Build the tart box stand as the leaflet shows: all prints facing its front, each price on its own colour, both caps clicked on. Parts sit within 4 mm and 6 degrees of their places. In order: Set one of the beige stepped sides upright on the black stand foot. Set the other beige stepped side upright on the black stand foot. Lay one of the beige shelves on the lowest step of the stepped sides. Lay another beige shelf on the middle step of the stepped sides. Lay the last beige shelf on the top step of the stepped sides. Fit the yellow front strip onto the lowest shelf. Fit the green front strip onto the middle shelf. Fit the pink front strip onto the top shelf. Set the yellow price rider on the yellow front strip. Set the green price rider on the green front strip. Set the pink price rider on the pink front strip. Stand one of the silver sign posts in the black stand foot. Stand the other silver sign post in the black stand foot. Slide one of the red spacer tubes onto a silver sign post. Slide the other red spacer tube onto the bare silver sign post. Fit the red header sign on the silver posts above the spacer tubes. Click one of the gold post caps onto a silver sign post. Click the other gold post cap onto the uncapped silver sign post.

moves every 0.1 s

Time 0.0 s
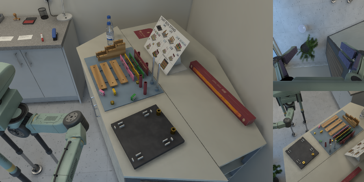C547 R436731289500600500503500600120e430689378

hold
R501499508
R502498521500500500460
R504496536500500500460
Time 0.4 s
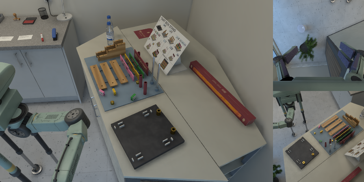C547 R436730295500600500503500600114e431689382

R506495547500500500460e504497546
R506495553500500500460e501496552
R506494556500500500460e499499554
R506494555501500500460e496501551
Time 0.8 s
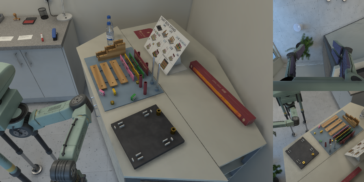C547 R439728318501600499503501600080e432688403

R507495556501500501460e493501551
R507495556501500501460
R507494556501500500468
R506494555
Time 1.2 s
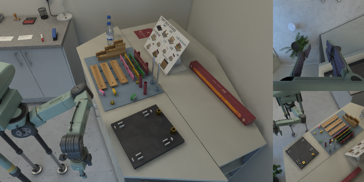C547 R441726342502600499503501600043e428689425

R506494555e479501548
R506494555501500500500e471490547
R506494555e470493544
R506494554e473503540
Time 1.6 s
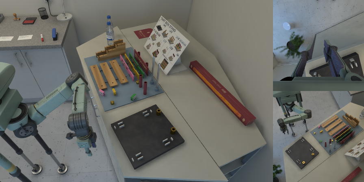C547 R444723366502600500503500600034e416688446

R507495554e468498538
R507495556e464494536
R506494555501500499500e466500533
R506494555e464499530
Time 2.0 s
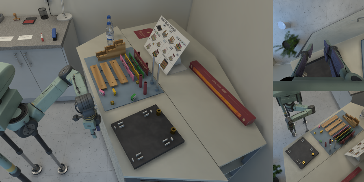C547 R446721389503600500503500600034e402688461

R507495556e462495526
R506494556e466500523
R506495555500500500500e465496519
R507495554e466493515
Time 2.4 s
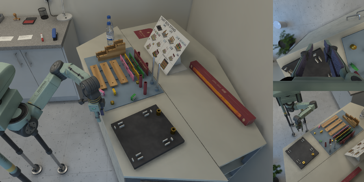C547 R449719413503600499503501600034e387687471

R506494556e472499513
R506494555501500499500e478506512
R507495555e476497508
R507494555e477491505
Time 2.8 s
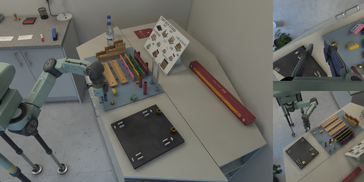C547 R451716434503600499503501600034e375687476

R506494555e483496504
R506495554501500499500e489502504
R507495553e493504503
R506495546e497502502
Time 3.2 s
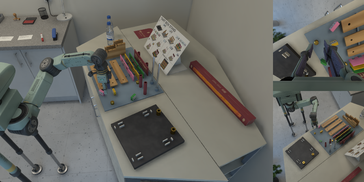C547 R454714460504600499503501600034e370687478

R504497535e499501501
R503499520
hold
hold
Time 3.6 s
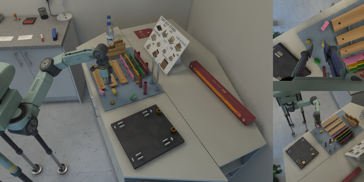C547 R455713468504600500503500600034e370687478

hold
R500499500
B501500501
R500500500 B508502509
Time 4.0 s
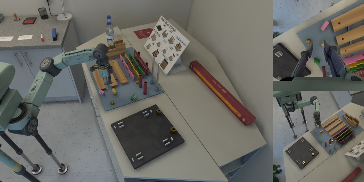C547 R455713468504600500503500600034e370687478

B519504523
B532508539
B542511552
B550513561
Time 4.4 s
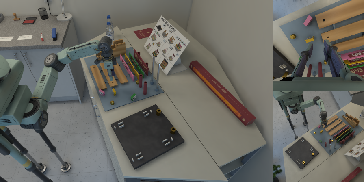C547 R459713491504600501490500600034e373687488

B555514568
B557515570
B554515566
B548513560
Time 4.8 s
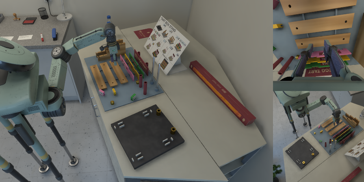C547 R461713531504600501470500595034e377687510

B540511551
B531508539
B520504524
hold
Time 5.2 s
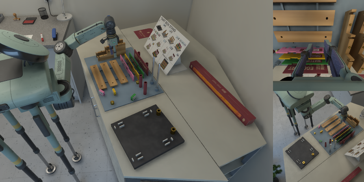C547 R458713550504600501461500592034e377687523

hold
hold
hold
hold
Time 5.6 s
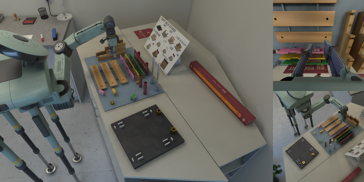C547 R458713549504600502461500592034e377687523

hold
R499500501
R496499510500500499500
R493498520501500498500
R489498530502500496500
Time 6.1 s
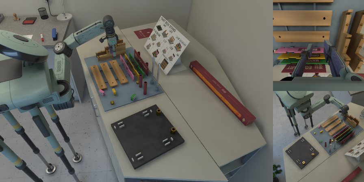C547 R457713553505600502461500592034e376688523

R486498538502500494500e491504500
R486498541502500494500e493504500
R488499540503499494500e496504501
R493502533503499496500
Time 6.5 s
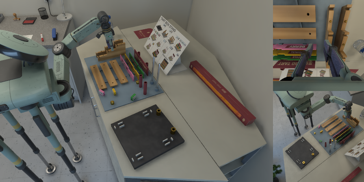C547 R451712570514599505461501592034e374690523

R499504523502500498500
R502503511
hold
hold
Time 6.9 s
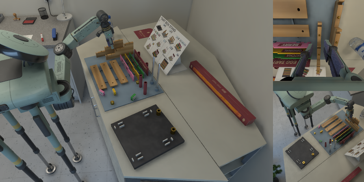C547 R451713576515599506461500592034e375691524

hold
R508502504
R518504508500501499500
R528507512
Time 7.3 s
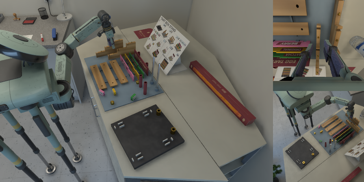C547 R454714578516599506461500592034e379692525

R531508514501501500500
R528506512501501500500e530498500
R520504508501501500500
R510502505
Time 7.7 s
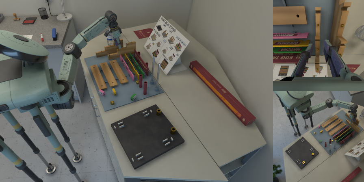C547 R465716583516599506463500593034e392691525

R503501502
hold
hold
hold
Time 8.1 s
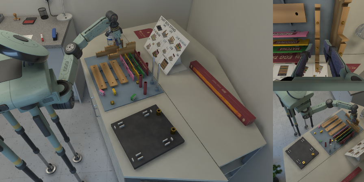C547 R466717583516598507463500593034e393692526

R510500502500501500500
R518501503
R515501502
hold
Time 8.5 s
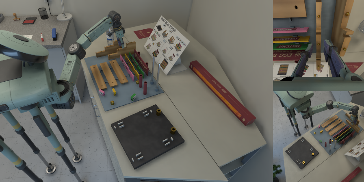C547 R471717584516599506464500593034e399692525

hold
hold
R500509500
R500519500
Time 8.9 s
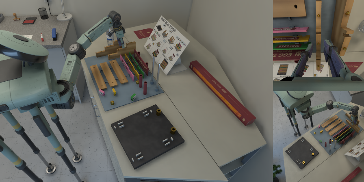C547 R471718584516598507464499593034e398692525

R500525500
R500526500e490512504
R500524500e491511503
R500520500e494510503
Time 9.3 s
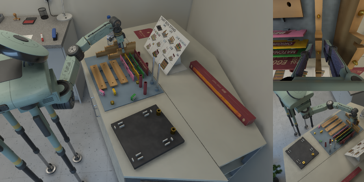C547 R471729584516598507464499593034e394698527

R500512500e496506502
hold
hold
R500500500499500500474
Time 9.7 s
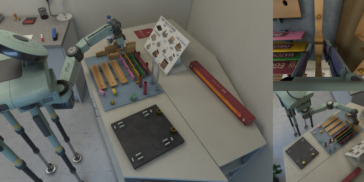C547 R471732584516598507464499593034e393699528

hold
hold
hold
hold
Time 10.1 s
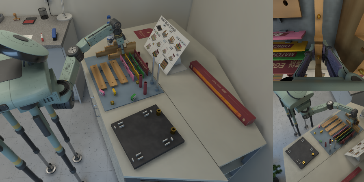C547 R471732584516599506464500593016e394699528

hold
hold
hold
hold
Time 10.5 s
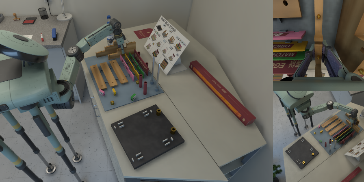C547 R471732584516599506464500593016e394699528

hold
R500486499
R500471497
R500460493
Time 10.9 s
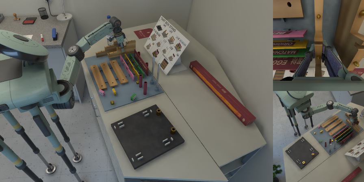C547 R471728584516599506464501593016e395696527

R501459488
R502461483e502479492
R503464479e500479492
R503471475500499500500e496484494
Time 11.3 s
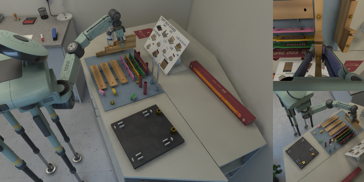C547 R472710577516599506463500593016e397688524

R505476471e494488495
R506480465e492490496
R508483459500499500500e492492497
R510486453e492493497
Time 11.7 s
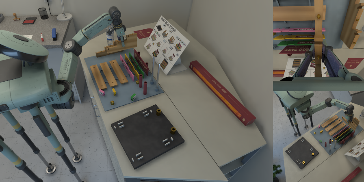C547 R475701563516598507462499592016e394683522

R511490448499499500500e494493497
R512492446e497494497
R513494446499499500500e500494497
R513496446e502494497
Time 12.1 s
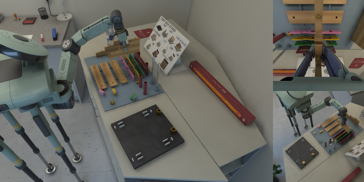C547 R480697540516598508460499592016e392680521

R512498446499499500500e505493496
R513498446e507492495
R514499444e511491495
R513500445499499500500e512492495
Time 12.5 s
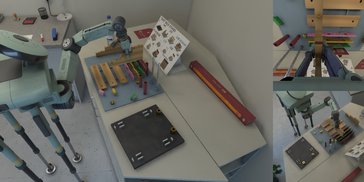C547 R485697519516598508459499591016e395676519

R512500445e515491493
R513500445499499499500e517490492
R513501446e524496494
R513502445500499500500e530501495
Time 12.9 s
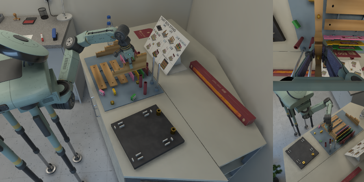C547 R491697493516598508458500591016e403673516

R513504445e531498492
R513504445499499500500e533499491
R512505445e537503490
R512506446
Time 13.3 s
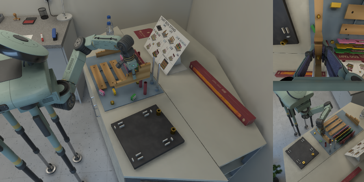C547 R496699470516598508456500590016e418673512

R513507446500499500500e537500483
R512507446e540503481
R512508447500499499500e536500478
R512509448e536503476
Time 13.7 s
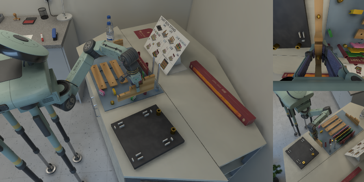C547 R502703446515598508455500589016e434673503

R512510447499499499500e539507473
R513511446499499500500
R513511448
R512510447500499499500e533505464
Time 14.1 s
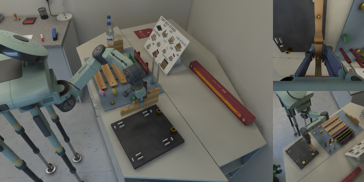C547 R507708424515599508454500589016e450674490

R513511447e534511463
R514513447
R515513448499499500500
R516512449
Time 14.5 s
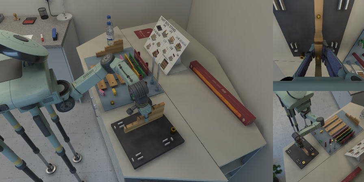C547 R512712404515599509453499588016e463678472

R517513449e518504454
R517513451e514504455
R517512453e513506454
R515510462e509506463
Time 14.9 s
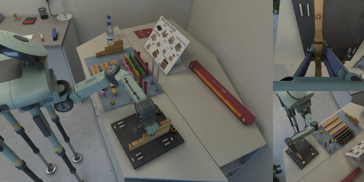C547 R521719379514599508452500588016e471680452

R511508474
R506503488
R503500497500500499500
hold
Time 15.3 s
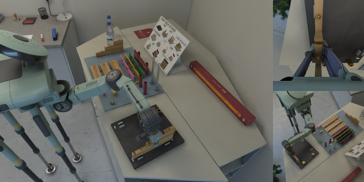C547 R524721372515599508452500588016e472682444

hold
R502500501501500497500
R503502502502499496500
R502505501502499496500
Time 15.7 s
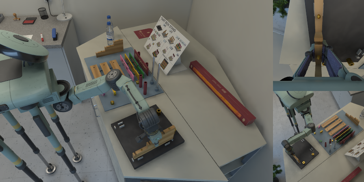C547 R524722372518598510451500587016e472682444

R499507499
R497507499
R497507499
R499507499499500501500
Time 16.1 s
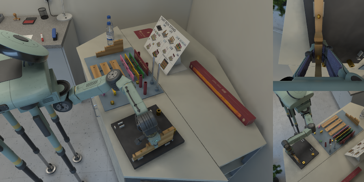C547 R524725372520597511451501587016e473683445

R501507501499500503500
R502506501498500504500
R502504501
R501502501500500501500
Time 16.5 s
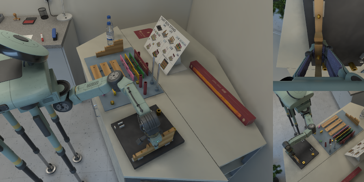C547 R524728372516598508451501587016e474685446

hold
hold
R500500500500500500514
hold
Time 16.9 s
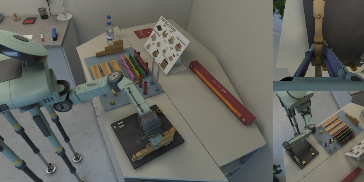C547 R524728372515598508451500587016e474685446

hold
hold
R500499500
R500489500
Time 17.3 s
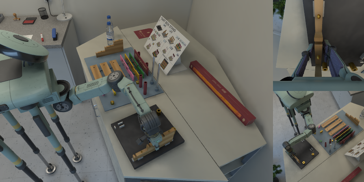C547 R524728372515598508451500587030e474685446

R500478500e495488496
R499471501e493485495
R499469503e493485495
R497472509
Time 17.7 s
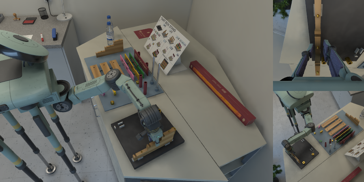C547 R524718373515598508451500587030e471680444

R494476515500500500504
R490478524
R487481532
R484485540e487490540
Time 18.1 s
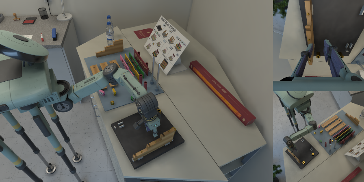C547 R520707382516598508451501587034e468675452

R482488546500501500500e484491545
R480491550e482495549
R479494552e480499549
R480497552501501501500e478501547
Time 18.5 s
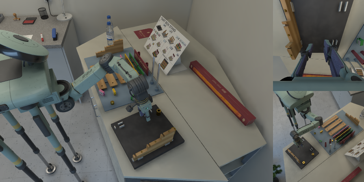C547 R512703403517598508452501588034e460673473

R480499553e476504546
R479500553e475507545
R479502554500501501500e472510545
R479502553e471511541
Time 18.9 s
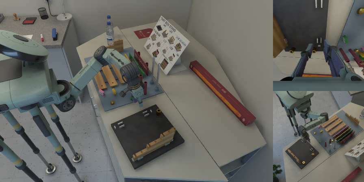C547 R503703426517598508454501589034e449676493

R479502552e470513538
R479503553e468515536
R480503553501501501500e460508533
R480503554e453503531
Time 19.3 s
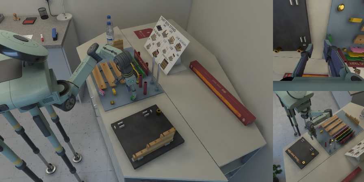C547 R494704448517598508455501589034e434681509

R479503553e453505527
R479504552500501501500e450503523
R479504553e449503519
R479502553e447500514
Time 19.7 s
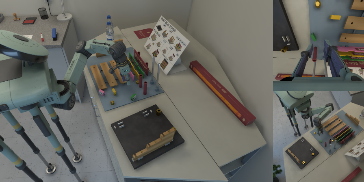C547 R485705471516598507456501590034e412683519

R479503552e453506512
R480504553501501501500e454505508
R480504553e455504505
R480504551e461506503
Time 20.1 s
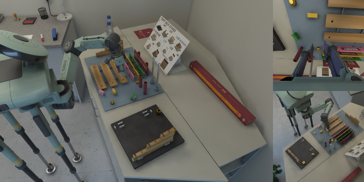C547 R476707493516598507457500590034e392685523

R480503552500500500500e460503500
R480504553500501500500e464504499
R480504552e471507499
R480504551e472500495
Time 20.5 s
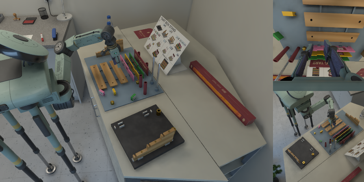C547 R467708516516598506458501591034e376688523

R481504552501501500500e476500495
R481503552e483505498
R481505553e488510501
R482505552e492507501
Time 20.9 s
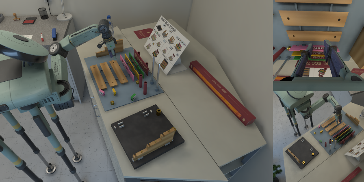C547 R458710539516598506459501591034e368690522

R483505552501501500500e493496497
R483506553e496495497
R485506553e503500501
R487506554501500500500e510504504
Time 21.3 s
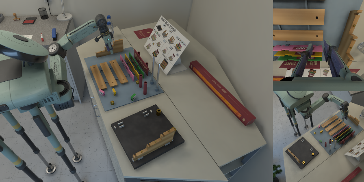C547 R450712562516598506460501592034e367690522

R488507554e514504505
R490507553e520503506
R492508552e525502506
R495507543
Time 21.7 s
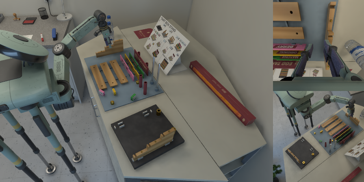C547 R445716585516598506460501592034e375691524

R499505529
R501502515
hold
hold
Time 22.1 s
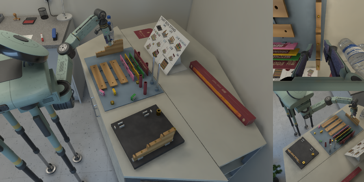C547 R444717593516598506460501592034e381692525

hold
hold
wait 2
R501500500
hold
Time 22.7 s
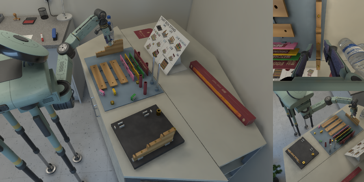C547 R445717593516598507460500592034e381692525

hold
hold
R500509500
R500518500
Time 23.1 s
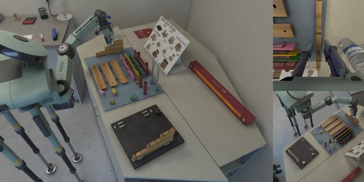C547 R445719593516598507460500592034e380692525

R500525500
R501526500
R500525500e491512502
R500520500e493507501
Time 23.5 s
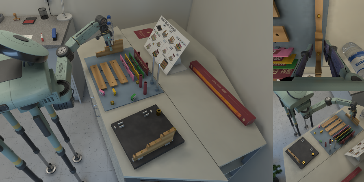C547 R445730593516598507460500592034e376698526

R500512500
hold
hold
R500500500500501500474
R500500500
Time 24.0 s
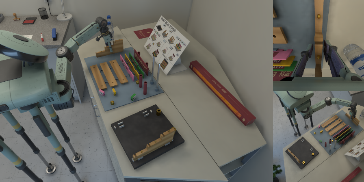C547 R445732593516598507460500592034e375700526

hold
hold
hold
hold
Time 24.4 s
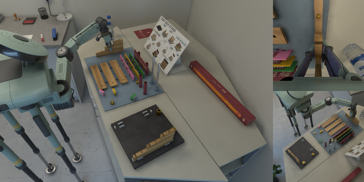C547 R445732593516598507461500592016e375700526

hold
hold
hold
hold
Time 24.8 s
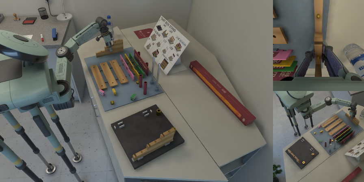C547 R445732593516598507461500592016e375700526

hold
hold
R499500500
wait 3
R500490497
R501480493
R504473484
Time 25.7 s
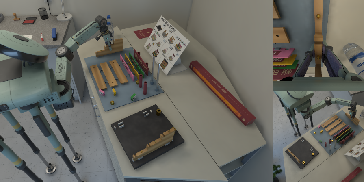C547 R445728591516598507460500592016e375698526

R506474475500499500500
R508476465e489486494
R510478458e486488493
R512481451e487490494
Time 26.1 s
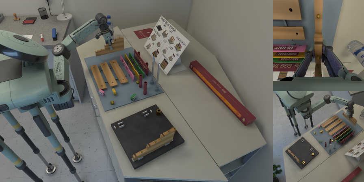C547 R448718577516598508459499591016e371693524

R513485449499499500500e489490494
R514489445e491492495
R514492444499499500500e493494496
R514495445e496494497
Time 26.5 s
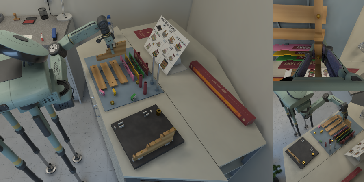C547 R454713557516598508458499591016e367689521

R514497446499499500500e499493497
R515498444e502492497
R515499444e504492498
R515499445499499499500e507490498
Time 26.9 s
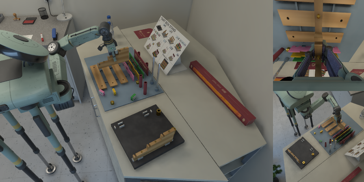C547 R460712531516598508457499590016e367686520

R515500444e510489498
R515501444499499500500e514488498
R515501445e522494502
R515501444499499500500e528500505
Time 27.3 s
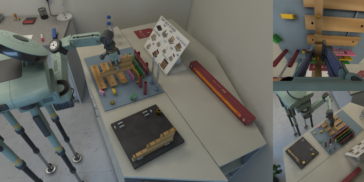C547 R467713508515598509455499590015e373681520

R516501445e529495502
R516501445e531489499
R516501446499499499500e538496501
R517502445499499499500e544498500
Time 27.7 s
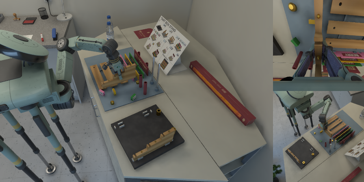C547 R473713487515598508454499589015e388678520

R518503447e550500497
R519502448500499500500e551497492
R519503448e554500489
R519503447e554499485
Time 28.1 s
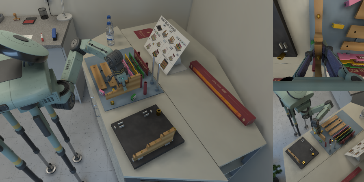C547 R482715461515598509453499588015e410677517

R520504448499499499500e555503482
R520505447e552499476
R520507447e552502472
R520508449e550506470
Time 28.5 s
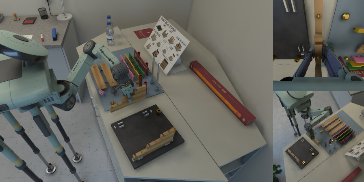C547 R490717438515598509452500588015e433677507

R519510451
R515509461
R510506473
R506502487
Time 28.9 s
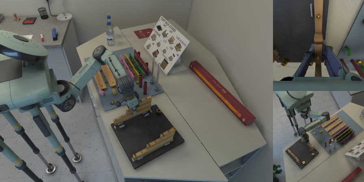C547 R497721421515598509452500588015e448678495

R502500496
hold
hold
R501501501501500498500
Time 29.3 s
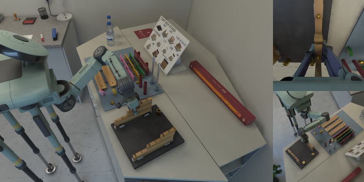C547 R497721420516598508452500588015e449678495

R502502501502500496500e502504501
R500505501502500496500e505510502
R499507499e506511502
R498508499e505508500
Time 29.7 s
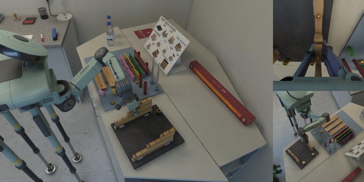C547 R498723420520597510452501588016e450681495

R497507498
R498506500500499501500
R500506501499500503500
R501506501498500504500
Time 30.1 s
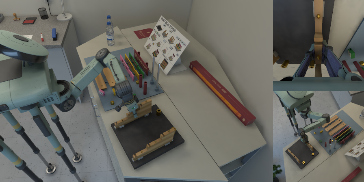C547 R497727420519598510452500588016e451683496

R501505501498500503500
hold
R500500500
hold
hold
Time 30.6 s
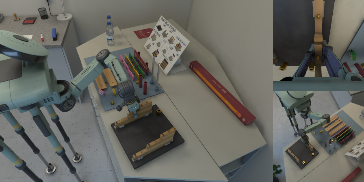C547 R498728420516598508452501588015e452685496

R500501500500500500514
hold
hold
hold
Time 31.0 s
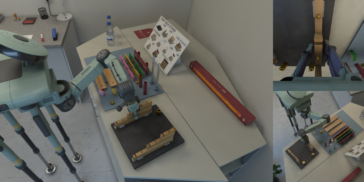C547 R498728420516598508452501588030e452685496

hold
hold
R500494500
R500483500
R500473500
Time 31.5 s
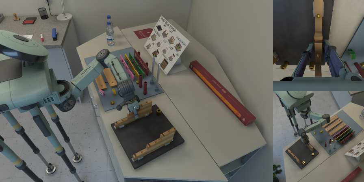C547 R498725420516598508452501588030e452684496

R500470501
R497471505500501500537
R493476510500503500500e490490504
R488481516500507501500
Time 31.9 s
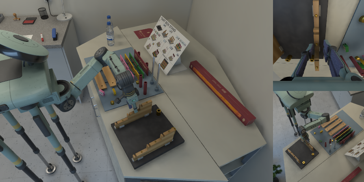C547 R497714422516598508453501588031e449679496

R483486523500512502500
R479493531499517503500e479513527
R473499538499521504500e466512534
R469504543500523504500e455509536
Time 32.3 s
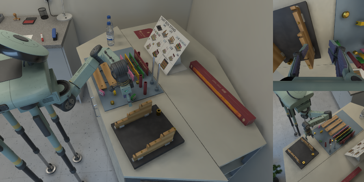C547 R487709435514599503476501597067e439683507

R468508545500524504500e451510534
R469510545500524504500e447509530
R469512545501524504500e441505526
R468512545501524504500e438501519
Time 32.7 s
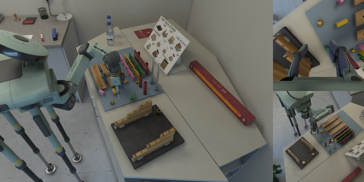C547 R474713454510600499511500599067e415687520

R468512544501524505500e438500513
R469513544502523505500e441502509
R469514545502524504500e444507506
R469513544502524503500e445505501
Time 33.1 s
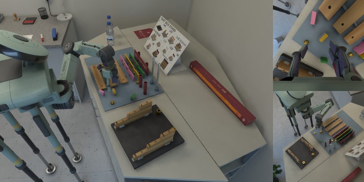C547 R460719473503600498545500589067e390689525

R469513545503523503500e443500495
R469513544503523503500e446496489
R469513544503524503500e447495485
R469513546503524503500e452500485
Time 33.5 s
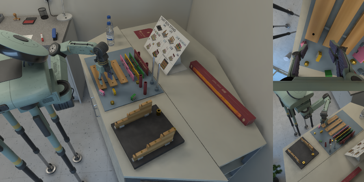C547 R448724490500600500570500572067e365689521

R469513545504523503500e456501484
R470514544504521502500e458498480
R470513544503516501500e462503481
R474511538502510501500e469501482
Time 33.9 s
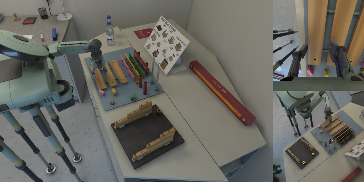C547 R433730512498600505590500544067e347690513

R481509529e479498486
R489505517501502500500e489499492
R496501507501501500500e496501498
R499500502
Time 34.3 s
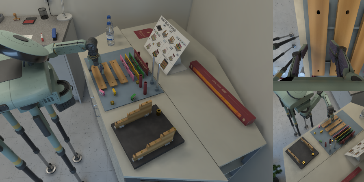C547 R427733520497600506592500539067e340691509

hold
hold
R500508499
R501515499
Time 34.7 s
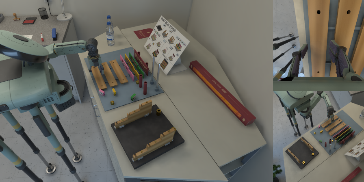C547 R427735520497600506592500540067e340691510

R501517500
R500515500
R499510500e497503499
R500503500
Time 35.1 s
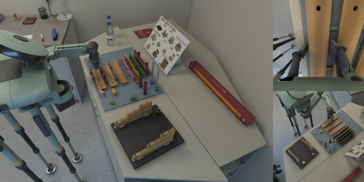C547 R427740520497600506592500540067e340694510

hold
R500500499500500500479
hold
R500500500
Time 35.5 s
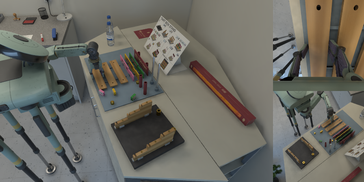C547 R427740520497600506592500540063e340694510

hold
hold
hold
hold
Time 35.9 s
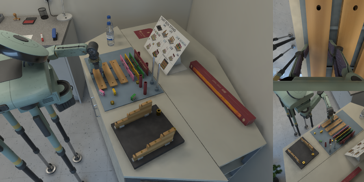C547 R427740520497600506592500540055e340694510

hold
hold
hold
R500487499
R500473498
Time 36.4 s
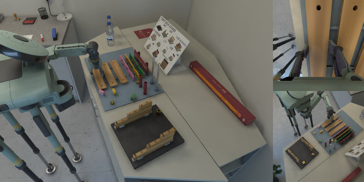C547 R427739520497600506592500540055e340693510

R502463495e505481496
R504462492e507478496
R506466487500499500500e509478496
R507472482e510484499
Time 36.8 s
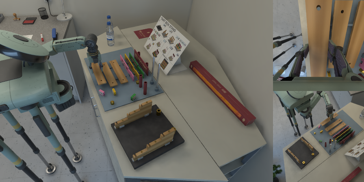C547 R429723516497600506592500540055e343685508

R509477477e513490503
R511482473e516495508
R514487465500499500500e521497511
R516491458e526497513
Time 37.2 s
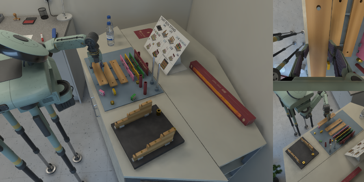C547 R433715504498600507591499541055e350682511

R517494453499499500500e533498515
R518496450e541500517
R519500449499499500500e547499516
R520501448499499500500e551495512
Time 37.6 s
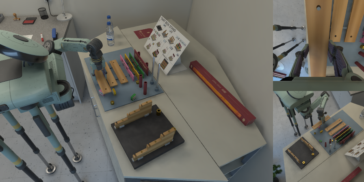C547 R441713483497600507591499542055e366680517

R520502448499499500500e552491507
R520503447499499500500e557492504
R519504449499498500500e555488497
R519505449e557489493
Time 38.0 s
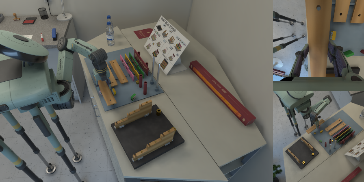C547 R450714461497600507590500544055e390675519

R520505447e563493490
R521505449499499499500e569501486
R522505448e575508482
R522505448499499500500e571508476
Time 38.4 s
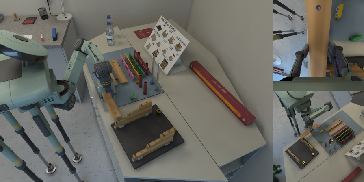C547 R458716439497600507589500546055e419674512

R522506450499499500500e564507470
R522506450e555503465
R524506450499499499500e552506462
R526506451499498499500e545504460
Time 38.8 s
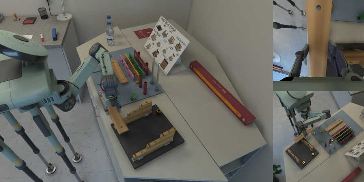C547 R466718420496600507589500546055e444676498

R530506453e538502459
R532506457e537510459
R536506460499499499500e534514460
R539507463e527509461
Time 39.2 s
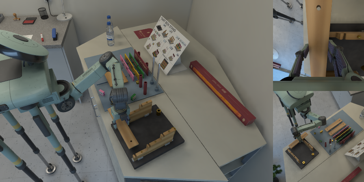C547 R481721398496600506588501548055e461680479

R533505473
R525503482
R514502492
R505501498500500499500
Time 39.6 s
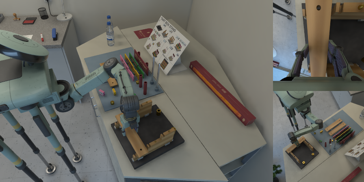C547 R492723389496600506587501549055e467681469

hold
hold
R502504501
R503508502
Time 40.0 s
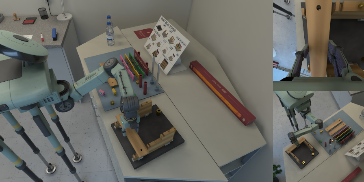C547 R492723389497600506587500549055e467681469

R502511501
R500511500
R499507500
hold
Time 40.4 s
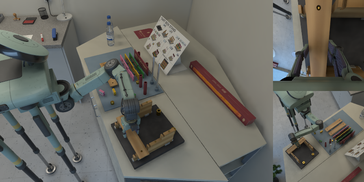C547 R492727390497600506587500549055e467683470

hold
R501500500500500500512
hold
hold
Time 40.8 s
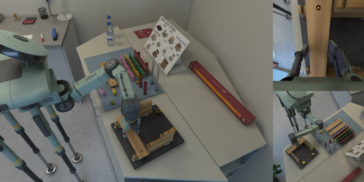C547 R493727390497600506587500549062e467683470

hold
hold
hold
R500499500
R499491501
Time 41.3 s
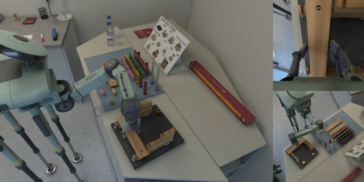C547 R493727390496600506587500549067e467683470

R498483503e494489501
R496479509
R494478517
R490481528
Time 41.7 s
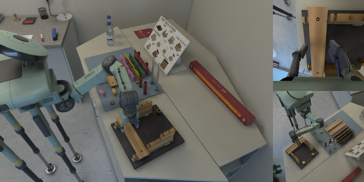C547 R490718395497600506587500549067e464679473

R487483537500501500500
R484488543e478499537
R483492547e475502540
R482496551501501500500e473507542
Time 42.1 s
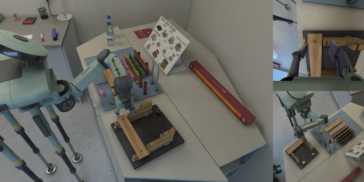C547 R483713414498600506588499548067e455679488

R482500551501502501500e472512541
R482504552e467513541
R483506551500501501500e458505538
R483508551e453503537
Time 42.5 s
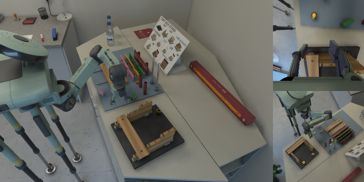C547 R476715436498600506589500546067e440684506

R483508552501501501500e448500533
R484509552501502501500e444498528
R484510551e444502524
R483510551500501500500e444504520
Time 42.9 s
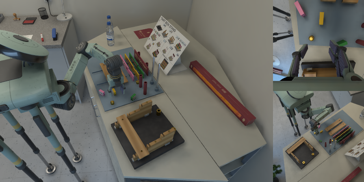C547 R468719458497600506590500544067e416684519

R484509550500501500500e447506516
R484510550501501500500e447505511
R483511551501501501500e446502506
R483510551501501501500e446498501
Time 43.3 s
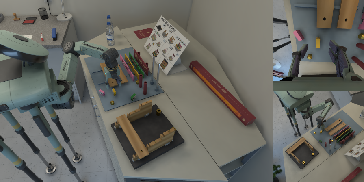C547 R461723480497600506590500543067e393687524

R484509550501501500500e452502499
R484510551501501500500e454501496
R484510550500501500500e461505496
R484510551500501500500e466510497
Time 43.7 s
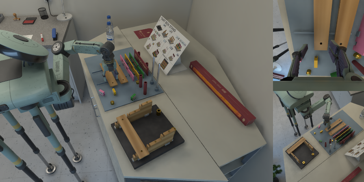C547 R454727501497600505591500541067e373688523

R484511551501501500500e468504494
R484511551501501500500e472502493
R484509548e478508496
R488508539e486511499
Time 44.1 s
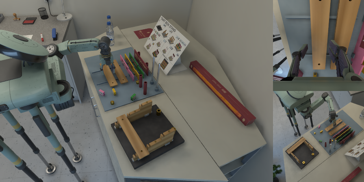C547 R448731520497600506592500540067e362691520

R492506528e491507499
R496502514e497504500
Re499501500
hold
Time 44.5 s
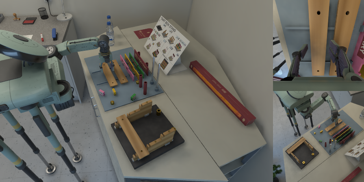C547 R445733528498600506592500540067e359693520

hold
R501508499e498494497
R501515499e495490495
R500517499e496496497
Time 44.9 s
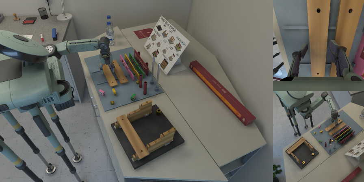C547 R446737528497600506592500540067e358691519

R500516500e497503500
R500510500
R500503500
hold
R500500500500500500479
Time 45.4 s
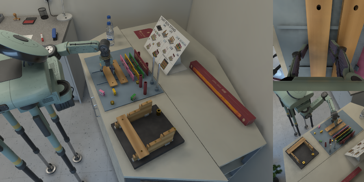C547 R445740528497600506592500540067e358692519

hold
hold
hold
hold
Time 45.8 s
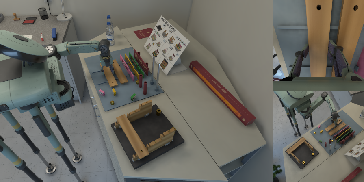C547 R446740528497600506592500540055e358692519

hold
hold
hold
hold
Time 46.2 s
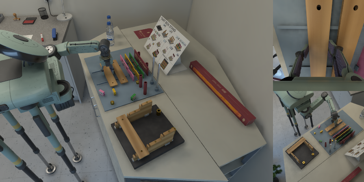C547 R446740528497600506592500540055e358692519

hold
R501491498
R502482495
R504476487
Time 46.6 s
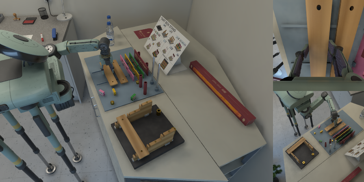C547 R446735526497600506592500540055e358690519

R508475479e509483497
R512476469e513479496
R514478461500499500500e518483498
R516481456e525496506
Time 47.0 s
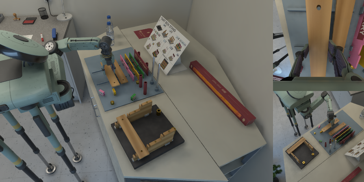C547 R451725512497600507591499541055e364683518

R518484453499499500500
R518488453499498500500e534496506
R518488452e537496505
R518489452e537490500
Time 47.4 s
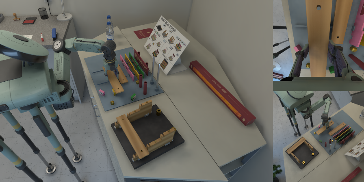C547 R459720491497600507590499543055e378681520

R519490451499499500500e536480493
R519491451e540486494
R519491452499499500500e545493495
R519492452499499500500e550497494
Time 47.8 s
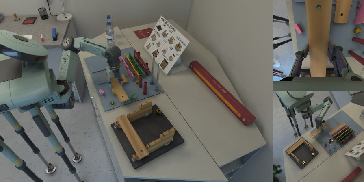C547 R468716470497600507590500544055e396675518

R519492452500499500500e550496490
R519493451500499500500e552498487
R519494451e551499483
R520495452499499499500e551501480
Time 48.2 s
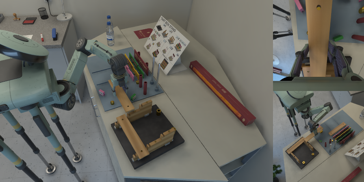C547 R476713449496600507589500545055e418673512

R521495451499498499500e550501476
R521496451e549503473
R521498453e547504469
R523499453500499499500
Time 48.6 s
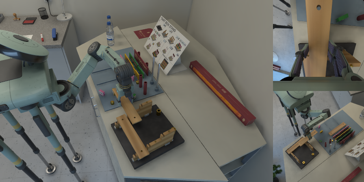C547 R485712428496600507588500547055e440674500

R525500453
R528501455499499499500e539508462
R531503458499499499500e537512462
R535505463e530507461
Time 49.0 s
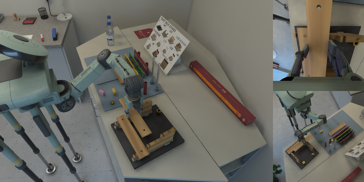C547 R496712411496600507588500548055e456676483

R536504466500499499500e524503461
R530504474e517503469
R522503483e511503479
R512501493499500499500e505502490
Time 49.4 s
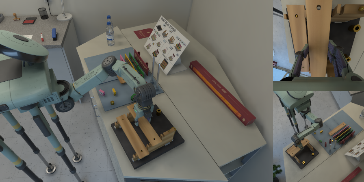C547 R509714399496600507587500549055e465677469

R505500498
hold
hold
R501502502
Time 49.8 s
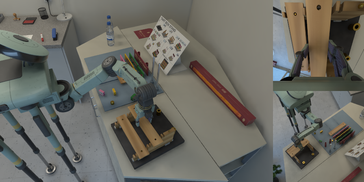C547 R510714399497600506587500549055e465677468

R502505502
R502507502
R501508501
R501508500
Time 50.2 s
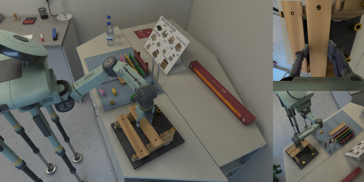C547 R510717399496600506587500549055e466679469

R500508500
R500505500
R500502500
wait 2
R500501500500500500512
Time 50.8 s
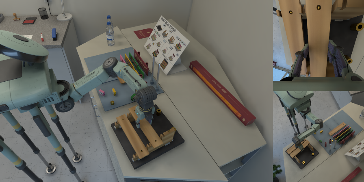C547 R510719399496600506587500549055e466680470

hold
hold
hold
hold
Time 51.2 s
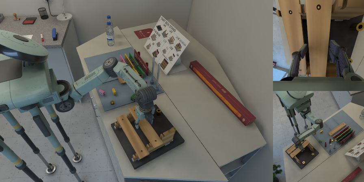C547 R510719399496600506587500549067e466680470

hold
R500494501
R500485502
R498480506e494489501
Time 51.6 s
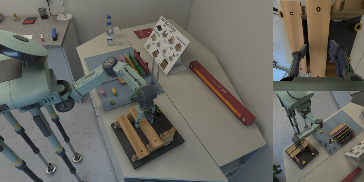C547 R510716400496600506587500549067e466679469

R495479513e490488508
R491479523499500500500e487491518
R487481532498501499500e483495528
R485485540498501499500e479497535
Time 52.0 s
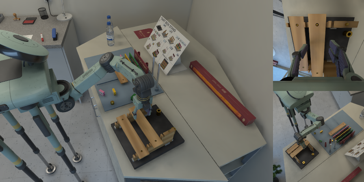C547 R507707409498600505587500549067e460675477

R483490545498501499500e476501539
R482495548498501499500e473505542
R482500551498501500500e471510543
R482504552498501500500e470513542
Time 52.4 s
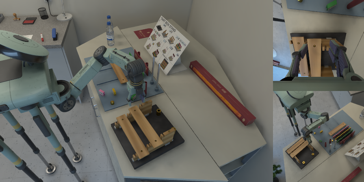C547 R499704429500600501588500547067e448677495

R483508551498501500500e469516539
R483510552498502500500e466517537
R483511552498502500500e458509533
R484512551499501499500e456508530
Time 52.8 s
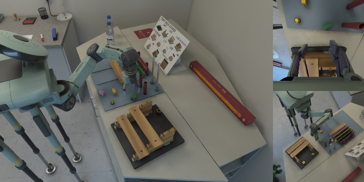C547 R492708448501600498589500545067e432683511

R484513550499501499500e455507526
R484513550498501500500e454507522
R483514551498501500500e455511520
R484514550498501499500e454508515
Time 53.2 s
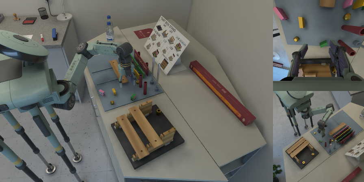C547 R485713470502600495590500544067e413687521

R484514551498501499500e455507512
R484514551498501499500e455502507
R484514551498501499500e460506506
R484514550499501499500e464505503
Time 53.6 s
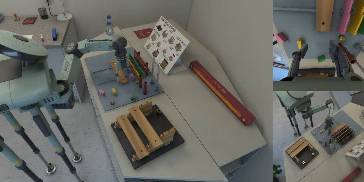C547 R477720494504600491591500542067e394690525

R484515550499501499500e467504501
R484514549498501499500e473510502
R484514551498501499500e477512502
R484515550499501500500e478501498
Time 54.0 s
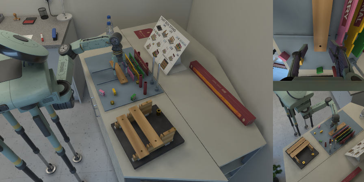C547 R470726516506599488591500541067e381694526

R484515549500501500500e482500498
R486512544e488505500
R490510533e493508501
R494506520e496504500
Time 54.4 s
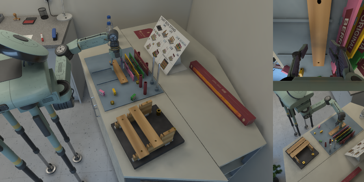C547 R464732534506599487592500540067e375696526

R497502509
hold
R500500500500500500500
hold
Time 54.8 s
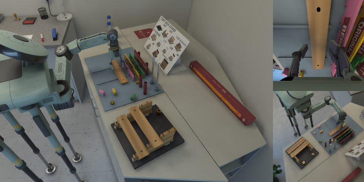C547 R463733537506599487592500540067e375696526

R501504499
R501511499
R500516499
R500517500
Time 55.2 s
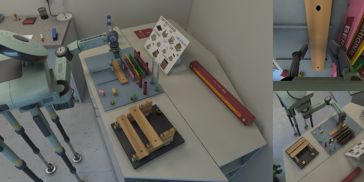C547 R464737536505599487592500540067e375699526

R500514500
hold
hold
hold
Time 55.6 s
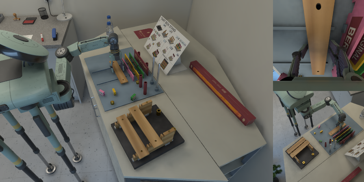C547 R464740536506599487592500540067e374701526

R500500500500500500479
hold
hold
hold
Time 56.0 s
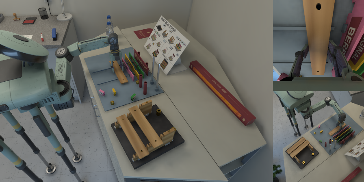C547 R464740536506599487592500540056e374701526

hold
hold
hold
hold
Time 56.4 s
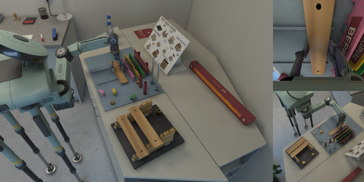C547 R464740536506599487592500540055e374701526

hold
hold
R501490497e500491498
R503480494
R507473486
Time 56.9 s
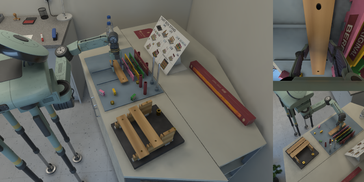C547 R464736535506599487592500540055e375698526

R512472477
R517471466500499500500e515480496
R520472459e518478495
R522475455500499500500e521480495
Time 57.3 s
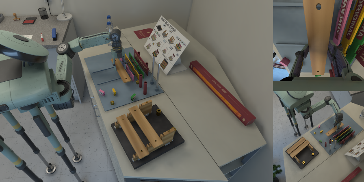C547 R471724522506599488591500541055e381690524

R524478453e524481495
R523480454499499500500e525482494
R524480452499498500500e527482492
R523482453e528482490
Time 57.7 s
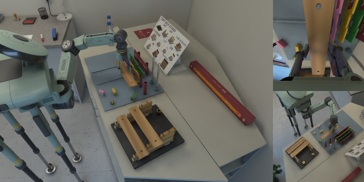C547 R481715502506599488590500543055e392681522

R524483453e533491493
R524483453500499499500e537497494
R524484451e539495491
R524486452500499500500e541499489
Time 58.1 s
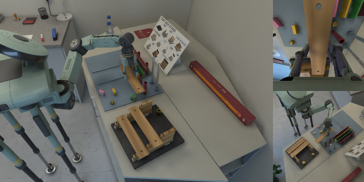C547 R490708484506599488590500544055e408677518

R524488452499498500500
R524491451
R524492450500499499500e543499481
R525494449500499499500
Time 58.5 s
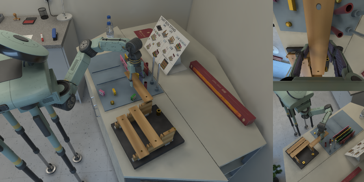C547 R502703460506599488589500546055e427676510

R525497450
R524498450499499499500e541503472
R524499450500498499500
R524501451
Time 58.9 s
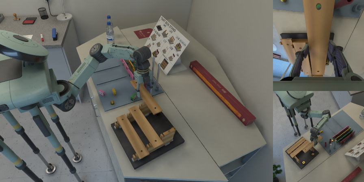C547 R513702438506599488588500548055e444677498

R524501450
R524503450499499499500e529497462
R524504452e525497461
R519504462e519499468
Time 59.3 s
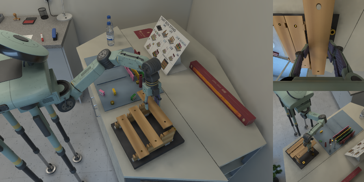C547 R522703419506599488587501549055e458676481

R513503473e513500477
R507502486
hold
hold
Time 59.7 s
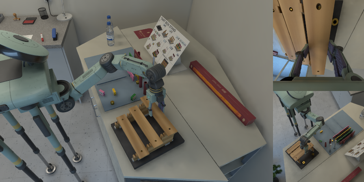C547 R527705409507599488587500549055e461676475

hold
R501502500
R501505501
R501507501
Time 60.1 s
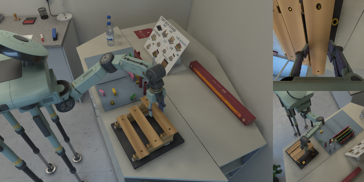C547 R527705409507599488587500549055e461676475

R501507501
R500508500
R500508500
R500506500
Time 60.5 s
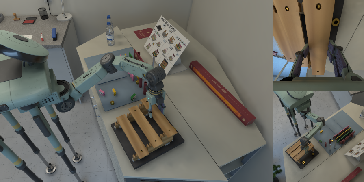C547 R527709410507599488587500549055e462678477

hold
hold
R500501500500500500512
hold
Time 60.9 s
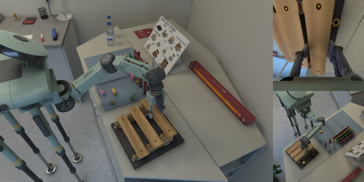C547 R527710410507599488587500549057e462678477

hold
hold
hold
hold
R500495501
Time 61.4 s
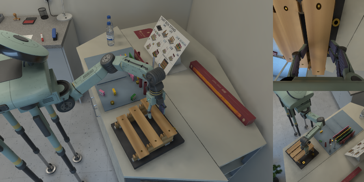C547 R527710410507599488587500549067e462679477

R500486503
R498482508500498500460
R495483516501494500460e496498506
R494487526501486501460e492500514
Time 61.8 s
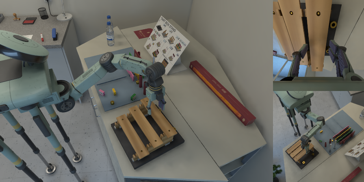C547 R526703413508599489585499552064e460677477

R492491534501478502460e486496520
R490495537501474502465e481492522
R490497537502472502500e479491521
R490500538502471502500e479492520
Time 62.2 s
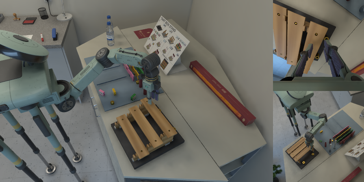C547 R522701429509599493561500579031e453674486

R490502540501470502500e482500522
R489503540501471502500e486507522
R489503540501471503500e484504520
R490504540501472503500e481499518
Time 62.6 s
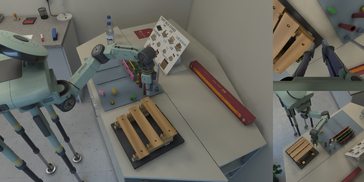C547 R517702446508600498520500598022e445675496

R490504540500471503500e479496516
R489504540500471502500e478496516
R489504541500471502500e477497515
R489505540500471503500e479497513
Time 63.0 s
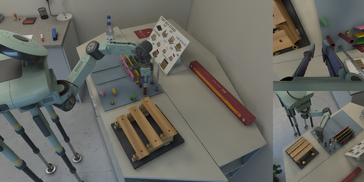C547 R513703463505600501478500597022e435674503

R489505541499470503500e479498512
R489506540499471502500e479499512
R489506541499471502500e479499511
R489506541499471502500e480499510
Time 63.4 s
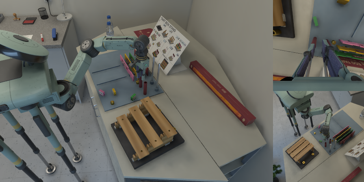C547 R508706481501600500438501578022e426673508

R489506541499471502500e481500509
R489507540499471502500e484508512
R489508540498471501500e487514514
R490509540498472501500e485511512
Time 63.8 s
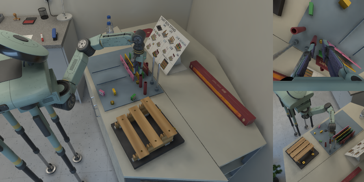C547 R503709498499600498410500544022e419676514

R489510540498471501500e484505509
R489510539498471501500e483502507
R489512540498470500500
R489512541499471500500
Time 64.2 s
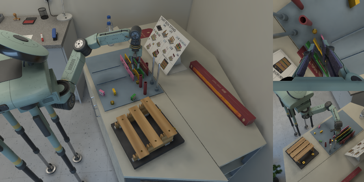C547 R499713513500600494400500507022e412678517

R489513540499472500500
R488514543498474500500
R488516546499479499500e489508507
R489514542500487499500e491506505
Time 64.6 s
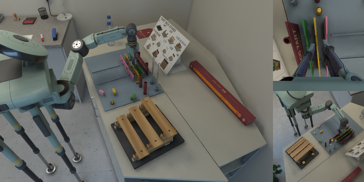C547 R493720534503600492406500465022e406682520

R490511533500494500500e494505503
R494506520
R498503509
hold
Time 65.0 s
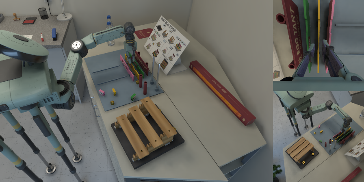C547 R490723544504600491408500460022e405684521

hold
hold
R500509500
R500518500
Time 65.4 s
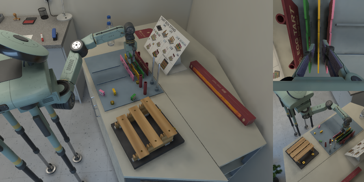C547 R490724544504600492408500460022e405684522

R500522500
R499519500
R500511500
R500504500
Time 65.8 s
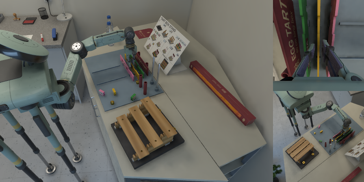C547 R490732544504600492408500460022e403688523

hold
R500500500500500500478
R500500500
hold
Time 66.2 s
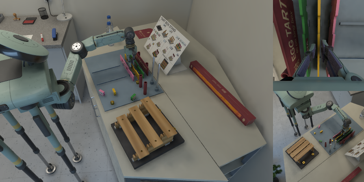C547 R490732544504600492408500460017e403688523

hold
hold
hold
hold
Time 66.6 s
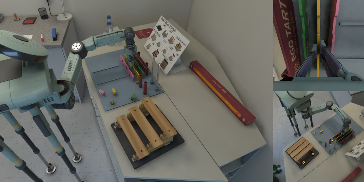C547 R490732544504600492408500460005e403688523

hold
hold
hold
R500490500
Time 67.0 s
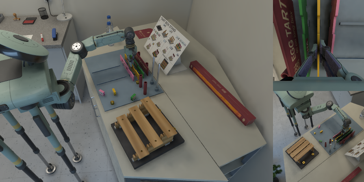C547 R490732544503600492408500460005e403688523

R500479499500501500500
R499471495500502500500e503485493
R498470490500503500500e502483493
R497470484500511500500e501485493
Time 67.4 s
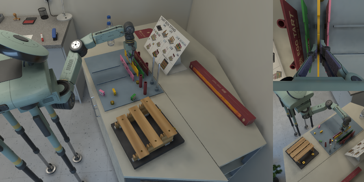C547 R490721542503600492407500462005e404683521

R496472479500519500500
R496475477500525500500
R496479477500529501500
R496485478500530501500
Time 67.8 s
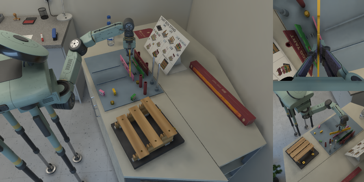C547 R488709531500600492400500502005e405679519

R496487478500530500500e502496498
R495489478499530500500e501496498
R495489477499530500500e502497499
R496491477500530500500e503499500
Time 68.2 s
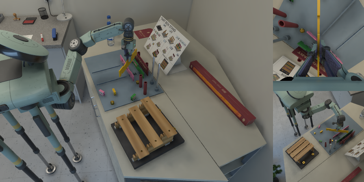C547 R486705521497600492411501545005e405678519

R496492476500530501500e503500499
R495493475500530501500e504501499
R495494475500530500500e502498499
R495495476499530500500e500495498
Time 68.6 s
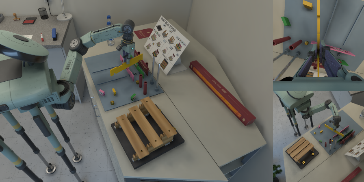C547 R484702511494600495440500580005e406678518

R496495475499530500500e501494497
R496497475500530500500e502495497
R496498475500530500500e502496497
R496498474500530501500e503496497
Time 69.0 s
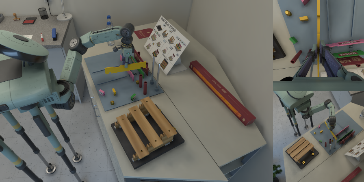C547 R482701500492600499481500598005e406676517

R497498474500530501500e505497497
R497499474499530500500e505498498
R497500475499530500500e505500499
R498499475500530500500e507500498
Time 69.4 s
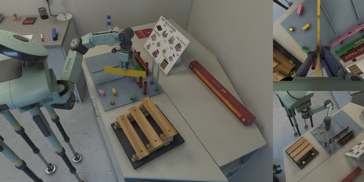C547 R481700489492600502526500597005e408675516

R498499474500530500500e508500498
R498499475500530500500e509499497
R499499475499530500500e510499497
R499498475499530500500e511500497
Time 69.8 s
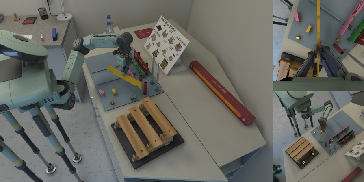C547 R481700478494600506566500575005e411675515

R499498475500530500500e512500496
R499498475500529500500e512499495
R500497475500529501500e513498495
R500496475500530500500e514498494
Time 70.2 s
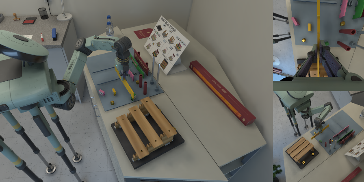C547 R480699467496600508592500540005e417674513

R500496475500530500500e514499494
R500496474499530500500e514499493
R501495474499530500500e515499493
R501495475500530500500e516499492
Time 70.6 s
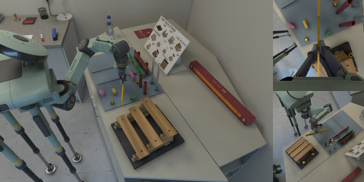C547 R481697457500600508600500501005e423674510

R500494476500530500500e515499491
R500494475500530500500e515499491
R501494475500529500500e516499490
R501494474500530500500e517499490
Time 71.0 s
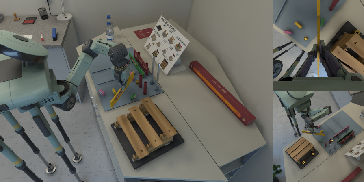C547 R481694447504600508590500457005e430673506

R501495474500530500500e517500490
R501495474499530500500e517501489
R501496474499530500500e517502488
R501497475500530500500e518503488
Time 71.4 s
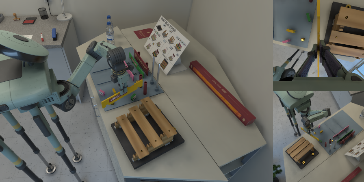C547 R481692435507600505562500422005e437673501

R501498476500530500500e518503488
R501499475500530500500e518504487
R501501475500530500500e519506487
R501502475500530500500e520507486
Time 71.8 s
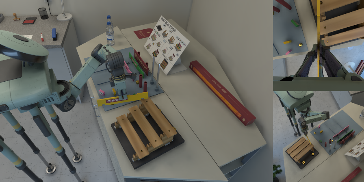C547 R482692423508600502516501401005e445675496

R502503475500529500500e519508486
R502504475499530500500e520510485
R502506475499531500500e517508486
R501507476500530500500e509499488
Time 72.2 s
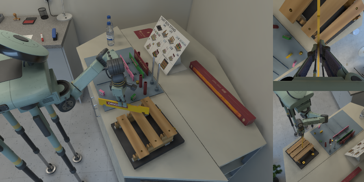C547 R483694412508600498471500404005e454678489

R501508476500529500500e510501488
R502510476500530500500e516510486
R503512475499530500500e520515483
R503516472499530500500e521517480
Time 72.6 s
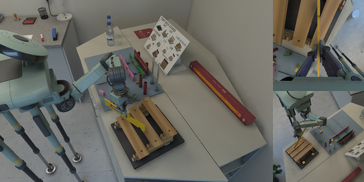C547 R484699402506600494433500426005e460681483

R502520468500529499500e521518478
R503526464500524499500e520517475
R504529462500517500500e518515475
R503520475500509500500
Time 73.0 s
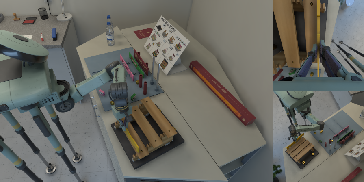C547 R485710387504600493413500451005e468688472

hold
hold
hold
R500500500
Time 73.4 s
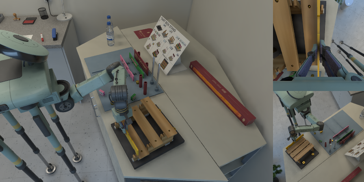C547 R485711386505600493413501452005e469689471

hold
R500503496
R501510488
R502511487
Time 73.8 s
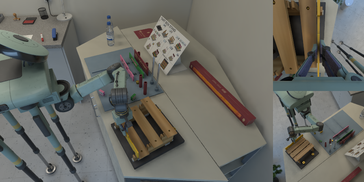C547 R486713383505600493413501451005e470690469

R501506492
hold
hold
hold
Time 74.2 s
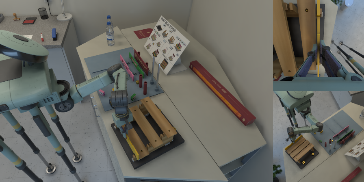C547 R486714382505600493413501451005e471690468

R501503501
R501506502
R500509502499500501500
R500510501
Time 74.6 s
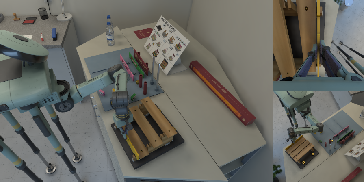C547 R486716383504600492413500451005e471692469

R500511501
R500511500e500503503
R500511500
R500510500
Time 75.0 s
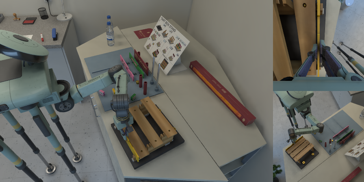C547 R486722383504600492413500451005e472694470

R500507500
hold
hold
R500501500500500500514
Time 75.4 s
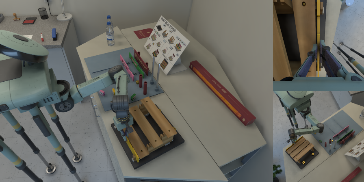C547 R486723383504600492413500451006e472695471

hold
hold
hold
hold
hold
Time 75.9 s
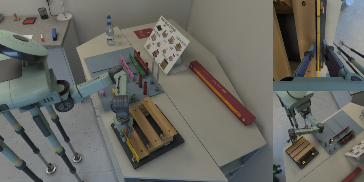C547 R486723383504600492413500451020e472695471

R500494500
R500484501
R500479505
R500480512500498500500
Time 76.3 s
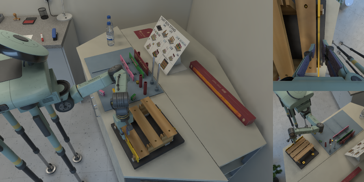C547 R486718384504600492413500451020e471693470

R501483523501492500503e490490516
R502486535501483500503e482486528
R502489542501476500503e472477537
R503492546500472501500e468478539
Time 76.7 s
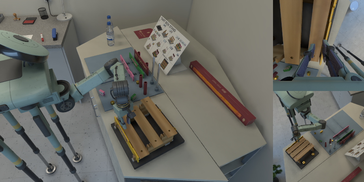C547 R487711397506600494426500433023e464687481

R503495548500470501500e469487538
R503499550501469501500e471495535
R504501550501470501500e471497532
R504501551501469501500e469498531
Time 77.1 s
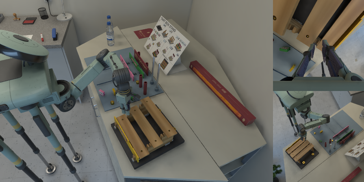C547 R488710418507600497462500407023e450683497

R503502552500469501500e467498529
R503503551500470501500e468500526
R504503551501470502500e469500523
R504504552501470502500e469499520
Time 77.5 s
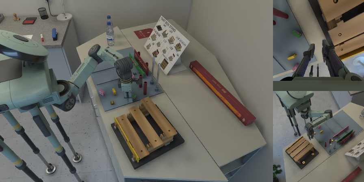C547 R489711438506600499502499400023e436683509

R504504553501469501500e468500519
R503504552500469501500e470500516
R503505552500469501500e471500514
R504506552500469501500e473500512
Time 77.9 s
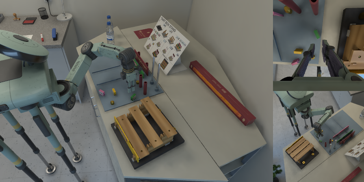C547 R490713463503600501552499414023e423684516

R505505552500470500500e476500509
R504505551500471500500e479500507
R504505550500470501500e482500506
R505505551500470501500e485499504
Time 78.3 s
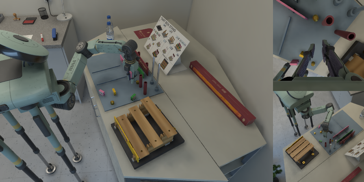C547 R492715483502600502581499441023e413684520

R506506551500470500500e488499503
R506506550500470500500e491500502
R506506552500469500500e494501502
R506506551500470500500e497501501
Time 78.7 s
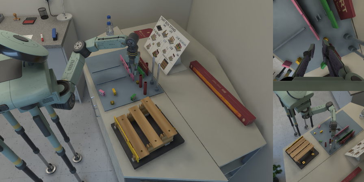C547 R495718508500600501599500489023e409684521

R507507552500470500500e500501500
R507507552500471500500e504502500
R507507552500476499500e508504500
R508507554500482499500e513506499
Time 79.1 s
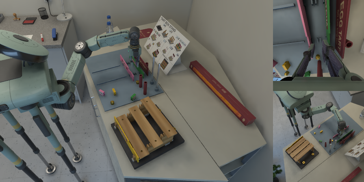C547 R497721531500600499595500531023e411685521

R508507548501489500500e516505497
R506505537
R504503522
R502501509501501499500
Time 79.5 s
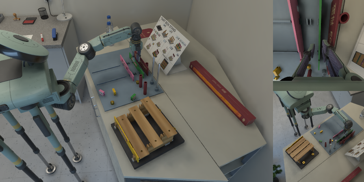C547 R499723547499600499591501541023e417688520

hold
hold
hold
hold
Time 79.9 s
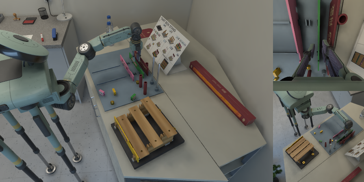C547 R499723547500600500592500540023e417688520

R501500500
hold
hold
hold
R500509499
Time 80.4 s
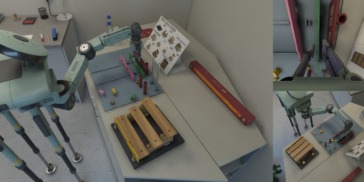C547 R500724547500600500592500540023e417688520

R501518498
R501521499
R500519500
R499512500
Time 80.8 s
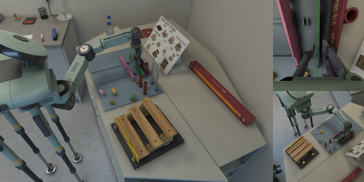C547 R500731547500600500592500540023e416692522

hold
hold
R500500500500500500477
hold
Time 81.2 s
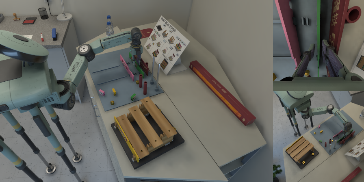C547 R500732547500600500592500540020e415693522

hold
hold
hold
hold
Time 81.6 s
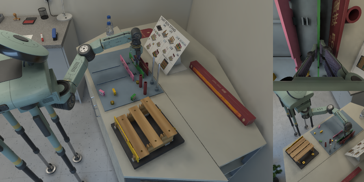C547 R500732547500600500592500540005e415693522

hold
hold
hold
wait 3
R500499501
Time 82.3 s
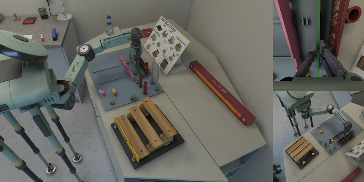C547 R500732547500600500592500540005e415693522

hold
hold
hold
R499490500e501492497
R500479498e504488495
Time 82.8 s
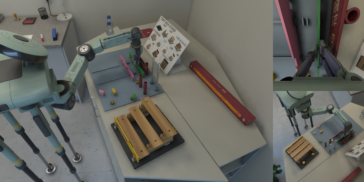C547 R500731547500600500592500540005e416691522

R501470492e505485493
R503467486e506483491
R504466478e506482490
R506466470500499500500e506482490
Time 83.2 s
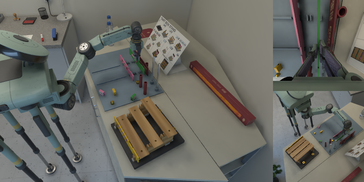C547 R501717541500600500592500540005e418684518

R506468462e505482490
R505469455e505483490
R504473452500499500500e503484490
R502476449e503484490
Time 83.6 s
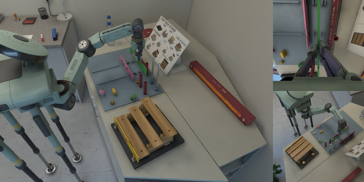C547 R503704523501600501591499541005e419677514

R499480448499499501500e501486491
R497484447e500487492
R495488446499498500500e499488492
R494490444e500489492
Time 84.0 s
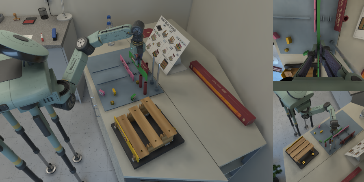C547 R502697500500600501590499543005e419671510

R494492445e506496495
R494493445499499500500e512501496
R494496445e512499493
R494497444499499501500e516499491
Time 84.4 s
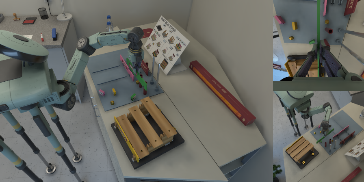C547 R499694477501600501590499544005e422669507

R495497443e522502490
R497499444499499500500e522499487
R498500443499499500500e525500484
R499500444500499500500e529502482
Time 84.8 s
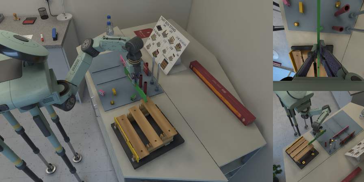C547 R498693452500600501589499546005e432669502

R500502445500499500500e527499478
R501503444499499500500e529500475
R502505444499499500500e532505473
R504507443499499500500e530502470
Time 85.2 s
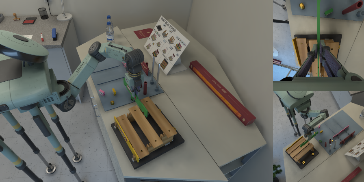C547 R498695428500600501588500547005e445669491

R505510446e529505469
R505512446499499499500e531510467
R506516448
R508519451
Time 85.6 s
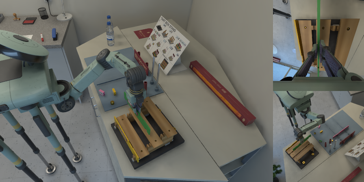C547 R501700404500600500588500548005e458672476

R507517462
R506514473
R504508487
R501503497500500500500e500498498
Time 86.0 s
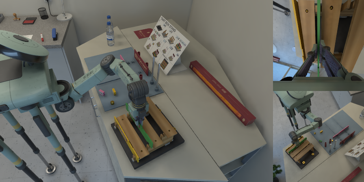C547 R503706392500600500588500548005e464674468

R500499500
hold
R500500500
R501503500
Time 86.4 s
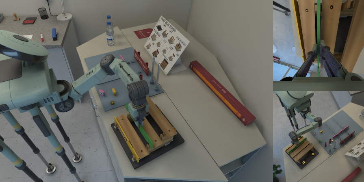C547 R503706392500600500588500548005e463674467

R502506500
R501509500
R500510500
R500511500500499500500
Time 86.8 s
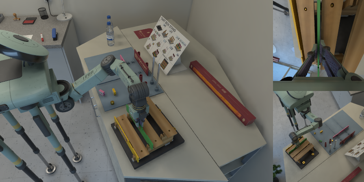C547 R504709392500600500588499548005e464675468

R500511500
R500511500
R500510500
R500506501
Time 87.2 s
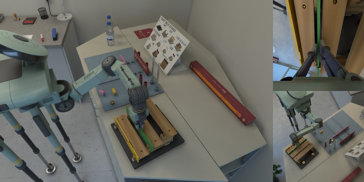C547 R504714392500600500587500549005e465678470

R500502501
hold
hold
R500500500500500500514
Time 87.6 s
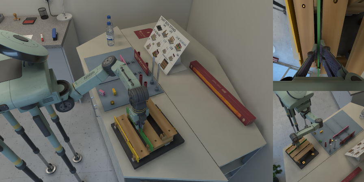C547 R504715392500600500587500549006e465678470

hold
hold
hold
hold
hold
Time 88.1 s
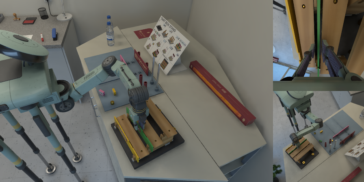C547 R504715392500600500587500549020e465678470

R500495500e497495499
R500485501e496491497
R498479506e494490500
R496480514
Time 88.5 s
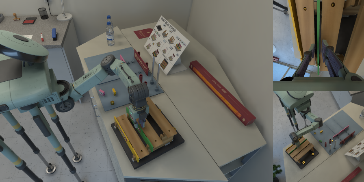C547 R503709393500600500587500549020e463675469

R494485526500500500503
R491488538500501500503
R489492547499501500500e480502539
R488496551499501500500e476504542
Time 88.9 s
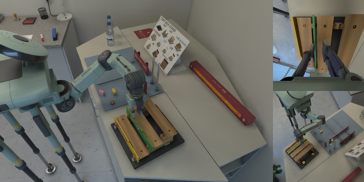C547 R500704408501600499588499548023e457675481

R489500553499502500500e475508542
R490503553e475512540
R490504554500501500500e474515538
R491505554500501500500e473517535
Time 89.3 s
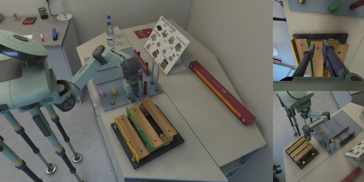C547 R495705431502600498589499546023e445680499

R491507555500501500500e470515533
R492507553499501501500e463505529
R493508554499501501500e461505527
R493508554500502500500e461504523
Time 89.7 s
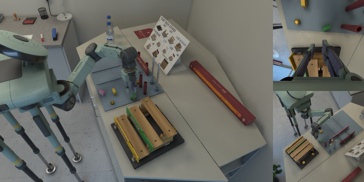C547 R491707454502600496589500545023e430684512

R493509555500502500500e460503520
R494509553500501500500e464505517
R494509554499501500500e463502514
R494509553e467503511
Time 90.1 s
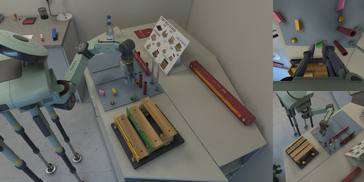C547 R488711477502600494590500543023e414686520

R494509554500501499500e471507510
R494510554500501499500e471502507
R494510553500501500500e475501505
R494509554500501500500e481507505
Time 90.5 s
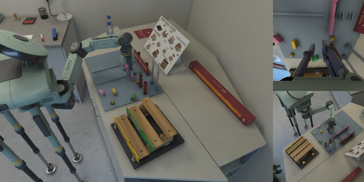C547 R485716501503600493591500542023e402687523

R495510552499501499500e483504503
R494510554e484499501
R494509553500501499500e490502502
R494510553e495506503
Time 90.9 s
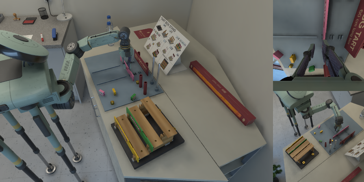C547 R483720524504600491592500540023e396689525

R495509546e500507503
R497506535e500504501
R499504521
R500502509
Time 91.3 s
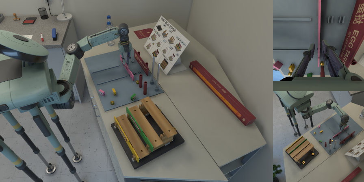C547 R481723539504600491592500540023e395691525

hold
hold
hold
hold
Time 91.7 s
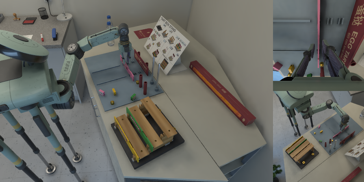C547 R481723540504600492592500540023e395692525

R500509499
R501517499
R500522500
R500519500
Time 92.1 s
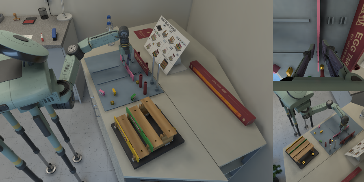C547 R481729540504600492592500540023e395695526

R500512500
hold
hold
R500499500500500500477
hold
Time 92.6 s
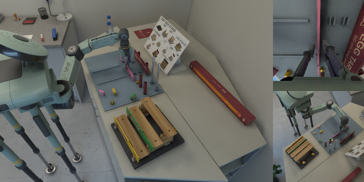C547 R481732540504600492592500540023e394697527

R500500500
hold
hold
hold
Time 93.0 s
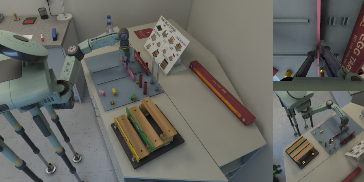C547 R481732540504600492592500540006e394697527

hold
hold
hold
hold
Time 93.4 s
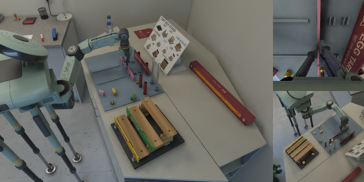C547 R481732540504600492592500540005e394697527

R500490499
R500480498e502486496
R502474493
R503474486
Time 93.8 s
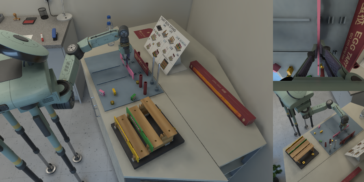C547 R481725538504600492592500540005e395692526

R506472475
R509471465e510482493
R510471457500499501500e511480491
R510474453e512482491
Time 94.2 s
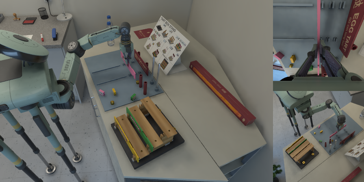C547 R485713524504600493591500540005e399685523

R511477451499499500500e513484491
R512479451499498500500e514484490
R512480450e516483489
R512481450500499500500e518484488
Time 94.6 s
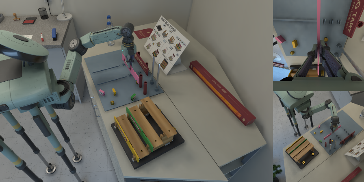C547 R489704506503600493591500542005e405678518

R512482450e519484486
R512483448499499500500e520484484
R513484448e527491486
R513485448500499500500e531497487
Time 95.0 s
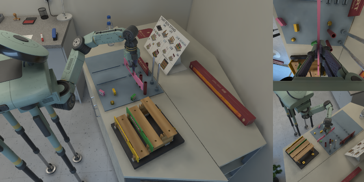C547 R495696481504600492590500544005e415671512

R513488448500499500500e531496485
R513490447e534499483
R514491446499499499500e534499481
R514494448499498499500
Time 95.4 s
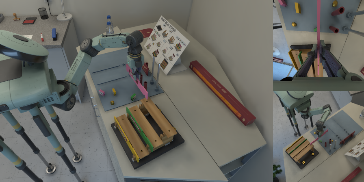C547 R500691461504600493589500545005e430670505

R514495448e535500475
R514496447500499500500
R515498447500499500500
R516500447e531500467
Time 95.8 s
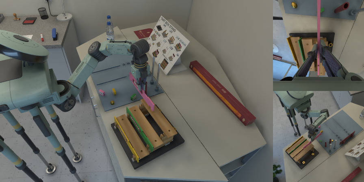C547 R507690438504600493588500547005e444669492

R517503447499499499500e534506466
R518507448e530505465
R520511450500499499500e525503464
R520513454500499499500e522503464
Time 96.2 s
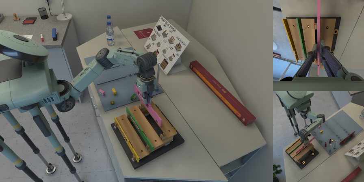C547 R515692413504600493588500548005e457671477

R517513463e517505471
R513511476e511505481
R508506489e505503491
hold
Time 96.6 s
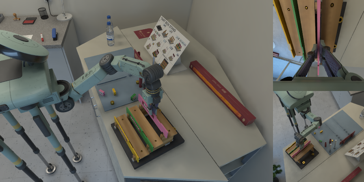C547 R521696402504600493587500549005e463672467

R500500500
hold
hold
R500503500
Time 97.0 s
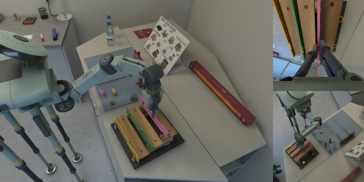C547 R521697402505600493587500549005e462672467

R500506501
R500509501
R500510500
R500511500
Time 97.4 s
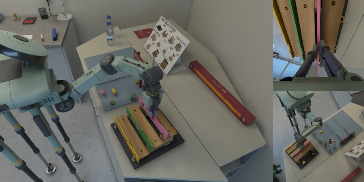C547 R521700402505600493587500549005e463674469

R500511501
R500511501
R500511500
R500507500
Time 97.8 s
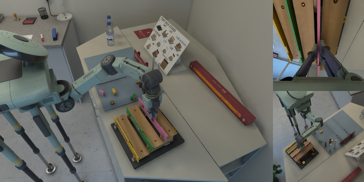C547 R521704402505600492587500549005e464677471

hold
hold
R500501500500500500514
hold
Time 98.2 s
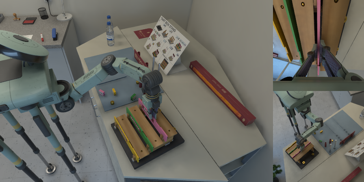C547 R521705402505600492587500549007e464677471

hold
hold
hold
hold
R500495500
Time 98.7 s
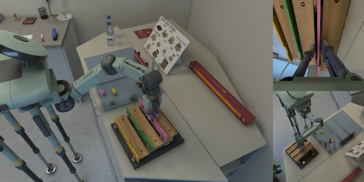C547 R521705402505600493587499549020e464677471

R500486501e497491496
R496480505500500500511e494488499
R491480512e491490507
R484485523e487494519
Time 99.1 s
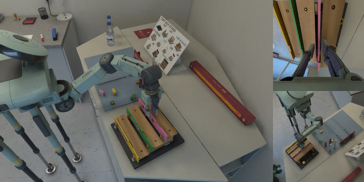C547 R519698404505600493587499549028e461673471

R477490534501501501500e481496530
R472494540501502501500e477498537
R469497542501502501500e475501539
R468501543502501502500e473504539
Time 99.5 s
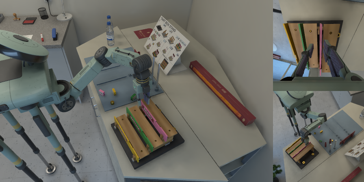C547 R508695420505600493588499547031e452672486

R467505543502501502500e472507538
R468509542502502502500e471510537
R468514542e470514536
R468519541502502502500e469518535
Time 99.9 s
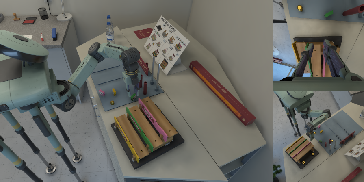C547 R493699438503600496589499545031e438677503

R469522538e469520533
R470525537501502502500e467520530
R470527537502502502500e456512528
R471528537e452509524
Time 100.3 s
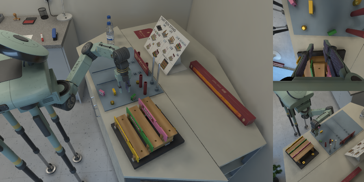C547 R480709454502600498590499543031e423684516

R470528536502501501500e447505520
R471528535501502501500e450511517
R471528535e450512513
R476525531501501501500e454507508
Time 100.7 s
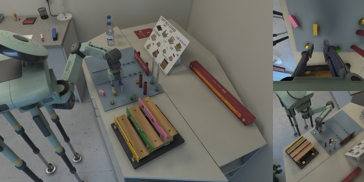C547 R468722470501600499591499541031e400689524

R481519524501500501500e467506504
R488511514e481507503
R495504506
R499501501
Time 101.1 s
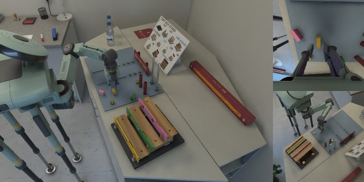C547 R462727477500600500591500541031e390691525

hold
hold
hold
R500500500500501500500
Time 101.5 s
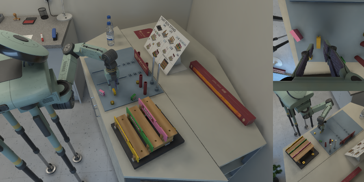C547 R462727477500600500591500541031e390691525

hold
hold
R500510500
R500520501
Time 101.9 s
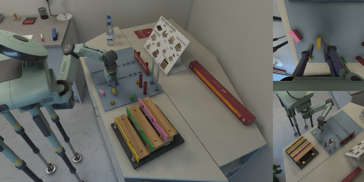C547 R462729476500600500592500540031e390692526

R500524501
R500522500
R500514499e499504501
hold
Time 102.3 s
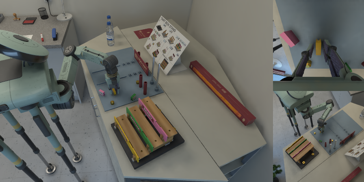C547 R462737477500600500592500540031e390697527

R500500500
R500500500500500500476
R500500500
hold
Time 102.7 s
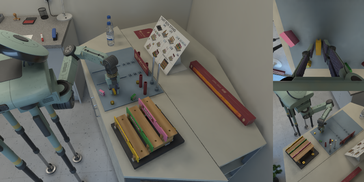C547 R462738477500600500592500540025e390696527

hold
hold
hold
hold
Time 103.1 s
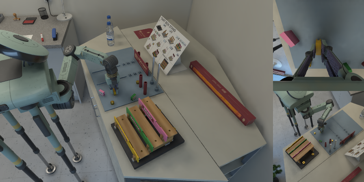C547 R462738477500600500592500540014e390696527

hold
hold
hold
R501491497
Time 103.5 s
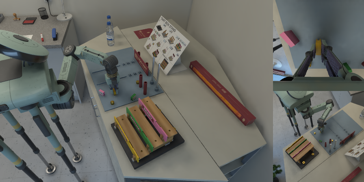C547 R462737476500600500592500540014e390696527

R502483492
R504479481
R506479471500499500500e522477491
R509480462e528473488
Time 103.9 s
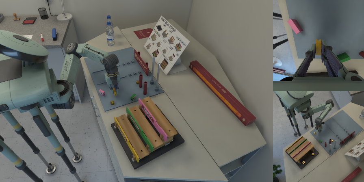C547 R464728467500600501591500541014e396689525

R510481455499499500500e534472484
R511484453499498500500e538475482
R511486452e546487482
R511487452500499500500e549492480
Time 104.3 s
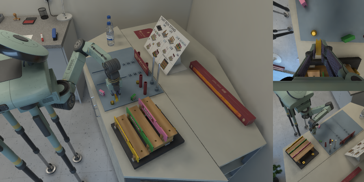C547 R469721446500600500591500542014e413679518

R512487450500499500500e553496477
R512487451e549494473
R513488450499498500500e550498470
R514489450e546497466
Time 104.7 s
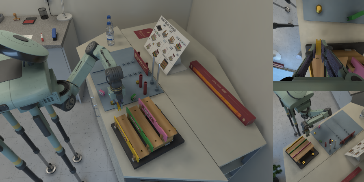C547 R475716425499600501590500545014e435677506

R514491452e545501464
R514491452500499499500e539497461
R516492450500498499500e538499457
R516493451e535503456
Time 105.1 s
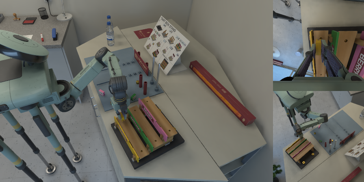C547 R481712404499600501589500546014e453676488

R516494451499499500500e529499454
R517496451500498500500e521493454
R517498452e517493454
R517503452e515498456
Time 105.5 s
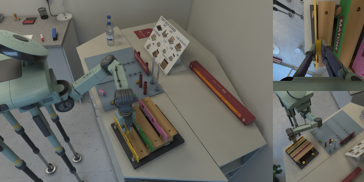C547 R488711383498600502588501548014e464674468

R517506455499499499500e513501458
R514507464e509502467
R510506476
R505504489
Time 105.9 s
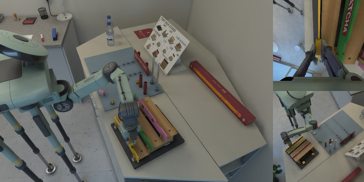C547 R493713369499600501587501549014e468675452

hold
R501500500
hold
R500501500
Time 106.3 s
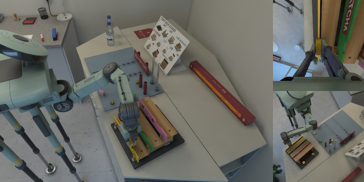C547 R494713369499600501587500549014e468675452

R500504501
R501508501
R501512501
R500513501
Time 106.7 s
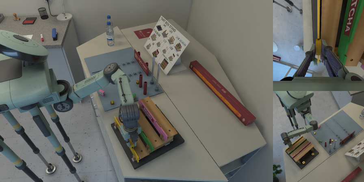C547 R494716369499600501587500549014e469677453

R500514501
R500512500
R500507500
hold
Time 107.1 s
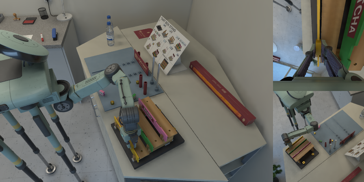C547 R494721369499600501587500549014e470679454

hold
R500502500500500500513
hold
hold
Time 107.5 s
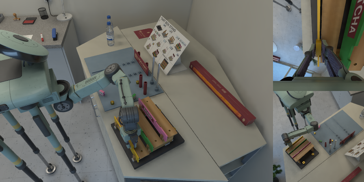C547 R494721369500600500587500549021e470679454

R500501500
hold
hold
R500494500e497494498
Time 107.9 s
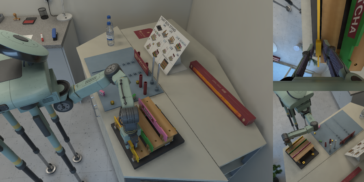C547 R494721369499600501587500549027e470679454

R500484500e495489496
R500477503500499500504
R499477509500498500500
R500480520500492500500e498502514
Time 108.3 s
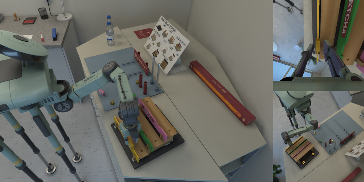C547 R493712372499600501586500551031e468675454

R500481530499483499500e496502525
R501485538498476498500e488496535
R500488543498473498500e481490540
R501491545498471498500e480494541
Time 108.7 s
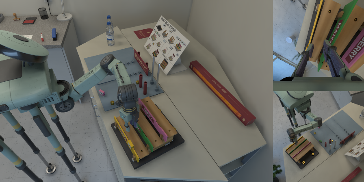C547 R493706389503600498562500578031e463674468

R501494546499471498500e486505538
R501497547499471499500
R502498547499472498500
R502499548500472498500
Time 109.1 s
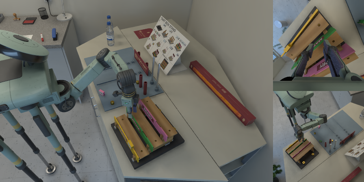C547 R494705407507600497529501596031e455675485

R501501547500472498500
R500506547500471498500e469497531
R500510547501471497500e468497529
R500514545501471498500e470499526
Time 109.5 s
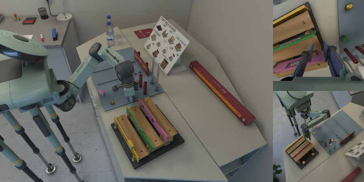C547 R494707427511599501487500599031e442675499

R501518544501471498500e471501524
R501522543502472498500e475505521
R502524542502472498500e483516521
R503525542502473498500e486519520
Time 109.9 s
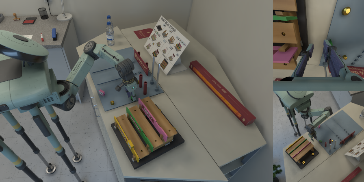C547 R494717448512599508442500582031e431678508

R504526542502477498500
R504524537502484499500
R503519529501492499500
R502512518
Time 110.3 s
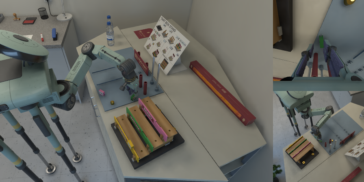C547 R496726462512598512427500569031e425684515

R500505507500500500500
hold
hold
hold
R499500503500494500500
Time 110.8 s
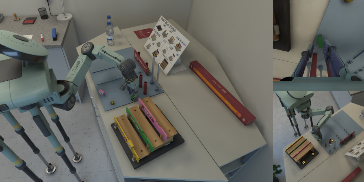C547 R496727463512599512427500569031e424685516

R497500506500489500500
R498500504500492500500
R499499501
hold
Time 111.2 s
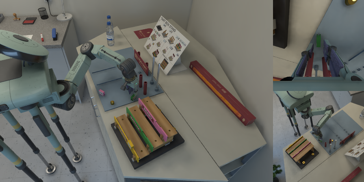C547 R495727464511599514421500561031e423684516

R500500500
R500501500
R500507500
R500513500500501500500e499502501
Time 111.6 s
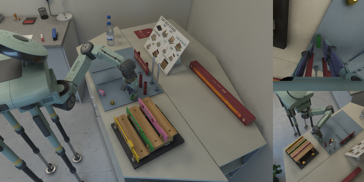C547 R495729464511599514421500561031e423685516

R500517501
R500518500
R500517500
R500514500
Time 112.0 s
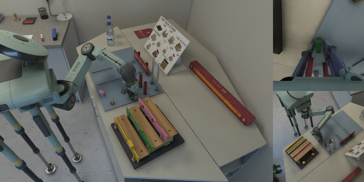C547 R495736464511599514421500561031e423687517

R500508500
R500503500
hold
R500500500500500500476
hold
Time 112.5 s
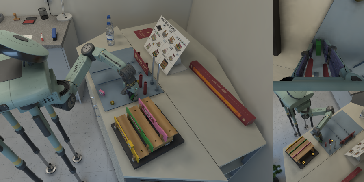C547 R495738464511599514421500561031e423688518

hold
hold
hold
hold
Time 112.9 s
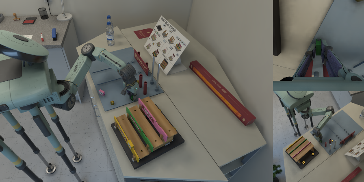C547 R495738464511599513421500561015e423688518

hold
hold
hold
hold
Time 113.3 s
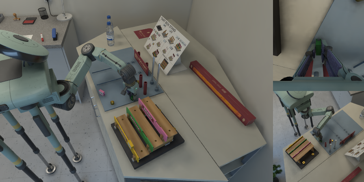C547 R495738464511599514421500561014e423688518

R499489497500501500500
R499477493500503500500
R498469485501510500500
R497466476501519500500e508486490
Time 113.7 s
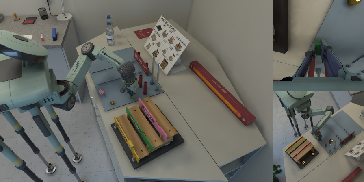C547 R494729461512598513426500567014e425685516

R496467470500525500500e511489489
R496469466500529500500e515493489
R496471463500531500500e519495487
R496472462500531501500e521495485
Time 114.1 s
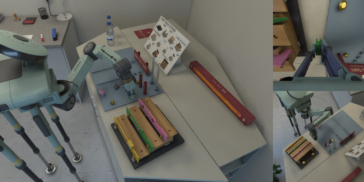C547 R493716447516598508459500591014e431681511

R498474461500530501500
R499476460500530500500
R502479458500531500500
R505483458500530500500
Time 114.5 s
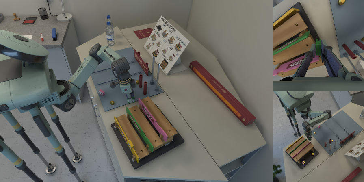C547 R492706432518598501498499600014e442680502

R509488458499530500500e528499474
R512492457499530499500
R515496457500530499500
R516499456500530500500
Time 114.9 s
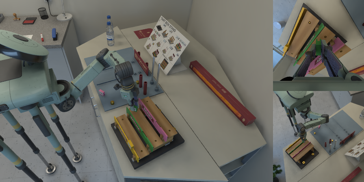C547 R497701411516598493547499588014e455680490

R518500455499531500500e527507464
R518502455499530499500e524506464
R519505454499528499500e523507461
R519507455500523499500
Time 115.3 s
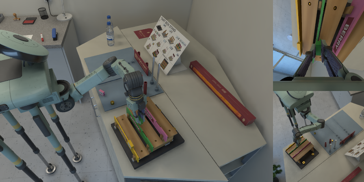C547 R505702392510599486581500559014e466683473

R516508463500514499500
R512507473
R507504487
R502501496499500499500
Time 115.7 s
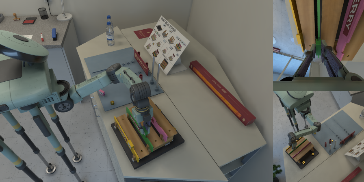C547 R511705379509599485587499548014e471685462

R500500500
hold
R501501501
R501503501
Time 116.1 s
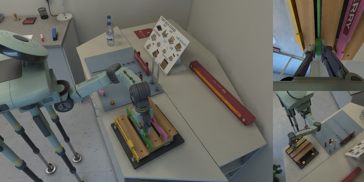C547 R511705379509598485588499548014e471685462

R500506501
R500509500
R500510500
R500510500
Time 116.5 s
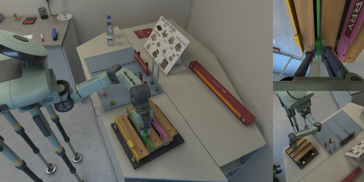C547 R511708380509598485588499548014e471687463

R500510500e500502504
R500510500
R500510500
R500506500
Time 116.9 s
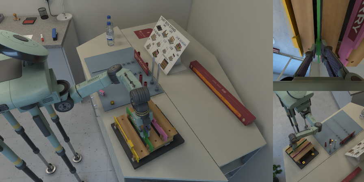C547 R511712380509598485588499548014e472689465

hold
hold
R501502500500499500513
hold
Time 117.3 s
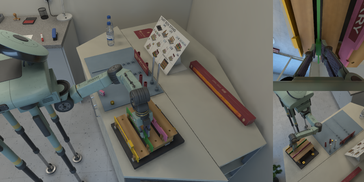C547 R511713380509598485587499549016e472689465

R500501500
hold
R500497500
R500489500
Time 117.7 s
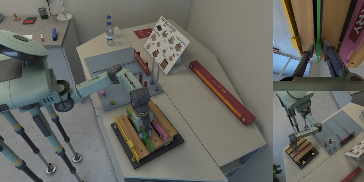C547 R511713380510598485587499549027e472689465

R499480501
R496478505
R492482511500500500504
R487487522500498500500e490493520
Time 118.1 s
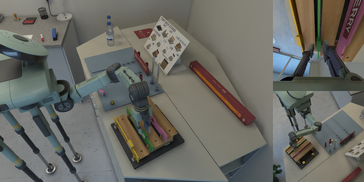C547 R509704382510598485587499549028e470686465

R480491531500496500500e486495531
R474496538500495500500e484500538
R470500542500494501500e482504541
R468504545500494501500e479507543
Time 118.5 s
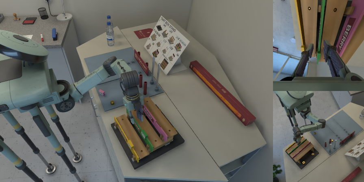C547 R499702397511598485583499555031e463685481

R468505544500494501500e470501545
R468507543500494501500e463496545
R467508543501494501500e463501542
R467509544501495501500e464508540
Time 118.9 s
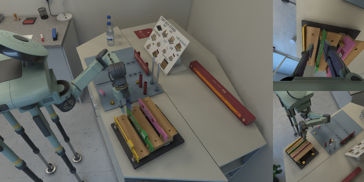C547 R484705416513598486578499563031e449686500

R469511543500495502500e456504538
R469513542500494502500e452505536
R469514543501494501500e447506534
R469515543500494501500e443508531
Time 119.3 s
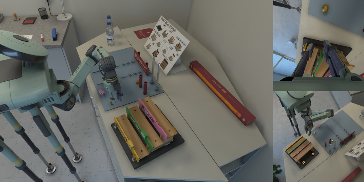C547 R471710434513598487572499569031e428689516

R470516541500494501500e439507526
R470517542500494501500e436511522
R471516541500495501500e434511516
R470517542501495501500e430512511
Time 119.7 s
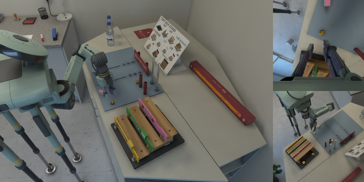C547 R458717452514598488566500575031e400694526

R471517541501495501500e428510504
R471517541500495501500e433516499
R472516539500496501500e436516494
R478513531e451513492
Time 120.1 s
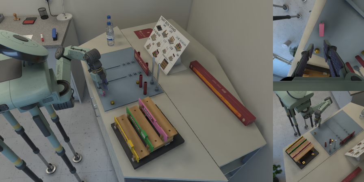C547 R445725469514598489561500579031e370701526

R485509522e464505491
R493505511e482499494
hold
R500500500
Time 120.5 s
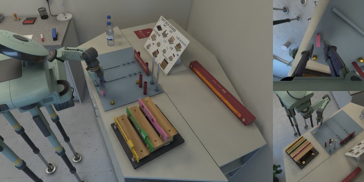C547 R441727475514598489560500580031e361702523

hold
R500501500
R499506500
R499512500
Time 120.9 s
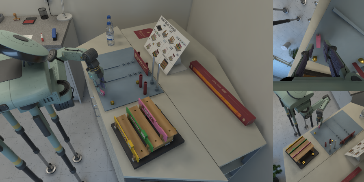C547 R441729475514598490561500580031e360703523

R499517500
R499519500500501500500
R500517500
R500514500
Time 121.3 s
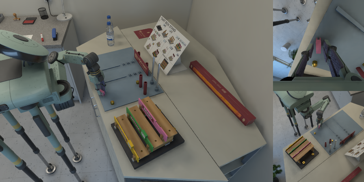C547 R441736475514598489561500579031e360708524

R500508500
hold
hold
R500500500500500500476
hold
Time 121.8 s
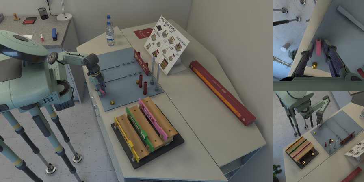C547 R441738475514598489561500579029e359710524

hold
hold
hold
hold
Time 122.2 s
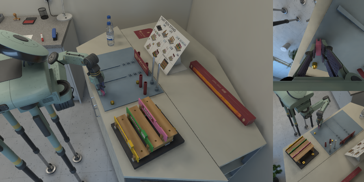C547 R441738475514598489561500579015e359710524

hold
hold
hold
hold
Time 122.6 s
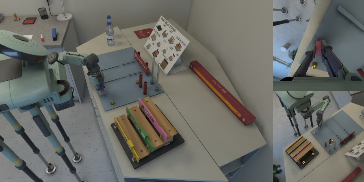C547 R441738475514598489561500579014e359710524

R502490498e501488499
R505481495e508481500
R512475488500501500500e521474502
R519473481500502500500
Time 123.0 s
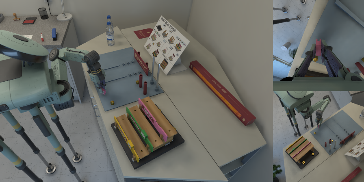C547 R444729472514599490562500579014e364702524

R526474475500504500500
R531474469500505500500
R534476466500505500500e552463494
R535478466499505499500e549467490
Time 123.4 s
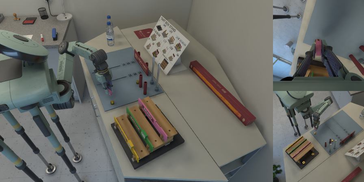C547 R456720460512599490567500575014e384687524

R535479465499506499500e555479490
R536480465499506499500e561488489
R536482465499505499500e563494486
R536482465500505500500e561495482
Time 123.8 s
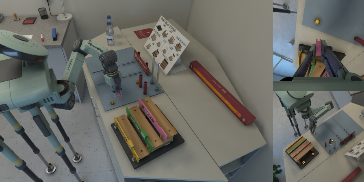C547 R474710443511599487573500568014e410679518

R536482465500505499500e555492476
R536483464500505499500e554497473
R536484464500505499500e550497470
R536485464500505499500e542492467
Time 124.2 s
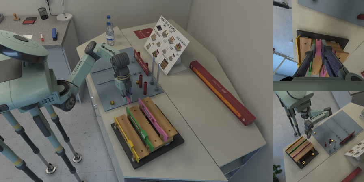C547 R487703430510599487578500563014e434677507

R537484463500505499500e543495464
R536485464500505499500e543502462
R537487463499506500500e538500459
R537489463499506499500e530495458
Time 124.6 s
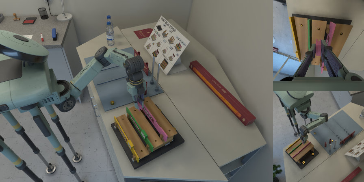C547 R503697414508599486583501556014e452676489

R537490463500505499500e526494456
R537494463500505499500e525497453
R538499463500504499500e522500453
R536504467500502498500e518502456
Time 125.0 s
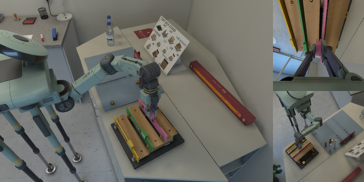C547 R521694396506599485587502550014e463674469

R529506473e514504464
R521506482e509504476
R511504492e504502489
R504502499e501501498
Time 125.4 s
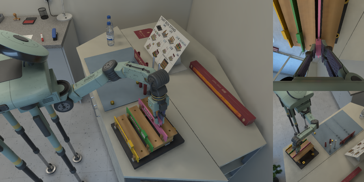C547 R528696389508599486587500549014e467675457

Re500500502
hold
hold
R500504501499501500500
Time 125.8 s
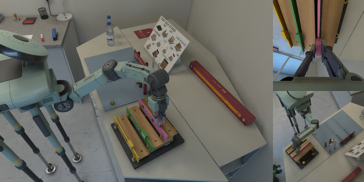C547 R528696389508599485587500549014e467675457

R499509501
R500512501
R500513500
R500514500
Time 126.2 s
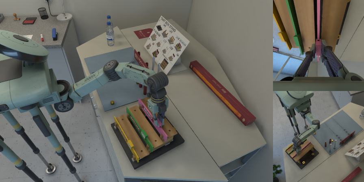C547 R528701389508598484587501549014e468678460

R500513500
R500507501
hold
R500501500
hold
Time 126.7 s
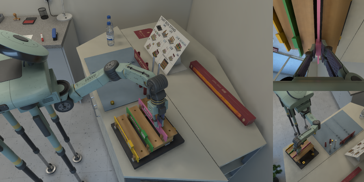C547 R528704389508598484587500549014e469680461

R500501500500500500513
hold
R500501500
hold
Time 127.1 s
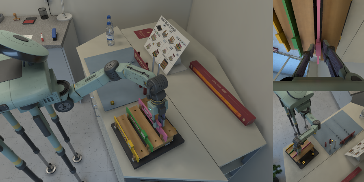C547 R528704390508598485587500549025e469680462

R500498500
R500489500
R500479501500500500507e496489492
R498477507500501500500e494486496
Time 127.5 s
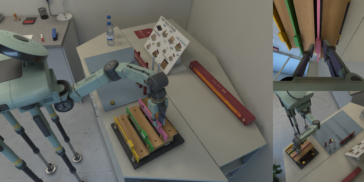C547 R528700390508598484587501549028e468678460

R497481515501503501500
R496488527503507501500
R495494536504512501500
R494500545504516502500
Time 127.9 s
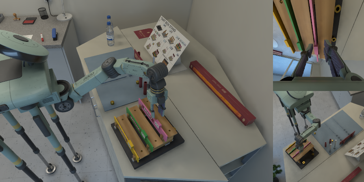C547 R526694400506599487592500539034e465675464

R494505552504519502500e491505531
R494509554504519501500e489505534
R494510553506518501500e489507531
R494510554508519501500e489506527
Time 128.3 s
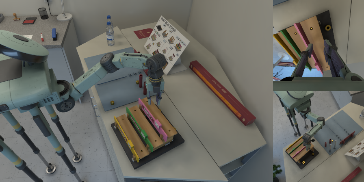C547 R523697423501600493599500513034e461678478

R494511555511519501500e486501525
R495510556514518500500e481494523
R495508555518518499500e479489520
R495505553521518497500e477489519
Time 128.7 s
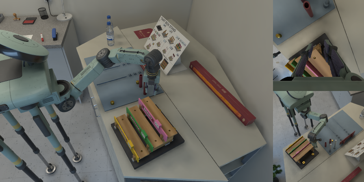C547 R521701447502599512599500485034e453676488

R495502550523517495500e475490520
R496499548524517493500e473490520
R497496545524516491500e470490521
R498493543523515490500e467491521
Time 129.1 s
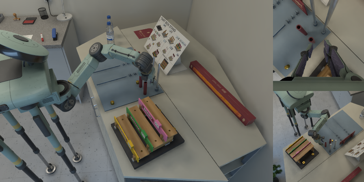C547 R519701468518588543592500460034e441672497

R500490543522515489500e465494523
R503488545520514488500e469508528
R506488545517512489500e472514527
R508491538511507493500
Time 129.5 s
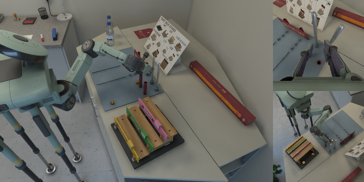C547 R520697487542568560582500442034e428674508

R507493527504502497500
R504496513
R501499505
hold
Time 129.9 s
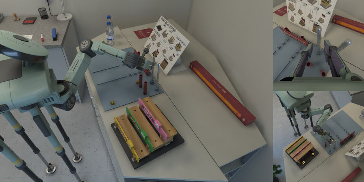C547 R522695494545564562581500441034e425675511

hold
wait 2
R504506504
R509512509
R512516514
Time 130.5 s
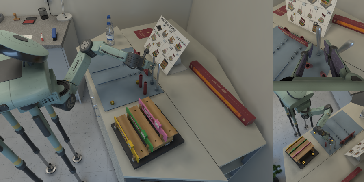C547 R524697496545564562581500441034e425677511

R512517516
R510514514
R508512512
R505507507
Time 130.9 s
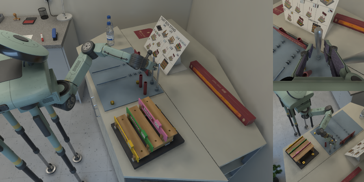C547 R528703502545565562581500441034e426681513

hold
hold
R499500499500501500473
hold
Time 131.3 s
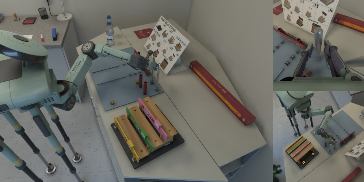C547 R529704503545564562580500440034e426681513

R500500500
hold
hold
hold
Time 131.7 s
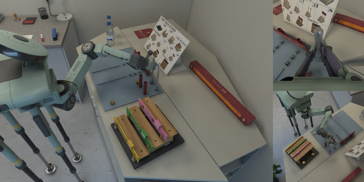C547 R529704503546564561580500440013e426682513

hold
hold
hold
hold
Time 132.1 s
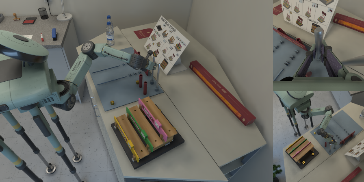C547 R529704503546564561580500440013e426682513

R500491500
R500482500e503497497
R499476499e506500497
R498476497e505499497
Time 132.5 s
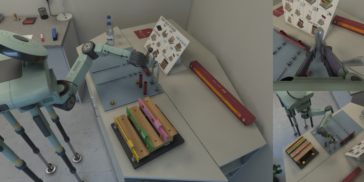C547 R529698503546565561580500440013e427681513

R495476490e502492495
R492475481500501499500e501488493
R490476471500504499500e501487492
R490479464500506500500e503487490
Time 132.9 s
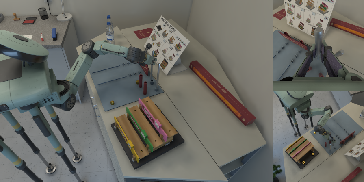C547 R525688495548564560578499438013e428677510

R494484459500506500500e508487487
R499488454500506500500
R506493451500506500500
R511496450500507500500
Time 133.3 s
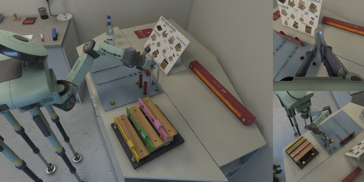C547 R525682476553564555572499431013e433672504

R515499448500507500500
R517501448500507500500e525493473
R518502448500507500500e526495471
R518502449500507500500e532507472
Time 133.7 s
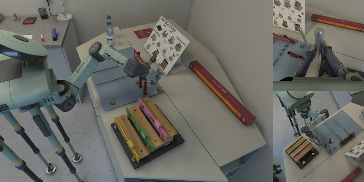C547 R532682453558564550565500424013e445670492

R518503450499507499500e533511471
R519504449499507499500e527506469
R519504448500507499500e523501465
R519504448500507500500e521500463
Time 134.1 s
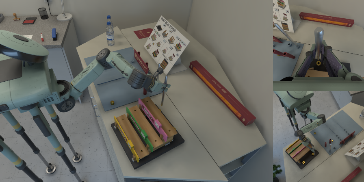C547 R540684432563565544558500418013e457673478

R520505449500507500500e519502463
R520505450500507499500e517503463
R519507451500506499500e516505462
R518508452500504499500e515506461
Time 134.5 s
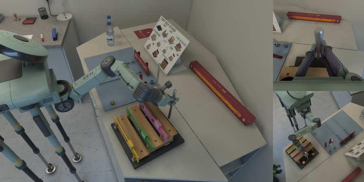C547 R549687410566565538550500414013e465674461

R514507463500502499500e510506469
R509506475e506504478
R505503488
hold
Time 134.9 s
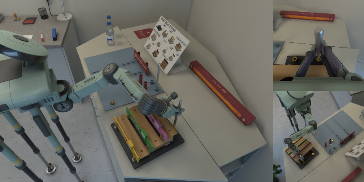C547 R553689398567564537549500413013e469676450

hold
hold
hold
R499503500
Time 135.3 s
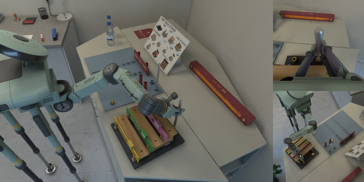C547 R553689398567564537549499413013e469676450

R499507500
R500510500
R500513500
R500516500
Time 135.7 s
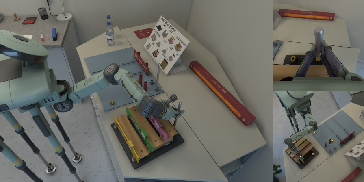C547 R553692398567564537549499413013e470678452

R501518501
R500516501
R500513500500500500500
R500507500
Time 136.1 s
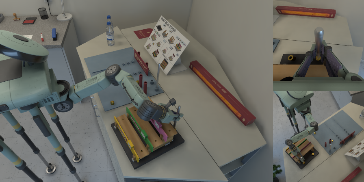C547 R553700398567564537549499413013e471681454

hold
R500502500
hold
R500502500500500501515
hold
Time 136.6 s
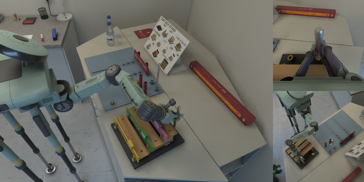C547 R553700398567564537549499413013e471681454

hold
hold
hold
hold
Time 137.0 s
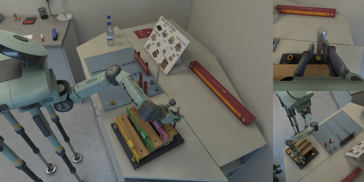C547 R553701398567565537549499413028e471681454

R499499500
R493493496
R486486492
R481481489
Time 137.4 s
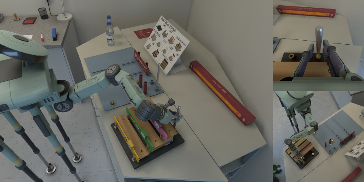C547 R550698396567565536549499413028e470680453

R479480490500500500506e494486494
R478483496500499500500e492486500
R479488505500498500500
R481493517500496500500
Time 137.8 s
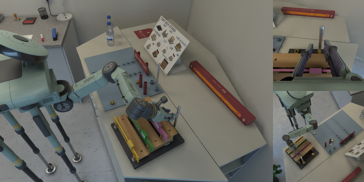C547 R541691395567564537550499413034e468674453

R483497528500495501500
R486500539500493501500
R490501548500491500500e489498533
R493503553501491500500e487499535
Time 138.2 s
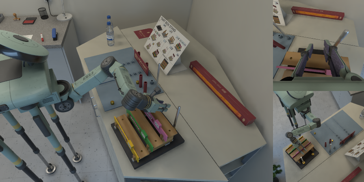C547 R535690408564564542556499417034e464674465

R494503554501491501500e487501535
R495504556500491501500e486503535
R496504554500491501500e485504532
R497505555500491501500e484505531
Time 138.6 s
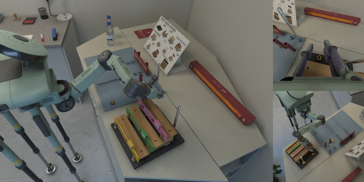C547 R532691434557564551568499426034e457675480

R497504554501491500500e483504529
R497504554501491500500e482504528
R497504554500491501500e482506527
R497504554500492500500e481506526
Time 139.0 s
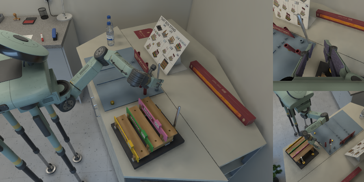C547 R531693457549565558576500436034e450677493

R497504551501493500500e480505524
R497504541
R498503529
R499501515
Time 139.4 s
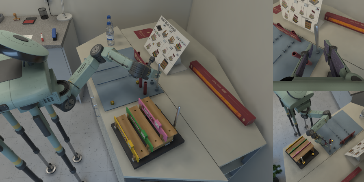C547 R529695475546564561580500440034e442679502

hold
hold
hold
hold
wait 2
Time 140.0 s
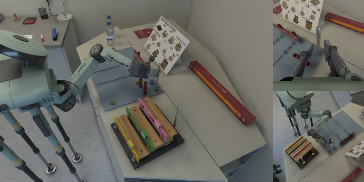C547 R529695477546564562580500440034e442679502

R504506505
R508512511499499500500
R511516516
R512516516500500500500
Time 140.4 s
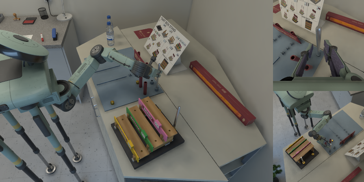C547 R532699481545565562581500441034e442682504

R511515515
R509513512
R505507507
R501502502
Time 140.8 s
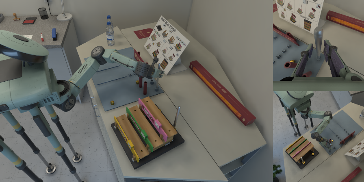C547 R536704486545564562581500441034e442686506

hold
R500500499500500500473
hold
hold
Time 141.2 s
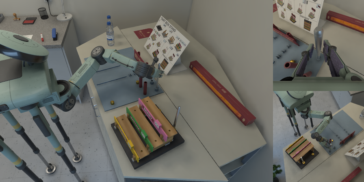C547 R536704486545564562581500441027e442686506

hold
hold
hold
hold
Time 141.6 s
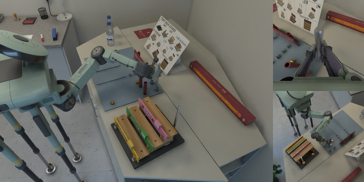C547 R536704485545564562581500441013e442686506

hold
hold
hold
R500492500
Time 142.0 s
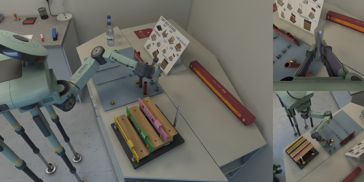C547 R536704486545564562581500441013e442686506

R500483500
R499479499
R499480496500501500500e499488494
R499482484500504500500
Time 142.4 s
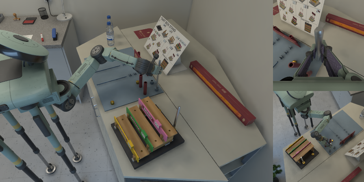C547 R536697485545565561580500440013e442682504

R499484471500507500500
R499488460500510500500
R500490454500511499500
R499491450500512499500e510493486
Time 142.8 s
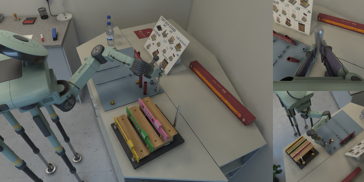C547 R536691469554564555572500430013e445679499

R499492450500512500500e510492485
R499493450500513500500e511494484
R499494449500513500500e512496484
R499497452500512500500e512498484
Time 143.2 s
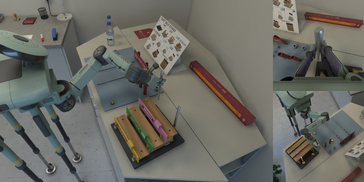C547 R535688448563564544558500418013e450676492

R499500453499510500500e513498483
R499503465499506500500
R499504475500503500500
R499504488
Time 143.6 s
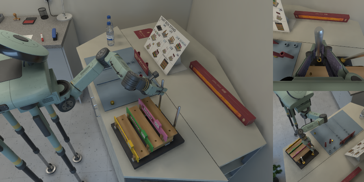C547 R535689432567564537549500413013e455676486

R500501496
R500500500
hold
hold
R500503500
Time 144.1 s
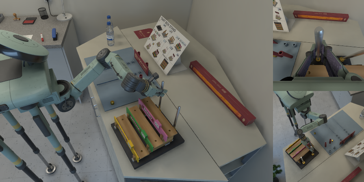C547 R535689431567564537549500413013e455676485

R500507500499500500500
R500511500
R500513501
R500516500
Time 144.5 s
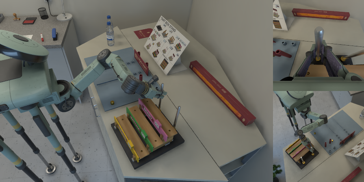C547 R535694431567564537549499413013e456678486

R500517500
R500515500
R500512500
hold
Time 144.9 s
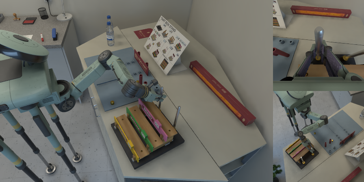C547 R535700431567564537549499413013e456681488

R500502500
hold
hold
R500502500500500500515
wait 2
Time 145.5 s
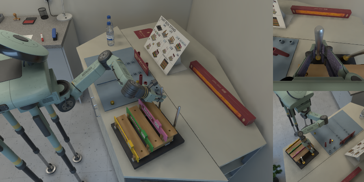C547 R535701431567564537549499413017e456681488

hold
R500499500
hold
R496496498
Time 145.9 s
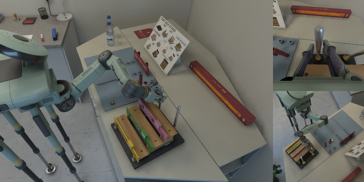C547 R535701431567564537549499413028e456681488

R489489494
R482483490e496487494
R478479488
R478483493500500501514
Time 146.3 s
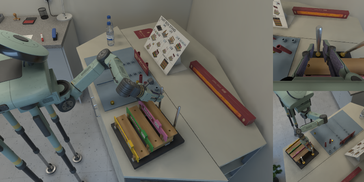C547 R529695428567564537549499413028e455677486

R479491502500499501500
R478499516499498502500
R477506532498497504500
R478512544498496505500
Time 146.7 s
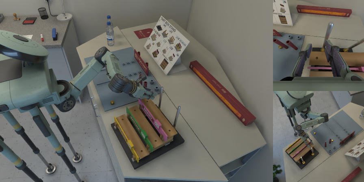C547 R518693433565567537551499414042e450677492

R481515550497495505500e472513537
R482517553497495505500e460505538
R483517553497496505500e458507536
R483517553498496505500e463514532
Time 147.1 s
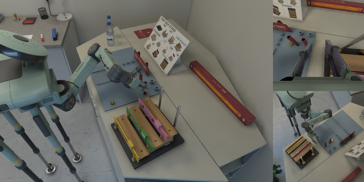C547 R510699454558572538556499417042e435682508

R484517553497495506500e460512529
R485517552497495505500e455506524
R485517551498496504500e458512522
R487515545498497504500e467517518
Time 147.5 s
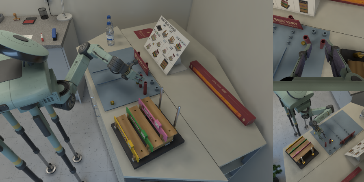C547 R503707477550577539561500421042e417687519

R490512536
R494507522
R497503510
hold
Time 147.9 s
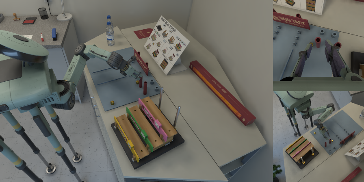C547 R500710488548579538562500422042e410692524

hold
hold
R504506504
R508513508
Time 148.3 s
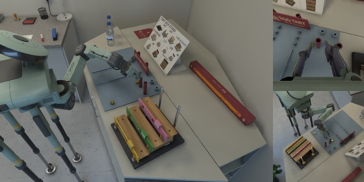C547 R501711488548579538562500422042e410693524

R511519509
R512520509
R512518509
R510515507
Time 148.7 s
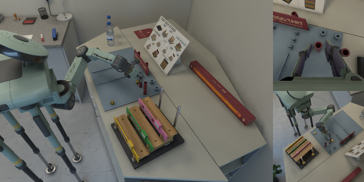C547 R507720493548579538562500422042e411698525

R505509504
hold
R500500500
R500500500500500500471
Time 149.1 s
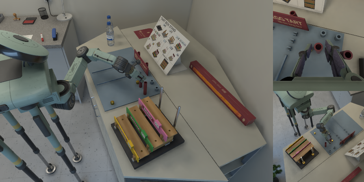C547 R507722493548579538562500422042e411699525

hold
hold
hold
hold
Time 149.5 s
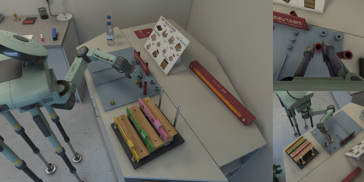C547 R507722493548579538562500422022e411699525

hold
hold
hold
hold
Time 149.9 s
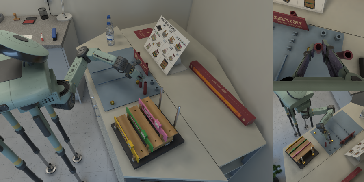C547 R507722493548579538562500422021e411699525

hold
R500491500
R500480500e501488497
R502470498e503482495
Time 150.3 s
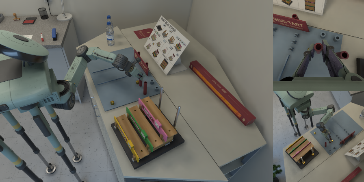C547 R507716493548579538562500422021e411697525

R505462496e507479492
R510457490500502500500e514477488
R514455484500504500500e518475485
R518455478500505500500e523473481
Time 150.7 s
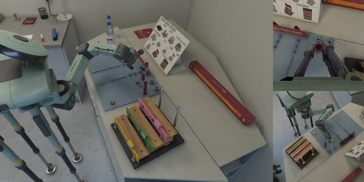C547 R512698488549579536559500419021e417687520

R522457472500506499500
R523462467501506499500
R523466462501506499500
R523471460500506499500e527479472
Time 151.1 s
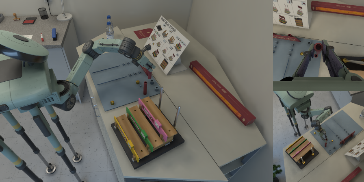C547 R522682473552579532552500415021e429677509

R524473457500507499500e526479469
R523474456500507499500
R523475455500506499500e531490465
R523476455500506499500e534495463
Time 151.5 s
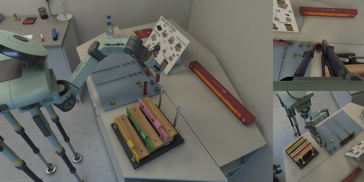C547 R532671454555579527544500410021e442669495

R523478455500506500500
R522478455500506499500
R520477453501506499500e522492455
R519479453501507499500e524497452
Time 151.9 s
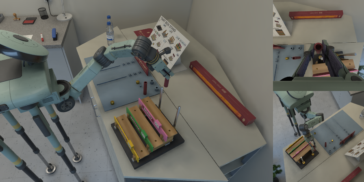C547 R541661435557579522535501406021e454666475

R519480452500507499500e522500449
R518482450500506499500e519502444
R515485449500506498500e515501444
R513492449500505498500e510501446
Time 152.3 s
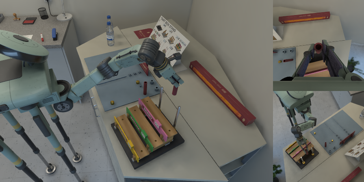C547 R548654416558579517527500404021e462666451

R512498451500503499500e504501447
R510502460501502499500e501501457
R506503472
R503503487
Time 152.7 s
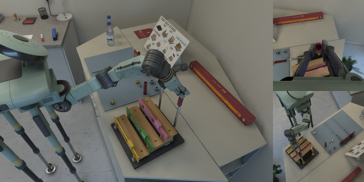C547 R552655398560579515524501403021e463666432

hold
hold
hold
R500504500
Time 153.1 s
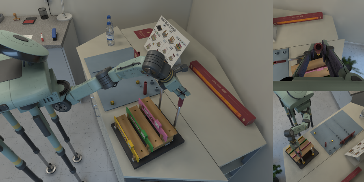C547 R552655398560579515524500403021e463666432

R501508500
R501511500
R500512500
R500508500
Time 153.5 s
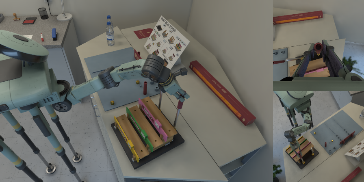C547 R552660397560579515524500403021e466669436

hold
hold
hold
hold
R500510500
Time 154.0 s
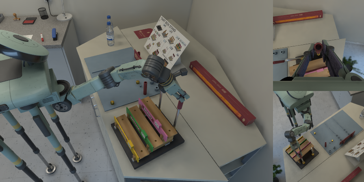C547 R552660397560579515524500403021e466669436

R499521500
R500533501
R501539500
R501542500
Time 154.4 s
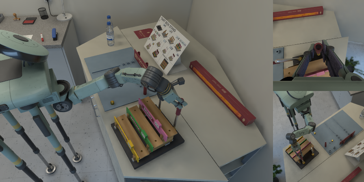C547 R552675398560578515524500403021e471678445

R500542500
R500541500e507523519
R500541500
R500541500
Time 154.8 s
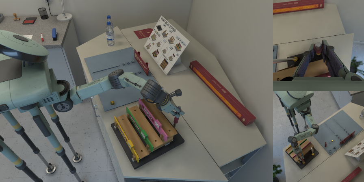C547 R552693398560578515524500403021e474689454

R500542500
R500535500e501514514
R500527500e498503512
R500518500e498501509
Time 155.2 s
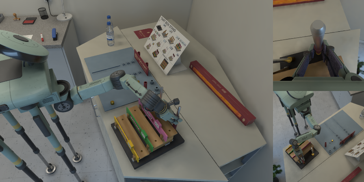C547 R552706398560579515524501403021e475695459

R500513500
R500507500
hold
hold
R500501500
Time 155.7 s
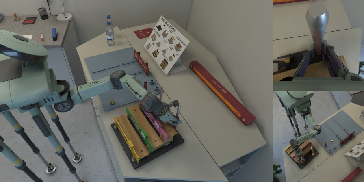C547 R552709397560579515524500403021e475696461

R500501500500500500512
hold
hold
hold
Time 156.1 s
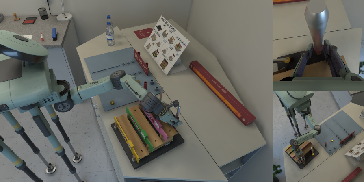C547 R552709397560579515524500403034e475697461

hold
hold
R496495499
R490487498
R484479496
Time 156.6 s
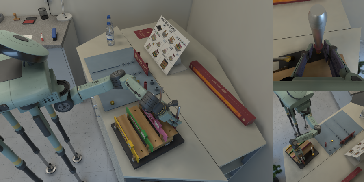C547 R551707397560579515524500403034e475695461

R481474495
R481475497
R482479500
R482484506e492485509
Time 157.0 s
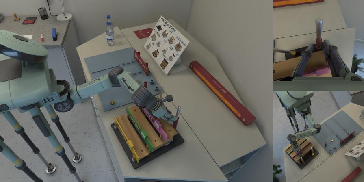C547 R542697396560579515524500403034e473690460

R481487512500499501500e487479517
R478489519500497501500
R476491526500495500500
R477495531500493501508e487492525
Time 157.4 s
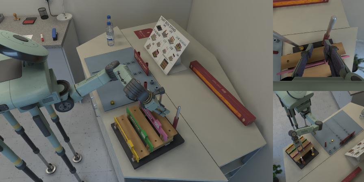C547 R533692404560578517528500404034e468684469

R478498534500490502500e481485527
R478500536499487502500e483489524
R480503537499485502500e488497521
R484506538499483503500e486494519
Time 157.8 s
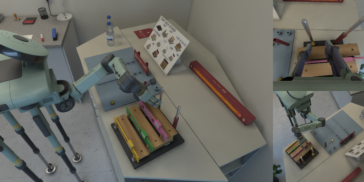C547 R524691419555580526544500410042e462681479

R488509538499481503500e483487516
R491511536499479503500e483486513
R494514535498478503500e485489511
R497519537498476503500e488493510
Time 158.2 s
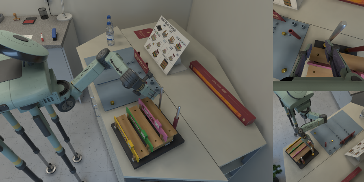C547 R519696434541582539569500427042e454676486

R500523538497475503500e490496509
R501525537496473503500e493499508
R501528535496471502500e497502506
R500529531496471502500e499503505
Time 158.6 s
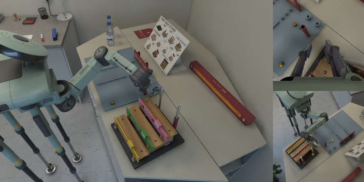C547 R519707450521586547592500460042e451675490

R498528526495471502500e500504504
R494523519495473501500e499503503
R489521514496473500500e498503504
R484518509496473500500e496502506
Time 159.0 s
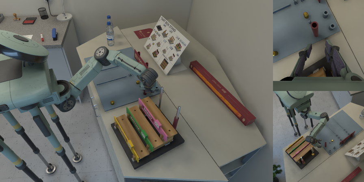C547 R517718459500589545600500501042e451677491

R479517505496472500500e494501508
R475514501496472499500e492501510
R472511498496472499500e490501512
R469508497496470499500e487500513
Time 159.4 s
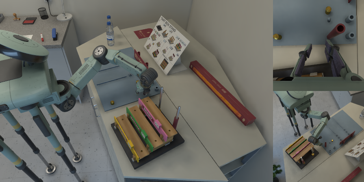C547 R506724460483592536591500542042e447677496

R469505496497470499500e484498513
R469503496498470498500e482495513
R470500497498470498500e480493513
R473498499498470499500e479492511
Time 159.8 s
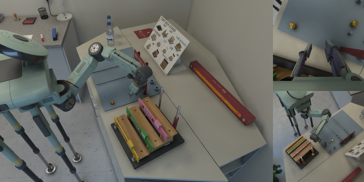C547 R493726459473593523564499577042e440675501

R475496500498470500500e479497513
R478493502499470500500e480500514
R480491504500470500500e482507516
R482490505500470500500e480504514
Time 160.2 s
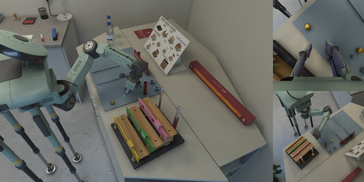C547 R483723459467594508524500597042e431675507

R484489506500470501500e480504514
R485486507500470502500e480504513
R486485508499471502500e481508514
R488484510499470502500e480507513
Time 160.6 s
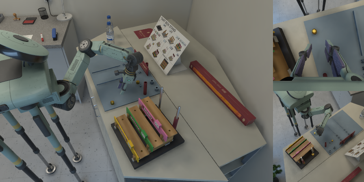C547 R477718462466594493480500598042e422677513

R491484511499471503500e479501509
R493483511499470503500e481505509
R495483511498471503500e481504508
R498484512497470503500e482505508
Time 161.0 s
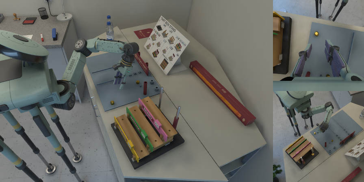C547 R473710467469592476440500580042e413678517

R501485512497470504500e484507508
R505487512497471503500e488511508
R509490512496471503500e488509507
R512491512496471502500e487507506
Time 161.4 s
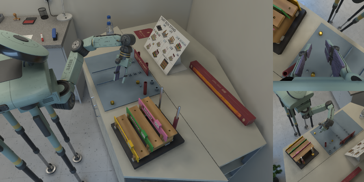C547 R475705472479589460411500546042e407682520

R514493513496471502500e490512507
R517495512495471501500e489512507
R520497511495470500500e489512507
R521499510495470500500e489511506
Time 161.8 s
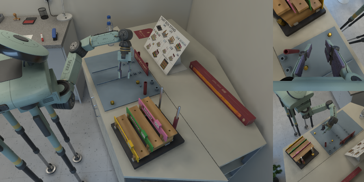C547 R481702477495586449400500509042e402686523

R522502509495471500500e488510505
R523504509495471499500e489516507
R525506508496470498500e488514506
R521506506497477498500e488506503
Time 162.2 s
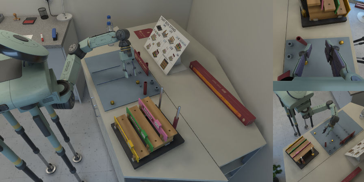C547 R493704481522582447408499460042e398692525

R510503502498489499500
R503500500500497499500
R500500500
hold
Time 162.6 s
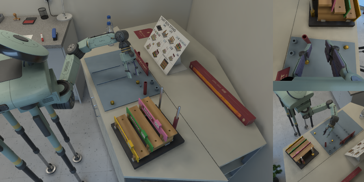C547 R495704482528581449412500452042e396692525

R509505501499495499500
R527513503497486498500
R535518504497485499500
R531517503499492499500
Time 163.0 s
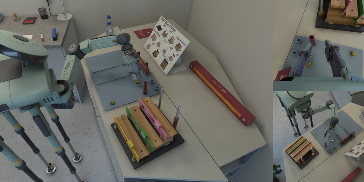C547 R504709483537579451420499440042e398693526

R520512502500497499500
R508505501
R502501500
hold
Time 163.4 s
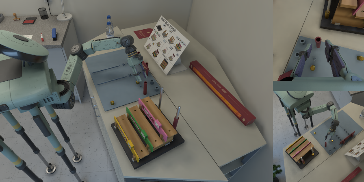C547 R509712484538579452422500438042e402694526

hold
R500499501
hold
R499499501
hold
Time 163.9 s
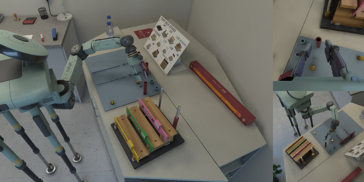C547 R509712484539579452422500438042e401694526

hold
hold
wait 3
R504507496e503498499
R507514492
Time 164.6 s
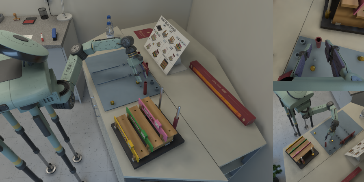C547 R510714483538579452422500438042e402694525

R509519488
R509520488
R509518488
R507515491
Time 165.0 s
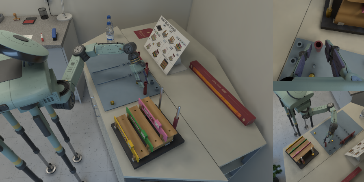C547 R514722478538579452422500438042e405696526

R504509495
hold
hold
R500500500500500500471
hold
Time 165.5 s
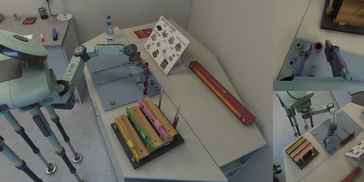C547 R515723477538579452422500438040e406697526

hold
hold
hold
hold
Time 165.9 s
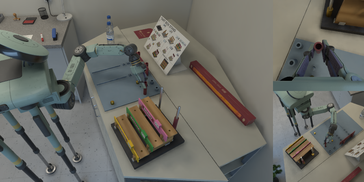C547 R515723477538579452422500438022e406697526

hold
hold
hold
hold
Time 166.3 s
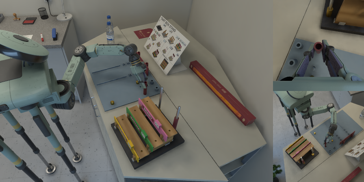C547 R515723477538579452422500438021e406697526

R500491500
R500481499
R501472497e506483494
R503467495500501500500e508482493
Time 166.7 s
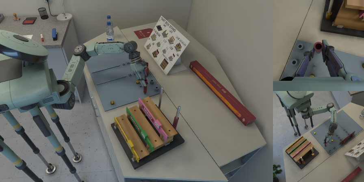C547 R515716477538579452422500438021e407694525

R505462489500502500500e513479490
R508457482500502500500
R510454476500503500500
R511454474500503500500e531486484
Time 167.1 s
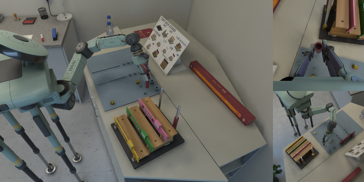C547 R518698470536579451420500440021e414684519

R511456473500503500500e533489483
R512456473500504500500e536491480
R512457473500504499500e534488477
R512458472500503499500e535488473
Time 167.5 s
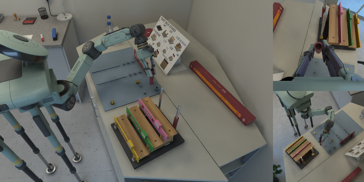C547 R522681460534579449417500444021e429680511

R512457470500503500500e533484468
R513459469500503500500e529478464
R513463469500503499500e525479463
R512470470500502499500e526486464
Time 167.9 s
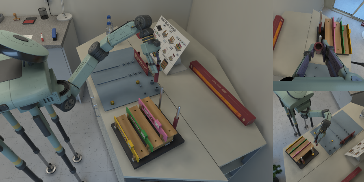C547 R528662445531579447414500449021e443671496

R512480472500502500500
R512490473
R510499476500501499500
R508503480
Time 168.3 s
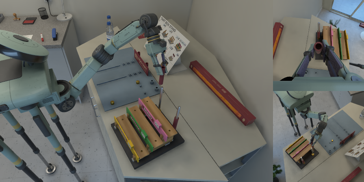C547 R533656434529579446413500451021e450669484

R505503489
R502501496
hold
hold
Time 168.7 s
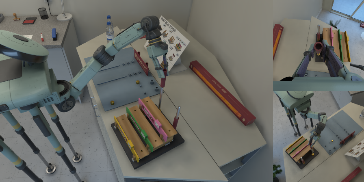C547 R535657431530579446413500451021e452669483

R500504501
R500508501
R500510501
R499510500
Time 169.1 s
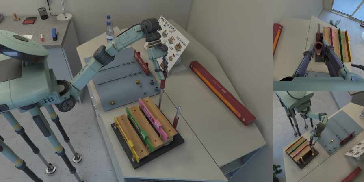C547 R535660431530579446413500451021e451671485

R499506500
hold
R500500500500500501500
hold
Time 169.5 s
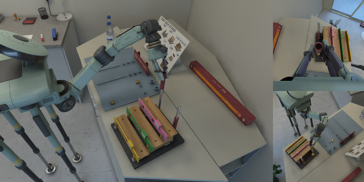C547 R534661431529579446413499451021e451672487

hold
R500510500
R500522500
R501533501e496518521
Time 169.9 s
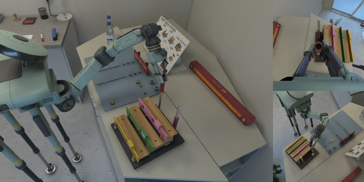C547 R534668431530579447413500451021e451675489

R500538501e495520522
R499541500e495523522
R500542500e496524520
R500542500e496524518
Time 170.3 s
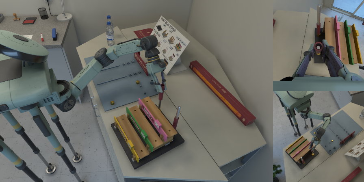C547 R534685431530579446413500451021e449684499

R500542500e496524516
R500542501e496524515
R500540501e496522513
R500534500e496518510
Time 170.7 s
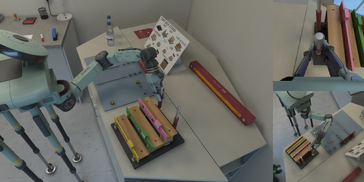C547 R534703431530579446413499451021e447694505

R500527500
R500518500
R500513500
R499507500
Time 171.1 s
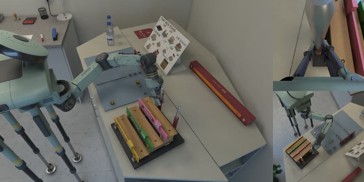C547 R534710431530579446413499451021e447699507

hold
hold
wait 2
R500501500500500500512
hold
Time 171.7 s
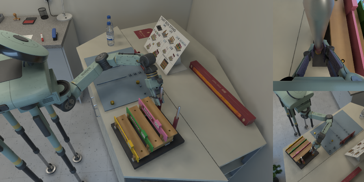C547 R534711431530579446413500451024e446700508

hold
hold
hold
hold
R499495503
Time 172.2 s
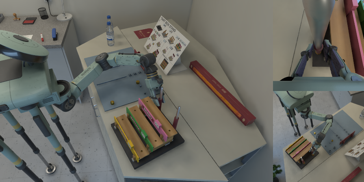C547 R534711431530579446413500451034e446700508

R496487509
R492480515
R490476517
R490477519500500500490
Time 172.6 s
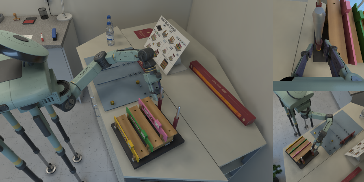C547 R531703436530579446413500451034e444697509

R491482520e490490505
R491492528501501501500e487496508
R489503540e484505513
R488512547501501501500e479512517
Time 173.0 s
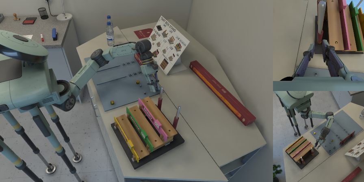C547 R527699449529579447412500452024e438696513

R488516551502501501500
R488517550502501501500
R488518551502501501500
R488518550e481512512
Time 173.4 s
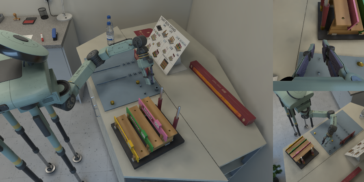C547 R522706471528581448412500453024e429703520

R488518548502501501500e481509510
R489516543e485508508
R492512533e491507505
R496507520e493503503
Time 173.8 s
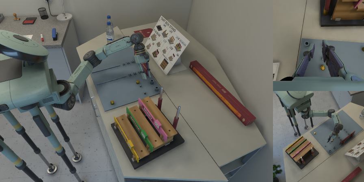C547 R517713489527582449411500454024e422707523

R498504509e499501501
Re501500500
hold
hold
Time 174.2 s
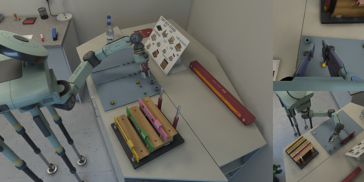C547 R516714491526582449411500454024e421707524

B502497500
B507490501
B515481502
B521474502
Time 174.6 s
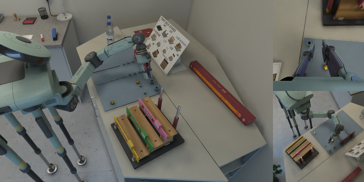C547 R522714488527582449412500453024e425707521

B521474502
B516479502
R499499501500500500500 B508489501
hold
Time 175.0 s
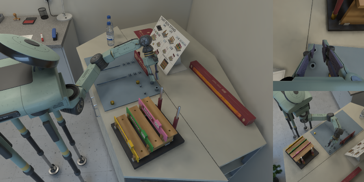C547 R531714484526582450412500453024e435707516

hold
R499499500
R500500499
hold
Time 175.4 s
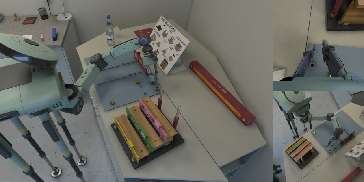C547 R530714484527582449412500453024e435707516

hold
R496499511
R492498524
R488497539502501501500
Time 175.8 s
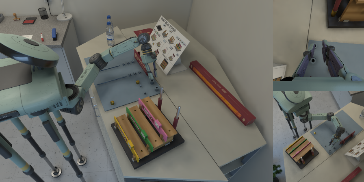C547 R528713491526582450412500453024e433707517

R485497547503502502500
R484496550504502502500e495486500
R484497550504502502500e492477498
R483497551505502502500e496475497
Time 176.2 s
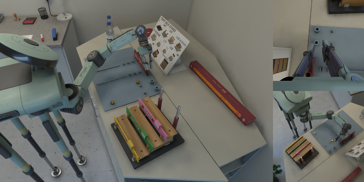C547 R522712510523585453410500456024e431702517

R484498551505502502500e499476494
R485500552505503502500e506479492
R485503551505503502500e513487491
R488511544504502501500e514496494
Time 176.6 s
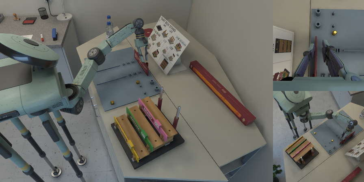C547 R514712534519588457409500459024e433694514

R492519535503501501500e511502496
R495523527
R498521517502500501500
R499513508
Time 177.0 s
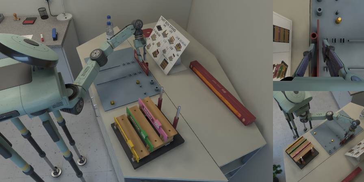C547 R512721544517590459408500460024e437696513

R500505503
hold
hold
R500509500
R500518500
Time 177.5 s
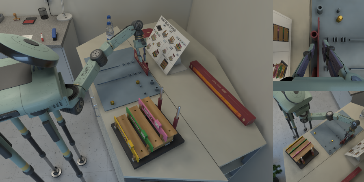C547 R512723545517590460408500460024e436697514

R500522500
R501519500
R500512500
hold
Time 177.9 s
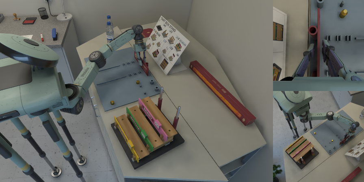C547 R512731545517590460408500460024e433702516

hold
R501499499500500500476
hold
R500500500
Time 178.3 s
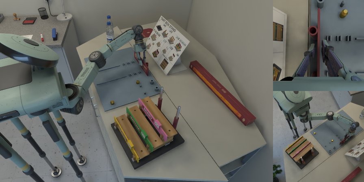C547 R512731545517590460408500460016e433702516

hold
hold
hold
hold
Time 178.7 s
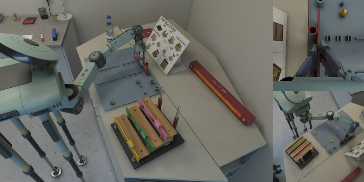C547 R512731545517590460408500460006e433702516

hold
hold
hold
R501489498
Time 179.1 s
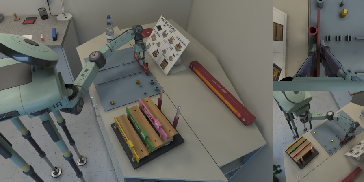C547 R512730545517590460408500460005e433702516

R501478494
R503470486e501483495
R505467478e498482495
R507466469
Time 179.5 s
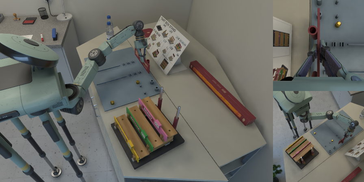C547 R514718537517590460408500460005e434696514

R509466461500499500500
R510468457
R511470455499499500500e499486496
R512471452499499500500e500485494
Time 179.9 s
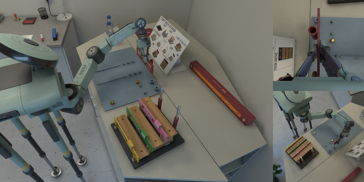C547 R518704519518590461409500458005e432691513

R512472451e503486493
R512473451500499500500e506487492
R512474452e508485490
R512475452499499500500e509485489
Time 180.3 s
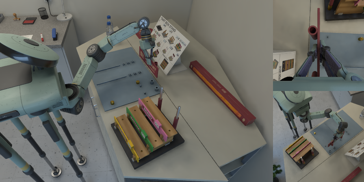C547 R523693498518590461410500457005e435684509

R512475452e511485487
R512476453500499500500
R512475451500499499500
R512475450500499499500
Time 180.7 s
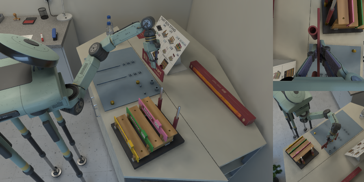C547 R529682477519590461410500455005e440677503

R512476451499498500500e516483480
R512477451e520486479
R512477451500499500500e524491477
R512478451
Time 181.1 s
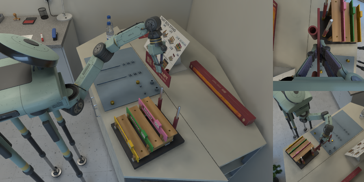C547 R534672456520590461411499454005e449672494

R511479450500499499500
R511481450500498499500
R511482448
R511486448500499500500e524495467
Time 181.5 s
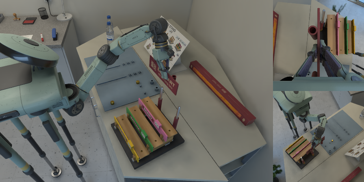C547 R538665436521590462412500452005e458666481

R510489447e525500467
R509495447e522501469
R509499449499499499500e518501472
R507503460
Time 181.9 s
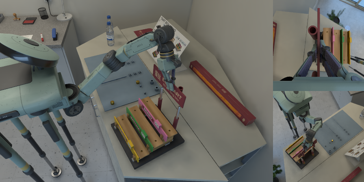C547 R543663411521590462413500451005e468666467

R505504471
R503503486500500500500
hold
R499499500
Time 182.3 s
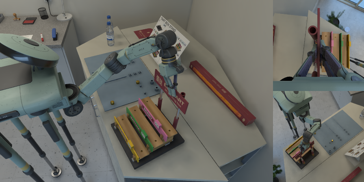C547 R544664406521590462413500451005e471667463

hold
hold
hold
R501502500
R501505500
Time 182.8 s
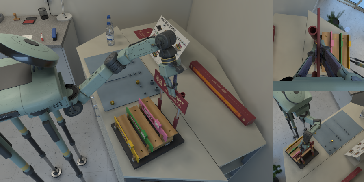C547 R544664406521590462413500451005e471667463

R501508500
R500508500
R500508500
R500508500
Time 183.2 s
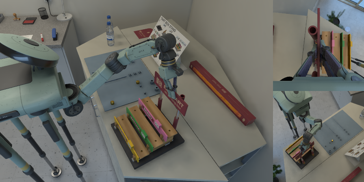C547 R544667406521590462413500451005e471669466

R500505501
hold
hold
hold
R500510500
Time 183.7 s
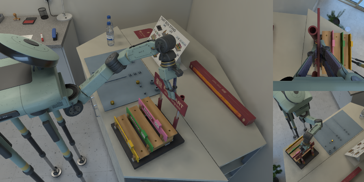C547 R544669406521590462413500451005e471670467

R500521500
R500531500e499515520
R500536500e498517522
R500533500e499517519
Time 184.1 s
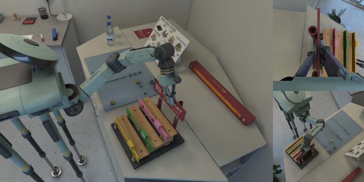C547 R544681406522590462413500451005e471676474

R500526501e500515514
R500518500e500510508
R499513500e500507506
R499506500500501500500e500503503
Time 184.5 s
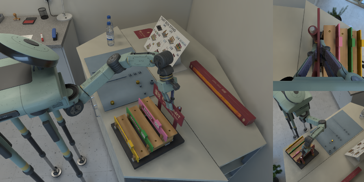C547 R544690406521590462413500451005e471680479

hold
R500500500
hold
R500500500500500500514
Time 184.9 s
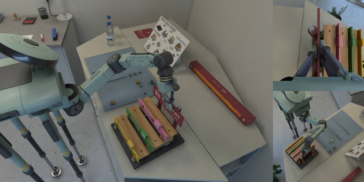C547 R544690406521590461412500452005e471681479

hold
hold
hold
R500498500
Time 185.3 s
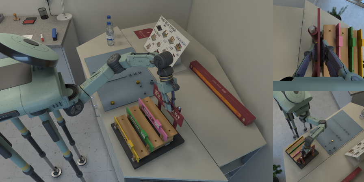C547 R544690406521590461412500452020e471681479

R500489500
R500478500
R498473501
R495473503500499500518
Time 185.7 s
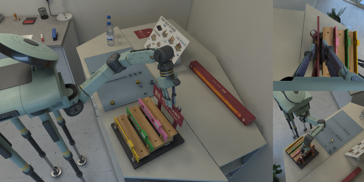C547 R544681406521590461412500452020e471677476

R489477507
R482482511501499500500
R475488517e482492517
R470494520502499501500
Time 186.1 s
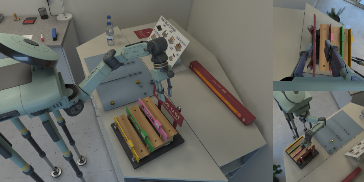C547 R535674412522590463413500450038e466673479

R464502524502498502500
R461511527502498502500
R460520530502498502500e467510538
R461526529502498502500e459506537
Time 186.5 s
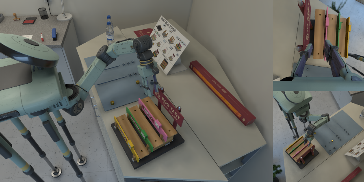C547 R519680423522592466415501447038e454675493

R462532528502498502500e453504535
R463535526502498503500e452504531
R463536524502498503500e453505526
R463536521502498502500e453506521
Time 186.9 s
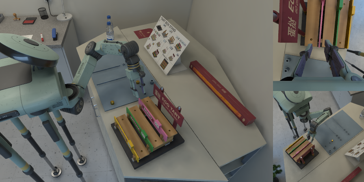C547 R503695434521593470417500444038e434677506

R460537518503498502500e451506518
R460535515502498503500e453506514
R460535516502497503500e453508512
R460535517502497503500e454513511
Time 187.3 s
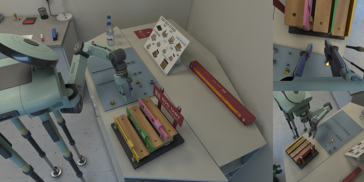C547 R485710441519595474419500441038e412680513

R459535519503497502500e454519510
R461532521503498502500e457524508
R462532523502498503500e449520503
R463531523e444515496
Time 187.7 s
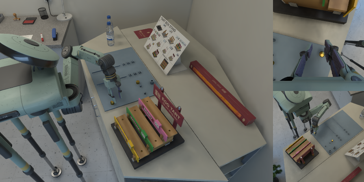C547 R468725450518596478421500438038e391690516

R471524519501499502500e455513495
R480516513e467509495
R490508507e482501495
hold
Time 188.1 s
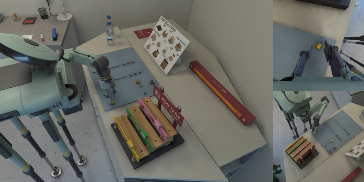C547 R461731455517596478422500438038e375694514

R500500500
hold
hold
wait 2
R500500501
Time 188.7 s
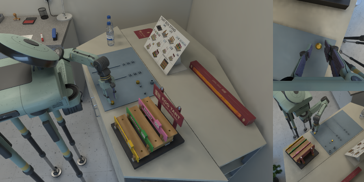C547 R461731454517596478422500438038e376693514

hold
hold
hold
R500509500
R500518500
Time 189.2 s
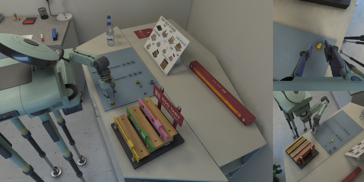C547 R461732455517596478422500438038e375694514

R500521499e493500498
R499518500e489491493
R499511500e492491494
Re496497498
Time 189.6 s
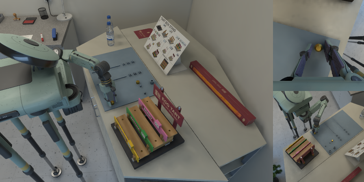C547 R461739455517596479422500438038e372692512

hold
R501501500500500499477
hold
hold
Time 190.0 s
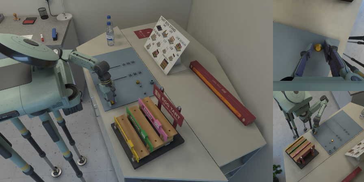C547 R460739454517596478422500438032e372692512

hold
hold
hold
hold
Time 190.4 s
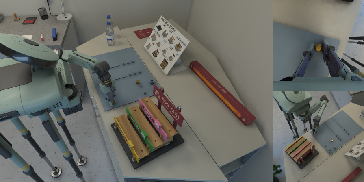C547 R461739454517596478422500438024e372692512

hold
hold
hold
R502490499
R505478497
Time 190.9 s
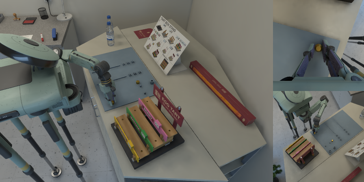C547 R461738454518596478422500438023e372692512

R512468493499501499500
R519464488497502499500
R527463483495502497500
R531464479493502494500
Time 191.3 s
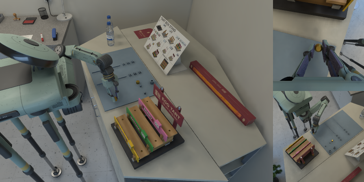C547 R469723450519595475421500439023e382685512

R534464477491502493500e529488501
R536465476490502493500
R536468476491502493500
R536469477491502494500
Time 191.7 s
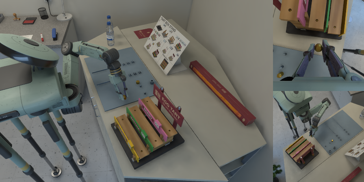C547 R482710441526589464419500441023e396679513

R537469476492502495500
R538469476494502495500e543492495
R538471476e548493492
R537472477499501498500e553494488
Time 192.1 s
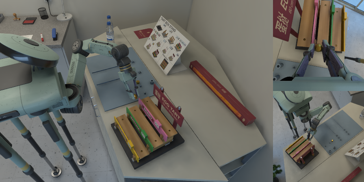C547 R500695430530584454417500444023e415676510

R539472476501502500500e557493482
R539473477503502501500e561495476
R539473476505502503500e566498469
R539475477507501503500e564496460
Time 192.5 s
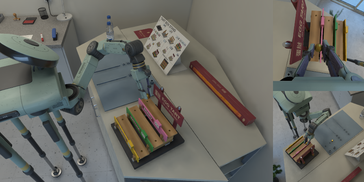C547 R516683420526586456415499447023e442674500

R541476476509501504500e556486449
R541478476510502505500e549483440
R542480475510502505500e546485432
R543485474510501504500e542490426
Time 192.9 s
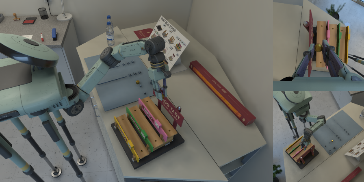C547 R534673409517593467413499450023e465668475

R541493475508501503500e534496428
R538499477507501502500e526500429
R531505482
R522506487
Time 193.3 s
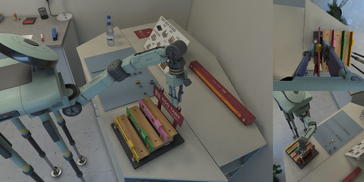C547 R550672400512596475413499451023e477667446

R512504494
hold
hold
hold
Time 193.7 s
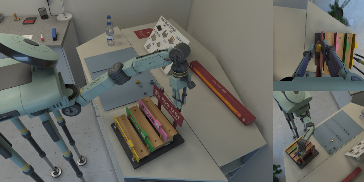C547 R553673398514596476413500451023e478668442

R500503501501500501500
R501507501
R501509500501500501500
R500510500
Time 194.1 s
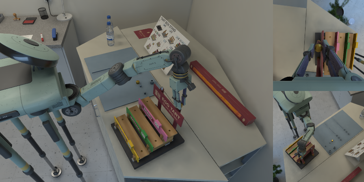C547 R553675398513596477413500451023e478669442

R500510501
R500510501
R500506500
hold
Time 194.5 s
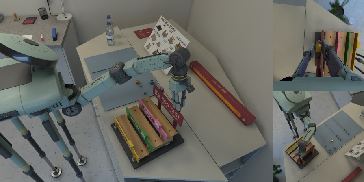C547 R553678398513596477413500451023e479671446

hold
hold
R501507500
R502509499
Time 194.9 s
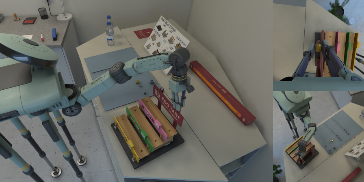C547 R552678398513596477413500451023e479671447

R503511499
R503512499
R503513499
hold
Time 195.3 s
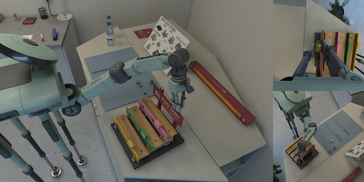C547 R552679398513596477413500451024e479671447

hold
hold
R503506501
R503500502
R502495502
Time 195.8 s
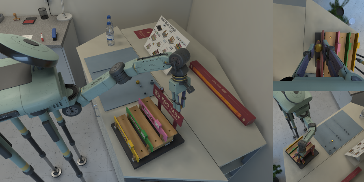C547 R553679398512596476413499451023e479671446

R500489501
R499485500
R500487500
R500493500
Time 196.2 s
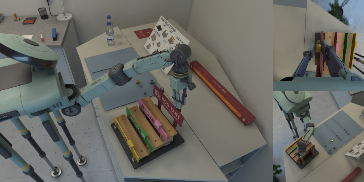C547 R553674398512596477413499451023e478668440

hold
R500499501501500499500
hold
hold
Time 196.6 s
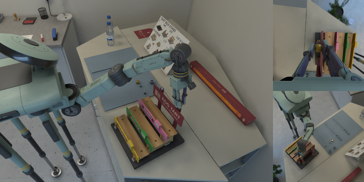C547 R553673398512597477413500451023e478668440

R500505500
R500511500
R500512501
R500511501
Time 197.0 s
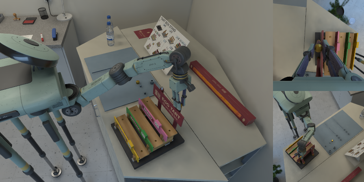C547 R553676398513597477413500451023e479670444

R500507500
R500504500500500500515
hold
hold
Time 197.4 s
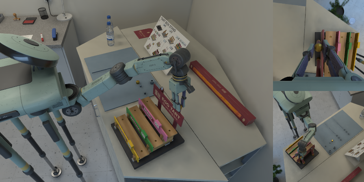C547 R553679398512597477413500451029e479671447

hold
hold
hold
R500499500
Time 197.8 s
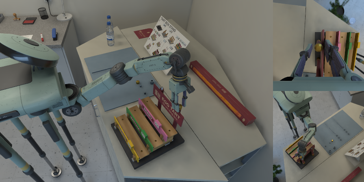C547 R553679398513597477413500451039e479671446

R500492500
R498486502
R492489510e494492507
R487496520500499500500e491497531
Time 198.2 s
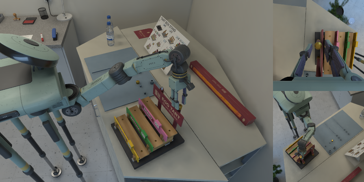C547 R551675400513597477413500451039e478669445

R480501533498498499500e487502554
R474501540496497498500
R472498544493496497500
R473494544492495496500
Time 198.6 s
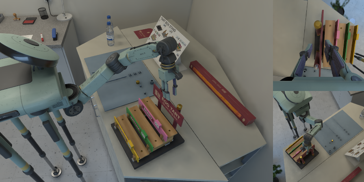C547 R541675415517595473415501447039e470671470

R474494546491494495500e467513558
R475496545490494494500e465516554
R474502546490495494500e464523552
R475509546491495495500e464528548
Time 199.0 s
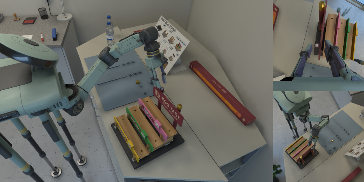C547 R530673435529588463420501440039e455679494

R477517544493495496500e463529542
R478523543495495497500e455523538
R480528543498495499500e456521531
R482531542500494501500e457516524
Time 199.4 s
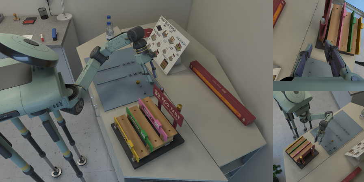C547 R521683453537583459425501434039e437689511

R484534540501494502500e459511518
R485535540503495503500e464510514
R486535539505495505500e475512510
R487536538506495507500e477511508
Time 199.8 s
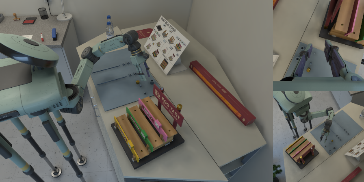C547 R515695468537586464430500429039e422695517

R486537538507495508500e473498504
R486537538507494508500e474494502
R486538539507494508500e480500502
R488537537507495508500e486506503
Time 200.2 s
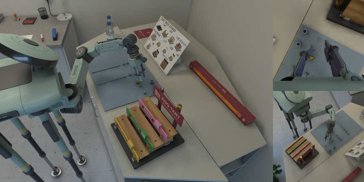C547 R508713486529593476437500423039e411696519

R488538538506496507500e487511504
R488534535504497505500e487513504
R490528528e488512503
R494518518
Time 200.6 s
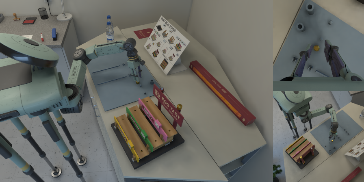C547 R503728501522596483440500420039e405701521

R497509509501500500500
hold
hold
hold
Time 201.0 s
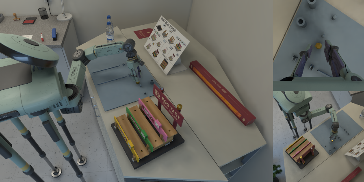C547 R502730503522596484440500420039e404702521

R501509500
R501518499
R500522499
R500519500
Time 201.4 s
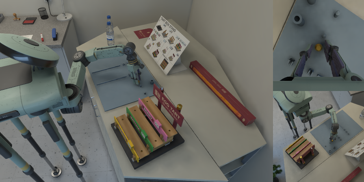C547 R503738503522596484440500420039e403706521

R500510500
R500503500
R500501500500500501476
hold
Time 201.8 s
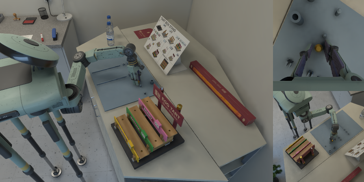C547 R503739503522596483440499420037e403707522

R500501500500500500500
hold
hold
hold
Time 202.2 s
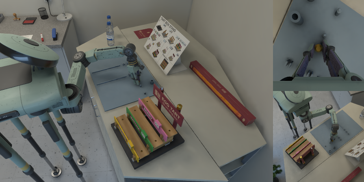C547 R503739503522596483440500420024e403707522

hold
hold
hold
hold
R501489498
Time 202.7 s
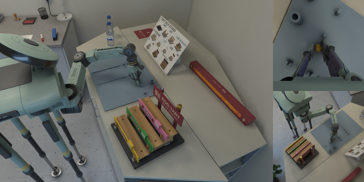C547 R503739503522596483440500420024e403707522

R503476495500500499500
R506465487497502496500e505487498
R509462479494504493500e505490498
R512459472490506488500
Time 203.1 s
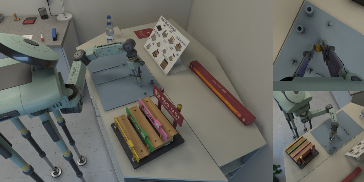C547 R505726498527594479438500421024e406703521

R514460468486507484500
R516459466483507482500
R517460464483507482500
R517462463485507485500e513513501
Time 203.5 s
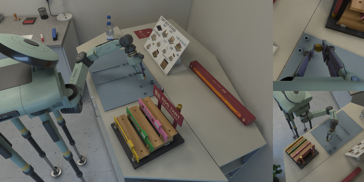C547 R512709484545578457431500428024e409709522

R516463463488507489500
R516463464493507494500
R516464464498507498500
R516465463504507502500
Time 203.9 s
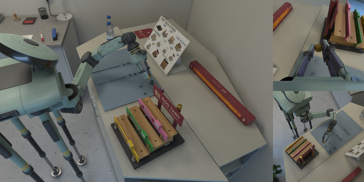C547 R519693468547569444423500436024e420705520

R516465463508507506500
R516467463513507510500e542441467
R516470463517506512500
R515473462520506512500
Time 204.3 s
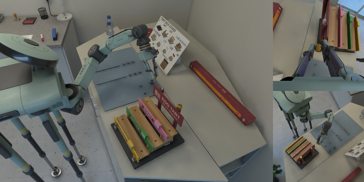C547 R526678452530583453417499444024e439681506

R515478463520506511500
R515486464517505509500
R514494467513503506500e534484455
R512501472507502503500
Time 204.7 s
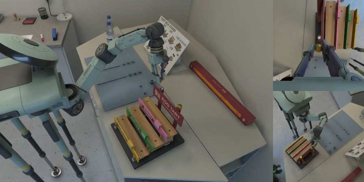C547 R532672437514595474413500451024e457667483

R510505478503501501500
R506505488
hold
hold
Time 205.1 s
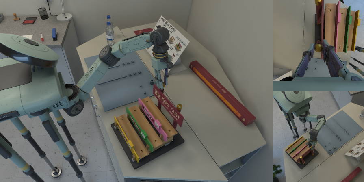C547 R535673431513596476412500452024e461667478

hold
R500503501
R500506501
R501508501
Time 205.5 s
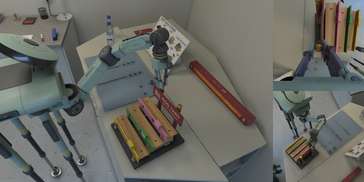C547 R535674431513596476412500452024e461667479

R500509500
R500510500
R500509501
hold
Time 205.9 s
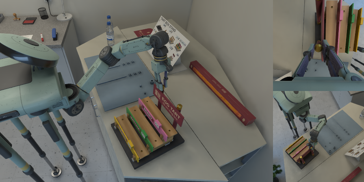C547 R535678431513596476412500452024e461669482

R500503500
hold
hold
R501505500
R502508499
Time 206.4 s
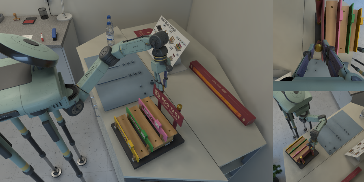C547 R535678431514596476412500452024e461669482

R502510499
R502512499
R502512499
hold
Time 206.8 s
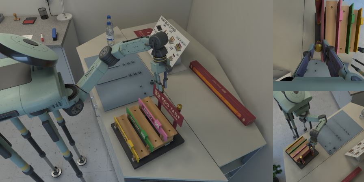C547 R534679430514596476412501452024e461670482

hold
hold
hold
R502504501
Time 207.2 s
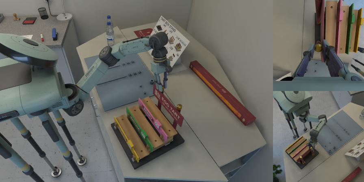C547 R534679430514596476412501452023e461670483

R502499502
R501494502
R499489501
R499486500
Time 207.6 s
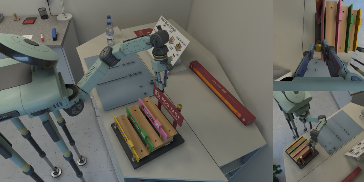C547 R535676431513596476412500452023e461669481

R500488500
R500493500
hold
R500499500
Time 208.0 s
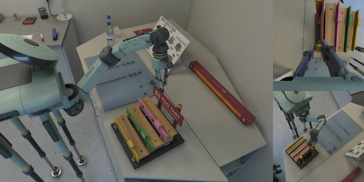C547 R535673431513596476412500452023e461668479

hold
R500501500
R500505500e497500503
R500510500e497502506
R500512500e498504507
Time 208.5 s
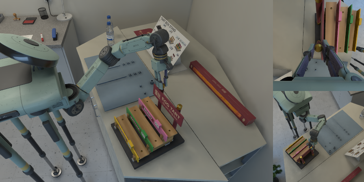C547 R535676431513596476412500452023e461668480

R500510501
R500507501
R500504500500500500515
hold
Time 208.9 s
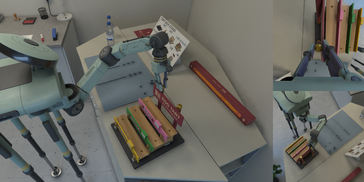C547 R535679431513596476412500452025e460670482

hold
hold
hold
hold
R500499500
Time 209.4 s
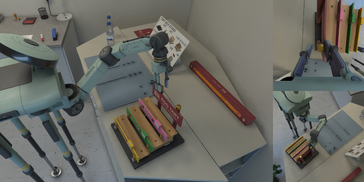C547 R535679431513596476412500452039e460670482

R500491500
R499482501500500500532
R491478503498500499500
R482478507496500498500
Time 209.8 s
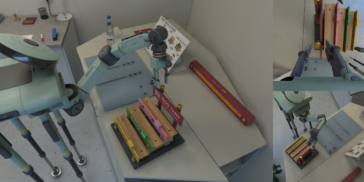C547 R532672432514596474412500452048e460667480

R471477512495500497500
R464475514494500496500
R460475516493500496500
R461477516492500497500e469501524
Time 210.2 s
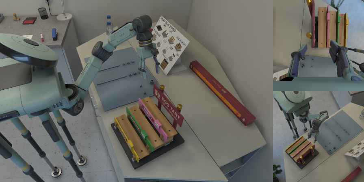C547 R517661438520592466413501451071e449667490

R469482512494500498500
R478487508
R488494504
hold
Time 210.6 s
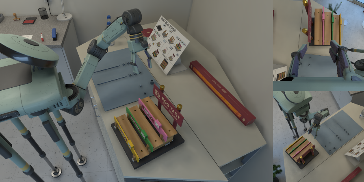C547 R508656441522590462413501451071e441666495

hold
R501500500
hold
hold
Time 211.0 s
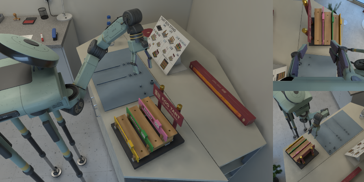C547 R509656441521590462413500451071e441666495

hold
hold
hold
hold
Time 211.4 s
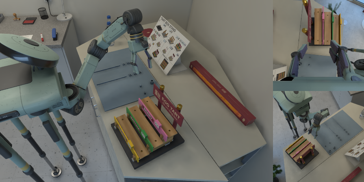C547 R509656441521590462413500451071e441666495

hold
hold
hold
hold
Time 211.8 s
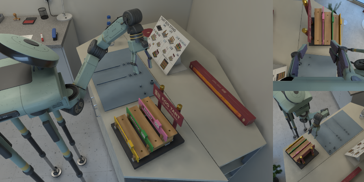C547 R509656441521590462413500451071e441666495

done
